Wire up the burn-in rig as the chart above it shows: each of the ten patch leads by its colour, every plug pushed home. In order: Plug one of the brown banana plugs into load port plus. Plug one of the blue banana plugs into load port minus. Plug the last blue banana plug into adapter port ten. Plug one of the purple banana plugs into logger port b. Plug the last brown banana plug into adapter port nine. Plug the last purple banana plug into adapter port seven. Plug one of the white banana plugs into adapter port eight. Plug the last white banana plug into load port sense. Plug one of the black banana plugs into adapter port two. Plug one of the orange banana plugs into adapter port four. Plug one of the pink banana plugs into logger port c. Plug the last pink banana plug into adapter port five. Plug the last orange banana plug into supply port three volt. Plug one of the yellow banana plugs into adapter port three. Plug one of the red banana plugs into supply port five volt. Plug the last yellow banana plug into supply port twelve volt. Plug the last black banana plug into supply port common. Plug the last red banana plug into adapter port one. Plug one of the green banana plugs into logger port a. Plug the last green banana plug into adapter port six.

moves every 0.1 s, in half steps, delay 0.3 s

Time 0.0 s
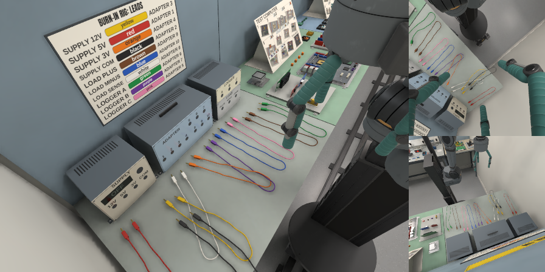C549 R544565303500600500577500437128e593513326

hold
B501500496
B503500486
B507500473
B511500460
B514501448
B516502439
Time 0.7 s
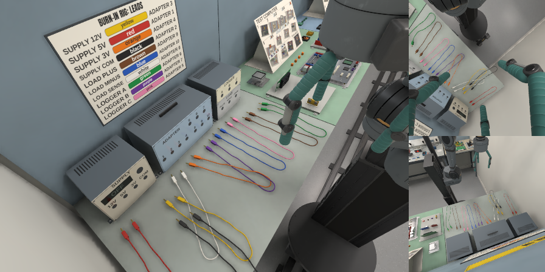C549 R543565305500600500576500435128e593513327

B518502433
B519503428
B519504426
B518505428
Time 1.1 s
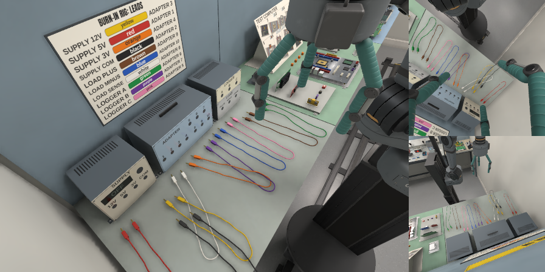C549 R536565318500600500564500423128e590513331

B517506432
B515506437
B512506446
B510505457
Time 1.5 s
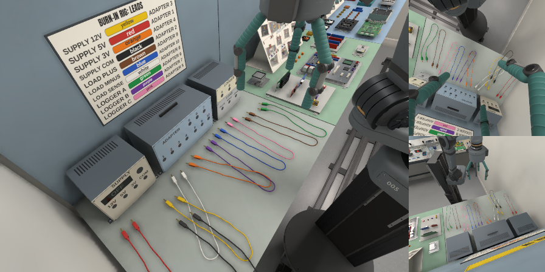C549 R532565335500600499545499411128e587513336

B507504469
B503503482
hold
hold
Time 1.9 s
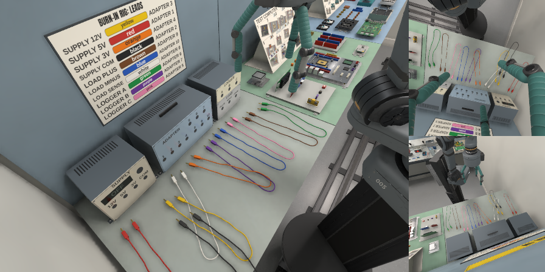C549 R532565347500600499531500405128e586513340

hold
hold
hold
hold
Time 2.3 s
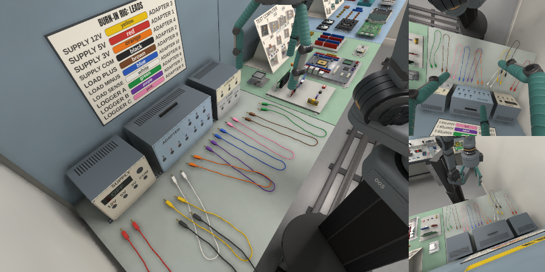C549 R533565349500600500529500404128e587513340

hold
hold
R499500502
R499504506503504499500
R496508516504510500500
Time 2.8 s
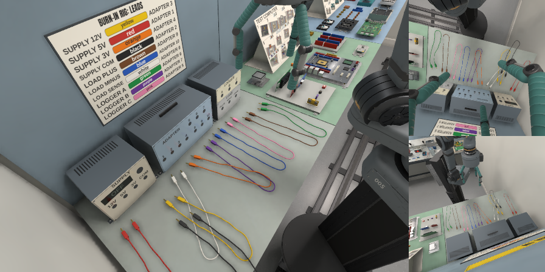C549 R533565348500600500529500404128e587513340

R493512523505514498500
R493514532507518499500
R490518542510522498500
R493522550512526499500e487500495
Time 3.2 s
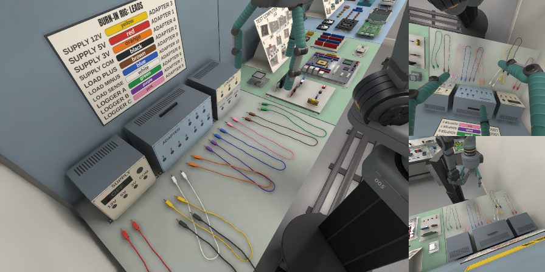C549 R532566351500600502524502403128e587513340

R492526556516530499500e488500492
R493528563518536500500e487500495
R494530569520538501500e483502498
R497532577521542504500e482502500
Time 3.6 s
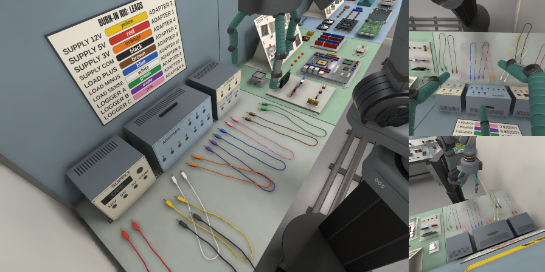C549 R531571361503600509506509401128e584513341

R500534580521544504500e482502500
R505536583522546505500e480502499
R510538583524546505500e482502500
R512540582525548508500e484502501
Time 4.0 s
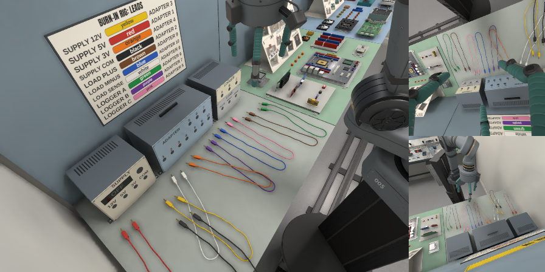C549 R530578377507597522475523406128e580513340

R518542581525548513500e484502501
R523544579524548514500e485502499
R527546572523548516500e484504501
R528550564522548518500e485504504
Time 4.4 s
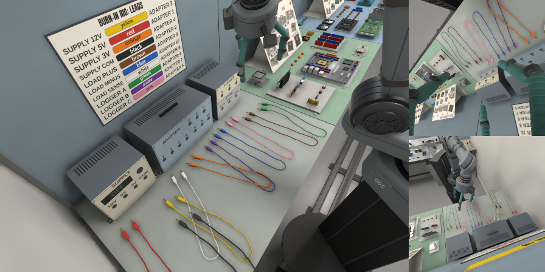C549 R532587395514593534443535426128e575514341

R534554557521548522500e487504504
R536558549517548524500e489504504
R536560540515546528500e489506504
R537566532514546530500e493506505
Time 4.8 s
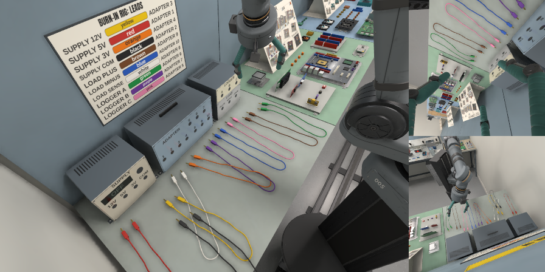C549 R539598410517589543416536459128e571515342

R535568524511544532500e496508509
R532570521507538535500e497508514
R526568520504528536500e504510520
R518564518503520535500e508512524
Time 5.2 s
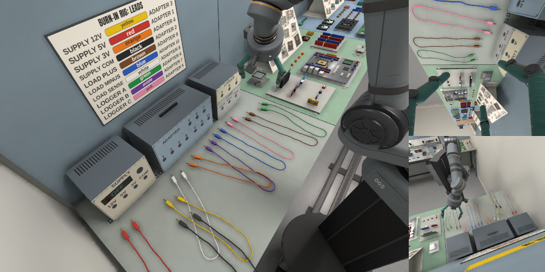C549 R547612419515587546402519496128e568516344

R512556517501514534500e513516527
R506550514500508536500
R504542509500504536500
R503534504500504536500
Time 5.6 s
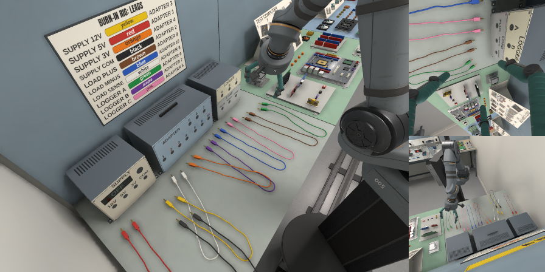C549 R552626423502588547402493517128e568519349

R500528496499504538500e531516522
R498522490497504537500e533518519
R496516485497504537500e536520522
R496508482497504537500e538518522
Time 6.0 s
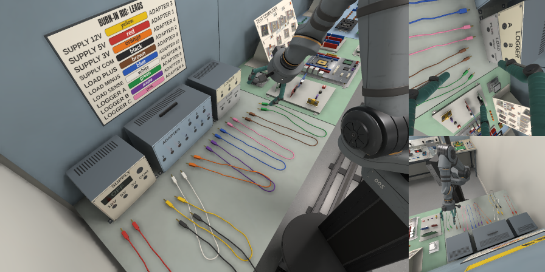C549 R553635425480586547408467521128e573523355

R496500480497504537500e540518514
R497494479498504535500e539518511
R496490476499504533500e536518509
R497486479500504531500e538516504
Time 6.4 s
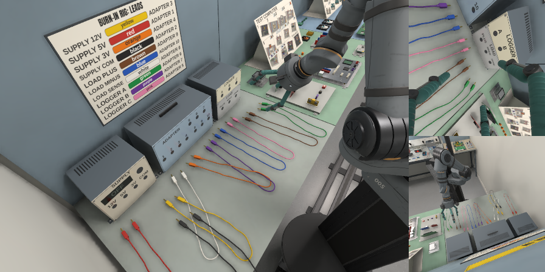C549 R552638421458578547422443525128e581527360

R496482480499502529500e535516502
R498480481498502526500e532514503
R500480482499502524500e530510502
R499484484501502521500e526512502
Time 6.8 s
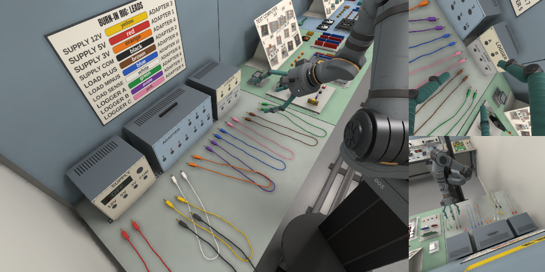C549 R552636416442566549439426528128e589531361

R500484487500502518500e521510497
R501486489500502513500
R502490492500502509500
R500494496501500507500
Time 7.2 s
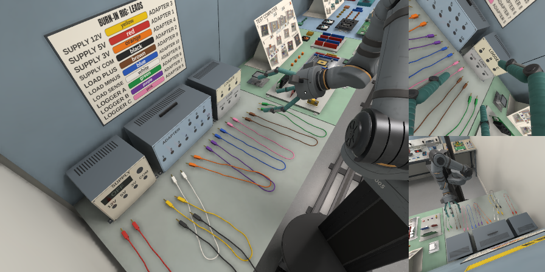C549 R552632413433555550453417529128e596533361

R500496500500500504500
hold
hold
R495520502500500500460
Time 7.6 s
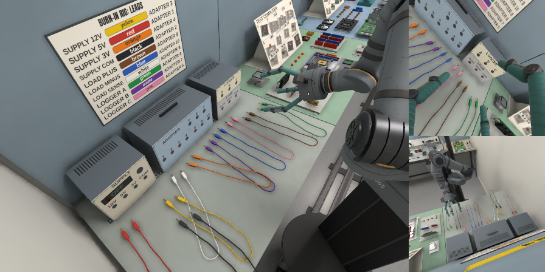C549 R552629411430550551459413529128e599535361

R490540506500500500460
R488548510500500500460
R488548510500500500460
R489548508500500500460
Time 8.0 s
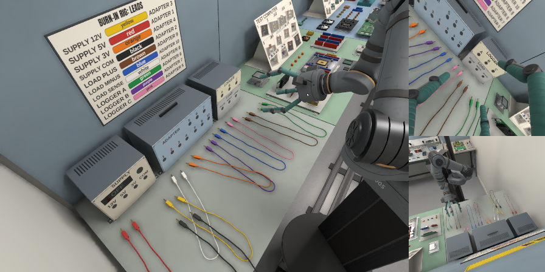C549 R551632411430550551460413529125e599536362

R491546509501500498460
R489546508501502498460
R489548508500502500460
R489548508500500500460
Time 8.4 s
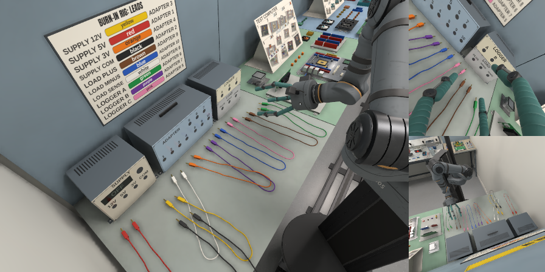C549 R549643414429550550460413529092e599546369

R490548511500500500460
R491548509500502500464
R489548508
R490544506
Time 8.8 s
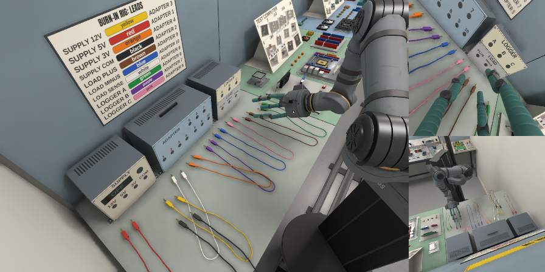C549 R546654415429549551460413529055e597556375

R496540504
R498526504
R499510502
hold
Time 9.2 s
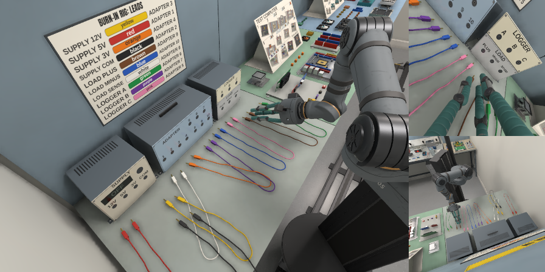C549 R544664417429549551460413529024e596567379

hold
hold
hold
hold
hold
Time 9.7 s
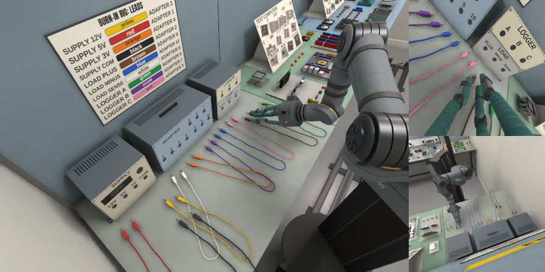C549 R544666418430549551460413529024e595570380

hold
R490510506
R482522513
R482528513501502498500
R488526510501502498496
R494516504
R499508502500500500476
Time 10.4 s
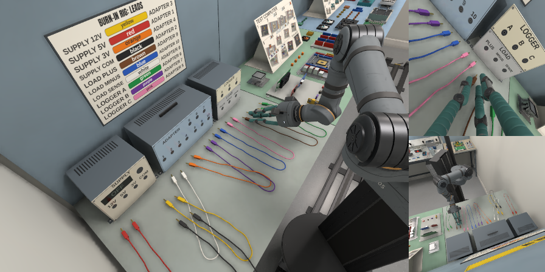C549 R542668419430549551460413529024e593573381

Re498504495
R500504500
hold
R500504500
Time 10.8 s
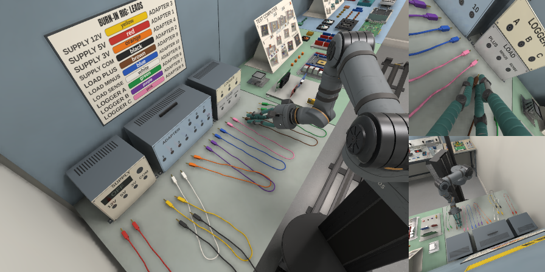C549 R540672420430549552460413529016e591576381

hold
hold
hold
hold
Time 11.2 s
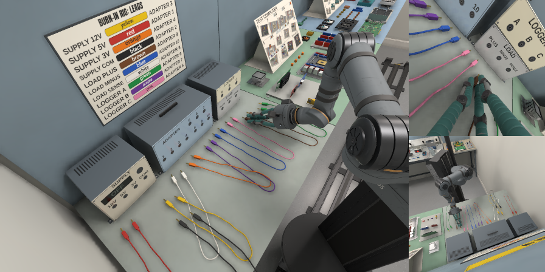C549 R540672420430549552460413529015e591576381

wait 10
R498484499
R491464500
R471454499500502500500
R449454499500504500500
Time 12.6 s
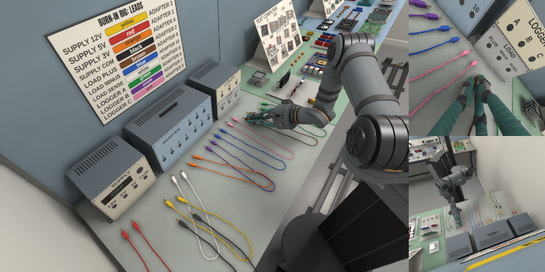C549 R540672420430549552460413529014e591577381

R430466501500506500500
R420480502500506500500
R436490508
R459498511
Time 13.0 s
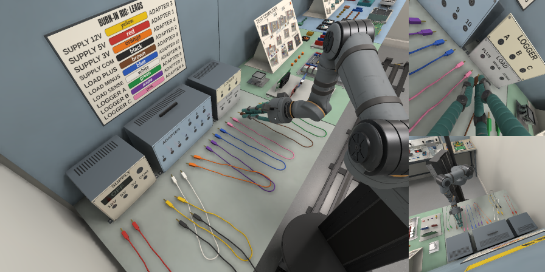C549 R532662420431550553460413530014e584567377

R479500510
R493500505
R499500502500502500500
hold
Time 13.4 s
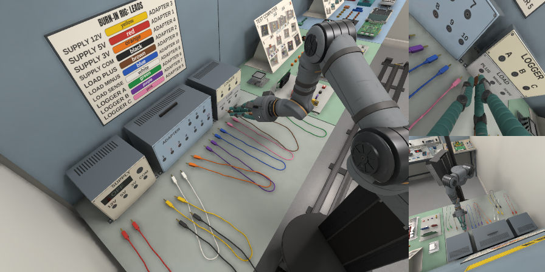C549 R520661422432550554461413531014e571565373

hold
hold
hold
hold
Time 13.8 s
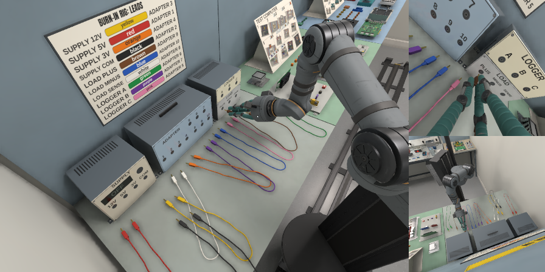C549 R520661422433550555461413531014e570565372

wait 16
R492500507
R484498514
R481500515
R480500517
R475498519
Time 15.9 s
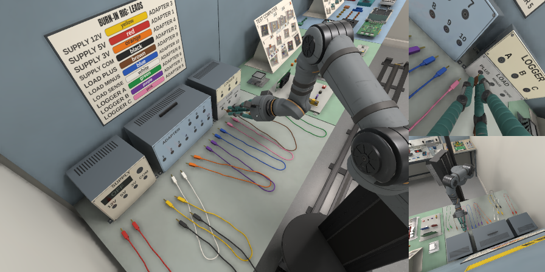C549 R519661424433550555461413531014e569565372

R469498522
R470498519
R474498516504500502500
R484498510
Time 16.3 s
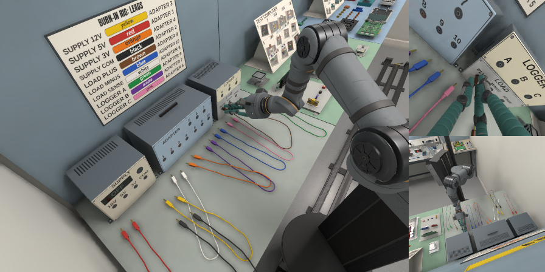C549 R514661427433551555461414532014e566566373

R494498504
R500500500
R504498497
hold
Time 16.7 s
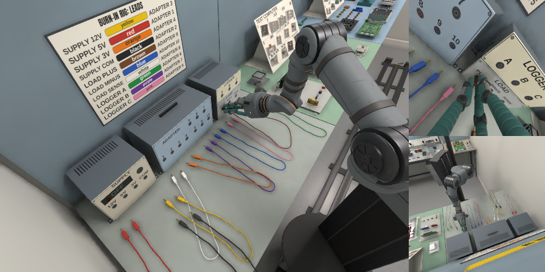C549 R514661427434551555461414533014e565565372

R504498497500500500500
hold
hold
hold
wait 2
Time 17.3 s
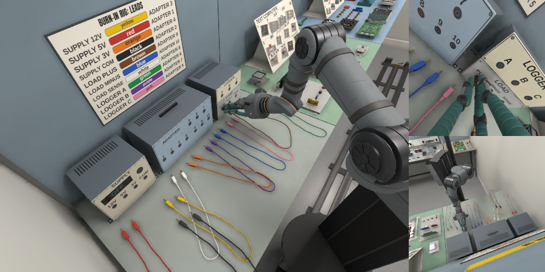C549 R514661427433550555461413531014e566566372

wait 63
R504498497500500500510
R504498497500500500509
hold
hold
hold
R513492487
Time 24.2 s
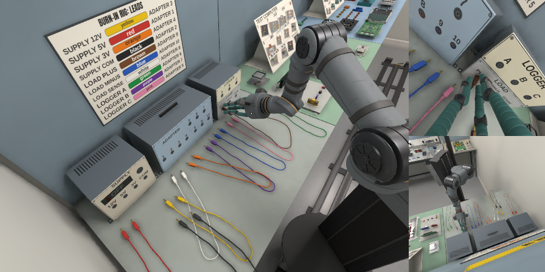C549 R515660427433550555461413531024e566566372

R529478470
R524476452
R506486440
R485510428
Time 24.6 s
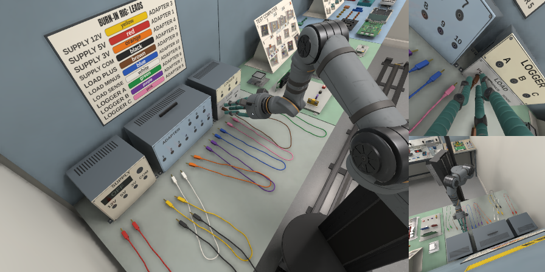C549 R517659425434550556461413532024e567565372

R472534419
R473546428
R482546451
R491532473
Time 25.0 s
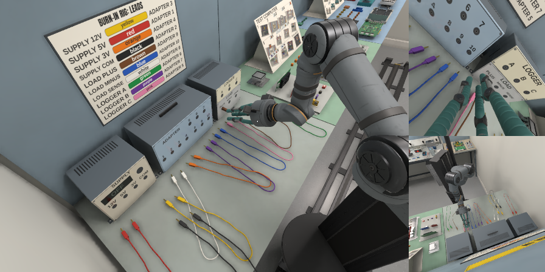C549 R516659411433550555461413532024e567561366

R496514489
hold
R498500499501500498500
hold
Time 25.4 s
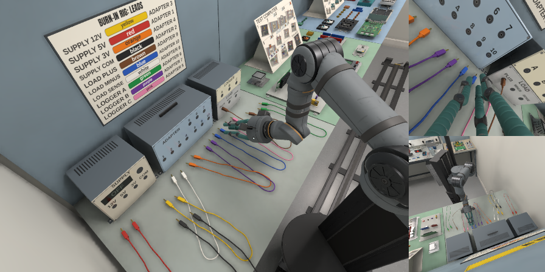C549 R513667401433550556461413531024e561570361

R500500500
hold
R496506507
R487514516500502500500
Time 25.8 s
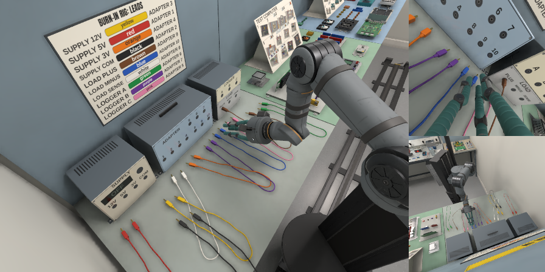C549 R513667401434550556461413531024e561571361

R485520517
R487524512500502500496
R494518508
R498508504500500500477
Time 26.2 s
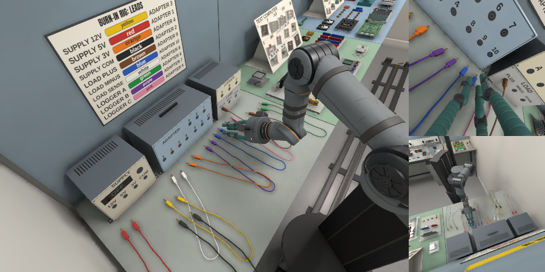C549 R511669403434550556461413531024e560572361

R501504503
R500504500
hold
hold
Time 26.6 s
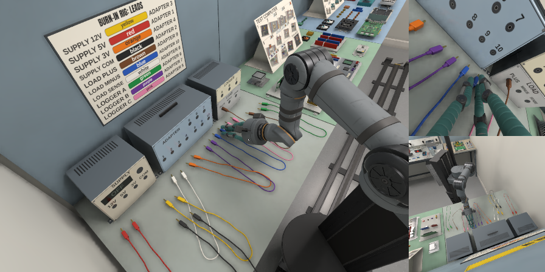C549 R510672405434550557461413531016e558576362

hold
hold
hold
hold
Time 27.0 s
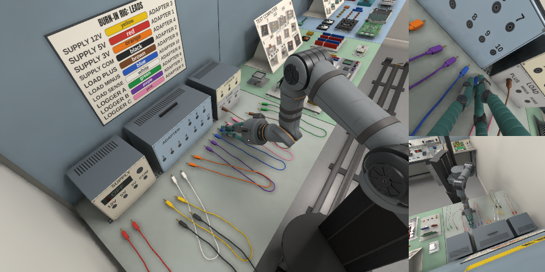C549 R510672405434550557461413531015e558576362

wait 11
R502478501
R507450508
R523432530
R543434553
R555452573499498502500
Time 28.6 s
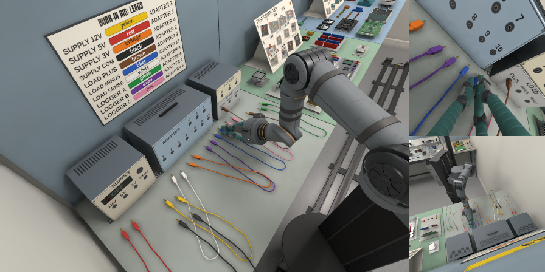C549 R510671405434550557461413531014e558574362

R561476582
R561500584500498500500
R553516576
R527520558
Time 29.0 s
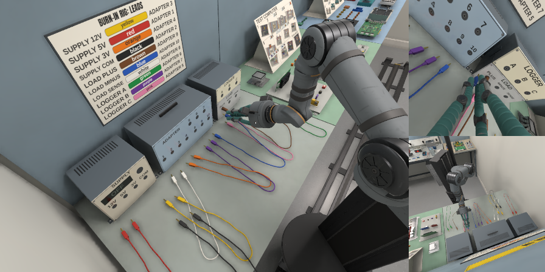C549 R518657415435550557461414532014e567561366

R501516538
R490510520
R495504506
hold
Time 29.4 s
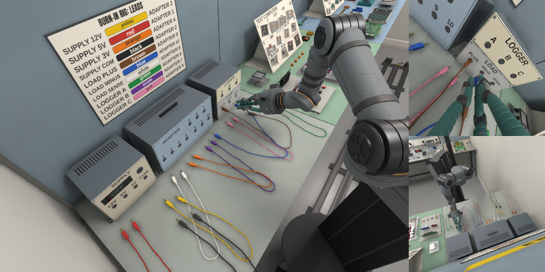C549 R529659431434550555461413531014e578564377

hold
hold
hold
hold
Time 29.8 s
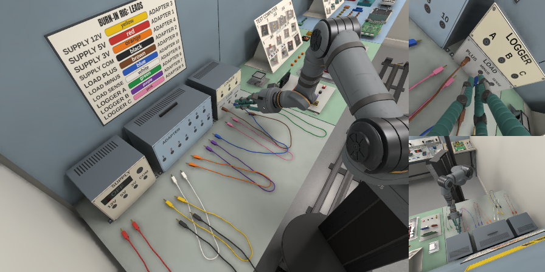C549 R528661434434550556461414531014e577566379

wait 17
R493500505
R487500512
R484500514
R481498515
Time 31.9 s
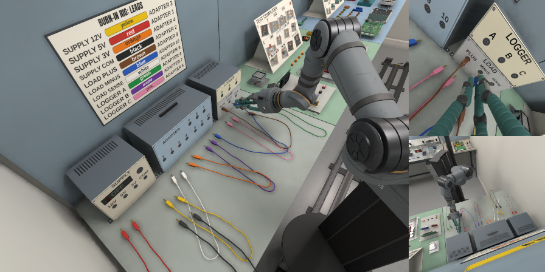C549 R528661434434550556461414531014e577566379

R473498518
R466498523500500500500
R467498521
R471498517
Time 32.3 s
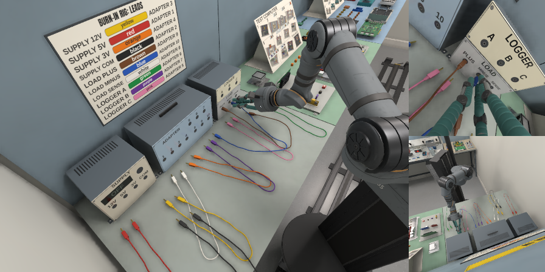C549 R525661436434551556461414532014e574566379

R481498511
R494500504
R498500499
R501500498
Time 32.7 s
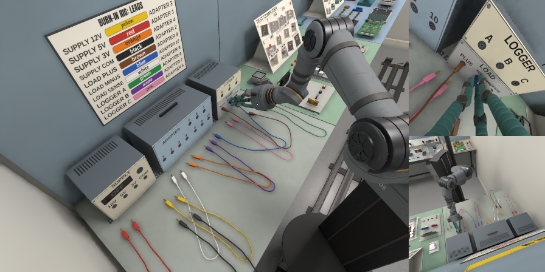C549 R523661438435553555460415534014e572565379

R502498496
hold
hold
hold
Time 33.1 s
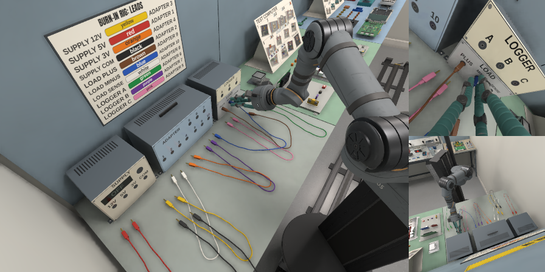C549 R523661438434551556461414532014e573566379

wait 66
R504498497500500500510
R504498497500500500509
hold
R500500500
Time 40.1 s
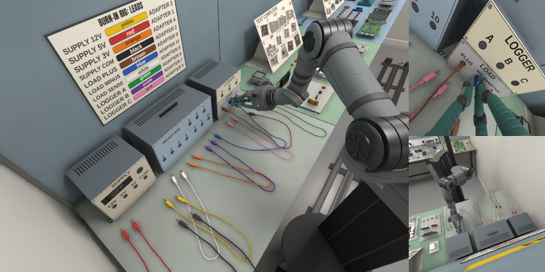C549 R523661438434551556461414532014e573566379

R501500498
R513490484
R522478464
R511478443
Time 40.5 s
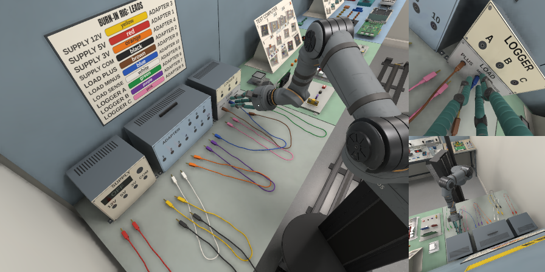C549 R523660438434551556461414532024e573566379

R489484425
R466496416
R454506414
R450516412499500502500
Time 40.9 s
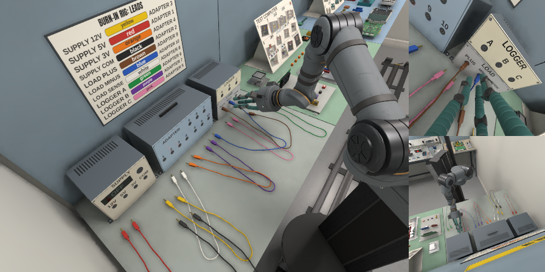C549 R526657430434551556461414532023e575562375

R452522413
R454530418
R455532424500498500500
R466532443
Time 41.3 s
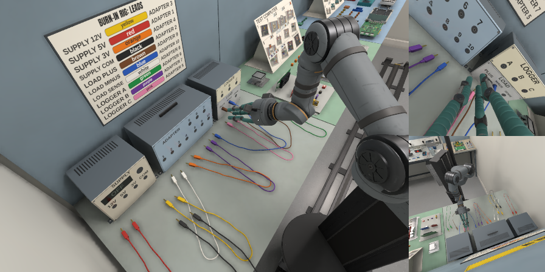C549 R517658412434550556461414532024e566561365

R480528465
R491518482
R496508494
hold
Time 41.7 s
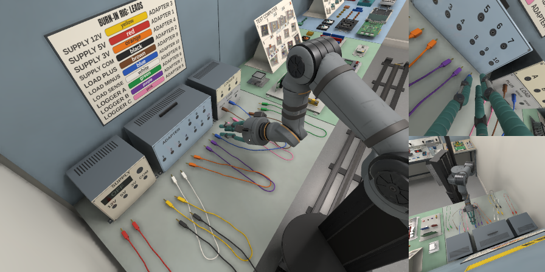C549 R508664396434550555461413532024e556568356

hold
hold
R493508510502502501500
R487518518
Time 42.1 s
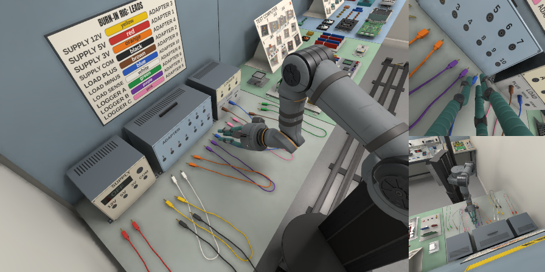C549 R507667393434550555461413532024e554571354

R485524517500502500500
R489524512500502500496
R496516504
R498506499500500500478
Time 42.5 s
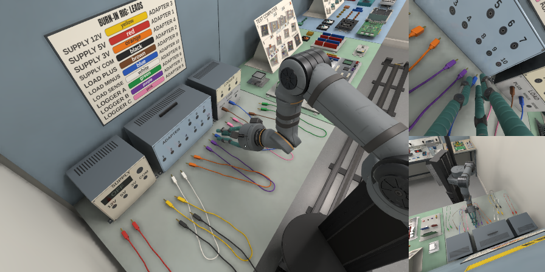C549 R505669396434549556462413531024e553573355

R498504499
R499504502
R500504500
hold
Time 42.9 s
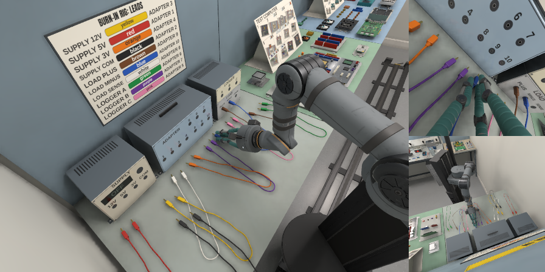C549 R504672397434549557462413532016e551576355

hold
hold
hold
hold
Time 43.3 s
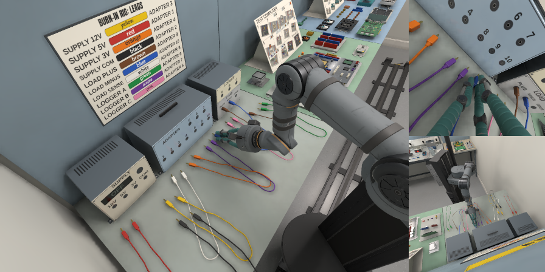C549 R504672397434549557462413532015e552577355

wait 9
R500504500
R500490500
R502466501
R504442506
R510428516500498500500
R507438526
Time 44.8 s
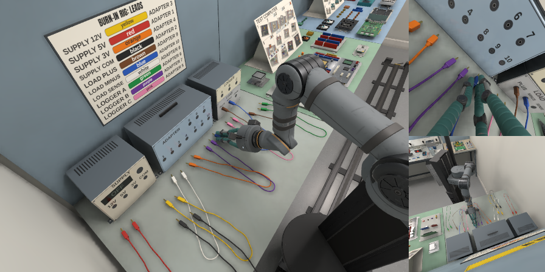C549 R504672397434549557462413532014e552576355

R495466529
R487486522
R489496512
hold
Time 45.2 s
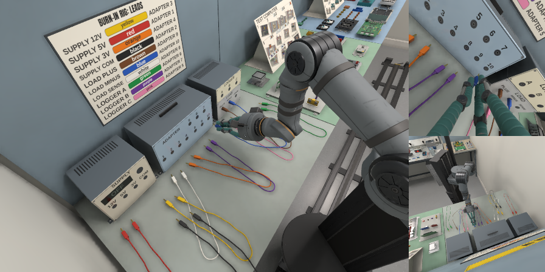C549 R505658400434550556462413532014e555562354

hold
hold
R500500500
hold
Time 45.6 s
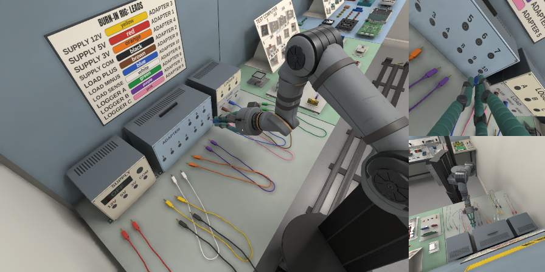C549 R503656403434550556462413531014e554561355

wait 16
R493500505
R486498511
R482498513
R481500515
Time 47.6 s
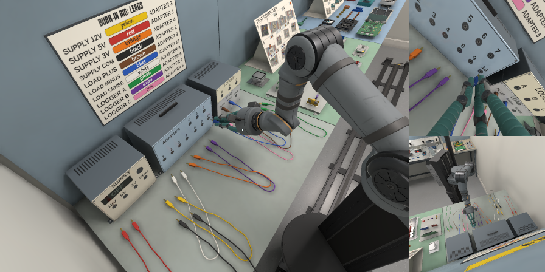C549 R503656403434549556462413531014e555561355

R474498521
R468496524
R468496524
R471496521
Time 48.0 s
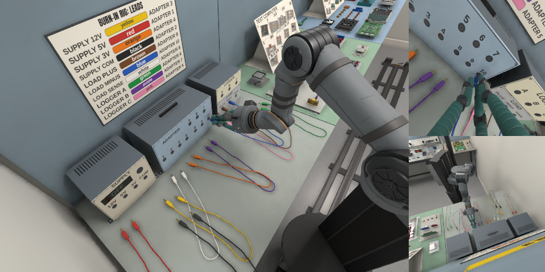C549 R500656406434550556462413532014e552561355

R483498512
R494498504
R500498500
R504500497
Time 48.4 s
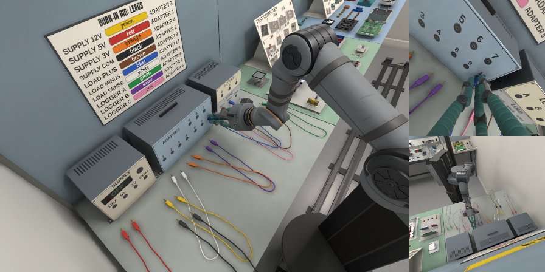C549 R498656408435552555460415534014e551560355

hold
R504498497
hold
hold
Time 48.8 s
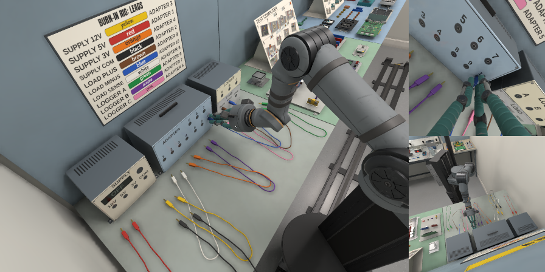C549 R498656408434550556462413532014e551561355

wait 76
R504498497500500500510
R504498497500500500509
hold
hold
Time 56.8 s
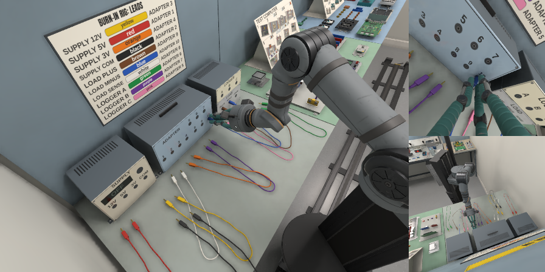C549 R498656408434550556462413531014e552561355

R502500496
R518488482
R531476466
R527480451500502500500
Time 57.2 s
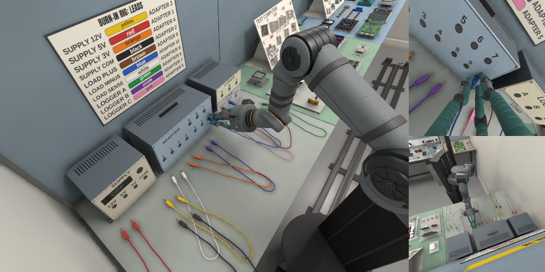C549 R498656407434550556462413531024e552561355

R512496441500504500500
R497528434500506500500
R491558433500506500500
R493566447500504500500
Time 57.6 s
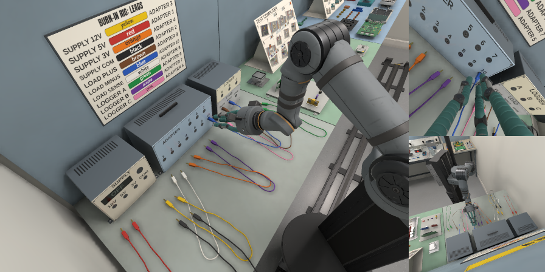C549 R503652399434550557462413532024e554557352

R496556464
R497534483
R499514493
hold
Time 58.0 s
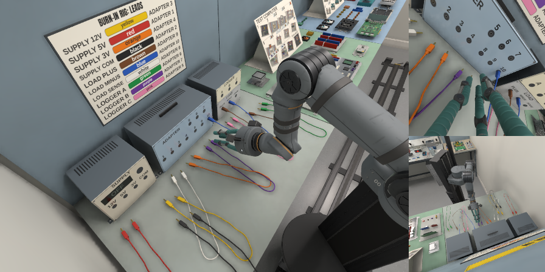C549 R502664386436550559463413533024e548566344

hold
hold
R493508510500502500500
R487518518498504499500
R485524517
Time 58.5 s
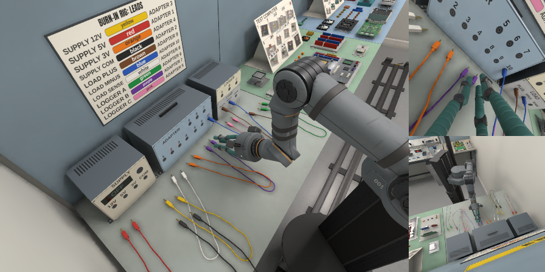C549 R502667384436550559463413533024e547571342

R489524512501502498496
R496516504
R500506500500500500477
R502504501
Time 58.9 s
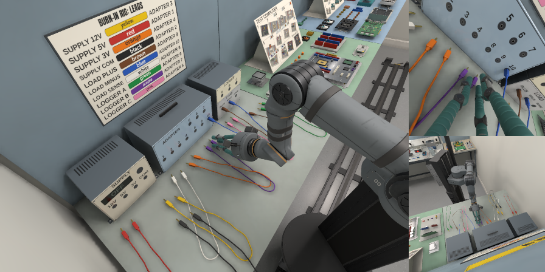C549 R499670387437550560464414535024e545574343

R501504503
hold
hold
hold
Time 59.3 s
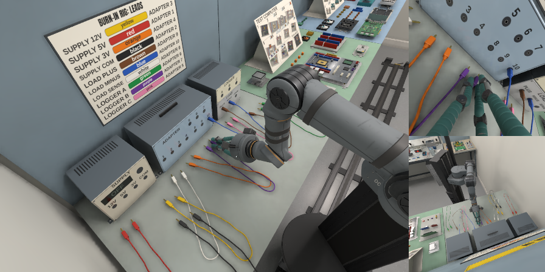C549 R499672388438550560463413534016e544576343

hold
hold
hold
hold
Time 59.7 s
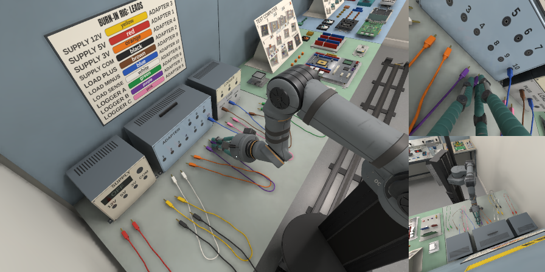C549 R499672388438550560463413534015e544576343

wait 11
R501478503
R504448506
R513422518500498500500
R528414534
R541426556500496500500
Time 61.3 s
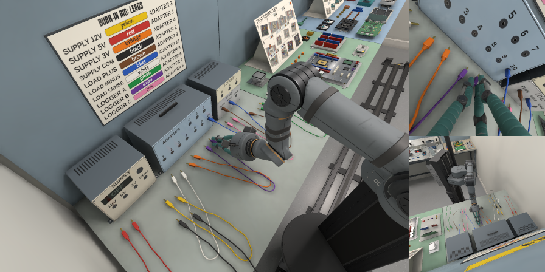C549 R499669388438550560463413534014e545574343

R552446575500494500500
R558462585499494502500
R561472587499494502500
R563474588
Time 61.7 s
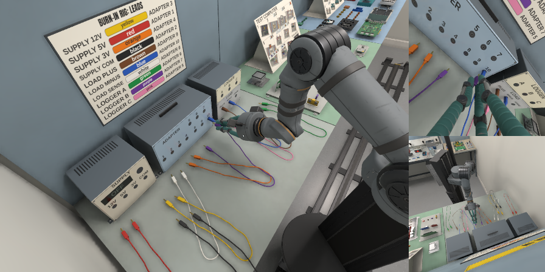C549 R506652397437550559462414533014e553557347

R561474587500496500500
R558474585500496500500
R550480579500496500500
R528488564
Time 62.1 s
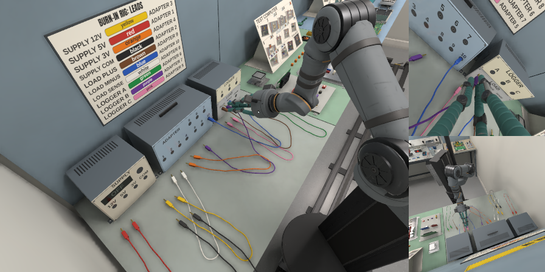C549 R520646416435550557462414532014e568551360

R503496542
R492500521
R496500507
hold
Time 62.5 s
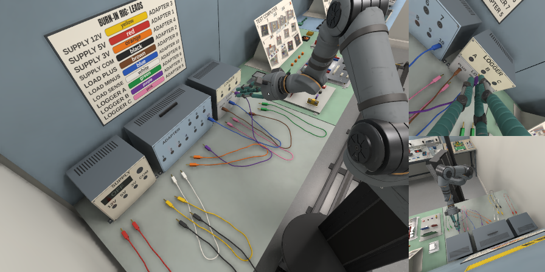C549 R529642432433551555461414532014e578549370

R502498501
hold
hold
hold
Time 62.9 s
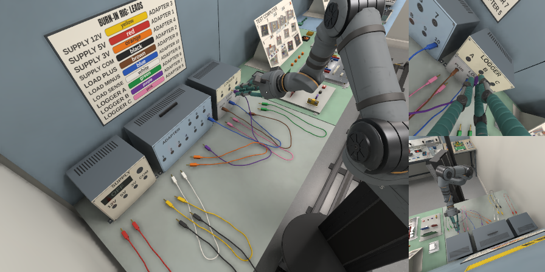C549 R528642434433550555461414532014e577549372

hold
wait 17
R495500506
R489500512
R484500514
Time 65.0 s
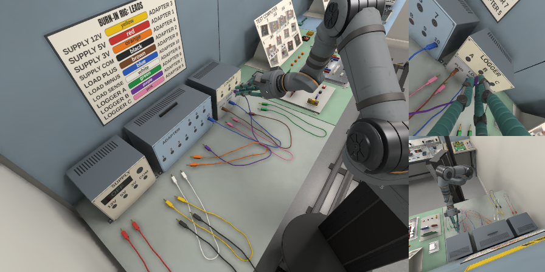C549 R528642434433550555461414532014e577549372

R481500515
R475498519
R466498523
R465500520
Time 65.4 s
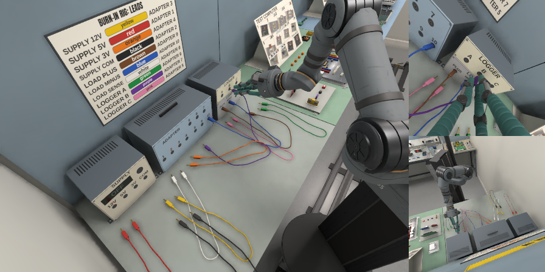C549 R526642436433550555461414532015e576550372

R468500520
R482500509
R494500504
R500500500
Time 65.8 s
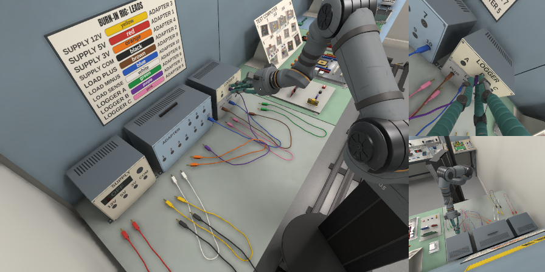C549 R523642438435552555460415534015e573550373

R502500496
hold
hold
hold
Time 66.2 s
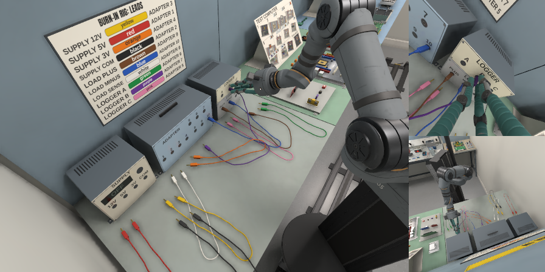C549 R523642438434551555460414532014e574550373

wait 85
R502500496500498500510
R502500496500498500509
hold
hold
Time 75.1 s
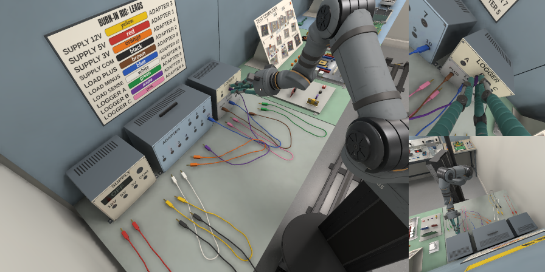C549 R523642438434550555461414532014e574550373

R503498499
R517488488
R537476476
R554482469500494500500
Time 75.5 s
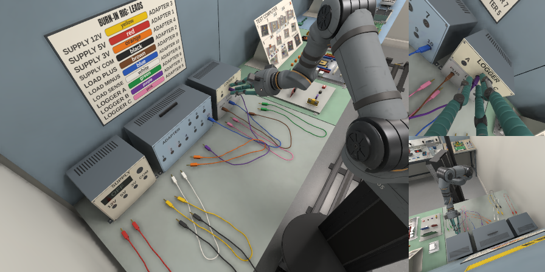C549 R523642438433550555461414531024e574550373

R563500473500486500500
R563534482500478500500
R558568487498472499500
R555588489497470501500
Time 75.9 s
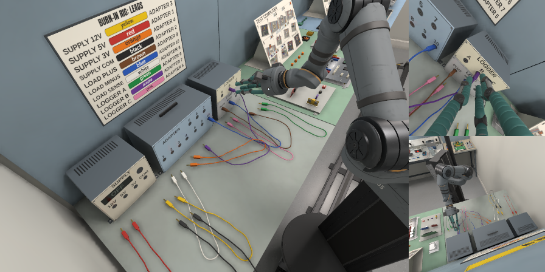C549 R530638433432550554460414530024e580546371

R550594489499470502500
R540586491500478500500
R529570492500488500500
R514544494
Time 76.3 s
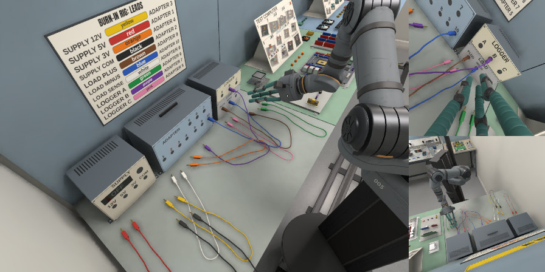C549 R543651430424550540455414523024e596557384

R505518498
hold
hold
hold
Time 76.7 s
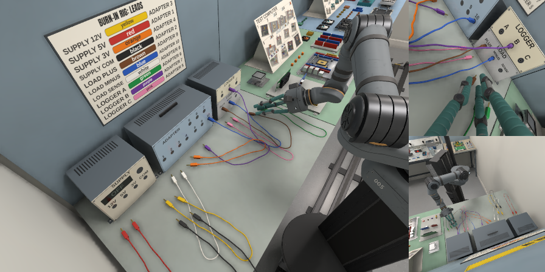C549 R550666428419549531454413517024e605572392

R490510506
R481518511499502497500
R482524509
R488524505501502498496e484524496
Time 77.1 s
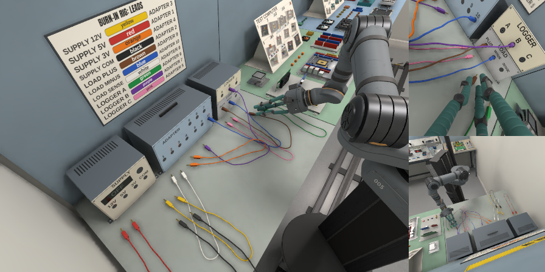C549 R550667428419550531453413517024e605572392

R496516504
R499506502500502500477
hold
R499504502500500500500
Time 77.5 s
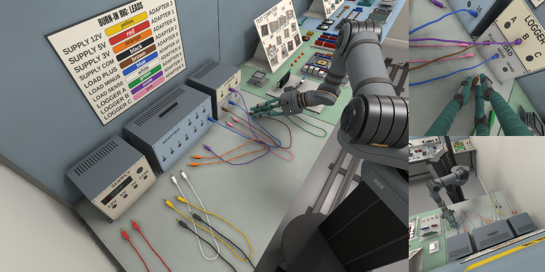C549 R547672429420551532452414518023e602576393

hold
hold
hold
hold
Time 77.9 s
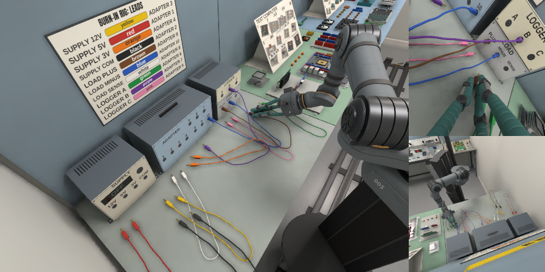C549 R547672430420551532453414518015e601577393

hold
hold
hold
hold
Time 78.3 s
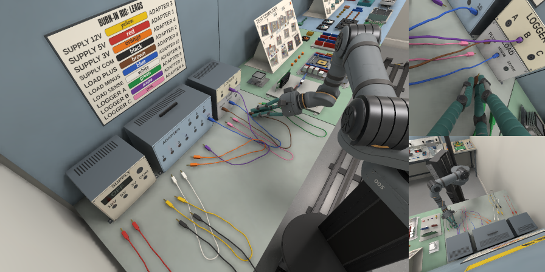C549 R547672430420551532453414518014e601577393

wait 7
R498478499
R496450498
R494422495500504500500
R489406490500508500500
R485402486500508500500
R483406485500508500500
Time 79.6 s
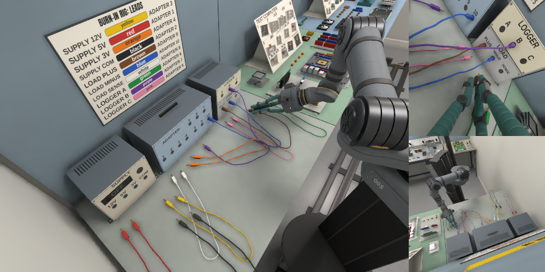C549 R546665430421551533452414519014e601572391

R481430484501508503500
R479456483501508503500
R465484471501508503500
R447506458500508500500
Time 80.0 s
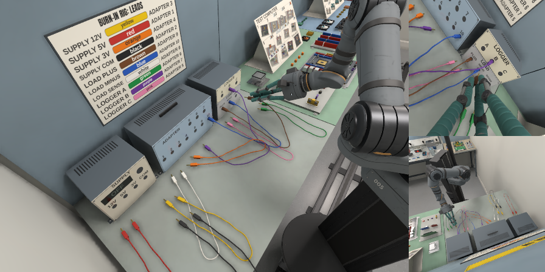C549 R543644427424552539453414522014e596551381

R431520445500512500500
R425526435500514500500
R424528433500514500500
R421526434500514500500
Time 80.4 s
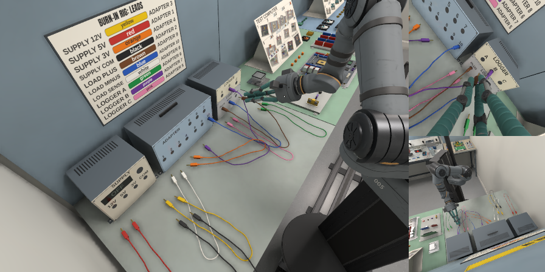C549 R534642419426551544456414525014e588546374

R421528434501514498500
R425528435501512498500
R430530440500510500500
R438532451500508500500
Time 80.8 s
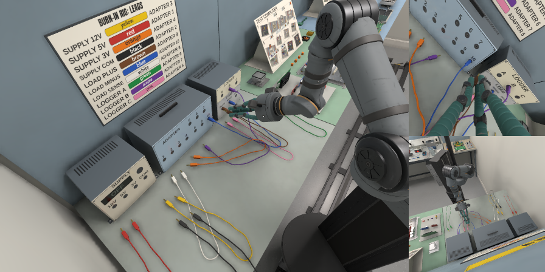C549 R516648405431551551459414529014e571551363

R449526477500506500500
R462518501
R479508507
R493504505
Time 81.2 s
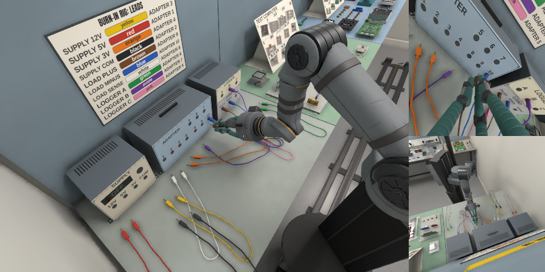C549 R501655393434551556460414532014e552557349

R499500502
hold
hold
hold
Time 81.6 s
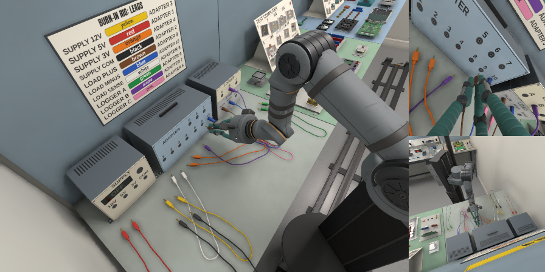C549 R497656394435551556461414532014e548560347

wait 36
R489498508e497498492
R478498516499502497500
R478498516
R478498516
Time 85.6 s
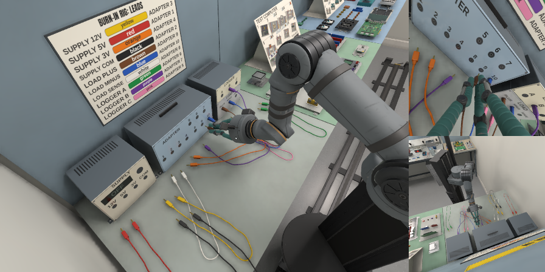C549 R497656394435551556461414532014e548560347

R474498521
R467496526
R468496524
R470496525
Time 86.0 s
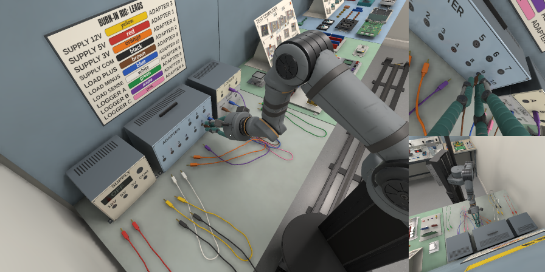C549 R493656397436552557460415533014e546559346

R485496512
R496498504
R500498500
R504498497
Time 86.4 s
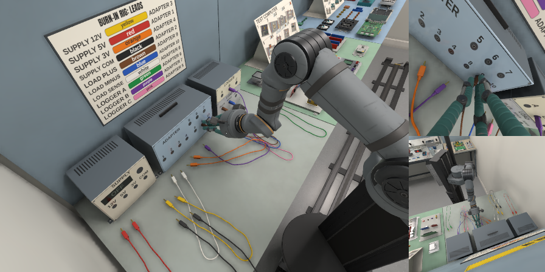C549 R491656399437555556458416535015e544558346

hold
hold
hold
hold
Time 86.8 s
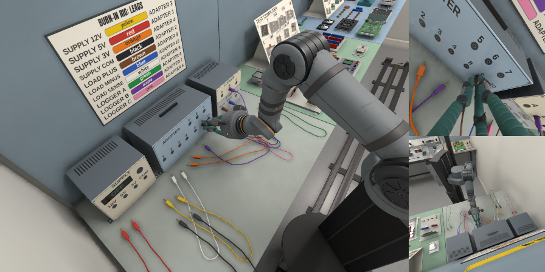C549 R491656399436552557460415533014e545559346

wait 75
R504498497500500500510
R504498497500500500509
hold
hold
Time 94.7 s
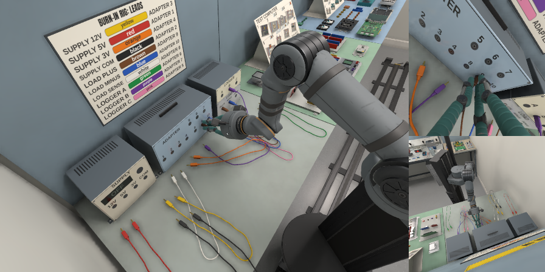C549 R491656399436552557460415533015e545559346

R504500497
R517488484
R530476468
R524480452499504502500
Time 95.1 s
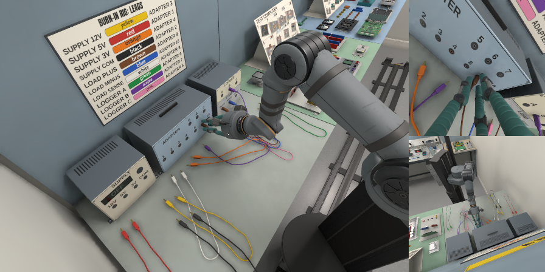C549 R491656399436552557460415533024e545559346

R511496443501510503500
R497530436504514502500
R489560436504516502500
R491568451501512503500
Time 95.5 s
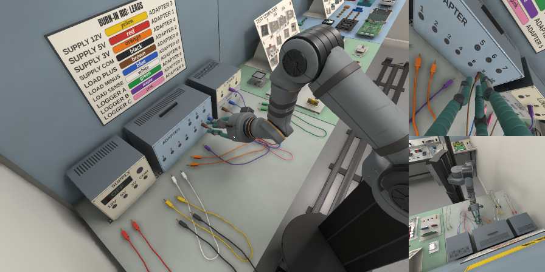C549 R496652390437551558461414534024e547555342

R496558469499506502500
R498534486
R499512493
R499502497
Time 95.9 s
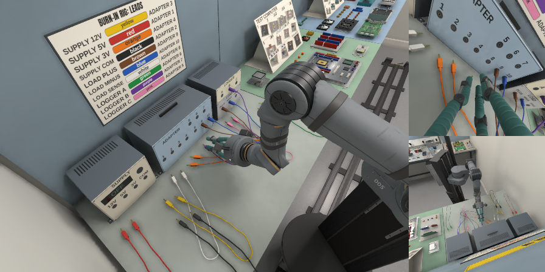C549 R494664379441550564466413536024e540566330

hold
hold
hold
R495508511501502498500
R488518519
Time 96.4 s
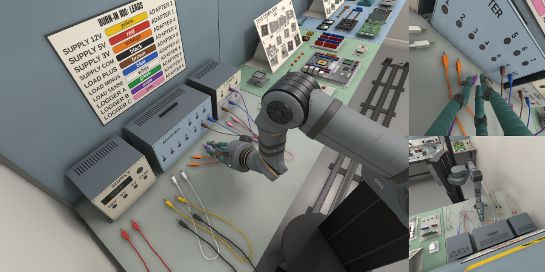C549 R494667377442550564466413536024e538571328

R489524517500502500500
R492524512500502500496
R497514505
R499506502500500500478
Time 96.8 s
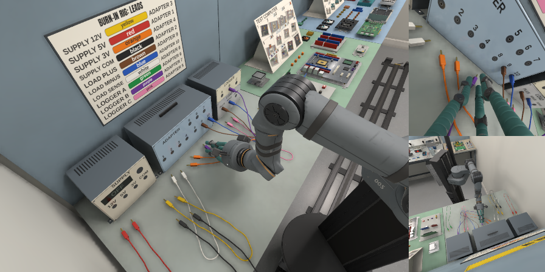C549 R493669380443550565466413537024e537573329

hold
R500504500
hold
hold
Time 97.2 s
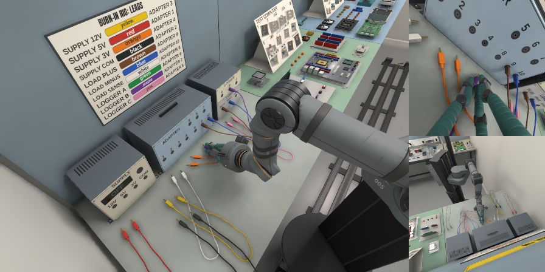C549 R492672381443550565466413536016e536576330

hold
hold
hold
hold
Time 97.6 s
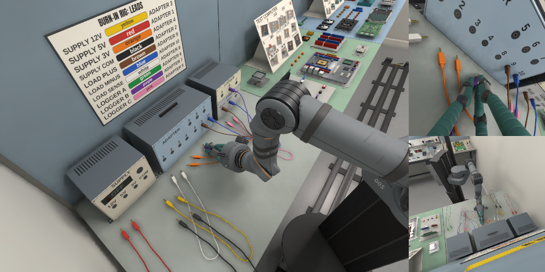C549 R492672381443550565466413536015e536576330

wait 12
R502482501
R503456504
R509430513500496500500
R517418524500490500500
R526416538500484500500
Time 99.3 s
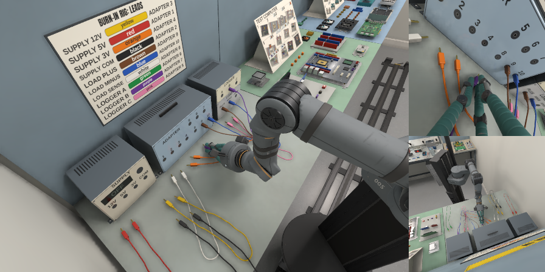C549 R492671381443550565466413537014e536575330

R531422549500484500500
R531430554499486502500
R526442551499488502500
R511464541500492500500
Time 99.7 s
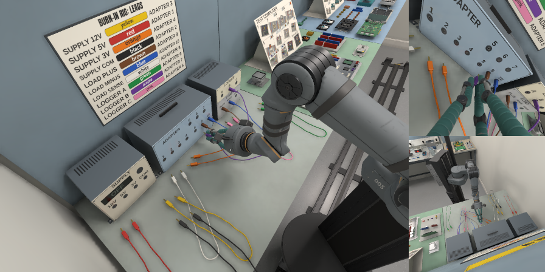C549 R495654386439550562464413534014e544558335

R495484531
R489494517e495494513
R495498506
hold
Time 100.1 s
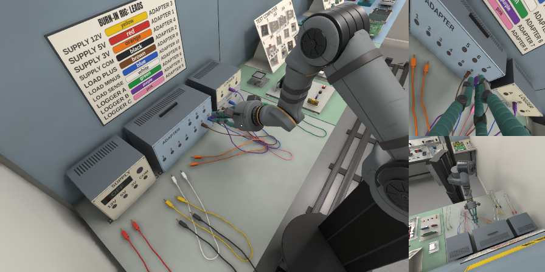C549 R501642396434550556461414532014e555547344

hold
R500500500
hold
hold
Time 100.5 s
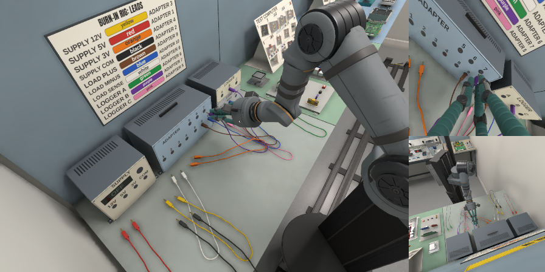C549 R499641399434550556461413531014e554546345

hold
hold
hold
hold
hold
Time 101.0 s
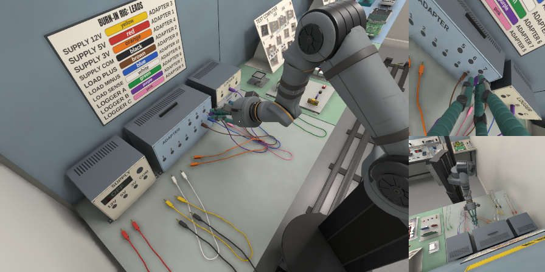C549 R499641399434550556461413531014e554546345

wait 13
R492500507
R487500513
R483500516
R482500518
R474498521
R468496524
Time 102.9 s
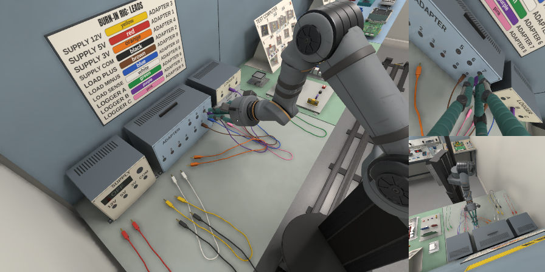C549 R497641401434550556461413531014e553547346

R469496522
R472496520
R483498512
R494498504504498504500
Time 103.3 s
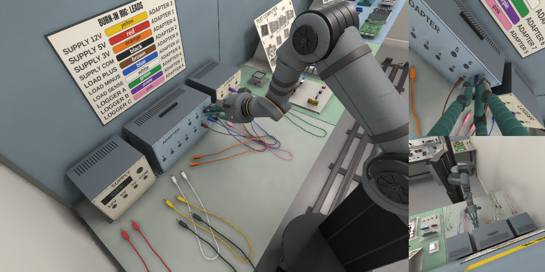C549 R494641403435552556460415533015e551547346

R500498500
R501498498
R504498497
hold
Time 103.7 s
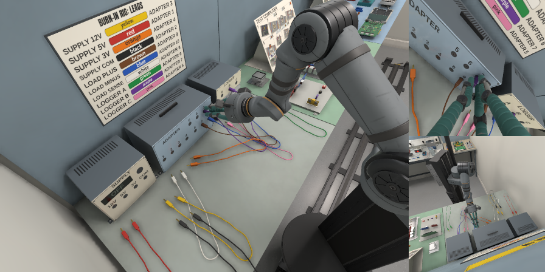C549 R494641403434551555460414532014e551546346

hold
hold
hold
hold
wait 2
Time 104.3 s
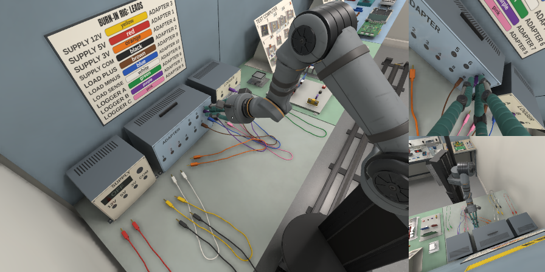C549 R494641403434550556461413532014e552547347

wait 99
R504498497500500500510
R504498497500500500509
hold
hold
hold
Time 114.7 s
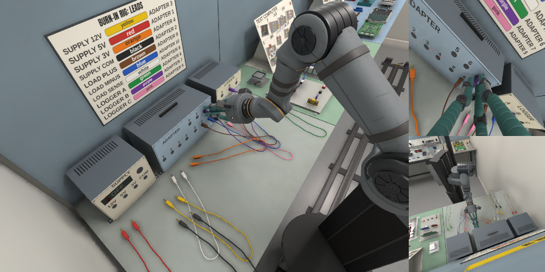C549 R494641403434550556461413531018e552547347

R513492488
R526478471
R521476454500502500500
R502486447500504500500
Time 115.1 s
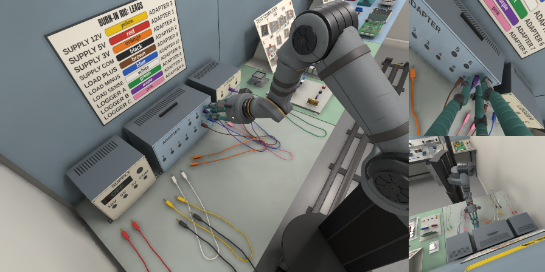C549 R495641403434550556461413531024e552547347

R478508437500508500500
R461530427500512500500
R455542417500514500500
R453546416500516500500
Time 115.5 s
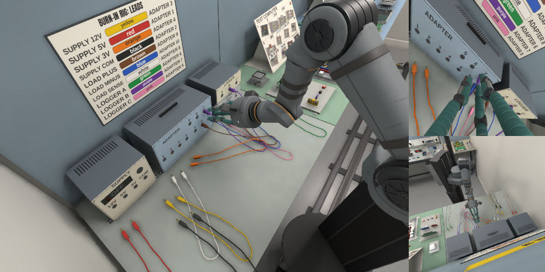C549 R497637393435550557462413532024e554542340

R453548416500518500500
R454550418501518498500
R454550418501516498500
R453548416500516500500
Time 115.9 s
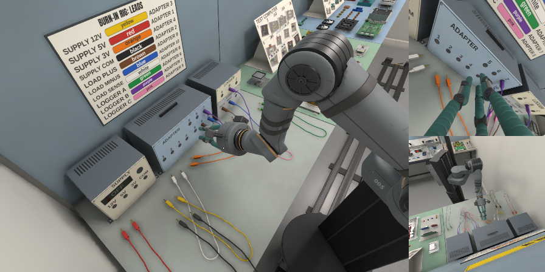C549 R487646375441550564466413537024e541550323

R455548417500516500500
R456548418500512500500
R467546436500508500500
R478538460
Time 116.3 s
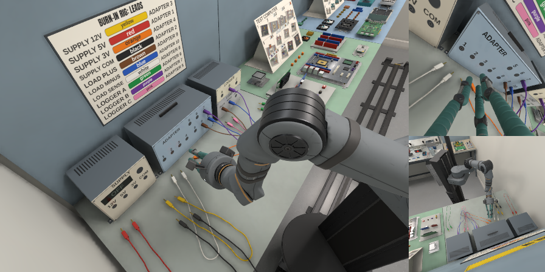C549 R477657357450550571470413540024e529561302

R488524480
R495510493
hold
hold
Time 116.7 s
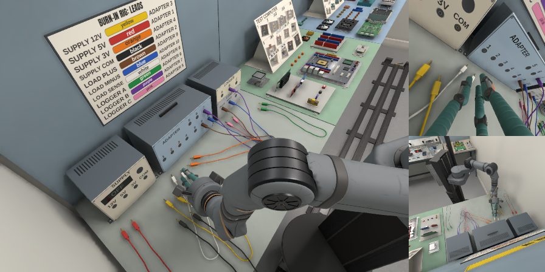C549 R470666345454550573472413541024e523572288

hold
R495510511
R490518520499502502500
R490524520
R493524514500500500496
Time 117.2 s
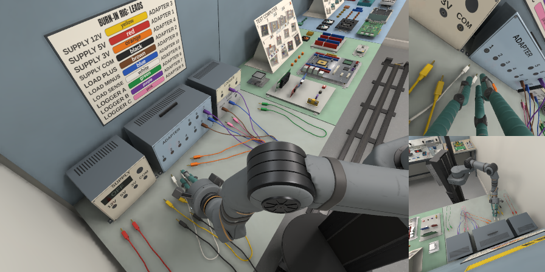C549 R470667345453550573472413542024e523573287

R496516507
R499506502500498500477
R498504499
R500504500
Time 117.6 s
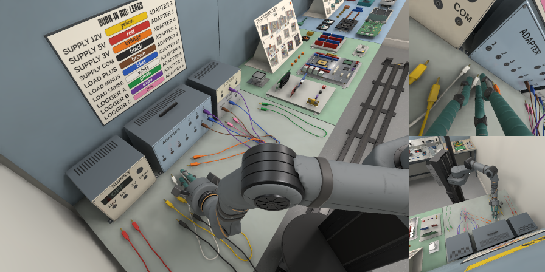C549 R468671349454550573473413542023e521578290

R500504500
hold
hold
hold
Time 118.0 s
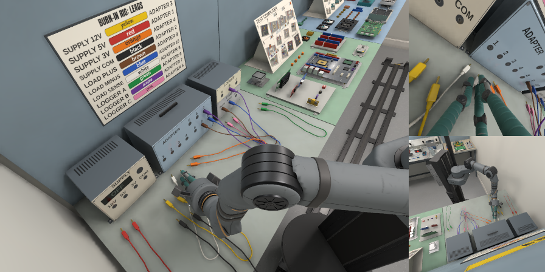C549 R468672349453550573473413542015e521579291

hold
hold
hold
hold
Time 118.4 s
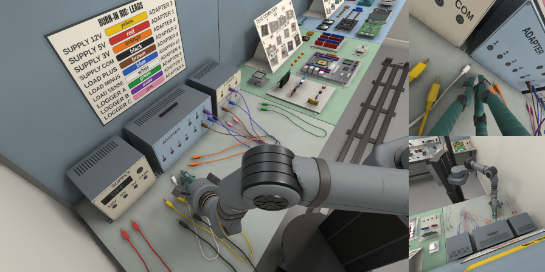C549 R468672349453550573473413542014e521579291

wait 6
R501482503
R506460510
R520452530498494499500
R535456551500488500500
R546466573500480500500
R552476580500476500500
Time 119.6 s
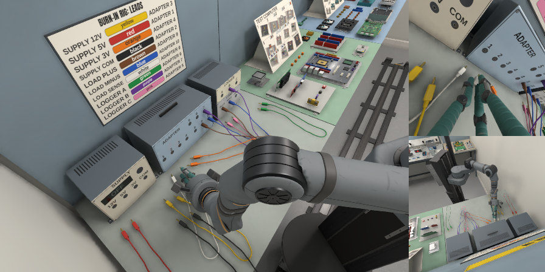C549 R469667350453550572472413542014e522575291

R553480582499474502500
R553482582500474500500
R550482579500476500500
R541484574500482500500e551482613
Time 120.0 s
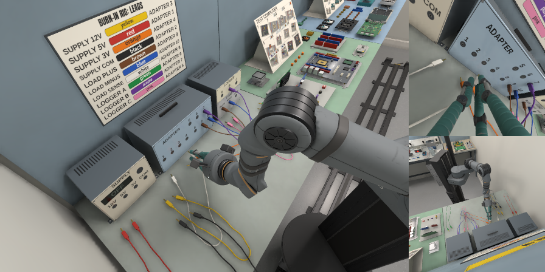C549 R479660366442550564466414537014e530565309

R520492559499490502500
R500500540500496500500
R494500521
R496500507
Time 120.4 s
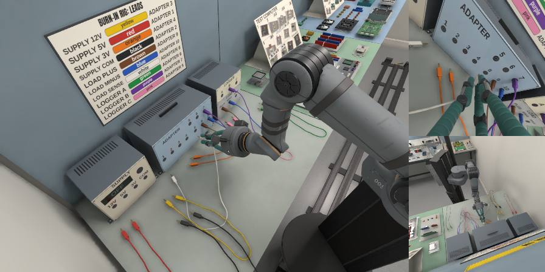C549 R490656382433550555461414532014e542560334

R498500504
hold
hold
hold
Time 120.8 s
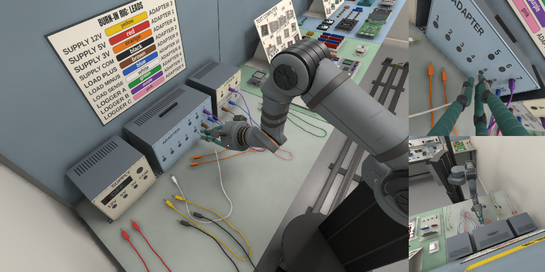C549 R489656386433550554461414531014e543560340

hold
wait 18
R495500506
R490500511501500503500
R484500514
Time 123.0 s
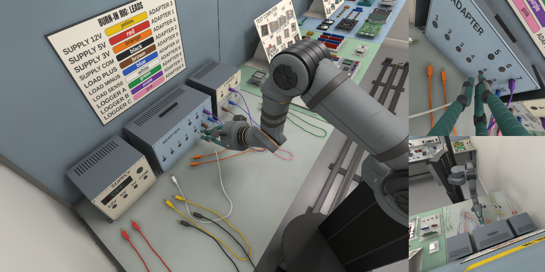C549 R489656386433550554461413531014e543560340

R481500515500500500500
R474498521
R467496526
R468494524
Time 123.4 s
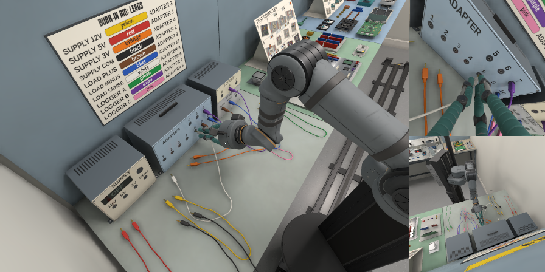C549 R486656389432549554462413531014e542561340

R470494523
R485496512
R494498504
R500500500
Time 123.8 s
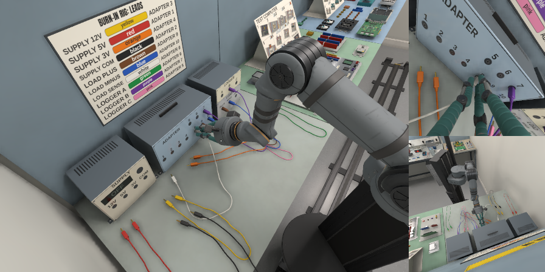C549 R484656391434552554460415533015e540560341

R504498497
hold
hold
hold
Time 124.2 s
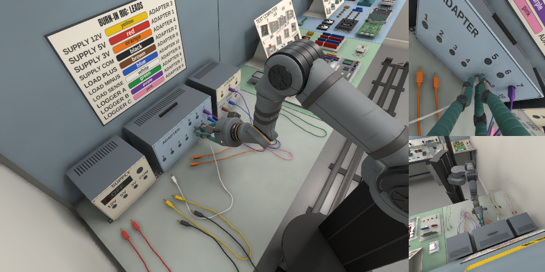C549 R484656391433550554461413531014e541561341

hold
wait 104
R504498497500500500510
R504498497500500500509
R504500497
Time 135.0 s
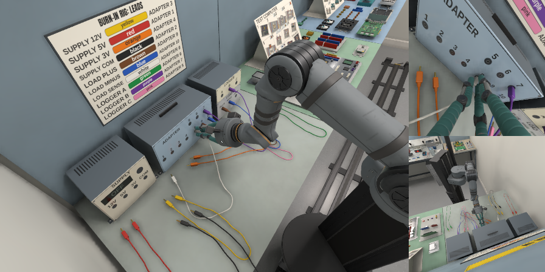C549 R484656391432550554461413531014e541561341

hold
R504498497
R517486484
R528476467
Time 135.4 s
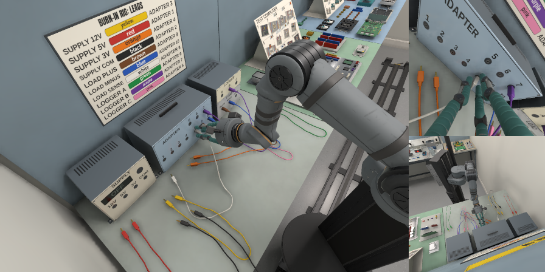C549 R484656390432550554461413531024e541561341

R514476454500504500500
R491488446500508500500
R466504434500514500500
R451518424500518500500
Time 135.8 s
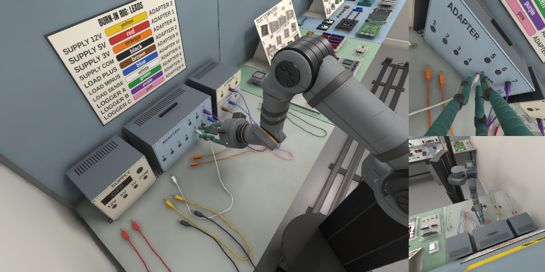C549 R488653385433550555462413532024e543558339

R446524417503522499500
R445528414503524499500
R445530410500526500500
R446530412500524500500
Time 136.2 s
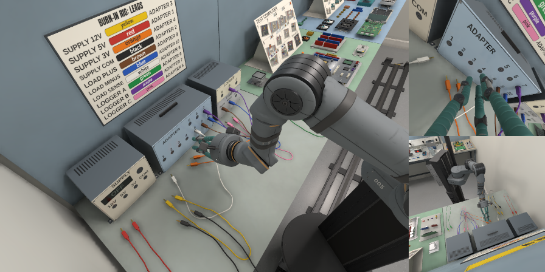C549 R480654371439550562465413535024e536558321

R446530412500520500500
R449530418500516500500
R463530439498510499500
R479528467
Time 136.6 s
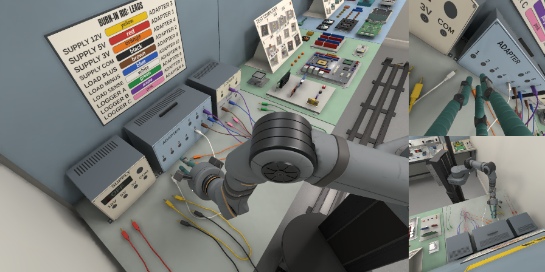C549 R468660352451549572472413541024e525567296

R491516487
R497504496
R498500499
hold
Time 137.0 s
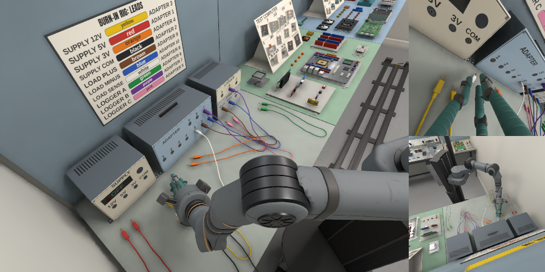C549 R461667340456550575474413543024e520576283

hold
hold
R496508512
R491516522
R490524524
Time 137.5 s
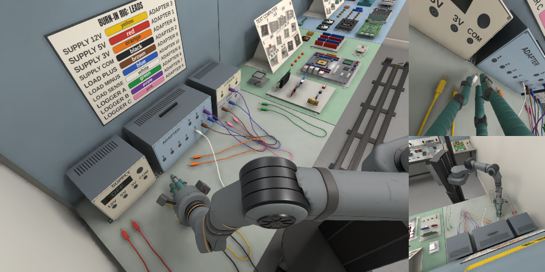C549 R461667340455550574474413543024e520577283

R492526516500498500496
R495516506
R498506499500500500477
R500504500
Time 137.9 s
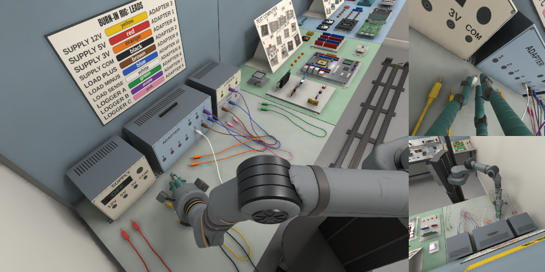C549 R459670344456550574474413543024e519580286

hold
R500504500
hold
hold
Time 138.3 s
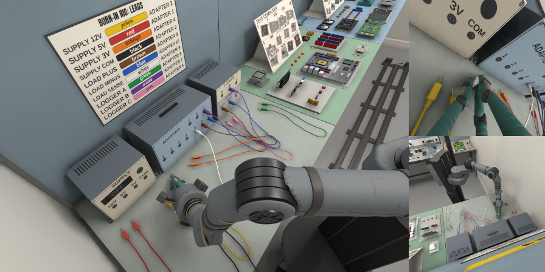C549 R459672345455550574474413542016e519582286

hold
hold
hold
hold
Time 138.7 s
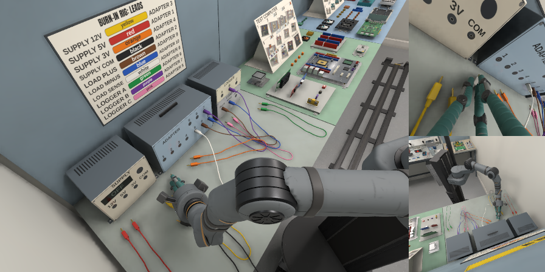C549 R459672345455550574474413542015e519583286

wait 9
R504480502
R510456507
R525440526500498500500
R543440548500496500500
R553450565500496500500
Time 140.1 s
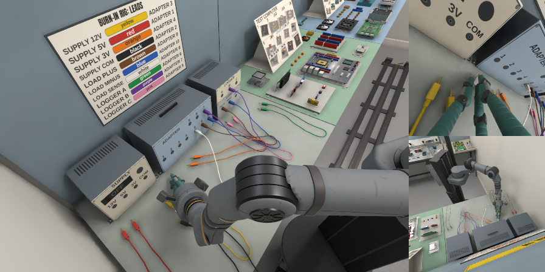C549 R459669345455550574474413542014e519581287

R557456573500496500500
R557460573501494498500
R561460575501494498500
R560460577502492501500
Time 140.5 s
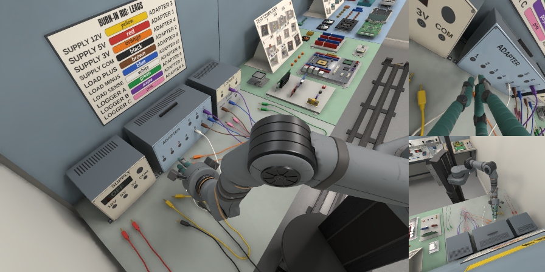C549 R469657356453550572473413542014e524566294

R558460576502492501500e542456577
R557460573500492500500
R559460574500492500500
R559462574500492500500
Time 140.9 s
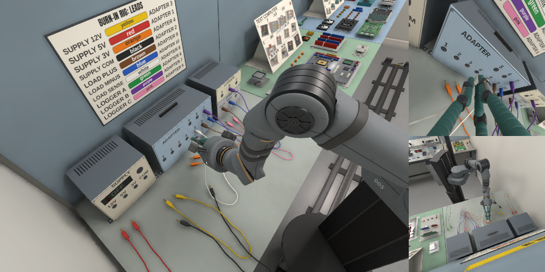C549 R482648372449550570470413540014e534556309

R559464574500490500500
R560472577500490500500
R561484580500490500500
R562494581500490500500
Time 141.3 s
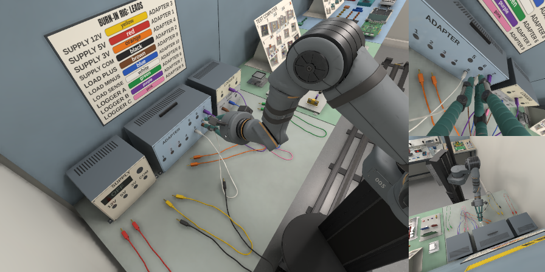C549 R495639388444550567468413538014e545546326

R564498582500490500500
R562502581500490500500
R562502581500490500500
R562502581499492502500
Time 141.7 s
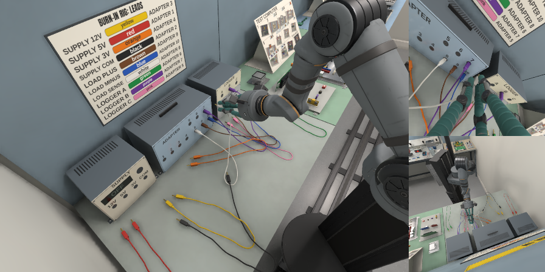C549 R510636406440550562465413535014e558542342

R563504579499492502500
R561510575500492500500
R556518571500492500500
R544542556500492500500
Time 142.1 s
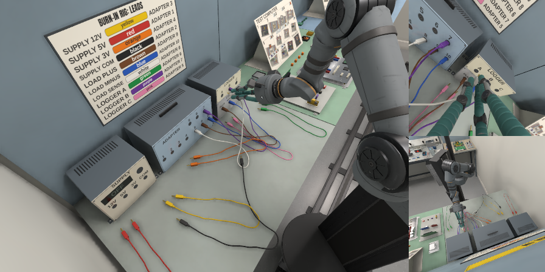C549 R524637424436550558463413533014e572543359

R532566543500494500500
R523580534502496501500
R513582527503496499500
R500562522501498498500
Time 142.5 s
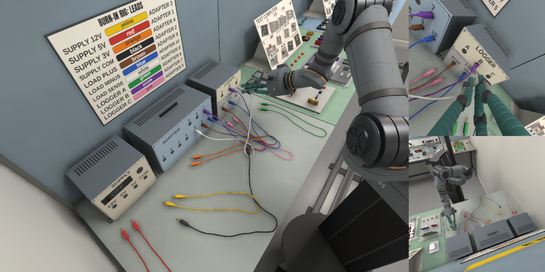C549 R536644438432550554461414531014e583549374

R489536521
R489516512
R494506504
hold
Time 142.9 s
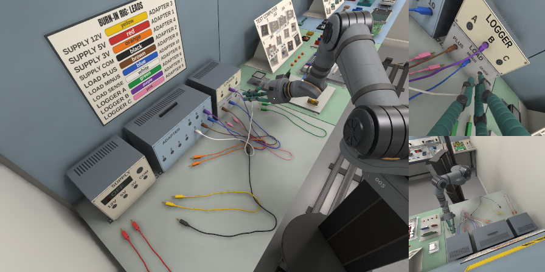C549 R537659444431550552460413530014e587565385

hold
hold
hold
hold
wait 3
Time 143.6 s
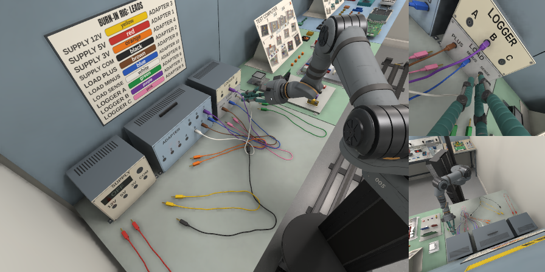C549 R536660445431550553460413530014e585567386

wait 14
R499500506
R497502510502502501500
R489502512
R481500515
R473500518
R467500521
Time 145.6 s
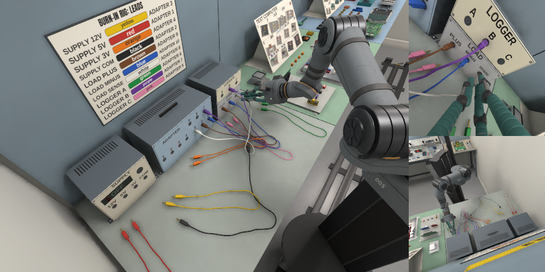C549 R536661446432549554460413530014e585568386

R468500520
R472500515
R483500512
R496500504
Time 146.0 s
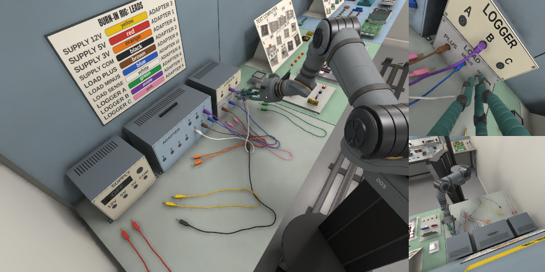C549 R532661449432551553460414531015e581569387

R502500501
R503500499
R504500497
hold
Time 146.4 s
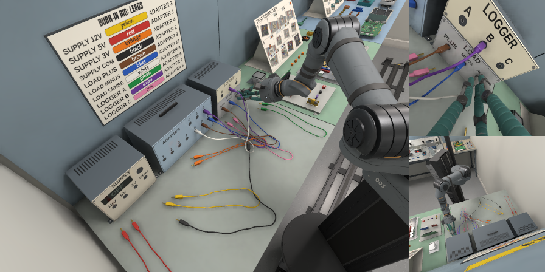C549 R532661449432550553460414530014e581568387

hold
hold
hold
hold
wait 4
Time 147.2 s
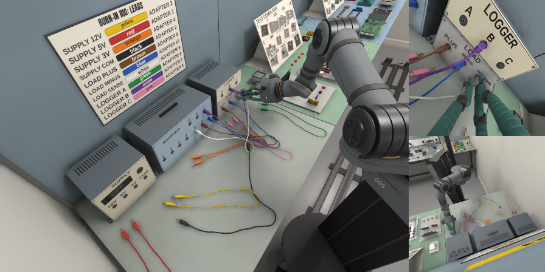C549 R532661449432549554461413529014e582569387

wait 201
R504498497498500499510
R504498497498500499509
hold
hold
R504498496
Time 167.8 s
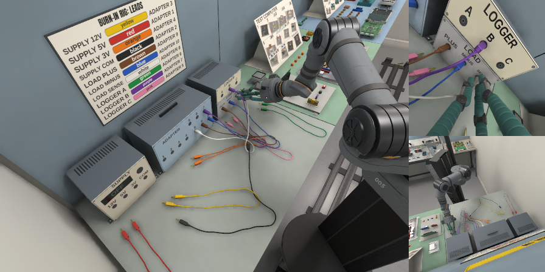C549 R532661449432550554460413530018e582569387

R522486484
R538472470499502502500
R547460452497512501500
R543458437495522497500
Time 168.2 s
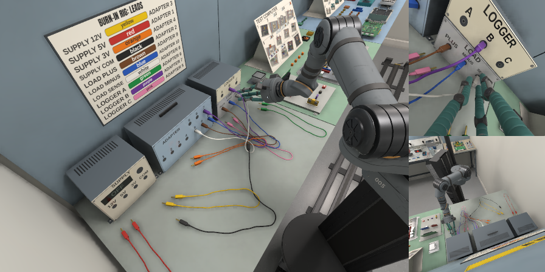C549 R534660448432550553460413530024e582568387

R521466423493528496500
R500478420491530496500
R489490420491532496500
R487502424491534496500
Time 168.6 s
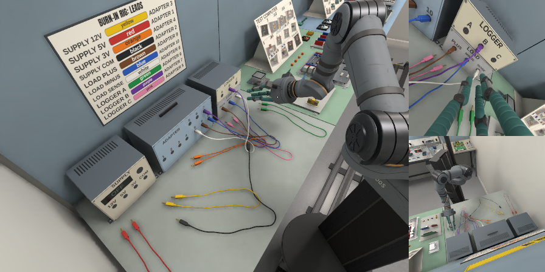C549 R543652437439552560464414537024e587558379

R488512427489534495500
R487516428489534495500
R485518432491534496500
R485520432492534494500
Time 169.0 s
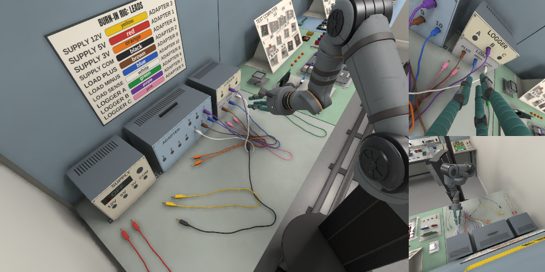C549 R541650419456557569472418550024e576549362

R487520428492534494500
R486520426491534496500
R486522421491534496500
R483524418491532496500
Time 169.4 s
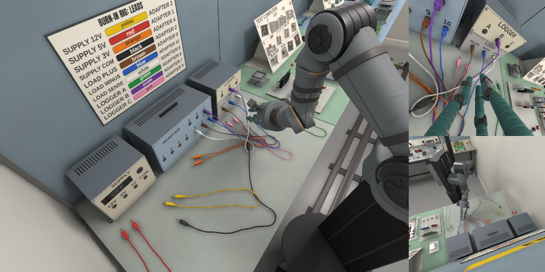C549 R537654405476563573483423561024e560548347

R481528412491532496500
R483530418493528496500
R488534440497516496500
R494532468
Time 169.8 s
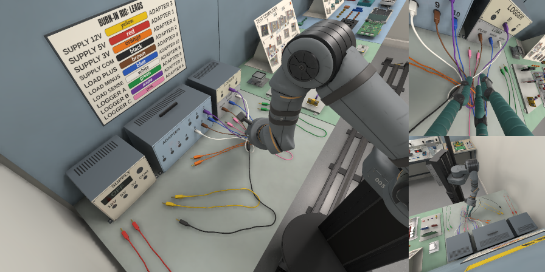C549 R534659388495569573497427569024e545549330

R498520486
hold
R498502499
hold
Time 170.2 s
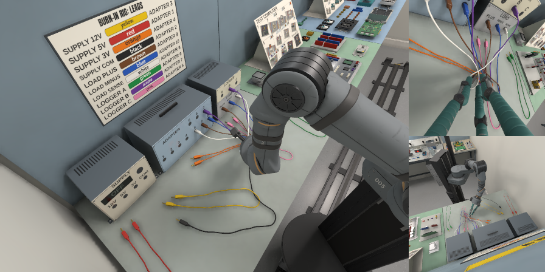C549 R532665376504570571503429570024e535554319

R500500500
hold
R502502501500500500496
R505508507507500499500
R507512513513500500500
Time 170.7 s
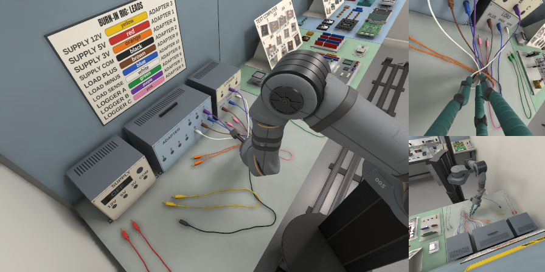C549 R532666376504570571503429570024e534555319

R506512510516500499500
R505508507513500500500
R501506503
R498506504
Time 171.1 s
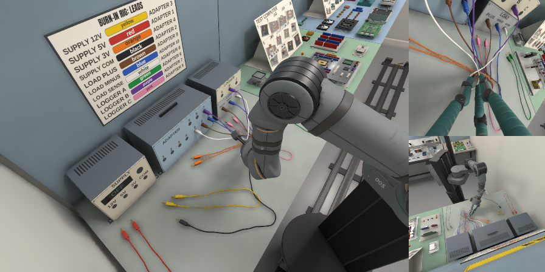C549 R533667377504567574503425567020e534559319

R495506502
R494506499
R494506499
R496508500
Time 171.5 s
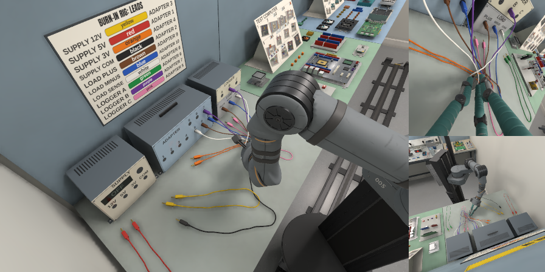C549 R533669379504562578503422562020e533564318

R497510501
R500510500
R500506500
R500504500500500500481
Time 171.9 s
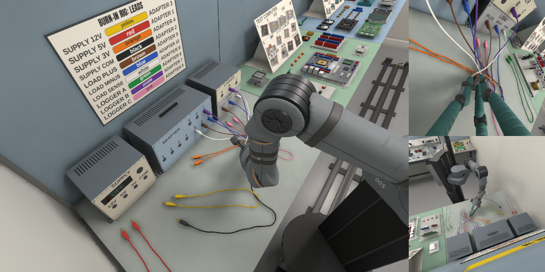C549 R532670379504562578503422562020e532565318

R500504500
R500504500
hold
hold
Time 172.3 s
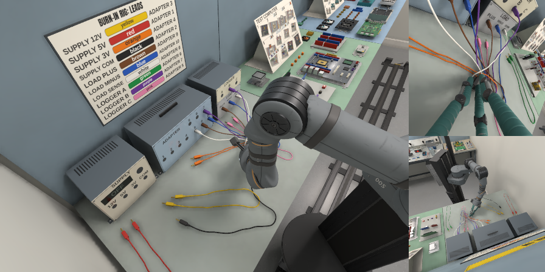C549 R532672379504562579503421562019e531567318

hold
hold
hold
hold
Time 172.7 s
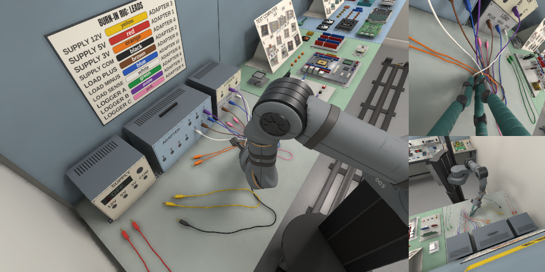C549 R532672379504562579503421562015e531567318

hold
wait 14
R502498487
R502490474500498500500
R496482469501492498500
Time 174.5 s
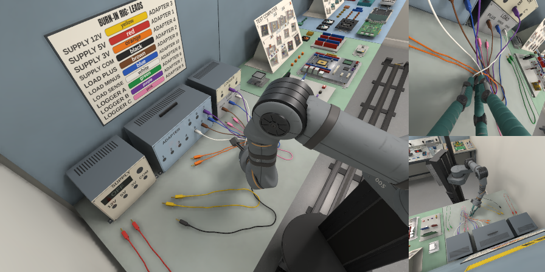C549 R532672379504562579503421562015e531567318

R495476470503488499500
R491472478504484500500
R488470483504482500500
R488470485503484499500
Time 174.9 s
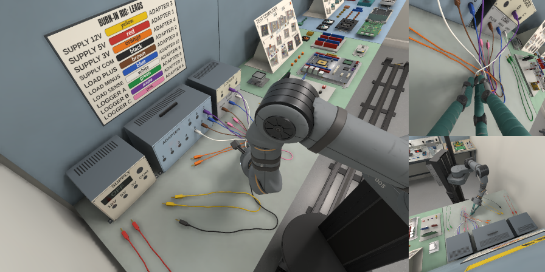C549 R531669373501561579500421561015e532565314

R487474487502488501500
R493484492
R497494496
R498498499
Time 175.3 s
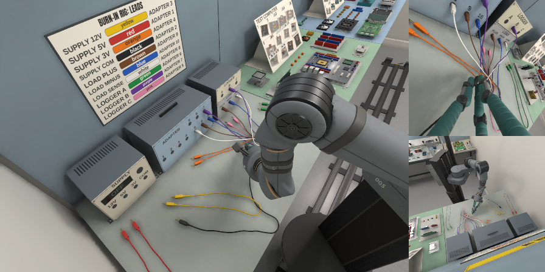C549 R529662369491560580493420559015e535560310

hold
hold
hold
hold
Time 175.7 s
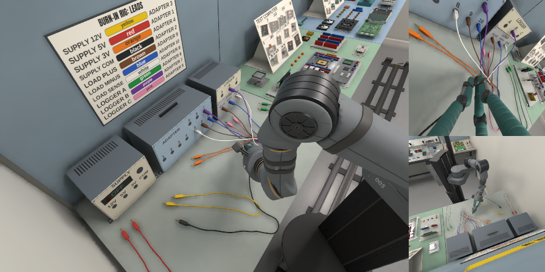C549 R528661369490559580492419559015e535558309

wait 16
R484494496
R463490493500498500500
R440490486500490500500
R421492483504478502500
R420494482504470502500
R424496482504466502500
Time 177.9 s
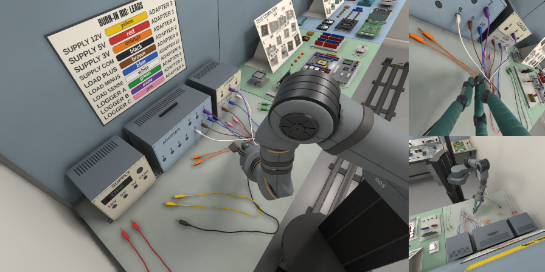C549 R524660368489559580492419559015e534557307

R429496485503466504500
R434496485504466504500
R434496485504466504500
R434496485503466504500
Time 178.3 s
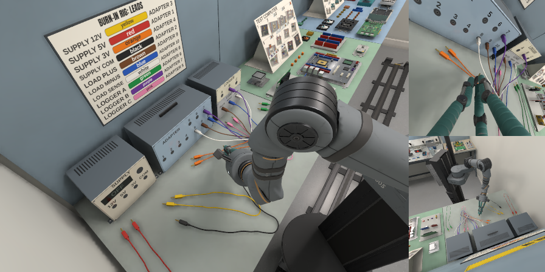C549 R507659364473557578481418554015e532557303

R431496486504464502500
R428496486504464502500
R422496485503466504500e487506529
R420498486503470504500
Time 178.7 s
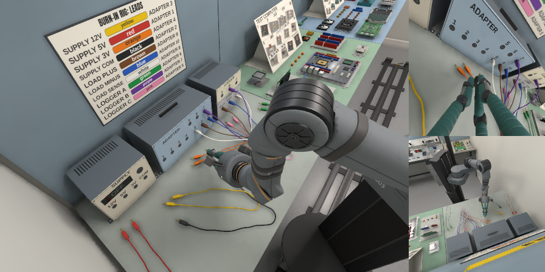C549 R492658361453554570471416545015e532559306

R430500496501480503500
R452502507
R474500507
R489500504
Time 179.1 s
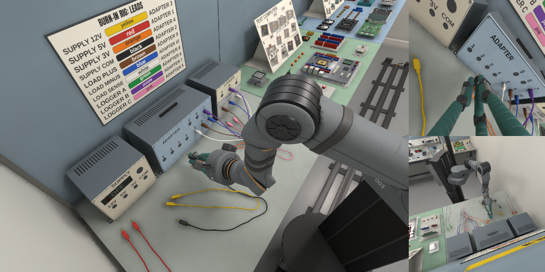C549 R475657358436551558462414534015e530561311

hold
hold
hold
hold
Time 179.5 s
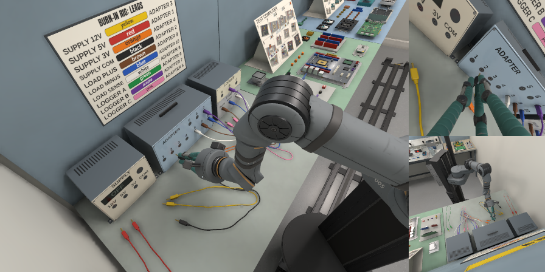C549 R468657359434551556462414533015e528562312

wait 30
R487496509492500489500
R475492519486500479500
R472492520488500485500
R476496517494498495500
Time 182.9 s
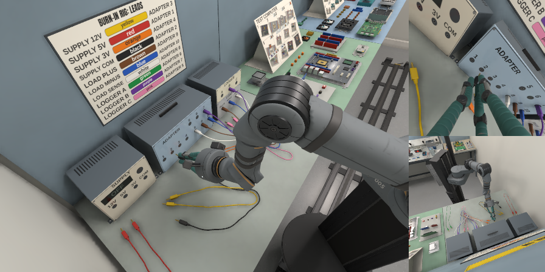C549 R468657359435552555461414534015e528562312

R476496521
R469494527
R469494527
R470494525
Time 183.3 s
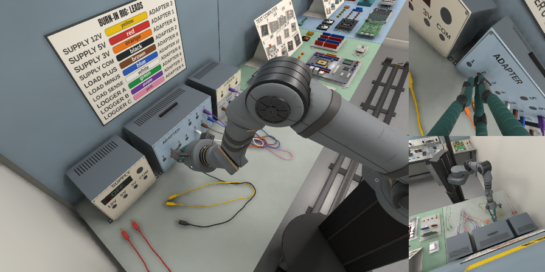C549 R463656363440562551453421540015e527555315

R484496514
R494500504
R500500500
R504500497
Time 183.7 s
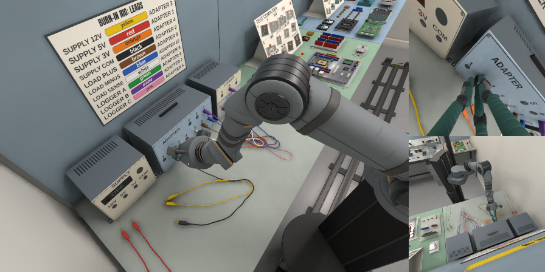C549 R461656364441564550451423541015e526555317

hold
hold
hold
hold
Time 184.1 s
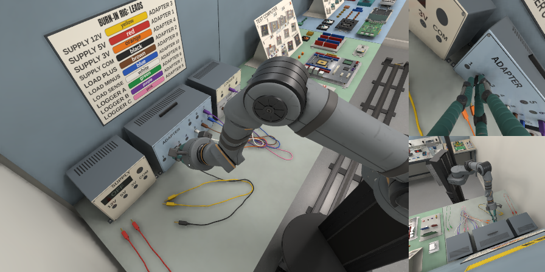C549 R461656364439561551453421539014e526556316

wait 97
R504500497500500500510
R504500497500500500509
hold
hold
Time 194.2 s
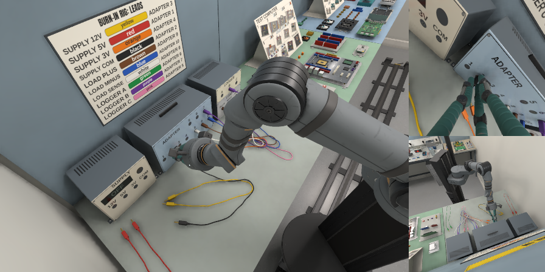C549 R461656364439561551453421539015e526556316

R500500500
R511490492
R530476481
R538474486502492501500
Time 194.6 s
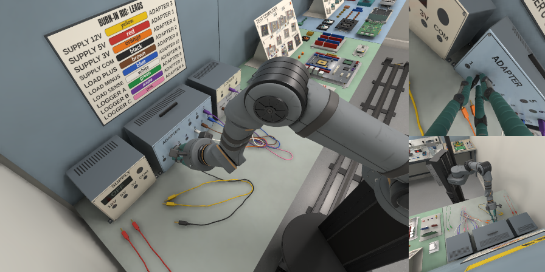C549 R462656364439561551453421539024e526556316

R539482497501480503500
R535498511500472504500
R527508518500466504500
R523514516500464504500
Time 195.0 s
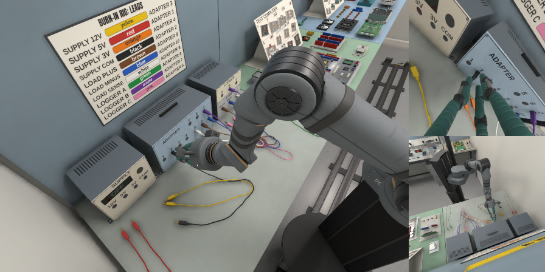C549 R468652361437560549452420536024e530551315

R521514515500464504500
R520514514500464504500
R519516516500464504500
R517516515502462505500
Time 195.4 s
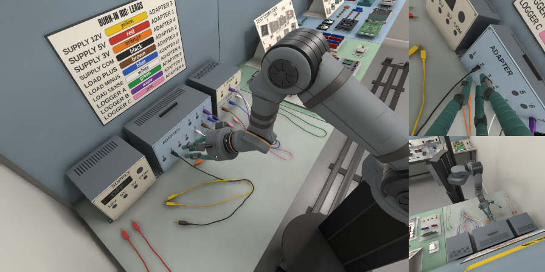C549 R474653364425558532447418523024e536551330

R518516513502462505500
R518518513499464506500
R519518516499464506500
R521520517500464504500
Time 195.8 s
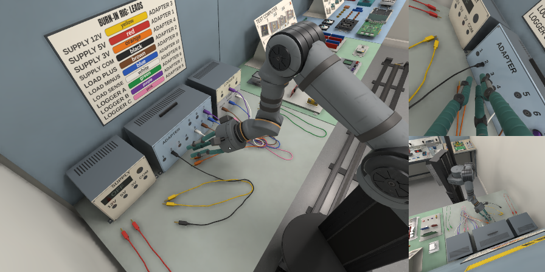C549 R478656367417555511446416508024e542556350

R522524518501464503500
R522530518501474503500
R522536518501486503500
R515528510
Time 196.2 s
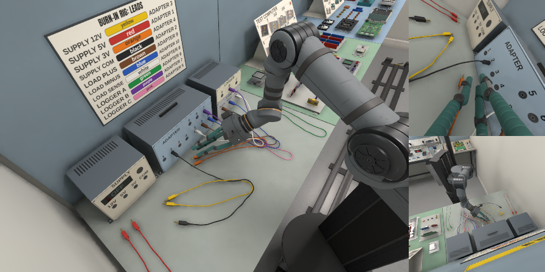C549 R482660370415552489449414493024e548563367

R507514504
hold
hold
R493506501500498500496
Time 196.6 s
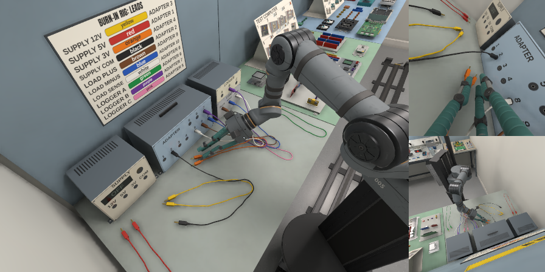C549 R486667373416550480451414488024e552571377

R486512502
R485516504500496500500
R487516503
R490518502500498500500
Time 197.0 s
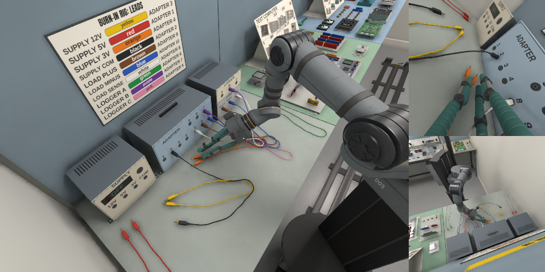C549 R485668373416550480451414487021e552572378

R491516500
R496512498
R500506500500500500481
hold
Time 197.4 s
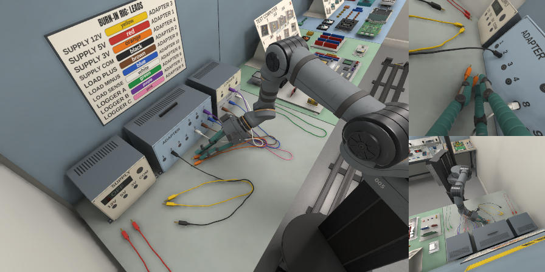C549 R483672374416550478452414486020e549576378

R500506500
hold
hold
hold
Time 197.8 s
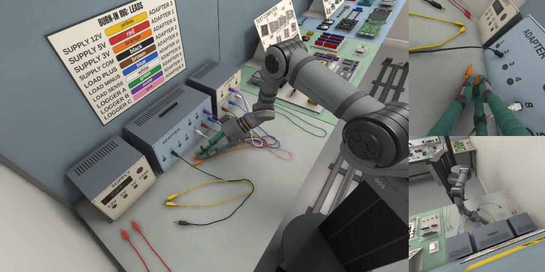C549 R483672374416550478452413486016e549577378

hold
hold
hold
hold
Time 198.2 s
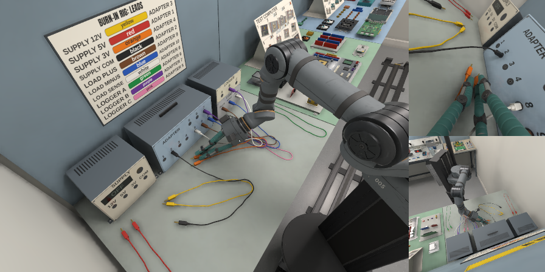C549 R483672374416550478452413486015e549577378

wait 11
R501486498
R502468496500504500500
R502466496500516500500
R502476496500530500500
R501484498500536500500
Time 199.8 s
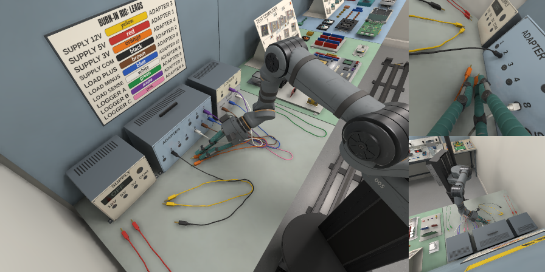C549 R483670374416550478452414487014e549576378

R501488498500536500500
R501490498500536500500
R501490498500536500500
R501490498500536500500
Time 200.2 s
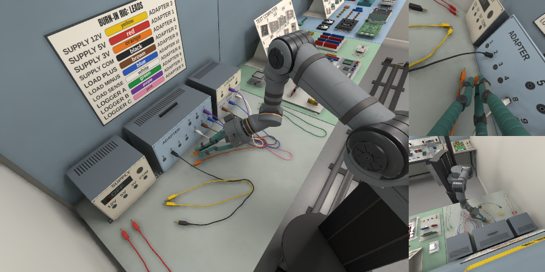C549 R483665373414550497450414498014e549569371

R500490500500536500500
R500490500502536501500
R500490500502536501500
R500488500502536501500
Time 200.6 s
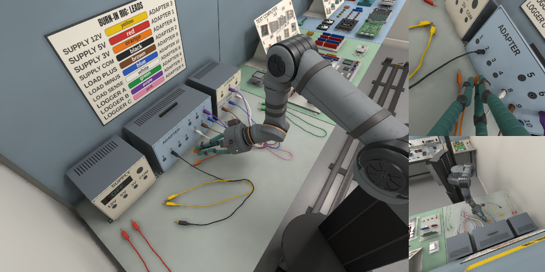C549 R483663373416551520451414512014e545566359

R500488500500538500500
R499486502500536500500
R498482504500532500500
R490484511500520500500
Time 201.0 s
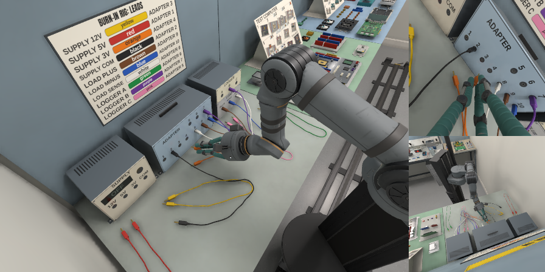C549 R484660373424550542456413524014e540564343

R483488516
R484492514
R492496507
hold
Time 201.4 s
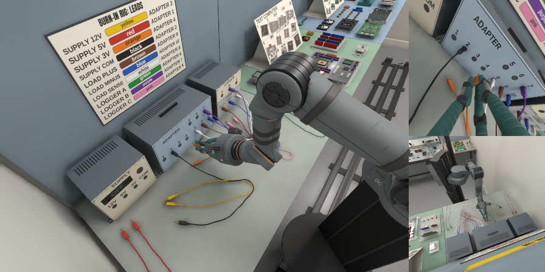C549 R483657374434550556461413532014e535561330

R498500499
hold
hold
hold
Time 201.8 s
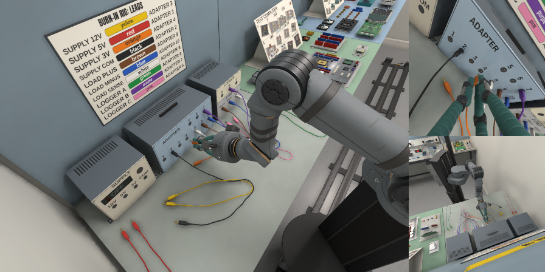C549 R481656376434550556461413532014e534560330

hold
hold
hold
hold
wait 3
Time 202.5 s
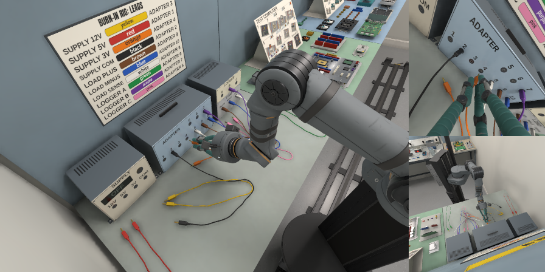C549 R481656376434550556461413532014e534560330

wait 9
R490498506
R482498513500502500500
R481500515
R480500517
R474498521
R467496526
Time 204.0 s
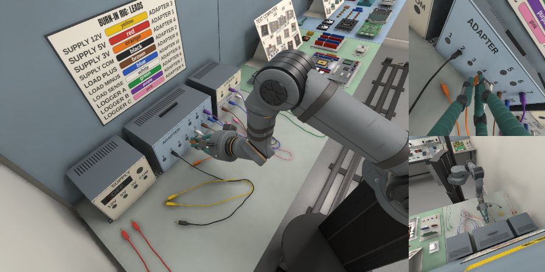C549 R479656378434550556461413532014e533560330

R467496526
R469494527
R484498514
R496498503
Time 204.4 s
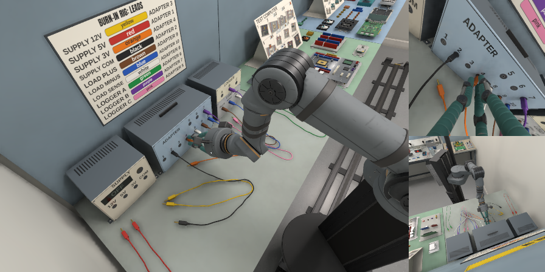C549 R476656380435552555460415534015e532560331

R501500498
R504500497
R505498498
hold
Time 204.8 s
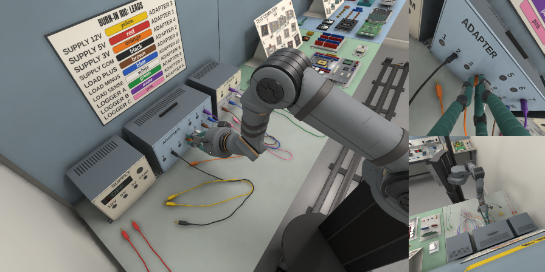C549 R475656380434551556461414533014e532560331

hold
hold
hold
hold
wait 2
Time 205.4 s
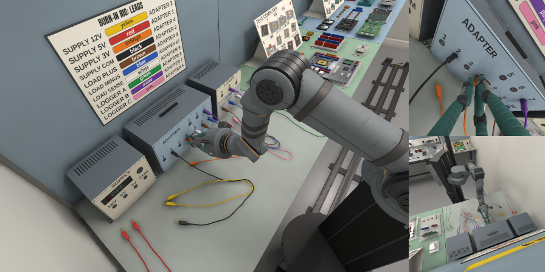C549 R475656380434550556461413532014e532561331

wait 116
R504498496500500500510
R504498496500500500509
hold
hold
R505496498
R521482486
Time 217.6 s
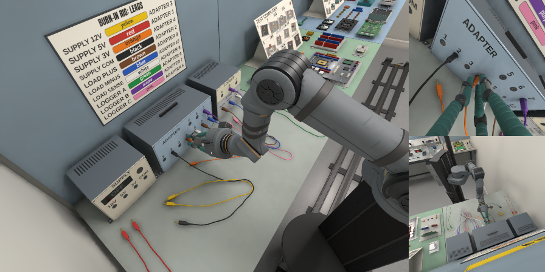C549 R476656380434550556461413532022e532561331

R536462478
R537438485500504500500
R535428506500506500500
R545440536500508500500
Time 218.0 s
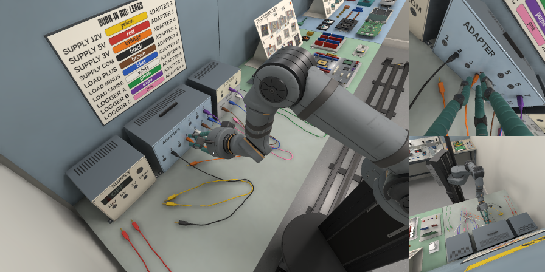C549 R479653378434550556461414532024e534559330

R558458563500510500483
R567472576500512500500
R570484578500512500500
R572492579502512501500
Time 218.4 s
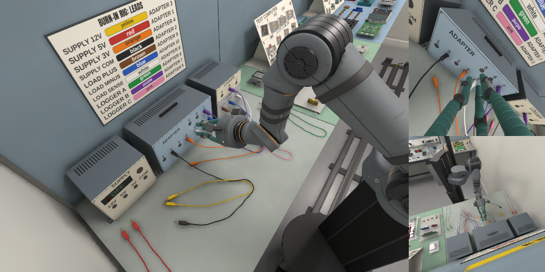C549 R488640381437550559463413534024e542545328

R572500579502512501500
R572508579500514500500
R572514579500514500500
R571518576500512500500
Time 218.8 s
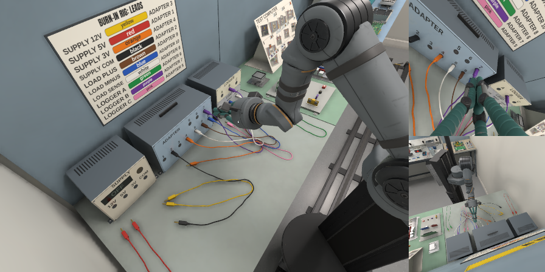C549 R504637398442550565466413536003e551541339

R567524572500512500500
R553540556500510500500
R533560537500508500500
R514584516500508500500
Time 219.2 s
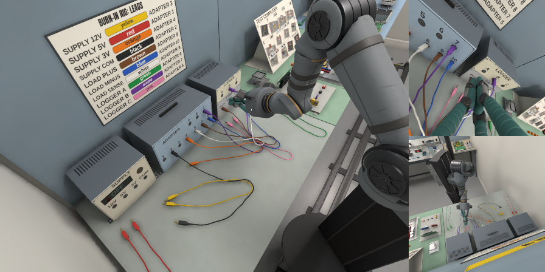C549 R520640415449550570470413540003e560544352

R503596504500506500500
R499590497
R497570492e485568521
R491538478
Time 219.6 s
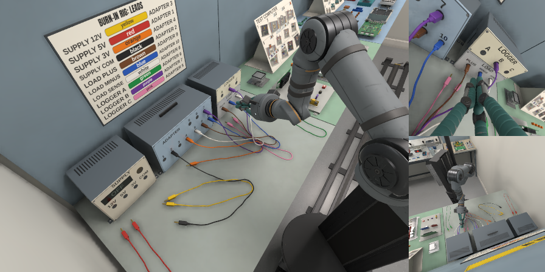C549 R527655422453550573473413542003e563557362

R488510471500500500521
R490498479
R497500492
hold
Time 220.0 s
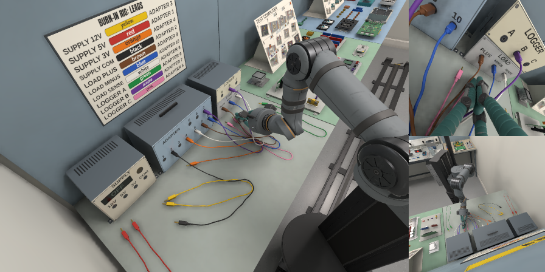C549 R525668419453550573473413542003e560571366

hold
hold
hold
hold
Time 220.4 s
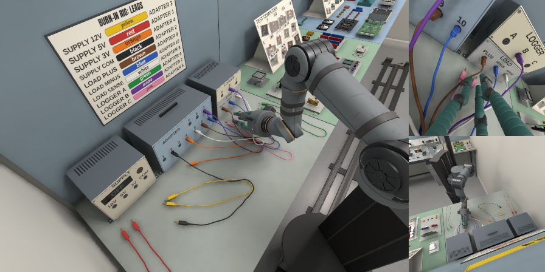C549 R525667418453550573473413542024e558571364

R501518507500504500500
R503532513500506500496
R500524509
R501508503500502500476
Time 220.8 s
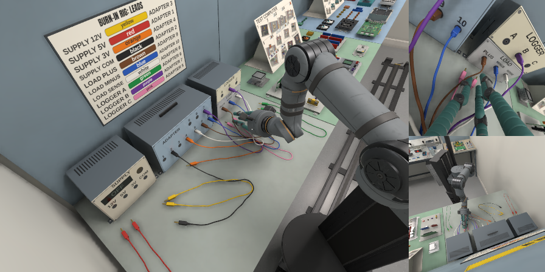C549 R525668418454549573473413542024e558571364

R500504500
R500504500
hold
hold
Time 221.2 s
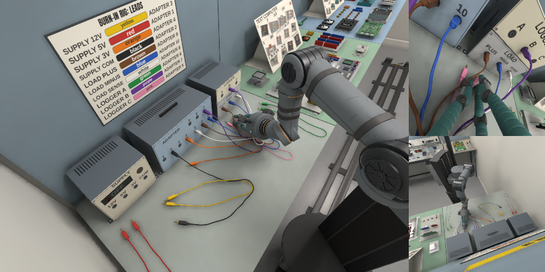C549 R525672419455549575474413542016e557576364

hold
hold
hold
hold
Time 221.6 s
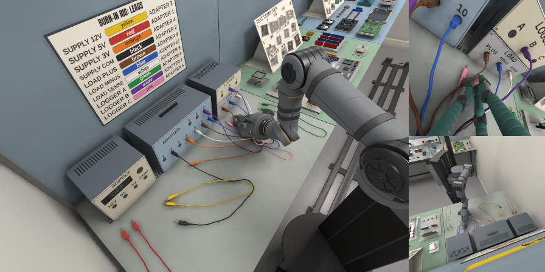C549 R525672419455549575474413542015e557576364

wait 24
R510488512
R517470520
R513446518
R505426507500498500500
R497412496500490500500
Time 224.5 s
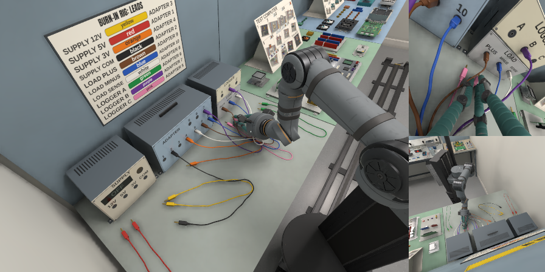C549 R525671420456549575474413542014e558575365

R495402493500482500500
R503406504500476500500
R513418518500472500500
R529446539499472502500
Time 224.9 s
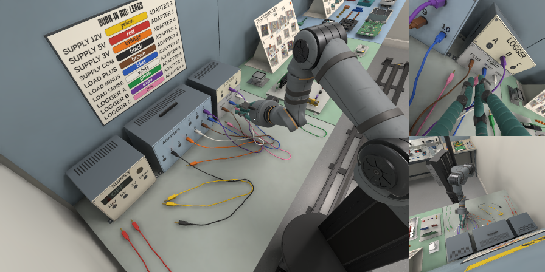C549 R527656422453550573473413542014e562560363

R543474562499470502500
R547500580499472502500
R544516582500476500500
R520518566502486501500
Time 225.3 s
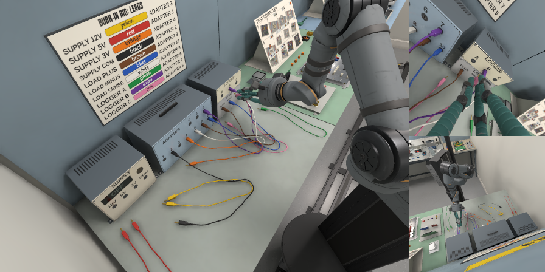C549 R530639425441550563465414536014e574544365

R498514544
R491508522
hold
R499500502
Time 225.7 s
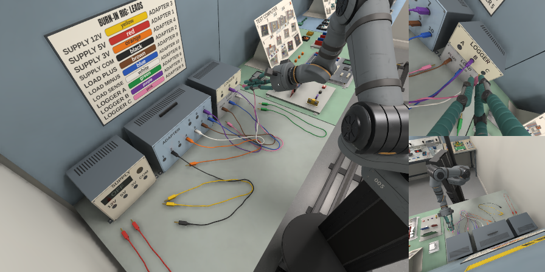C549 R538641442431550552460413530014e587548381

R501500503500500500500
hold
hold
hold
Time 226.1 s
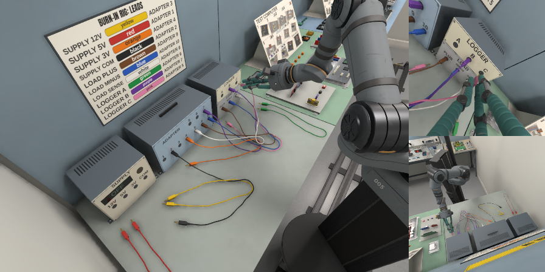C549 R537642444431550553460413530014e586550383

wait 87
R496500504
R488502510500502500500
R484502514
R481500515
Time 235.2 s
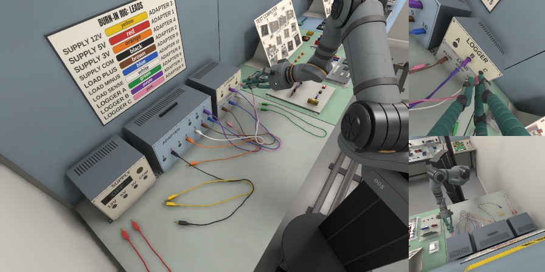C549 R537642445431550552460413530014e586550383

R473500518
R466500519
R467500517
R471500512
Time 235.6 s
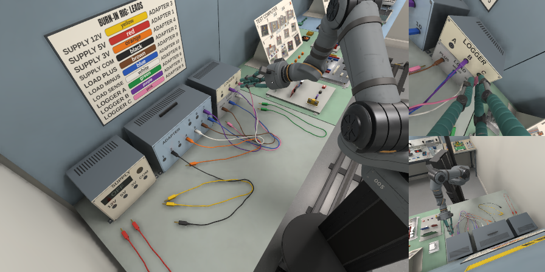C549 R534642447432550553460413530014e583551384

R482500509
R494500504
R500500500
R502500496
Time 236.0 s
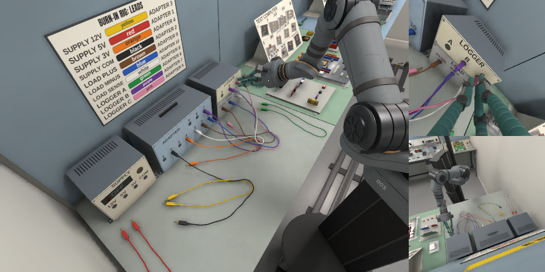C549 R532642449433551553460414532014e581551384

R502500496
hold
hold
hold
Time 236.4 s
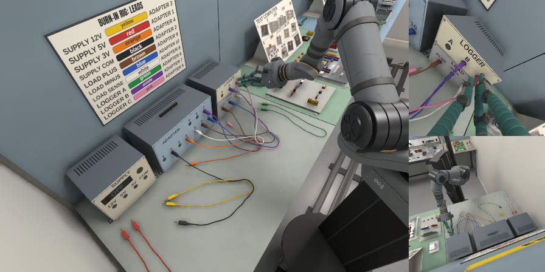C549 R532642449432550553460413530014e582551384

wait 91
R502500496500500500510
R502500496500500500509
hold
hold
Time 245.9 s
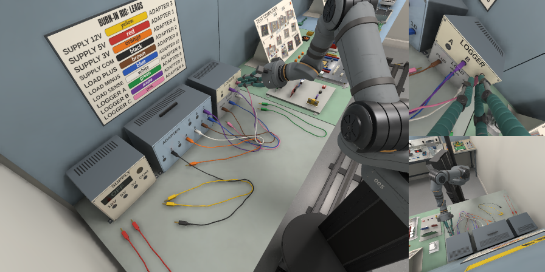C549 R532642449432550553460413530015e582551384

R503498499
R515488488
R526480471
R515480452500502500500
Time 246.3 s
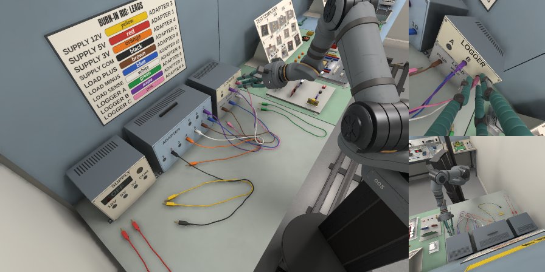C549 R532642448432550553460413530024e582551384

R493486438500506500500
R469496428500512500500
R455508421498516499483
R452524422498518499500
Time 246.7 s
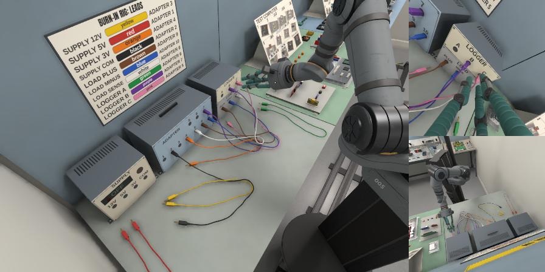C549 R536638441432549555461413530024e584547380

R455542428500520500500
R463560439500520500500
R468572448501520498500
R472578454501516498500
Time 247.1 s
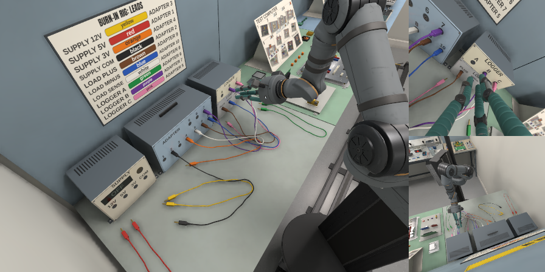C549 R526641424439550562465413535016e574545368

R472578457500510500500
R483570471498506499500
R493558487
R501534498
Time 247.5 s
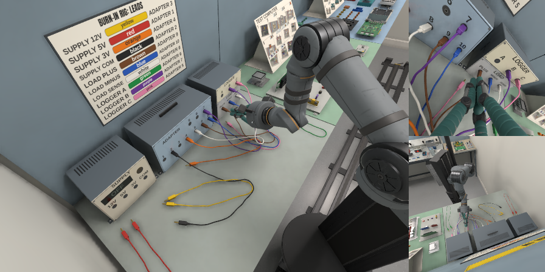C549 R519657413448550569469413539003e559559360

R505512503500500500521
hold
hold
R502500501
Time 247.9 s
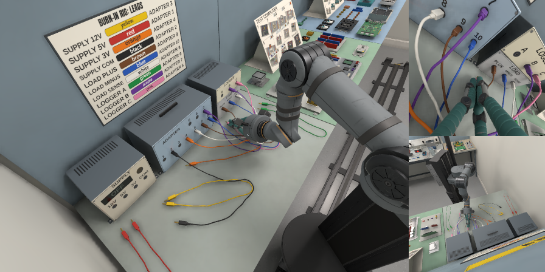C549 R518667410449550570470414540003e554571359

hold
hold
hold
hold
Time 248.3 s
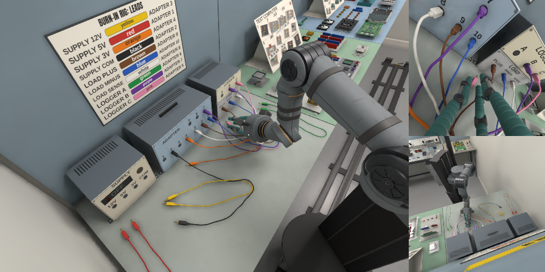C549 R518667410450550570470414540024e555571359

R498508508
R497516514501502503500
R495520513
R498518508500502500496
R500514504
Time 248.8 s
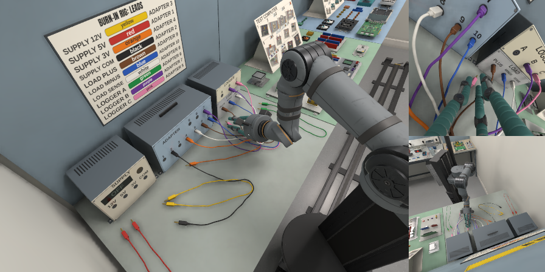C549 R518668411450550570470414540024e555572360

R499506502500500500477
R500504500
R500504500
hold
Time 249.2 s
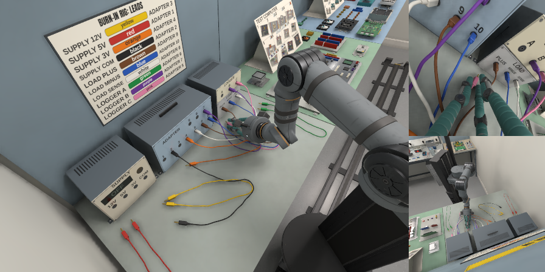C549 R518672413450550571471413540020e554576361

hold
hold
hold
hold
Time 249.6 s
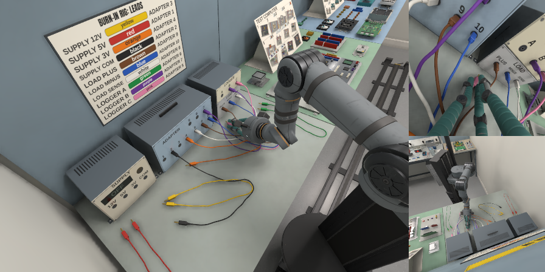C549 R518672413450549571471413540015e554576361

hold
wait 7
R494492495
R488480489
R488454489500498500500
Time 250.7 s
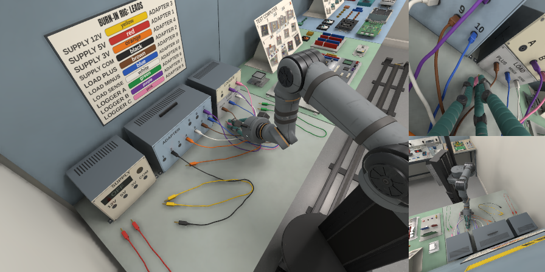C549 R518672413450549571471413540014e554576361

R489430490500496500500
R485416481500490500500
R478410473500486500500
R471408468500486500500
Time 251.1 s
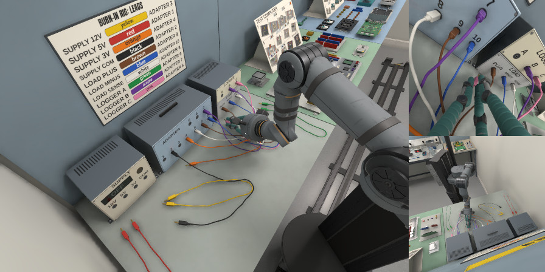C549 R515665411449550570471413540014e553571358

R469412464500484500500
R463430454502484501500
R455452446502484501500
R445480436500484500500
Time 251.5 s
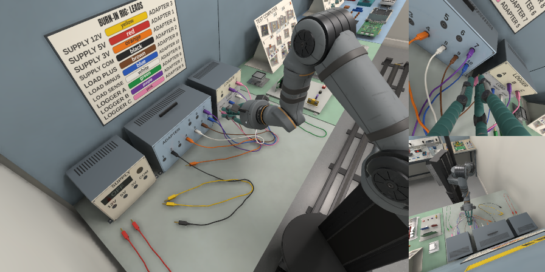C549 R510645405443550565467414538014e555551351

R439504429500484500500
R438516428500486500500
R440518436500490500500
R450516461
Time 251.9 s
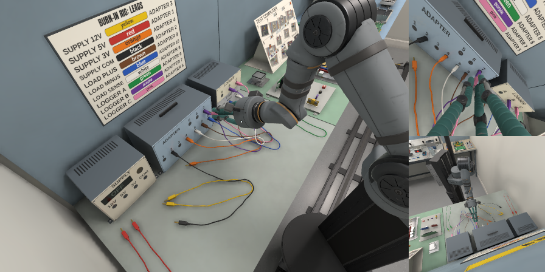C549 R500637393436550558462413533014e554541341

R463510488
R479506501
R492502503
hold
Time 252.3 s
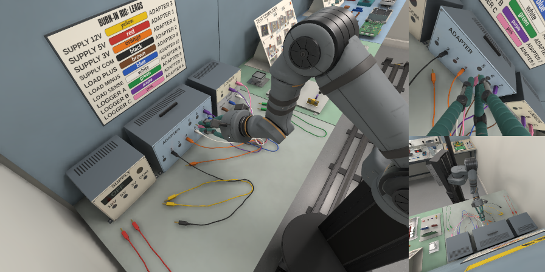C549 R488641382432550554460413530014e545545333

hold
hold
hold
hold
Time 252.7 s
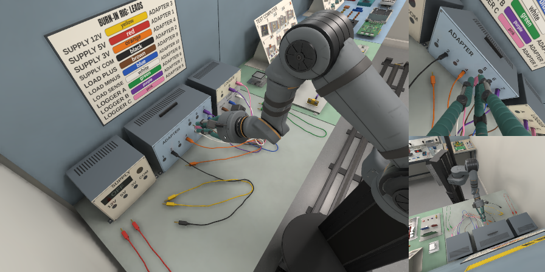C549 R486641382432550554460413531014e544546333

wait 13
R490500506500498500500
R482500513
R478502516500498500500
R480500517
R475498519
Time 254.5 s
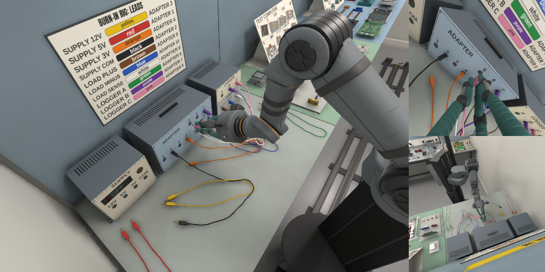C549 R484641383432550553460413530014e543546333

R468498524
R470496523
R474496521
R483498512
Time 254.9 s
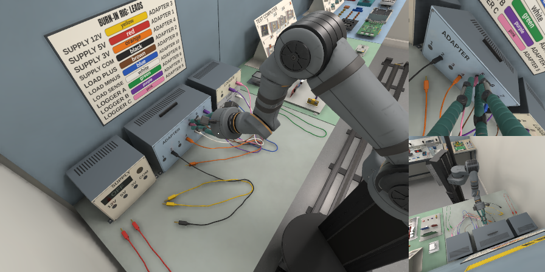C549 R480641387432551553459414531014e542547335

R494500504
R500500500
R504500497
hold
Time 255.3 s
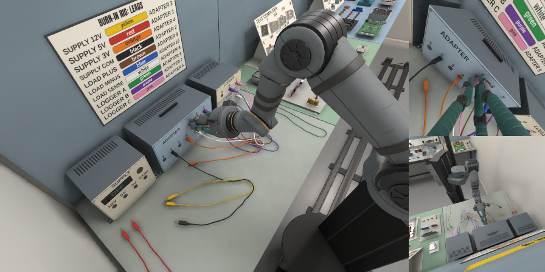C549 R480641387433552553459414531014e541546335

hold
hold
hold
hold
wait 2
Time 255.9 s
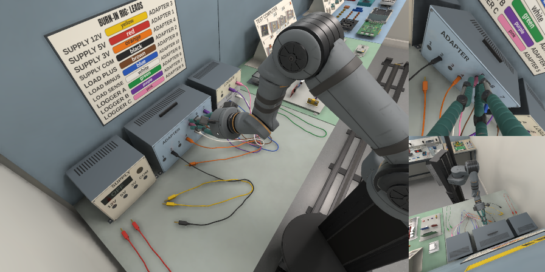C549 R480641387431550553460413530014e542547335

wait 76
R502498496500500500510
R502498496500500500509
hold
hold
R507496495
R523484480
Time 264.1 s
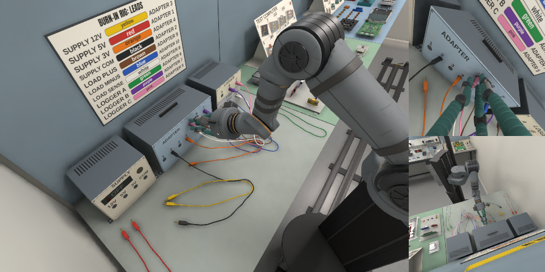C549 R480641386431550553460413530022e542547335

R531478464500494500500e519472494
R522484453500482500500
R505502455500472500500
R496522464500466500500
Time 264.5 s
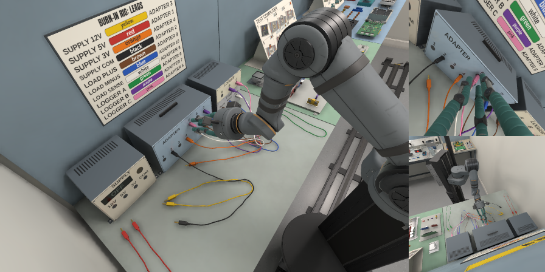C549 R483639383431550553460413530024e543545333

R492534471498462499500
R494536477497462501500
R495538479499462502500
R496538482500462500500
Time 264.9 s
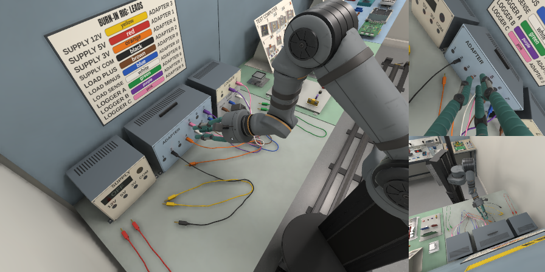C549 R485640374422550537454413520024e547544338

R495538484500462500500
R496540485500462500500
R496542485500462500500
R496548487498462499500
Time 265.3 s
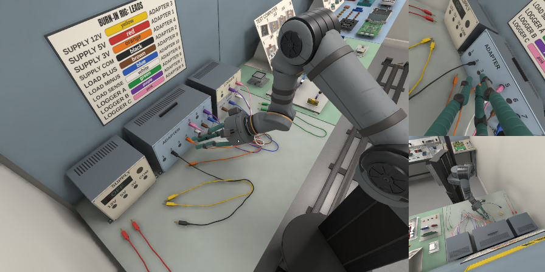C549 R483648370414550514451413507024e548551352

R496554487498468499500
R498558490500478500500
R500548491500488500500
R500528496
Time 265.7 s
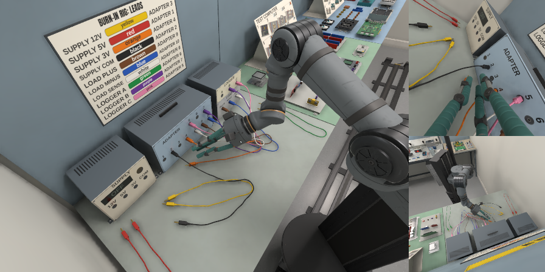C549 R482658366414550489451413493024e549561366

hold
hold
hold
R487510498500502500500
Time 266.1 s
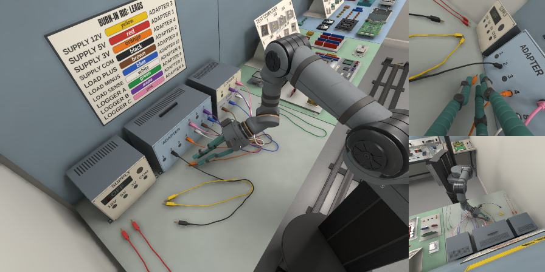C549 R482667365415550482452413489024e547571371

R478518500502504501500
R478524500503504499500
R485524499501504498496
R491516500
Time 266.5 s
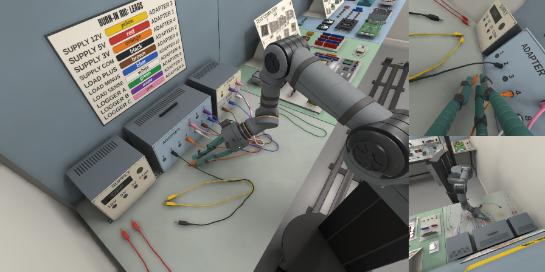C549 R480668365415550483451413490024e546572371

R497506501500502500477
R499506502
hold
hold
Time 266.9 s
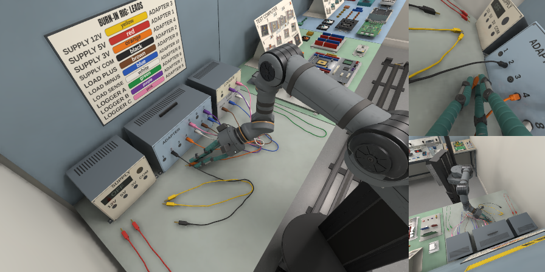C549 R478672365415550485451413490018e543576369

hold
hold
hold
hold
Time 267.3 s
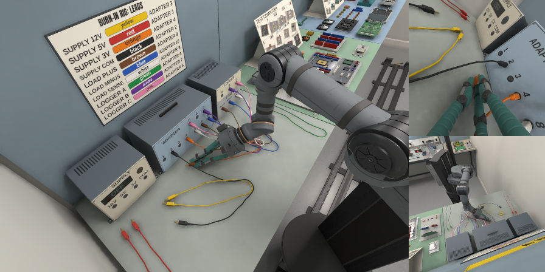C549 R478672365414550486451413490015e543576369

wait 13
R498480499
R498452499
R497426492500510500500
R492416485499522502500
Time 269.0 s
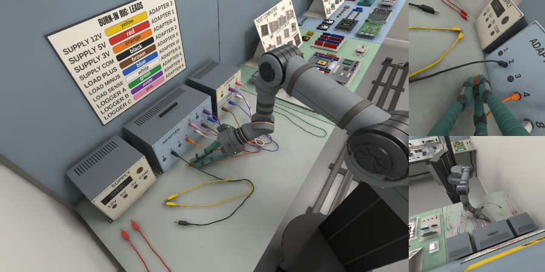C549 R478672365414550486451413490014e543576369

R479430467500528500500
R466454452500530500500
R458482441501534503500
R455500435501536503500
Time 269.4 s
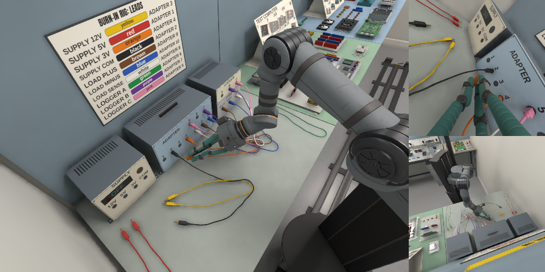C549 R477658364414550493450413495014e544562362

R455506433502536501500
R455506433503536499500
R455508433500536500500
R452508431500538500500
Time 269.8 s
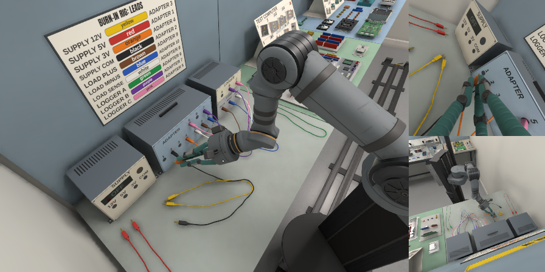C549 R468652351414550514451413507014e535557337

R449508427502538501500
R448508425502536501500
R443508431500532500500
R439510447500526500500
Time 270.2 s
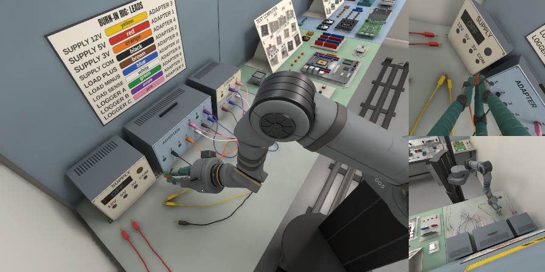C549 R458654337421550536454413520014e527559306

R445510477500514500500
R456508503
R474504512
R490500506
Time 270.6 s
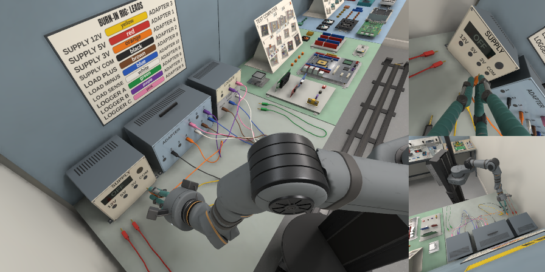C549 R445655324432549554460413529014e522566282

hold
hold
hold
hold
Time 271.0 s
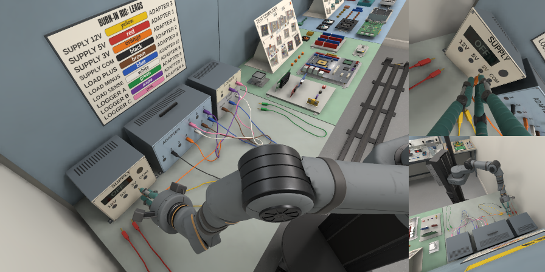C549 R439656325433549555461413530014e520569282

hold
hold
hold
hold
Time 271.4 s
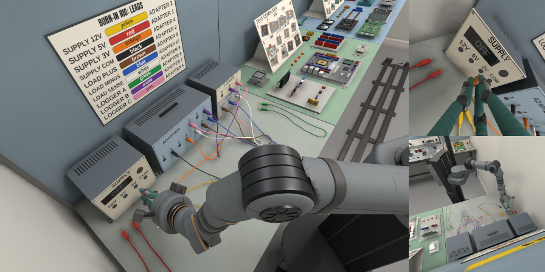C549 R439656325432549555461413530014e520569282

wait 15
R490498506498502499500
R479498514497502496500
R478500516
R480500517
R475496523499500502500
R469496531
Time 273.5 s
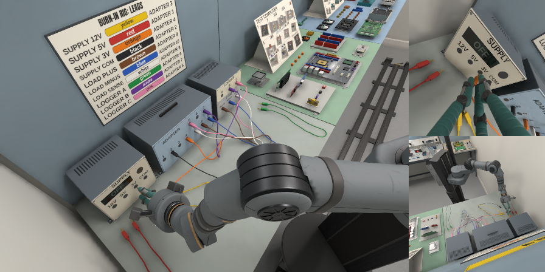C549 R437656326434550555460414531014e519569284

R470494532
R475494528
R485496517
R494498504
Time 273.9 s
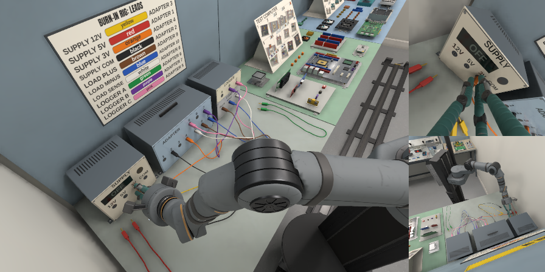C549 R433656329434552555459415532015e517570287

R501498498
R504498497
hold
hold
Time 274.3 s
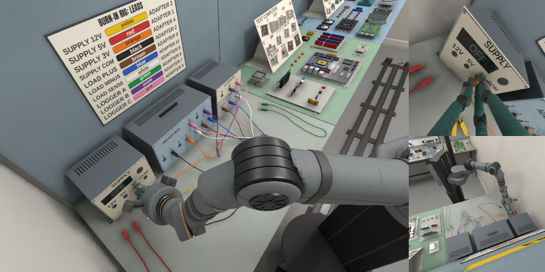C549 R433656329434552554459415532014e517570287

hold
R504498497
hold
hold
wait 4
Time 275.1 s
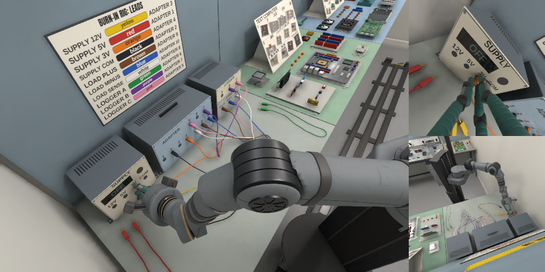C549 R433656329434551555460414532014e517570286

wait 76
R504498497500500500510
R504498497500500500509
hold
hold
R501500498
R514492489
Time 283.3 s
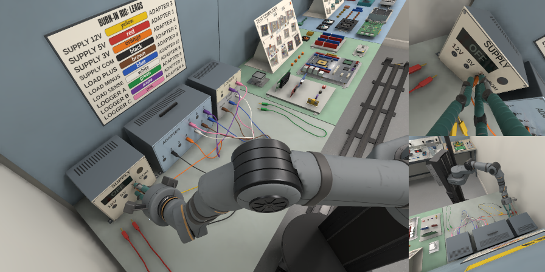C549 R434656329433551555460414532020e517570286

R532480480
R540478482500492500500
R538486492500480500500
R534494504500470500500
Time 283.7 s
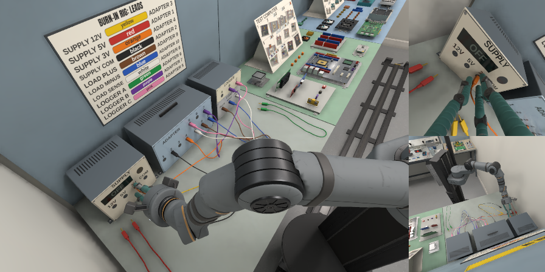C549 R435655328434551555460414532024e518569285

R529498505500466500483
R527502505500464500500
R525504504500464500500
R521504506498464499500
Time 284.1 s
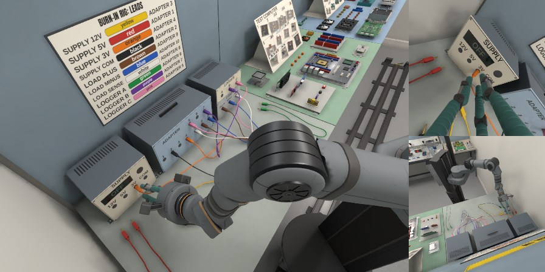C549 R443652326427550545457414526024e523561288

R520502510498464499500
R520502510500462500500
R521504508500462500500
R521504508497464501500
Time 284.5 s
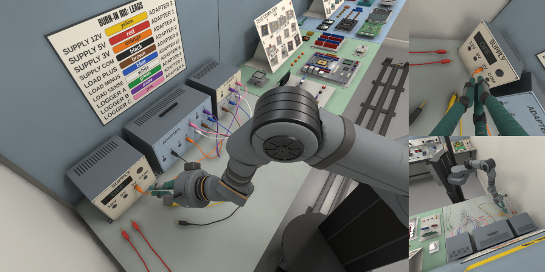C549 R449652326417551525451414513004e526558302

R520504510497464501500
R520504510500462500500
R521506511500462500500
R522510509498462499500
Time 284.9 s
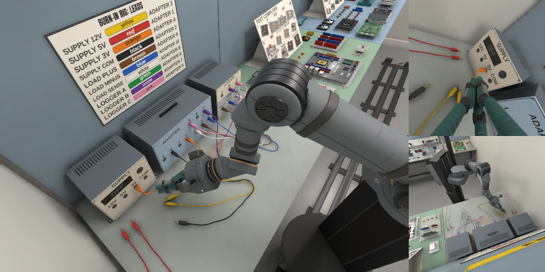C549 R453653328414550502450414500003e528557320

R522514509498462499500
R518524509499468502500
R515536510499474502500
R511550505500484500500
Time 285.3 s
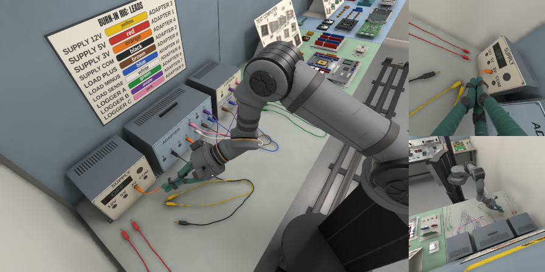C549 R458654329417551478451414487003e529559337

R507560504500494500521
R504544500
R502518501
hold
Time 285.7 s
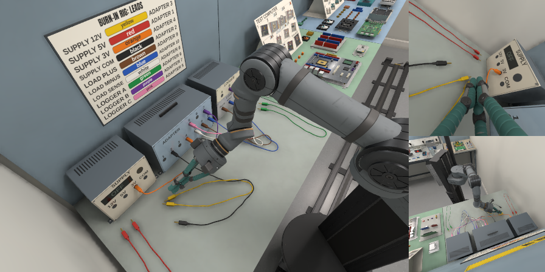C549 R461662331422550462455413478003e529567349

hold
hold
hold
hold
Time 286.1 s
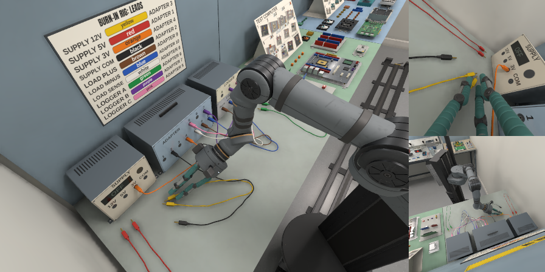C549 R462667331422550462455413478024e528573350

R493516501503500499500
R486530502503502499496
R488526501
R495512502502502501476
hold
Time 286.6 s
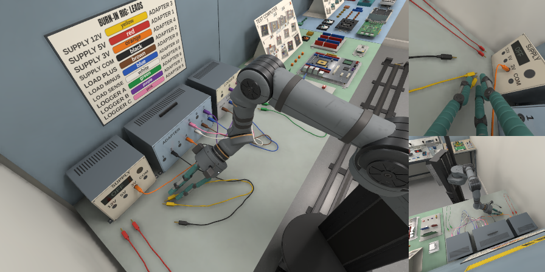C549 R461669331422550462455414478024e527573350

R501502498500500500500
hold
R500502500
hold
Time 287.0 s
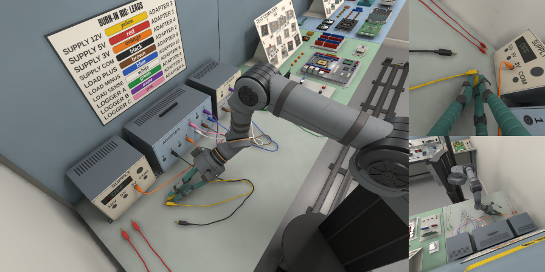C549 R460672331422550463455414477016e526577349

hold
hold
hold
hold
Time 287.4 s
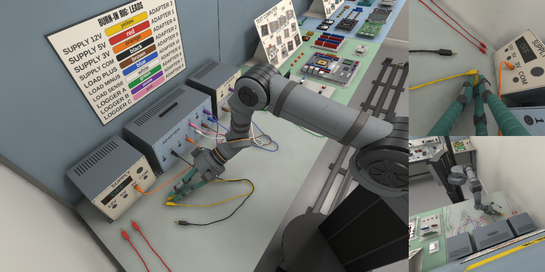C549 R460672331422550463455414477015e526577349

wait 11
R500474500
R500448500500504500500
R503434504500518500500
R505432507500532500500
R508442515500536500500
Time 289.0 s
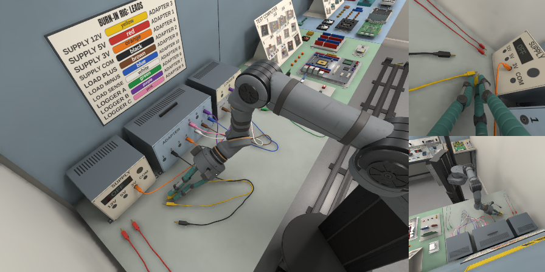C549 R460668331422550464455414478014e527575349

R513458527500538500500
R517474538499536502500
R520486541501536503500
R520492541502538501500e515496461
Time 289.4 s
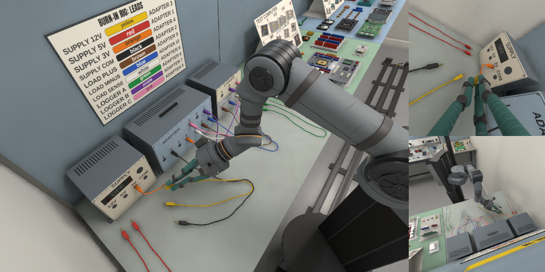C549 R461655334416551483450414489014e530560341

R519496539500538500500
R519498539500538500500
R519498543502540501500
R520498544502540501500
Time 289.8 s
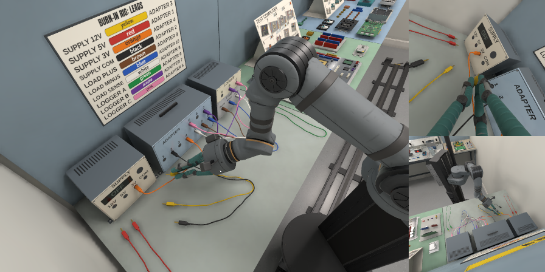C549 R466652343414550507450413503014e534556334

R520498541500538500500
R520498546500538500500
R520500548500538500500
R521508551500536500500
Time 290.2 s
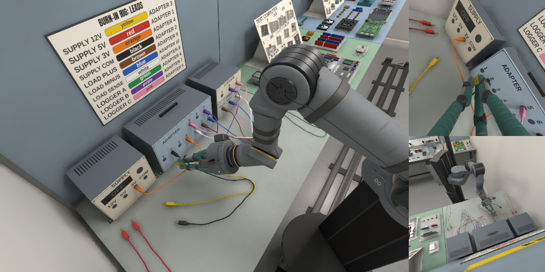C549 R471651352419550531453413517014e535556325

R520518548502534501500
R503522539502522501500
R486520529
R485512517
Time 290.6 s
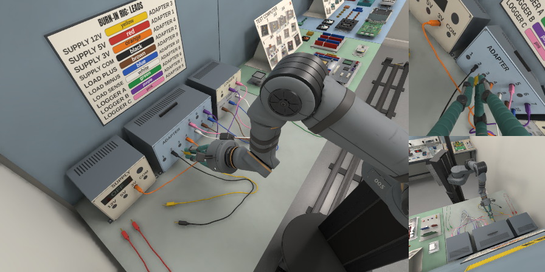C549 R475652362430550552460413529014e534556319

R494504508
R499502502
hold
hold
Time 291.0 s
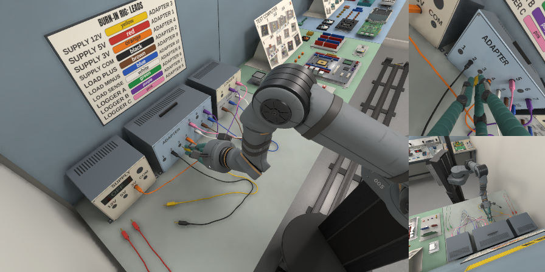C549 R474656368434549557462413531014e531561319

hold
hold
hold
hold
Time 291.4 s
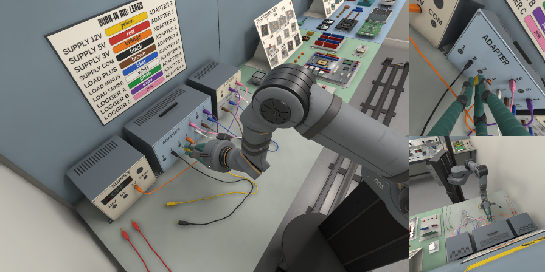C549 R474656368434549556462413531014e531561320

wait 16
R493498505497502496500
R486498511496502494500
R482500513
R480500517
R474496521
R467494526
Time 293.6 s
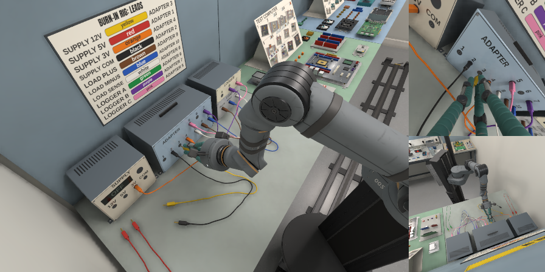C549 R472656369435551556460414533014e530560320

R469494527
R472494524
R484496514
R494498504
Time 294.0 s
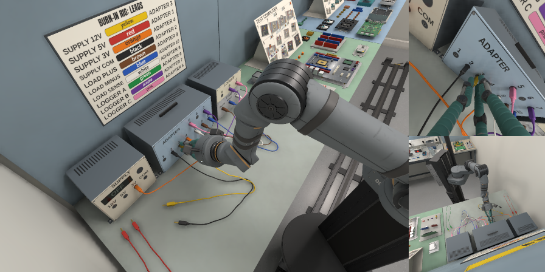C549 R469656372437554556459416534015e529560321

R500498500
R503498499
R504498497
hold
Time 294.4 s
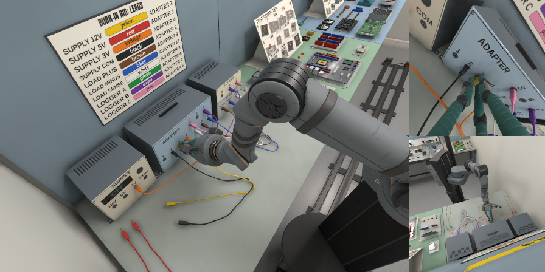C549 R468656372436553556459415534014e529560322

hold
hold
hold
hold
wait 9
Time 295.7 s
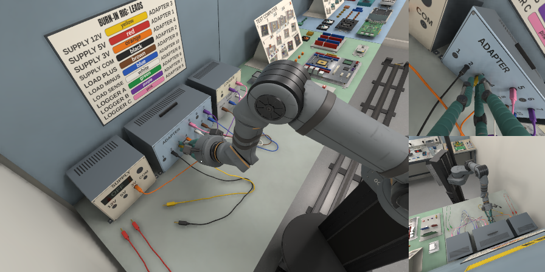C549 R468656372436552556460415533014e529560321

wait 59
R504498497500500500510
R504498497500500500509
hold
hold
R504498496
R516486481
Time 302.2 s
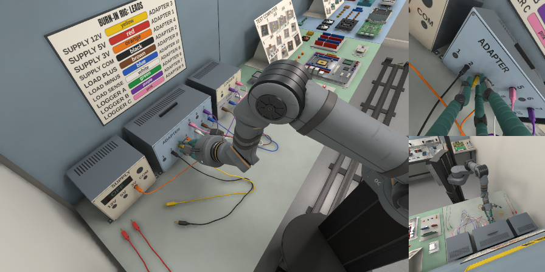C549 R469656372436552556460415533024e529560321

R520476461
R502478438500502500500
R481486423
R461494413500504500500
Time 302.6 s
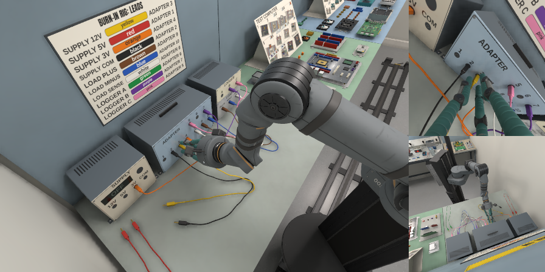C549 R471654369435552556460415533024e530558320

R448498411502504501500
R447500410502504501500
R448500411
R447500413500504500500
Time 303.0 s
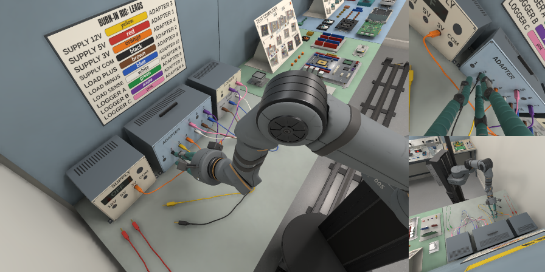C549 R465651352436552557461414534024e529555305

R447504413499504502500
R447516413501504503500
R448524416502504501500
R450532417
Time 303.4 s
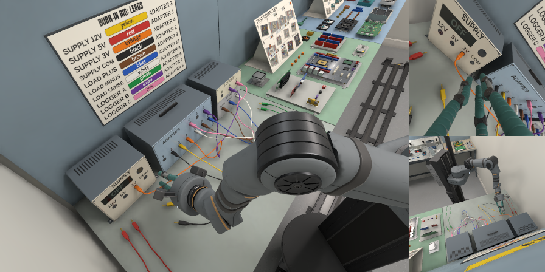C549 R453651333438551559462414535024e525559287

R452536422500502500500
R451540424499502502500
R457538429499502502500
R470536449
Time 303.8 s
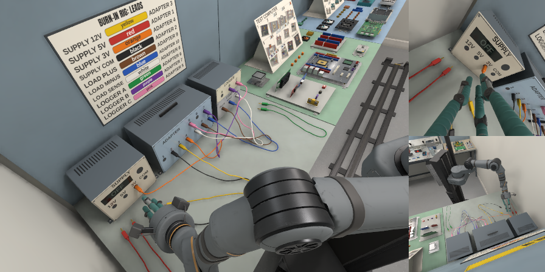C549 R442657314439551561463414535024e521569273

R481528470
R490516488
R496506496
hold
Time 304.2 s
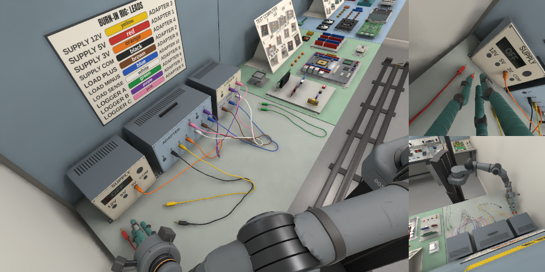C549 R434666301441550563464414535024e519585264

hold
R492508512
R486516520499502502500
R485522521
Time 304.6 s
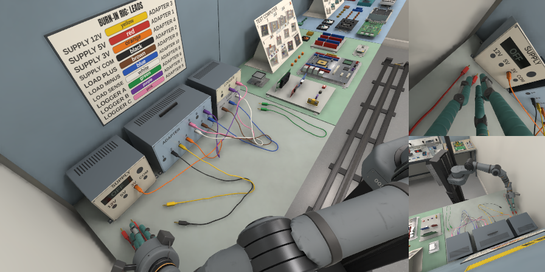C549 R433667300440550562464414535024e519589264

R487524512500500500496
R494516504
R497508501500500500477
R500504500
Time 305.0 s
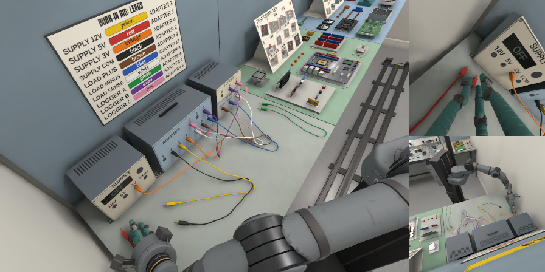C549 R431671303440550563465413536024e518593267

R500504500
hold
hold
hold
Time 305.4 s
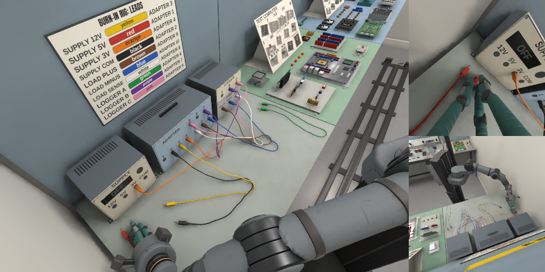C549 R430672303440550563465413536015e518597268

hold
hold
hold
hold
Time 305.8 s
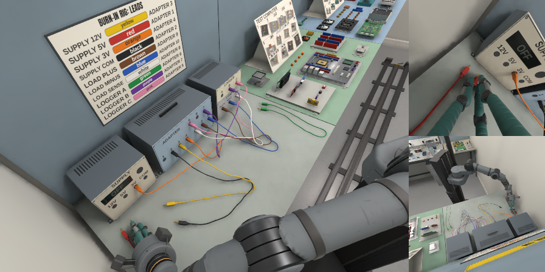C549 R430672303440550563465413536014e518597268

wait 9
R502476505
R504448511500496500500
R509432531500490500500
R517432551500482500500
R511452555498484499500
R495478545
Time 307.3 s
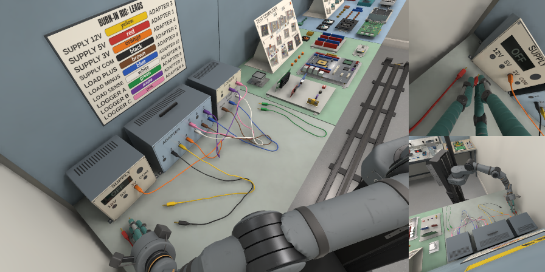C549 R430667304439550562465413535014e518589268

R488494528
R492498512
hold
hold
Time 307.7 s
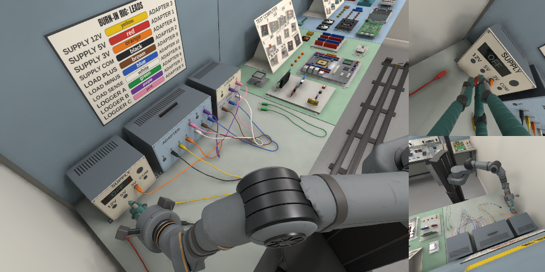C549 R432656315434551555461414532014e519573276

hold
hold
hold
R500500500
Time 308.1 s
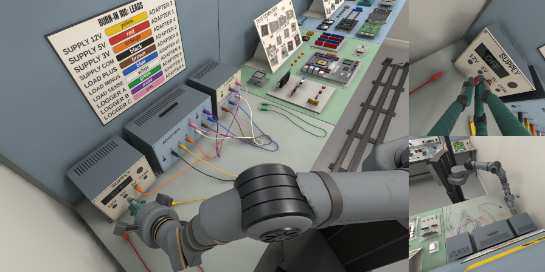C549 R431656317434550555461414532014e518573277

hold
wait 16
R493500505500498500500
R487500512
R484502514
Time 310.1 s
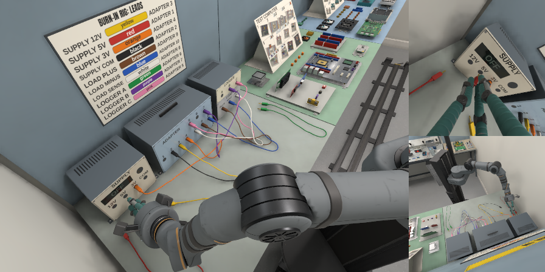C549 R431656317434550555461414532014e518573277

R481502515
R476498526
R469496534
R471496535
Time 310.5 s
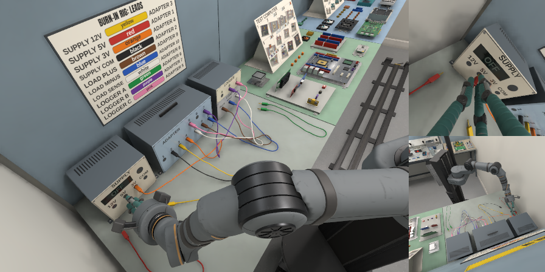C549 R429656319433550555461414532014e517574279

R476496530
R485498517
R494500504
R498500499
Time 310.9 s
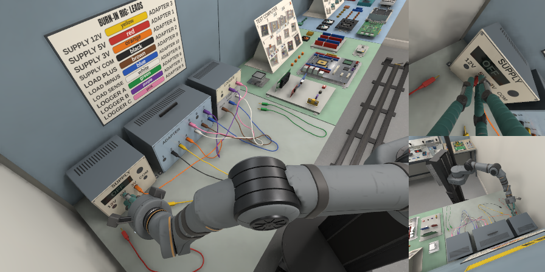C549 R426656321434552554459415533014e515575282

R502500496
hold
hold
hold
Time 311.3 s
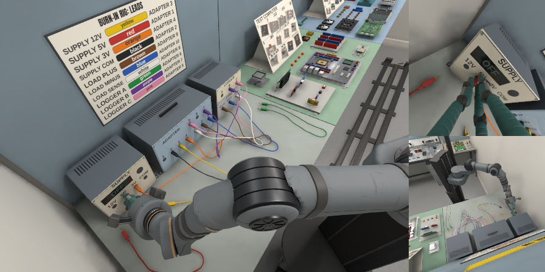C549 R426656321433551555460414532014e516575281

hold
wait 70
R504498497500500500510
R504498497500500500509
hold
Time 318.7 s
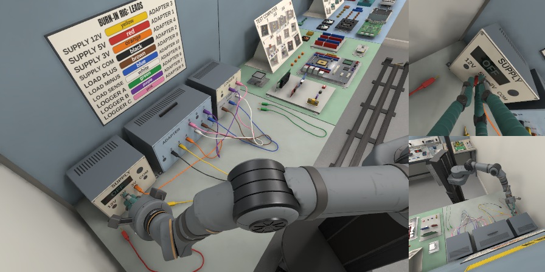C549 R426656321433550555461414532014e516576281

R500500500
hold
R512494495
R532480480
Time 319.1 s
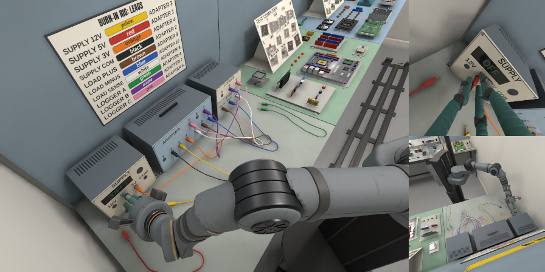C549 R427656320433550555461413532024e516575281

R548474480502490501500
R556480490502478501500
R555492506500470500500
R550504512498466499500
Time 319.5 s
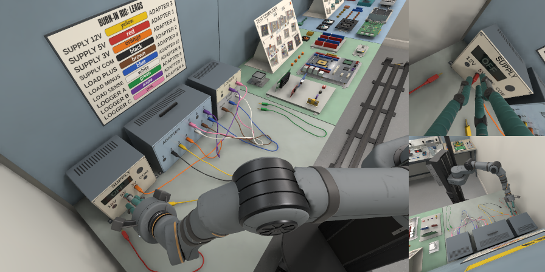C549 R431653317432550554461413531023e518572279

R545512514498466499500
R540516509498464499500
R536518509501464498500
R535520511501464498500e498502584
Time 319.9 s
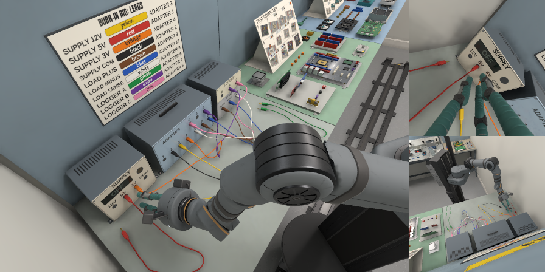C549 R442652319422550537455413521024e525562285

R535522511498464499500
R537524512498464499500
R538528513498462499500
R543530513498462499500
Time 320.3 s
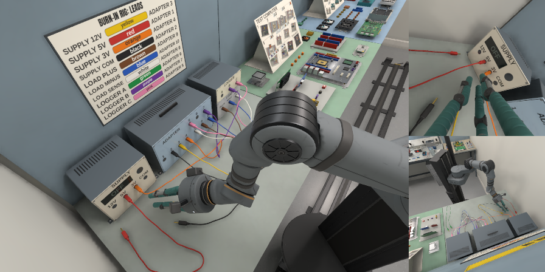C549 R451656320415550516450413508024e526561301

R541534512497470501500
R537538512499484502500
R526530506500492500500
R511516501
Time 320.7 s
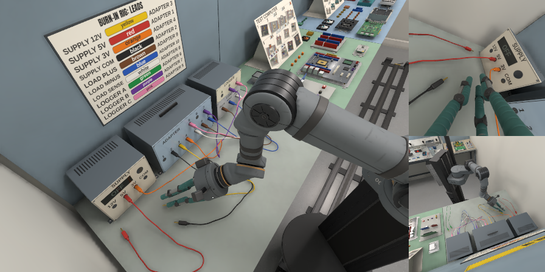C549 R459662323414551493450414495023e527564321

hold
hold
R502500501
hold
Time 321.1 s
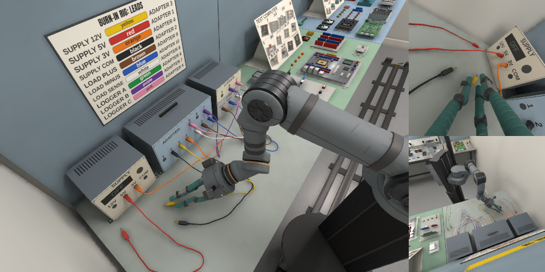C549 R464667324414550488450413493024e528570330

hold
R493506501500502500500
R483514503
R480520499502502501500
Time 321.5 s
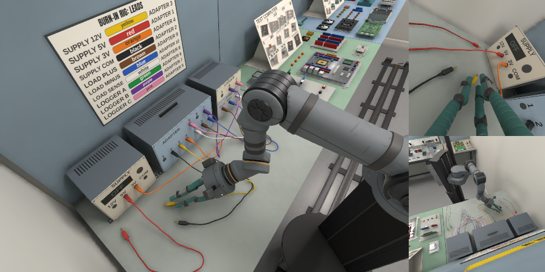C549 R464667324414550488450414493024e528570331

R484522501502504501496
R492518498
R497510501500500500478
hold
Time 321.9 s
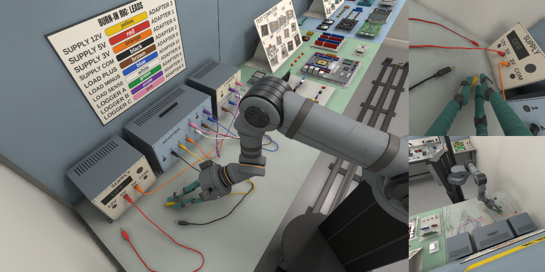C549 R461670324414550490450413493023e527573329

R499502502
R500504500
hold
hold
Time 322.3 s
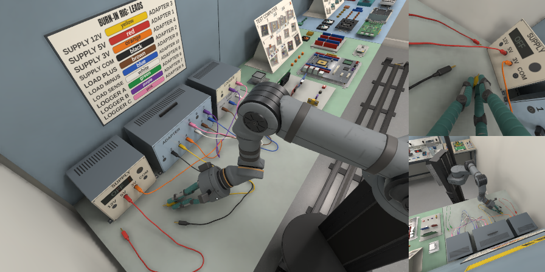C549 R460672324414550490451413493016e526576329

hold
hold
hold
hold
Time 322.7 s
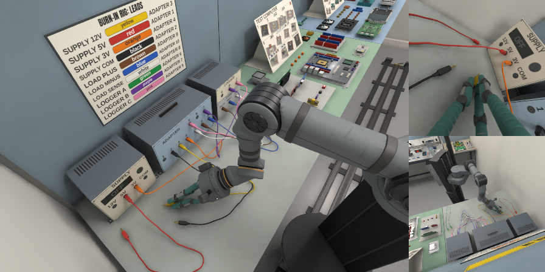C549 R460672324414550490451413493015e526576329

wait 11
R500498500
R496478498
R492454494501504498500
R482444487501516498500
R468444479500528500500
R461454476502536501500
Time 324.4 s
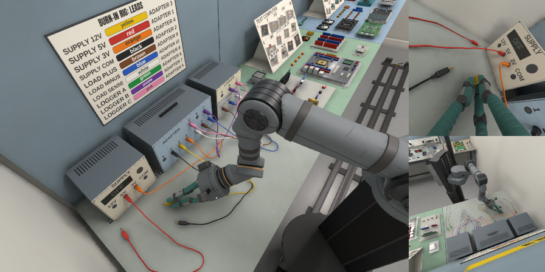C549 R459669324414550490450413494014e526574328

R459464475502538501500
R461470476502538501500
R461474476502538501500
R459478475502538501500
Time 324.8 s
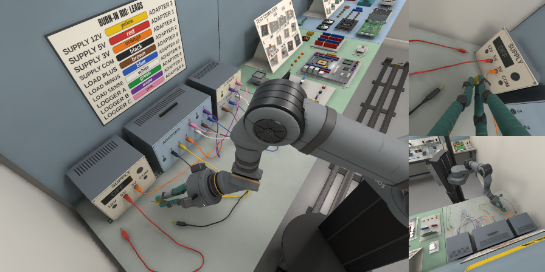C549 R452658320414551508449414504014e526563311

R455484473501538503500
R454492470499536502500
R451498469500536500500
R446508469502536501500
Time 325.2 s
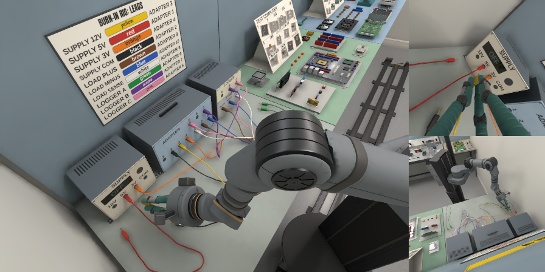C549 R443652315419550532453413517014e525560290

R445518468500532500500
R453522483500520500500
R463518502
R477510511
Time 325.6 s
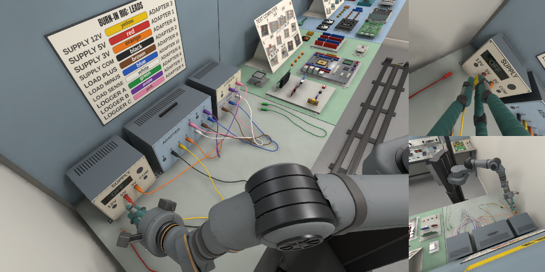C549 R432653308431550552460413529014e522568274

R488504505
hold
hold
hold
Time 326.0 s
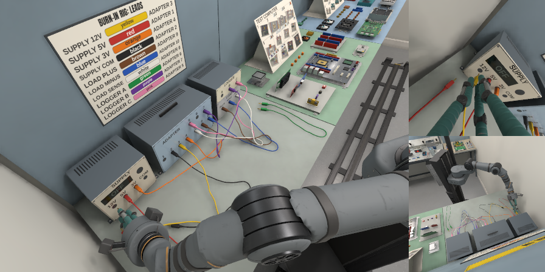C549 R425656308434550556462413532014e517579272

hold
hold
hold
hold
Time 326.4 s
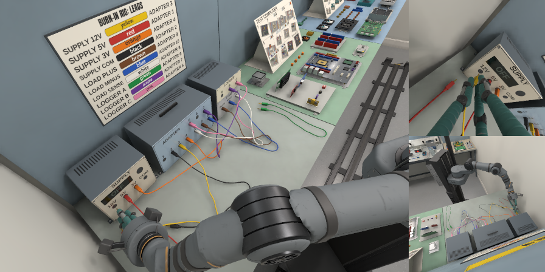C549 R425656308434550556462413531014e517579272

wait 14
R493500505499502497500
R485500512497502496500
R480500517
R478500516
R474498525
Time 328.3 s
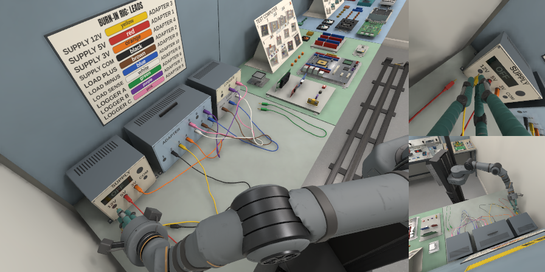C549 R424656308434550556461413532014e517579272

R470496537
R471496539
R476496535
R487498518
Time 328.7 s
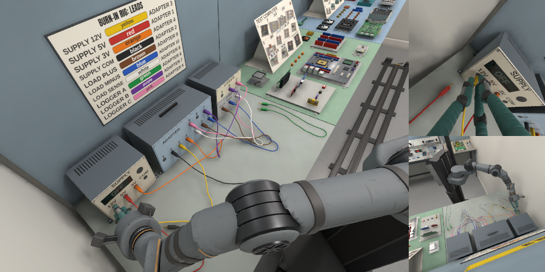C549 R420656311435552556460415533014e515582276

R496498503
R501498498503502504500
R504498497
hold
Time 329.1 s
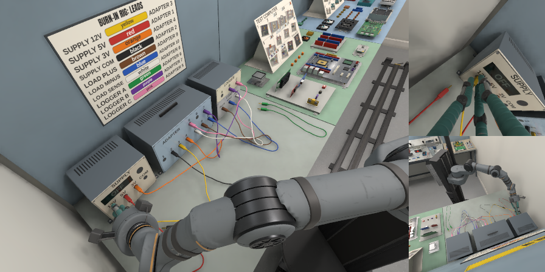C549 R419656312435553555459415534014e514582278

hold
hold
R504498497
hold
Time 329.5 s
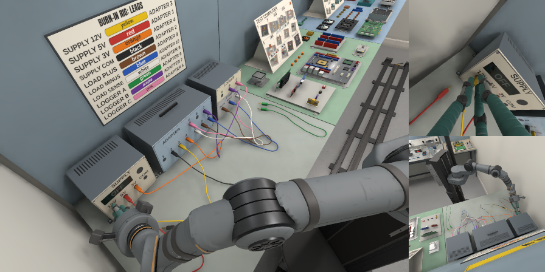C549 R419656312435552556460414533014e514582277

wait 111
R504498497500500500510
R504498497500500500509
hold
hold
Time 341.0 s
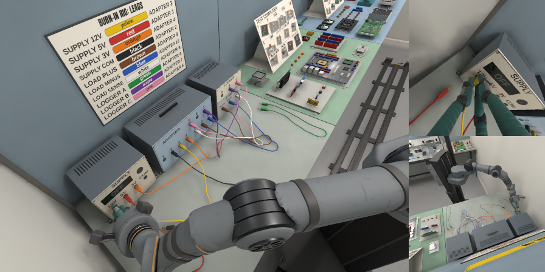C549 R419656312435551556460414533015e514582277

R512496495
R532486480
R550480472502494501500
R566490475502480501500
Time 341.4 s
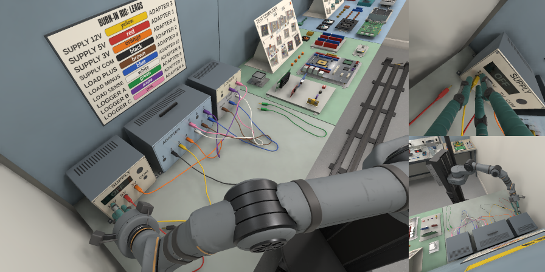C549 R420656312435551556460414533024e515582276

R572506485500470500500
R569518492498466499500
R561520495500464500500
R556522495500464500500
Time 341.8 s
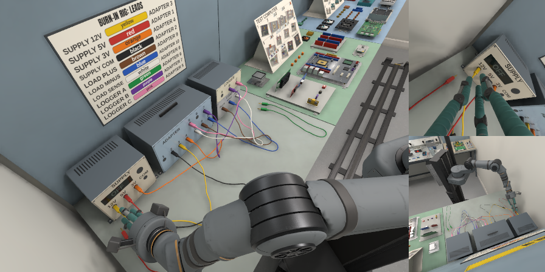C549 R432653306429551549458414528024e520571273

R555520494500462500500
R556520495500462500500
R558522496500462500500
R564524494500462500500
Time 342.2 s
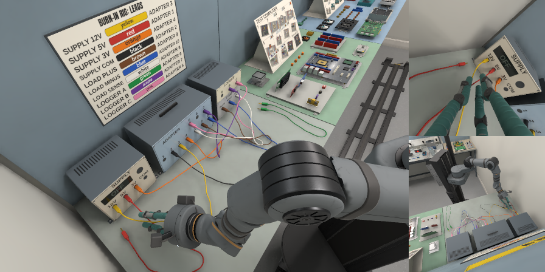C549 R445657305419551528452414516024e526565280

R564526494499468502500
R552528495499480502500
R534526499
R515518501
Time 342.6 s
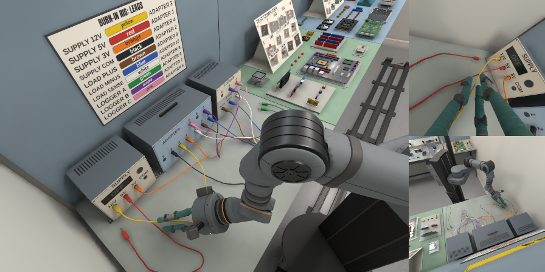C549 R459662303414551505449414502024e528565295

R504508500500498500500
hold
hold
hold
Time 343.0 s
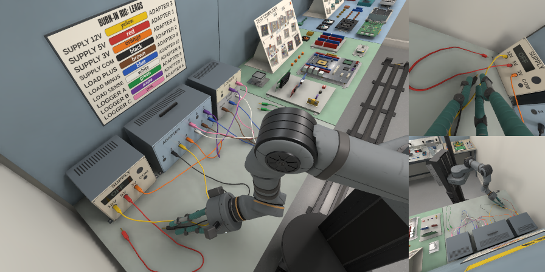C549 R466667302413550499450413499024e529570302

R500500500
R498502499500500500496
R488506496502502501500
R480510495
R481510497
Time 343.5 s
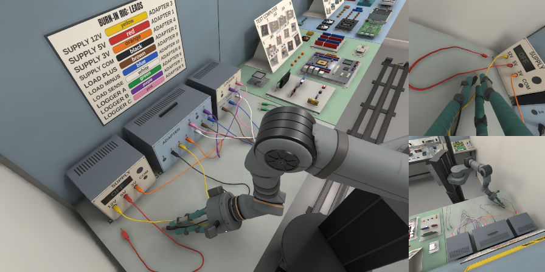C549 R466667303413550499450413499024e529570303

R486506502501500498500
R492504503
R496504503
R500506504
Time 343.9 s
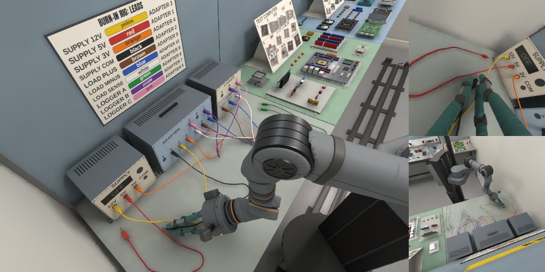C549 R462669302413550500450413499020e528572301

R499506506
R499508506
R500508504
R501510503
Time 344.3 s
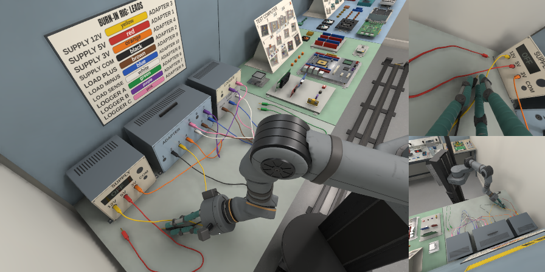C549 R462670303414550500450414499020e527573301

R499508502
R500504500
R500502500
hold
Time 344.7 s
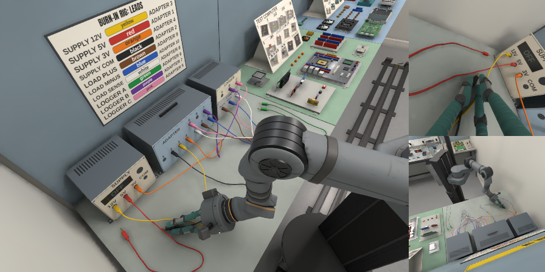C549 R462672304414550500450414499020e527575302

hold
hold
R500502500500500500481
R500504500
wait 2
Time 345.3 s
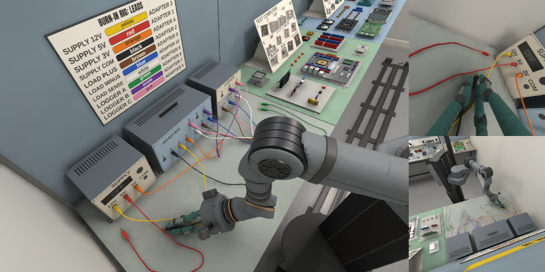C549 R462672304414550500450414499019e527575302

hold
hold
hold
hold
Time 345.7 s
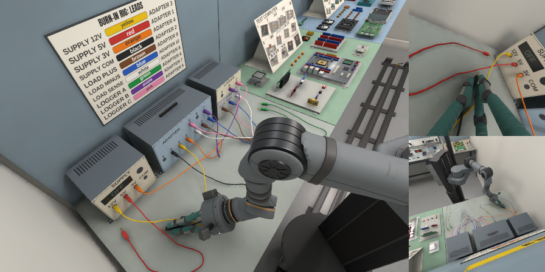C549 R462672303413550499450413499015e527576302

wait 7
R499502502
hold
hold
hold
hold
hold
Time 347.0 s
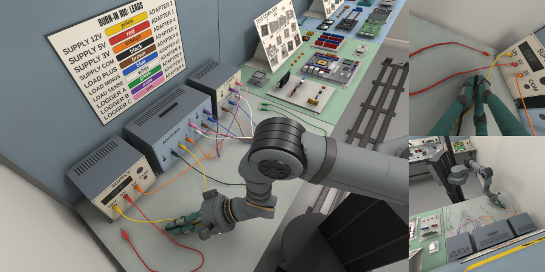C549 R462672304413550500450413499014e527576302

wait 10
R512488495
R521474488500502500500
R516454490500510500500
R504442500500520500500
R490448520502530501500
R478462538502536501500
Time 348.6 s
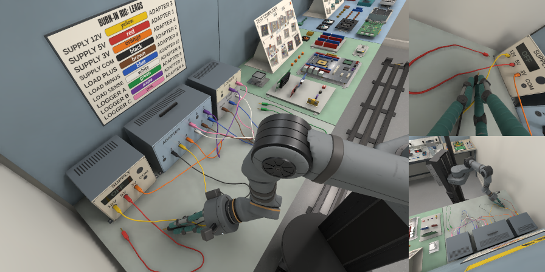C549 R465668302414550501450414500014e528573301

R472472546502536501500
R472480546500536500500
R473482545500538500500
R473482545502538501500
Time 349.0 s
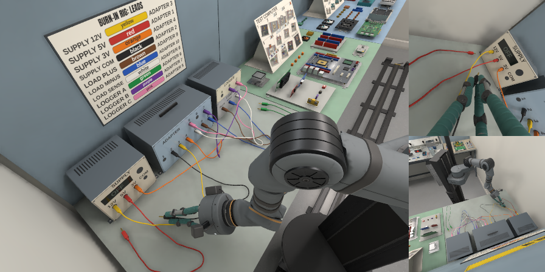C549 R462658308416550521451414511014e531563291

R472482546502538501500
R470484550501536503500
R467494553500534500500
R467508553500530500500
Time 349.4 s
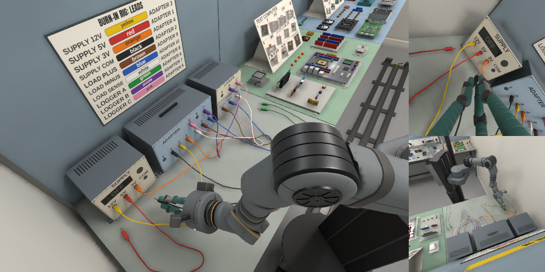C549 R456654318425550543456413523014e530561284

R467516544500520500500
R470516532
R482508518
R493504505
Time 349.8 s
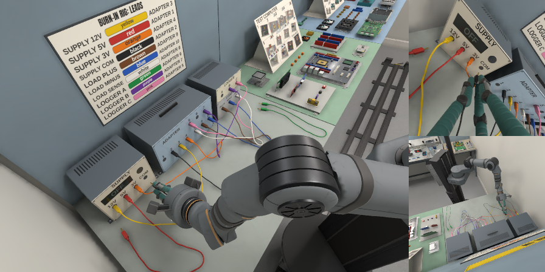C549 R449654329437550560463413534014e525564282

hold
hold
hold
hold
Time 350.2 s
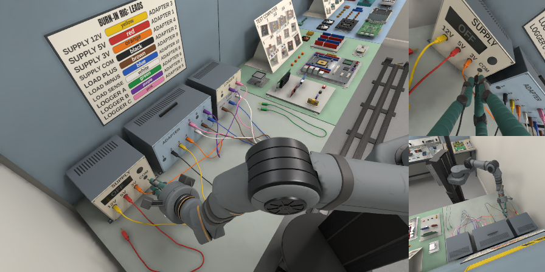C549 R446656333438550561463413534014e522568284

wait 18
R499500502
R492500507500502500500
R486500511
R484500514498502499500
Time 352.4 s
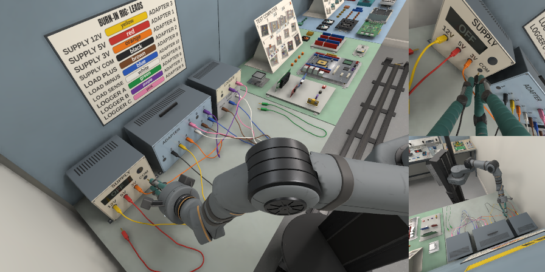C549 R446656333438550561463413534014e522568284

R480498517
R475498523
R470496532
R473496531
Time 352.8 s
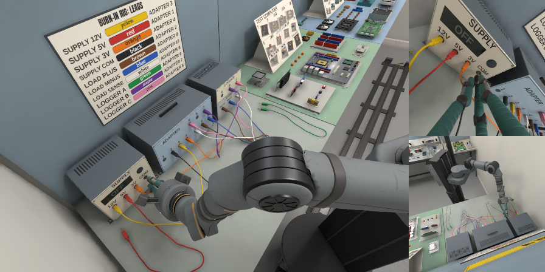C549 R443656335439550561464414535014e521569286

R477494529
R485496517
R496498504
R500498500
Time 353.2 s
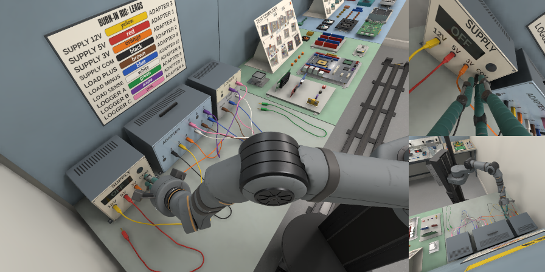C549 R441656337440553560462415536015e519569289

R503498499
R504498500
hold
hold
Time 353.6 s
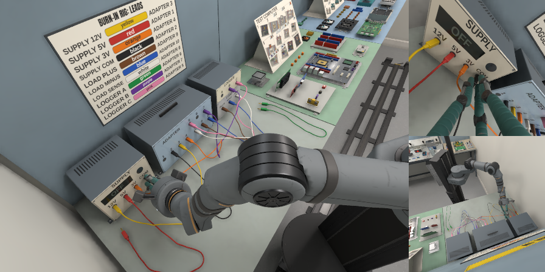C549 R441656337439551561463414535015e520570288

hold
hold
hold
hold
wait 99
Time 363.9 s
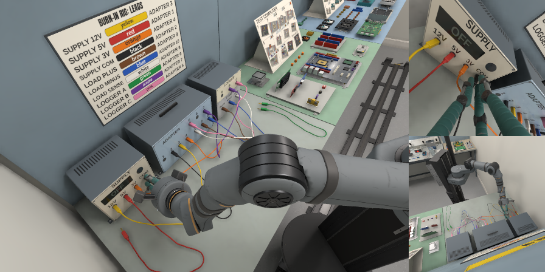C549 R441656337439550561464414535015e520570288

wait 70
R503500499500500500510
R503500499500500500509
hold
R501500498
R501500498
R510490485
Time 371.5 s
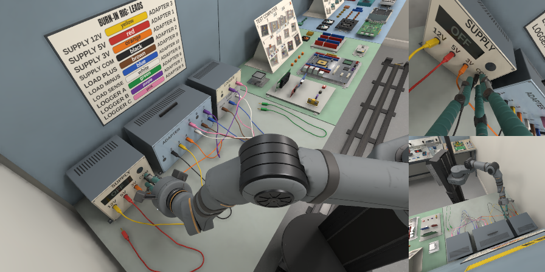C549 R441656337438550561464414535024e520570288

R521480468
R513478444500498500500
R494486423500494500500
R471496411501486498500
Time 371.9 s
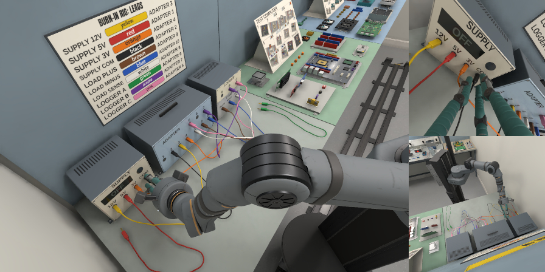C549 R442655335438550560464414535024e521569287

R458502410500482500500
R455506412500482500500
R452510409500480500500
R456524418499480502500
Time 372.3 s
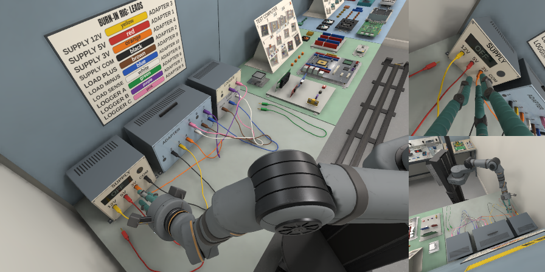C549 R439652318434550556461414532024e523566278

R464542433499484502500
R475554456500488500500
R486558475
R494544490499496502500
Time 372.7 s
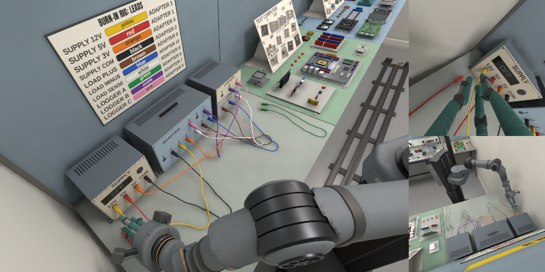C549 R430656299427550546457414526024e521572270

R497520496
hold
hold
hold
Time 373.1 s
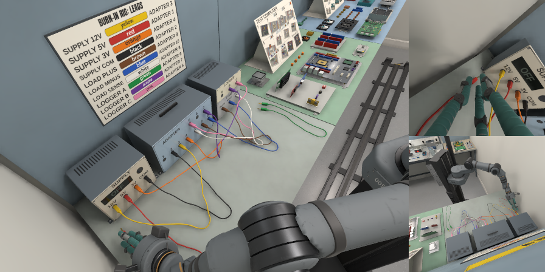C549 R427667294425550544457413524024e520583268

R493504505500498500509
R488508510500496500500
R487512513498496499500
R488514510498496499500
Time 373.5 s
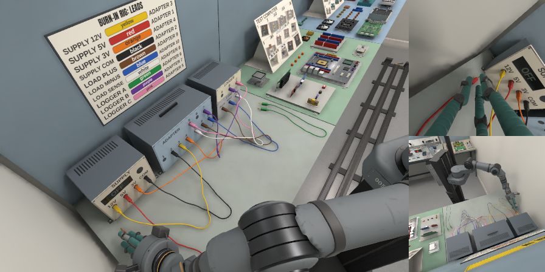C549 R427667294425550543457413524024e520584268

R490514506500496500500
R494516504500498500487
R496514503
R499510502500500500468
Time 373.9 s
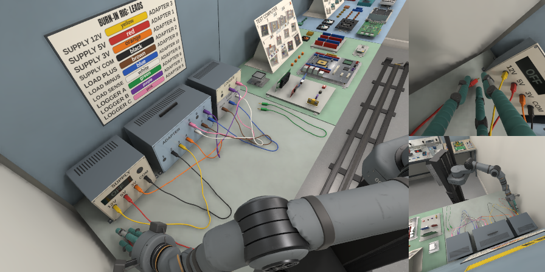C549 R424669297424550541456414524033e518586271

R500508500
hold
R500504500
hold
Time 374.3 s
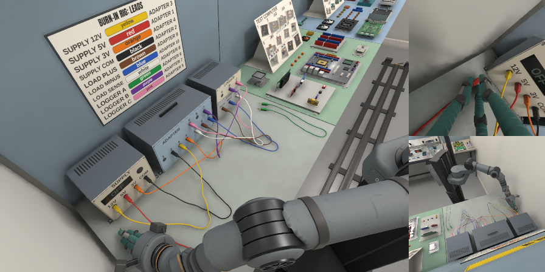C549 R423672297424550540455414523017e518589272

hold
hold
hold
hold
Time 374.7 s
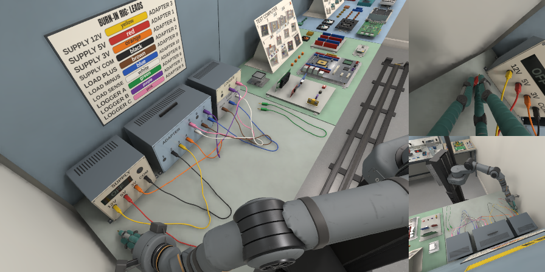C549 R423672297423550540456413523015e518590272

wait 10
R500480500
R501452503
R504426506
R510416512500504500500
R522428527500506500500
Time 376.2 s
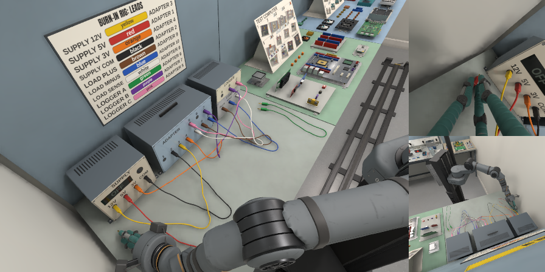C549 R423671297423550540456413523014e518588272

R535450547501506498500
R547474566500508500500
R557490578500508500500
R560498582502508501500
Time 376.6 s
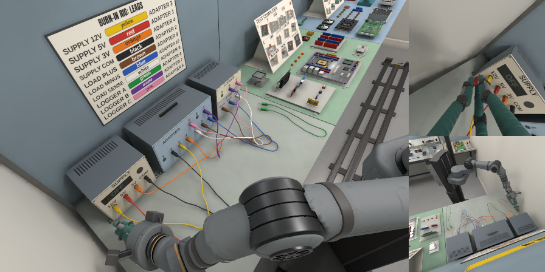C549 R426655300424550541456414524014e520572273

R561500582502510501500
R561502582501510498500
R560502582501508498500e508480551
R560508582500508500500
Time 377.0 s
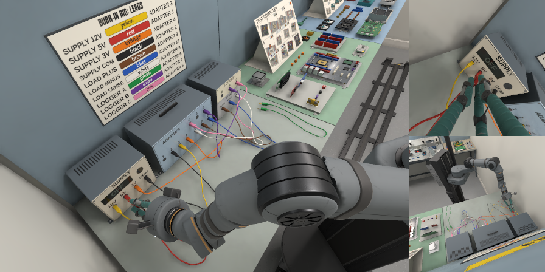C549 R438651316426550545457414526014e524564280

R557514582500508500500
R555518577500506500500
R547518571500504500500
R525516557
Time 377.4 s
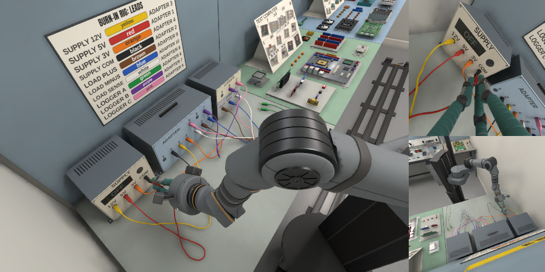C549 R451652334429550549459414529014e527560291

R500512540
R492506521
R496502507
hold
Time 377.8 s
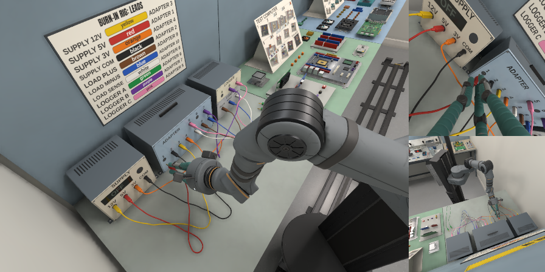C549 R461655349431550551460414530014e529561303

hold
hold
hold
hold
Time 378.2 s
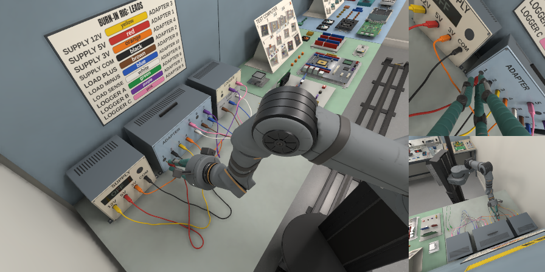C549 R460656352431550552460414530014e528562306

hold
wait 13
R495500506500502500500
R490500511
R486502515
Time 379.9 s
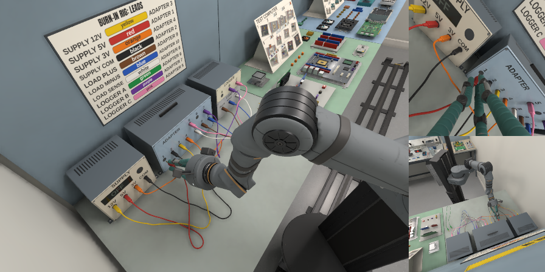C549 R460656352431550552460414530014e528562306

R482500518
R476498521
R468494529
R468494529
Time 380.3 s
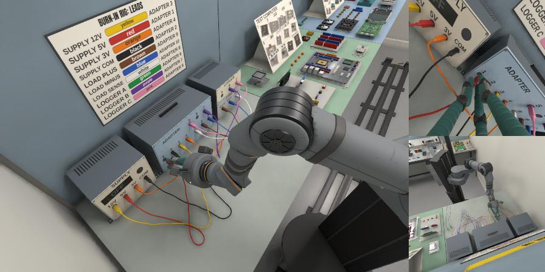C549 R458656354431550552460414530014e527563307

R468492529
R484496514
R495498502
R501500498
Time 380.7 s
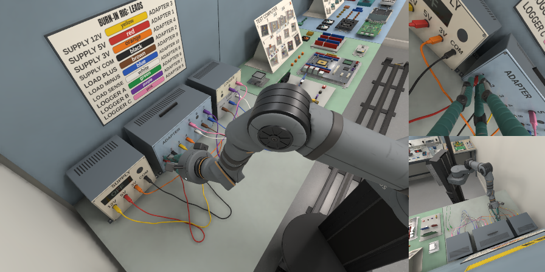C549 R455656356433553551458415532015e526563309

R504500497
hold
R504500497
hold
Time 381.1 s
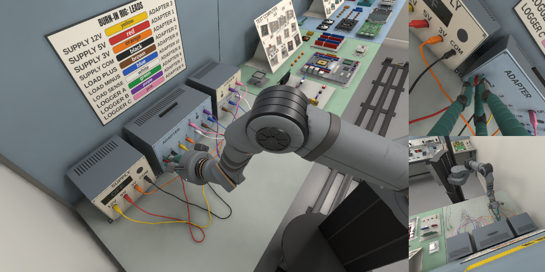C549 R455656356431551552460414531014e526563308

hold
hold
hold
hold
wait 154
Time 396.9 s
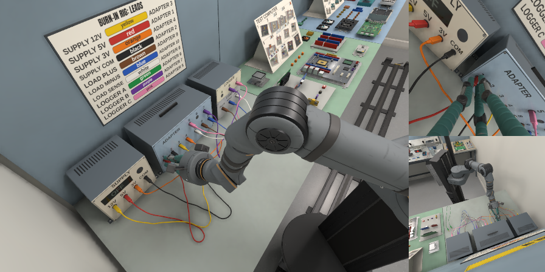C549 R455656356431550552460413530014e526564308

R504498496500500500510
R504498496500500500509
hold
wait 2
R513492496
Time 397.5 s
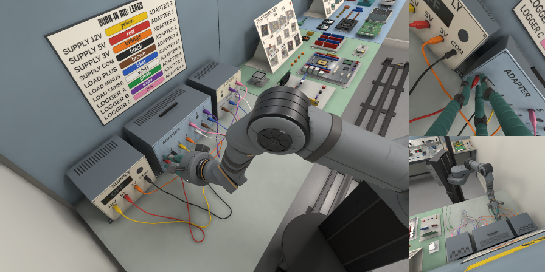C549 R456656356431550552460413530024e527564308

R534478486
R555464497500498500500
R573458523500496500500
R580458549500494500500
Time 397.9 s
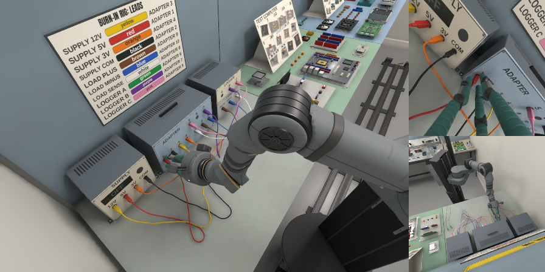C549 R458655355431550552460414530024e527563307

R579460562500494500500
R580464567500494500500
R582468568500492500500
R583482571500490500500
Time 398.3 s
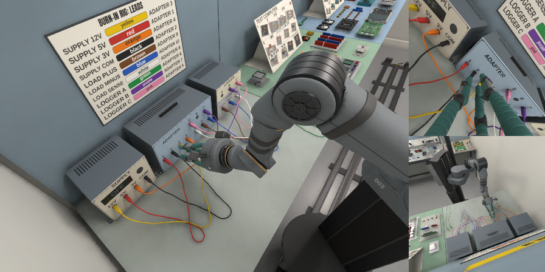C549 R474646361429550550459413529024e537552313

R584498574500490500500
R582514573500490500500
R582524573500490500500
R583528571500490500500
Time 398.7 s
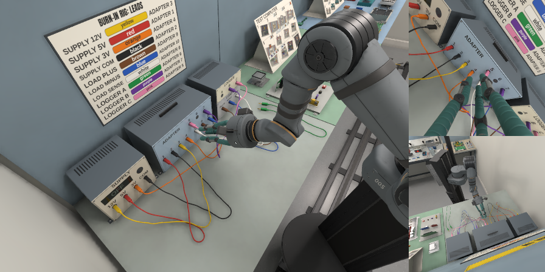C549 R492640375427550546457413526024e551545330

R583528571500490500500
R581530570500490500500
R582530568498490499500
R582528568498490499500
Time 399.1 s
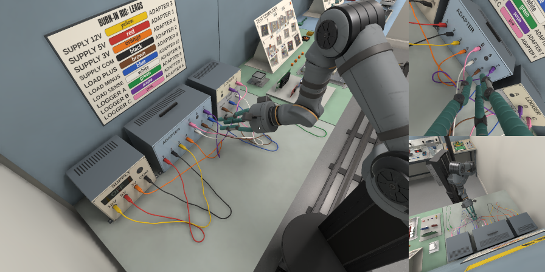C549 R510645390424550540455413523024e566549351

R582528568500490500500
R582528568500490500500
R580528567500490500500
R580528567500492500500
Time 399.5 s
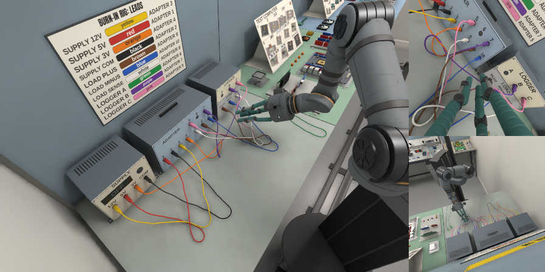C549 R529652406421550535454414519024e584555369

R580528567500492500500
R580528567500494500500
R580528567500494500500
R566528556
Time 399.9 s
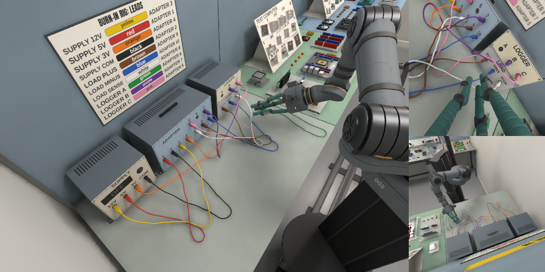C549 R547658420418550529453413516024e600563383

R546530539501500498500
R521522520
R509510509
R503502504
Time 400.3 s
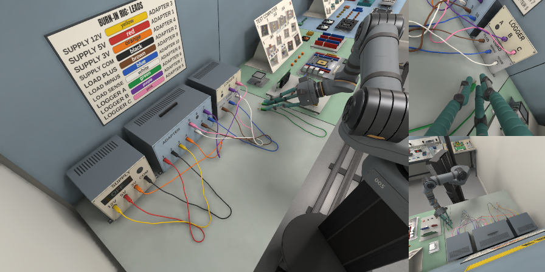C549 R563665433417550525452413514024e614572393

hold
hold
R494510504
R487520507500502500500
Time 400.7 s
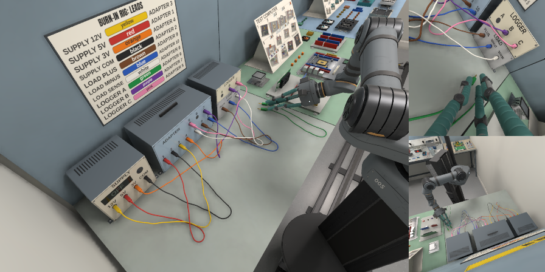C549 R565667435417550526452413514024e616575395

R486524506
R488522505500502500496
R495514502
R500506500500502500477
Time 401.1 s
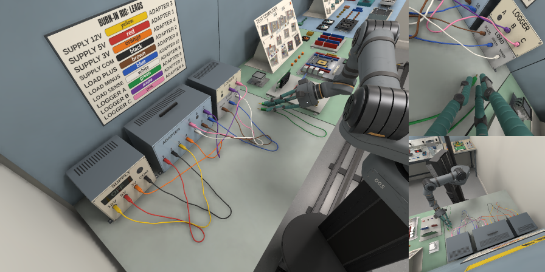C549 R563670436418550526452413515024e615577396

R500504500
R500504500
hold
hold
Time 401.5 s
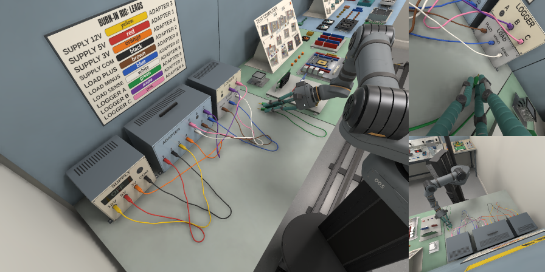C549 R562672437418550527452413515016e614580396

hold
hold
hold
hold
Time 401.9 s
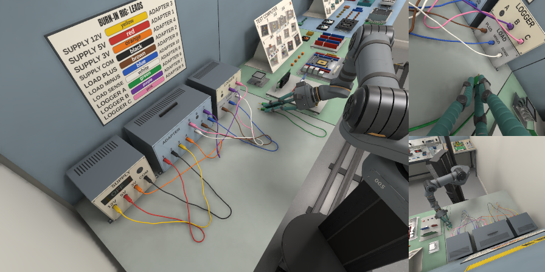C549 R562672437418550527452413515015e614580396

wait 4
R498480499
R495454497
R482428491498506499500
R466416483500512500500e460420451
R453414478500518500500
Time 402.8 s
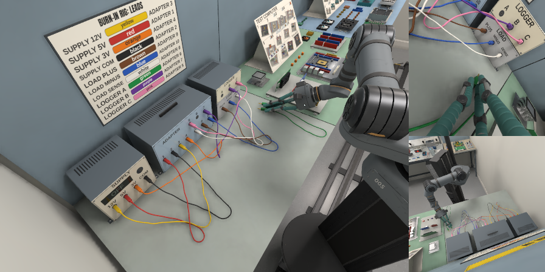C549 R562671437418550527452413515014e614579396

R446418475500520500500
R441424475500522500500
R435430474501524503500
R424454468501522503500
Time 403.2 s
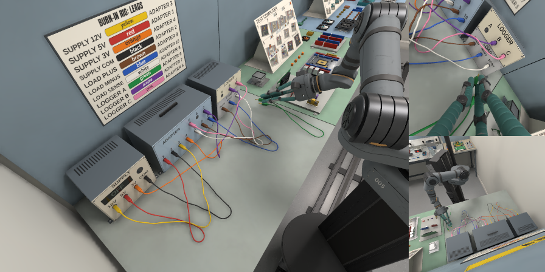C549 R556653434421551535453414520014e606561387

R414478466502522501500
R410502466500520500500
R415516468500516500500
R433518486500510500500
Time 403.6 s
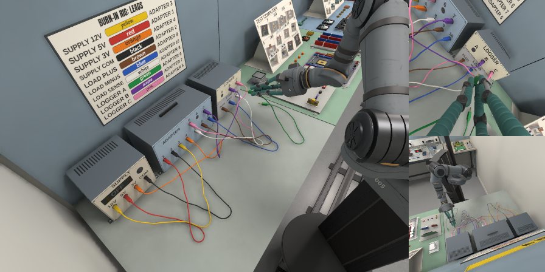C549 R541639428428550548458414528014e590546372

R453512503
R474506507
R491502504
hold
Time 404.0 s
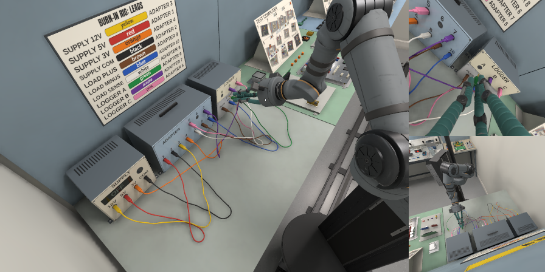C549 R523641422434550556461414532014e573547362

R500500500
hold
hold
hold
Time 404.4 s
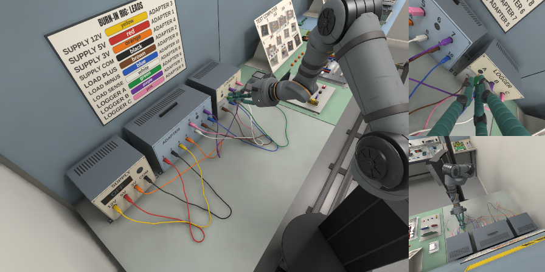C549 R519642423434550556461414532014e570548362

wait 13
R495500506502500501500
R487502513
R483500516501500503500
R480500517
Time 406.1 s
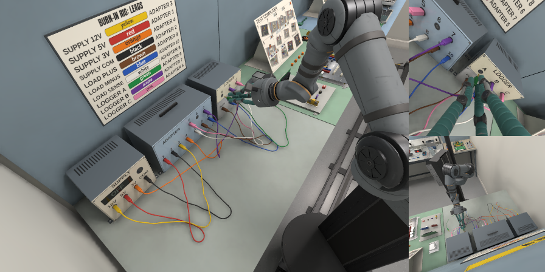C549 R519642423434550556461414532014e570548362

R475500519
R469498522
R470498520
R473498518
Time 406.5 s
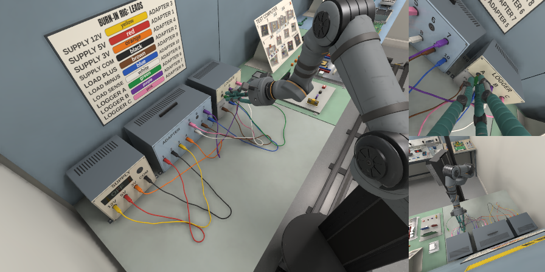C549 R516642426434549556462413532014e569550364

R486500511e498512495
R496500504
R500500500
R504500497
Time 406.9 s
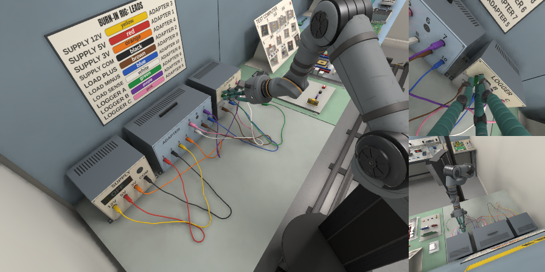C549 R514642427435551556462414534014e566550364

hold
hold
hold
hold
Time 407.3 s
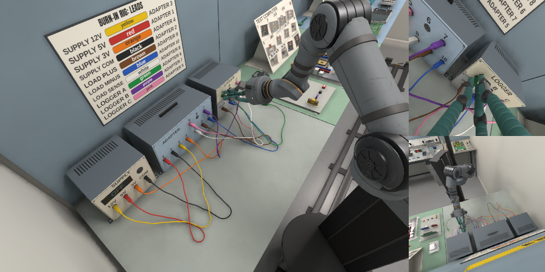C549 R514642427434549556462413532014e567550363

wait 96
R505500498500500500510
R505500498500500500509
hold
hold
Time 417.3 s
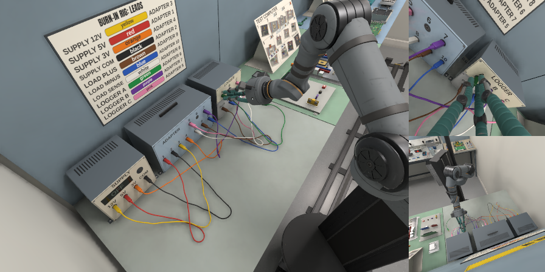C549 R514642427434549557463413531014e568551363

R502498496
R521486486
R542476479
R561480490500498500500
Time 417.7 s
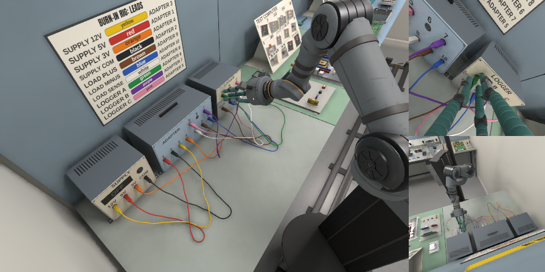C549 R515642427434549557463413531024e568551363

R571494511500494500500
R582514532498490499500
R587532541498488499500
R587546541500488500500
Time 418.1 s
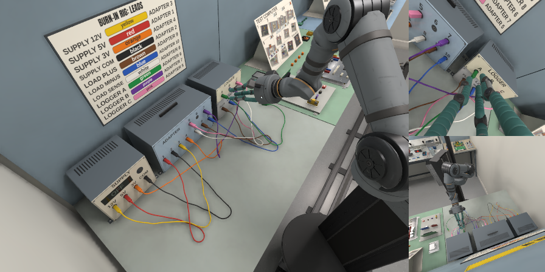C549 R523638424434549556462413531024e574546362

R580556538500488500500
R580560538500488500500
R578562537499488497500
R580562538499490497500
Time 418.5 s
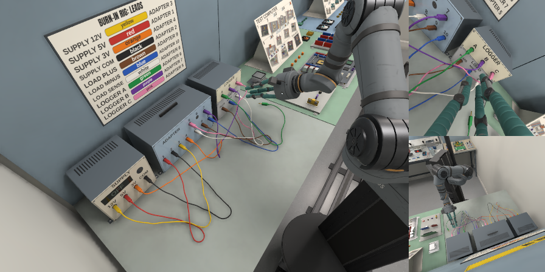C549 R541644432430549551460413528024e590551374

R572558534500492500500
R554552525
R533540514e523540512
R514524507e506522501
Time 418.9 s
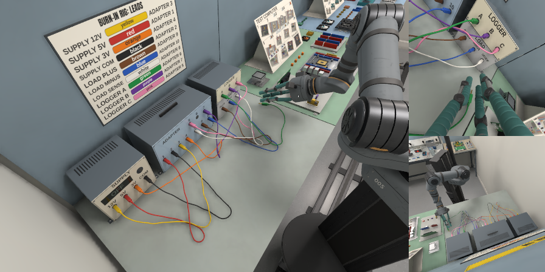C549 R559658440425550544456413525024e606565388

R505508503e501506498
Re497500496
hold
hold
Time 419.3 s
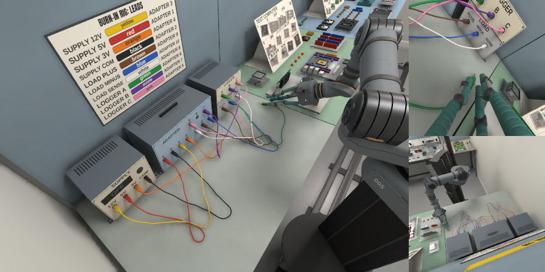C549 R567667443424550543457413524024e614575392

R499500502500500500506
R495504506
R493508510499498497500
R493512510
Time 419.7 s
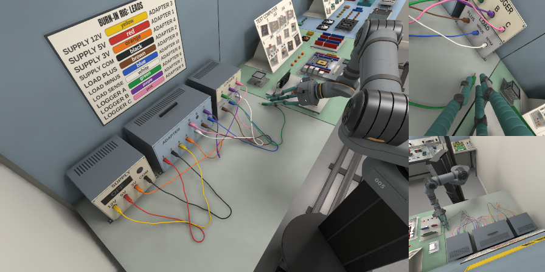C549 R568667443425550543456413524024e614575392

R492514507500498500500
R493516505
R494516504500500500490
R495512502
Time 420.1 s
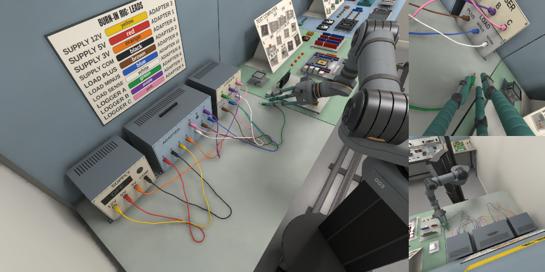C549 R566669445425551542455414524030e612576393

R499508502500500500472
hold
R502504501
hold
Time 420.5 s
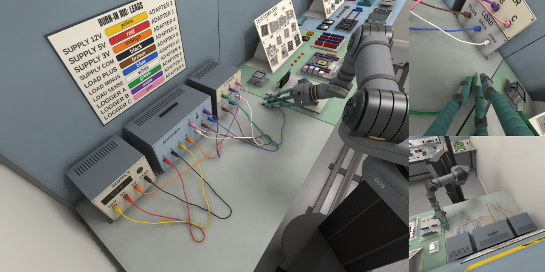C549 R565672446424551542455414524023e612579394

hold
hold
hold
hold
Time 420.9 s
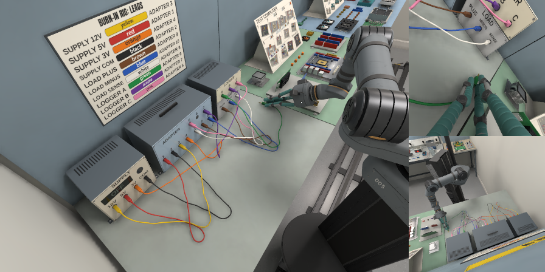C549 R565672446424550541455414523015e612580395

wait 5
R499480497
R494456495
R479434483501502498500
R463424468500502500500
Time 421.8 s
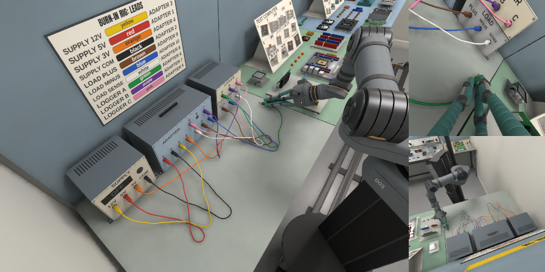C549 R565672446424550541456414523014e612580395

R451426455500504500500
R444432452499504502500
R442434451499504502500e449434441
R440438450500506500500
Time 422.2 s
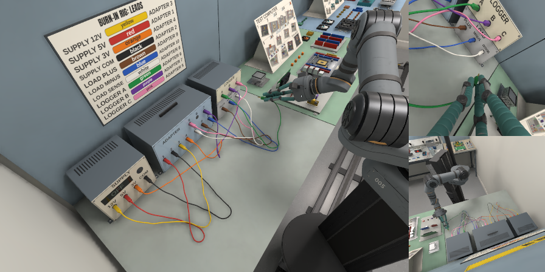C549 R561659442425551543455414524014e607566389

R436448445502506501500
R431460441501506503500
R428476439499506502500
R426488438500506500500
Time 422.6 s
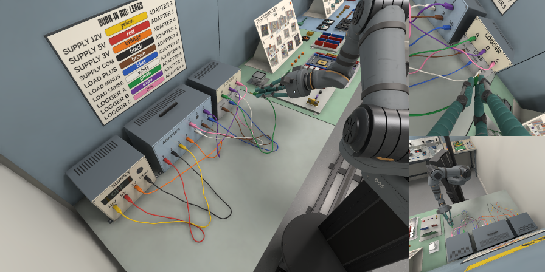C549 R548644432428551546456414527014e596551376

R423494434500506500500
R424496433500508500500
R424494433500508500500
R423494434500506500500
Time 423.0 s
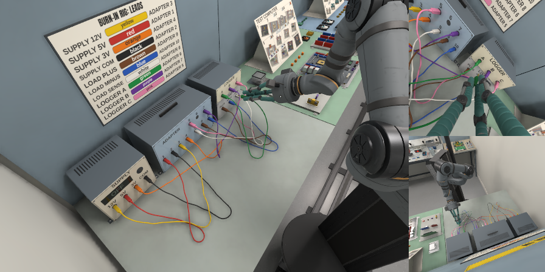C549 R532638418430551550458414528014e583544364

R422496436500506500500
R425500435500506500500
R428510439500506500500
R432520448
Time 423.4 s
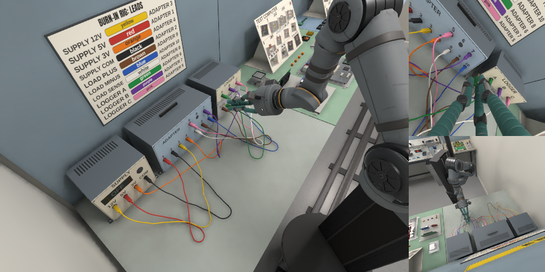C549 R515637404432551553460414531014e568542350

R445522472500502500500
R461514498
R479506505
R494502504500500500500
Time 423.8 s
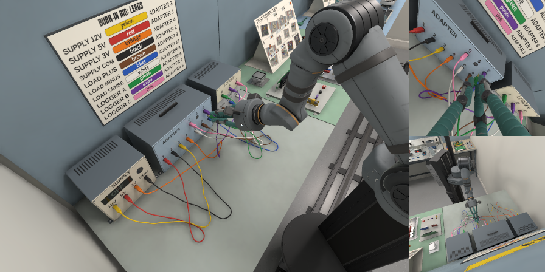C549 R499639391434551556461414532014e554544337

hold
hold
hold
hold
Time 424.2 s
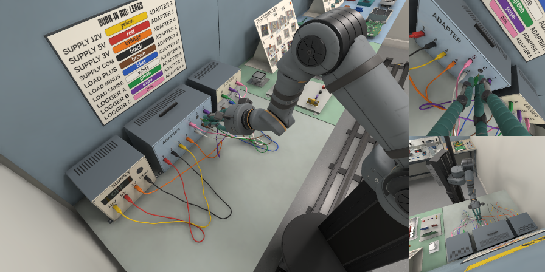C549 R493641391435551556461414533014e550546336

R500500500
hold
hold
hold
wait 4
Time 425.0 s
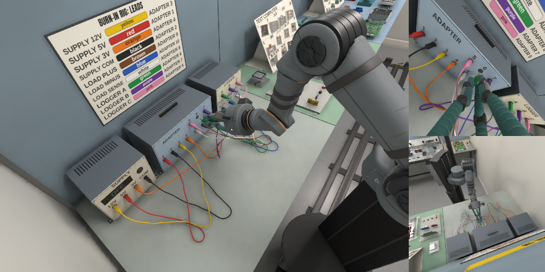C549 R493641390435551556461414532014e550546336

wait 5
R499500502
R490500506502500501500
R483500512503500504500
R481500515
R481500515
R475498519
R468498524
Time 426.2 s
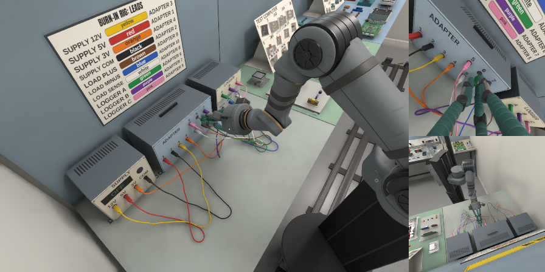C549 R490641392434549557462413531014e549548336

R470496523
R474496521
R483498512
R494500504
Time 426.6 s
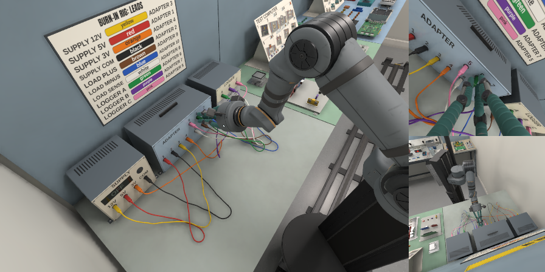C549 R487641395435551556461414533015e547548337

R500500500
R504500497
hold
hold
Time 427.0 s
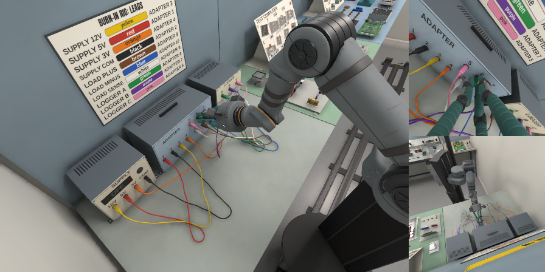C549 R487641395434550557462413532014e547548337

hold
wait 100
R504500497500500500510
hold
hold
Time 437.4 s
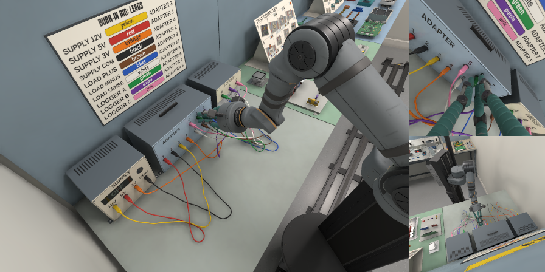C549 R487641395434549557462413531014e547549337

hold
hold
R513492488
R530478475
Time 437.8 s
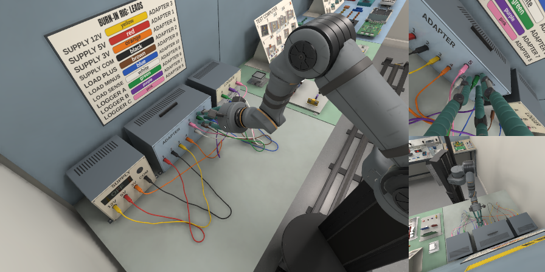C549 R488641395434549557463413531024e547549337

R549464460
R564456449
R570454446
R571454444500500500531
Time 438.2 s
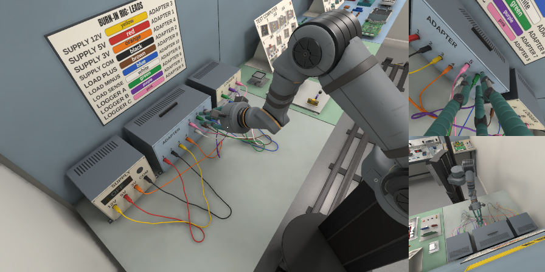C549 R491639392434549557462413531025e550546335

R564458449e566458439
R552466459e566470435
R534478472e540482460
Re514492485
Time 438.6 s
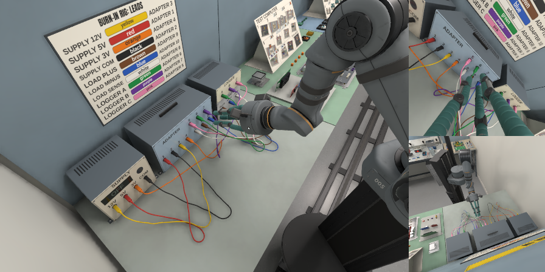C549 R505629380434549557462413531025e561535327

hold
hold
hold
R503498499
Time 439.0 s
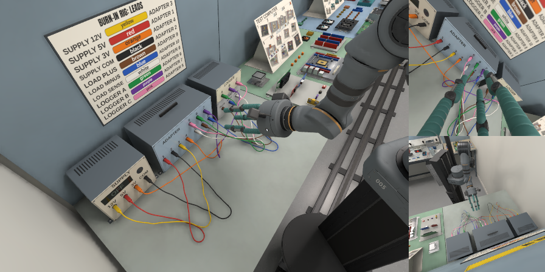C549 R513624374434549557463413531052e570531318

hold
hold
hold
hold
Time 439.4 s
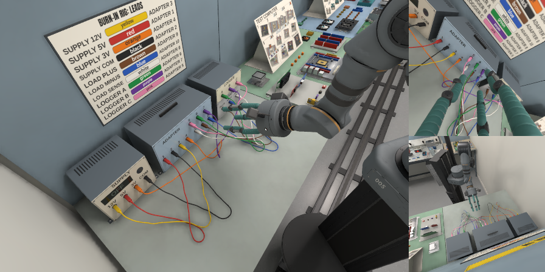C549 R513624374434549557462413531056e570531318

hold
hold
hold
hold
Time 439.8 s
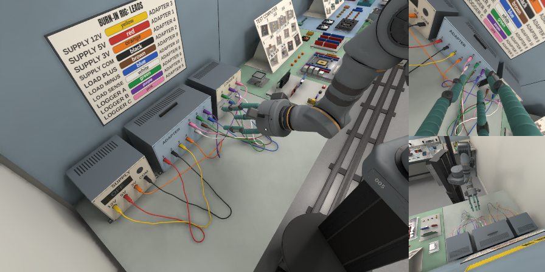C549 R513624374434549557462413531056e570531318

hold
hold
hold
hold
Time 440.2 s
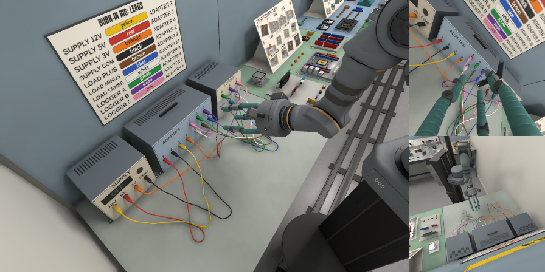C549 R513624374434549557462413531056e570531318

hold
hold
hold
hold
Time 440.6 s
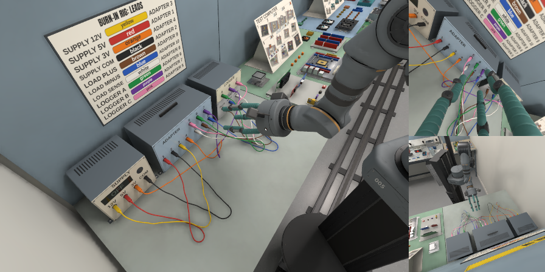C549 R513624374434549557462413531056e570531318

done
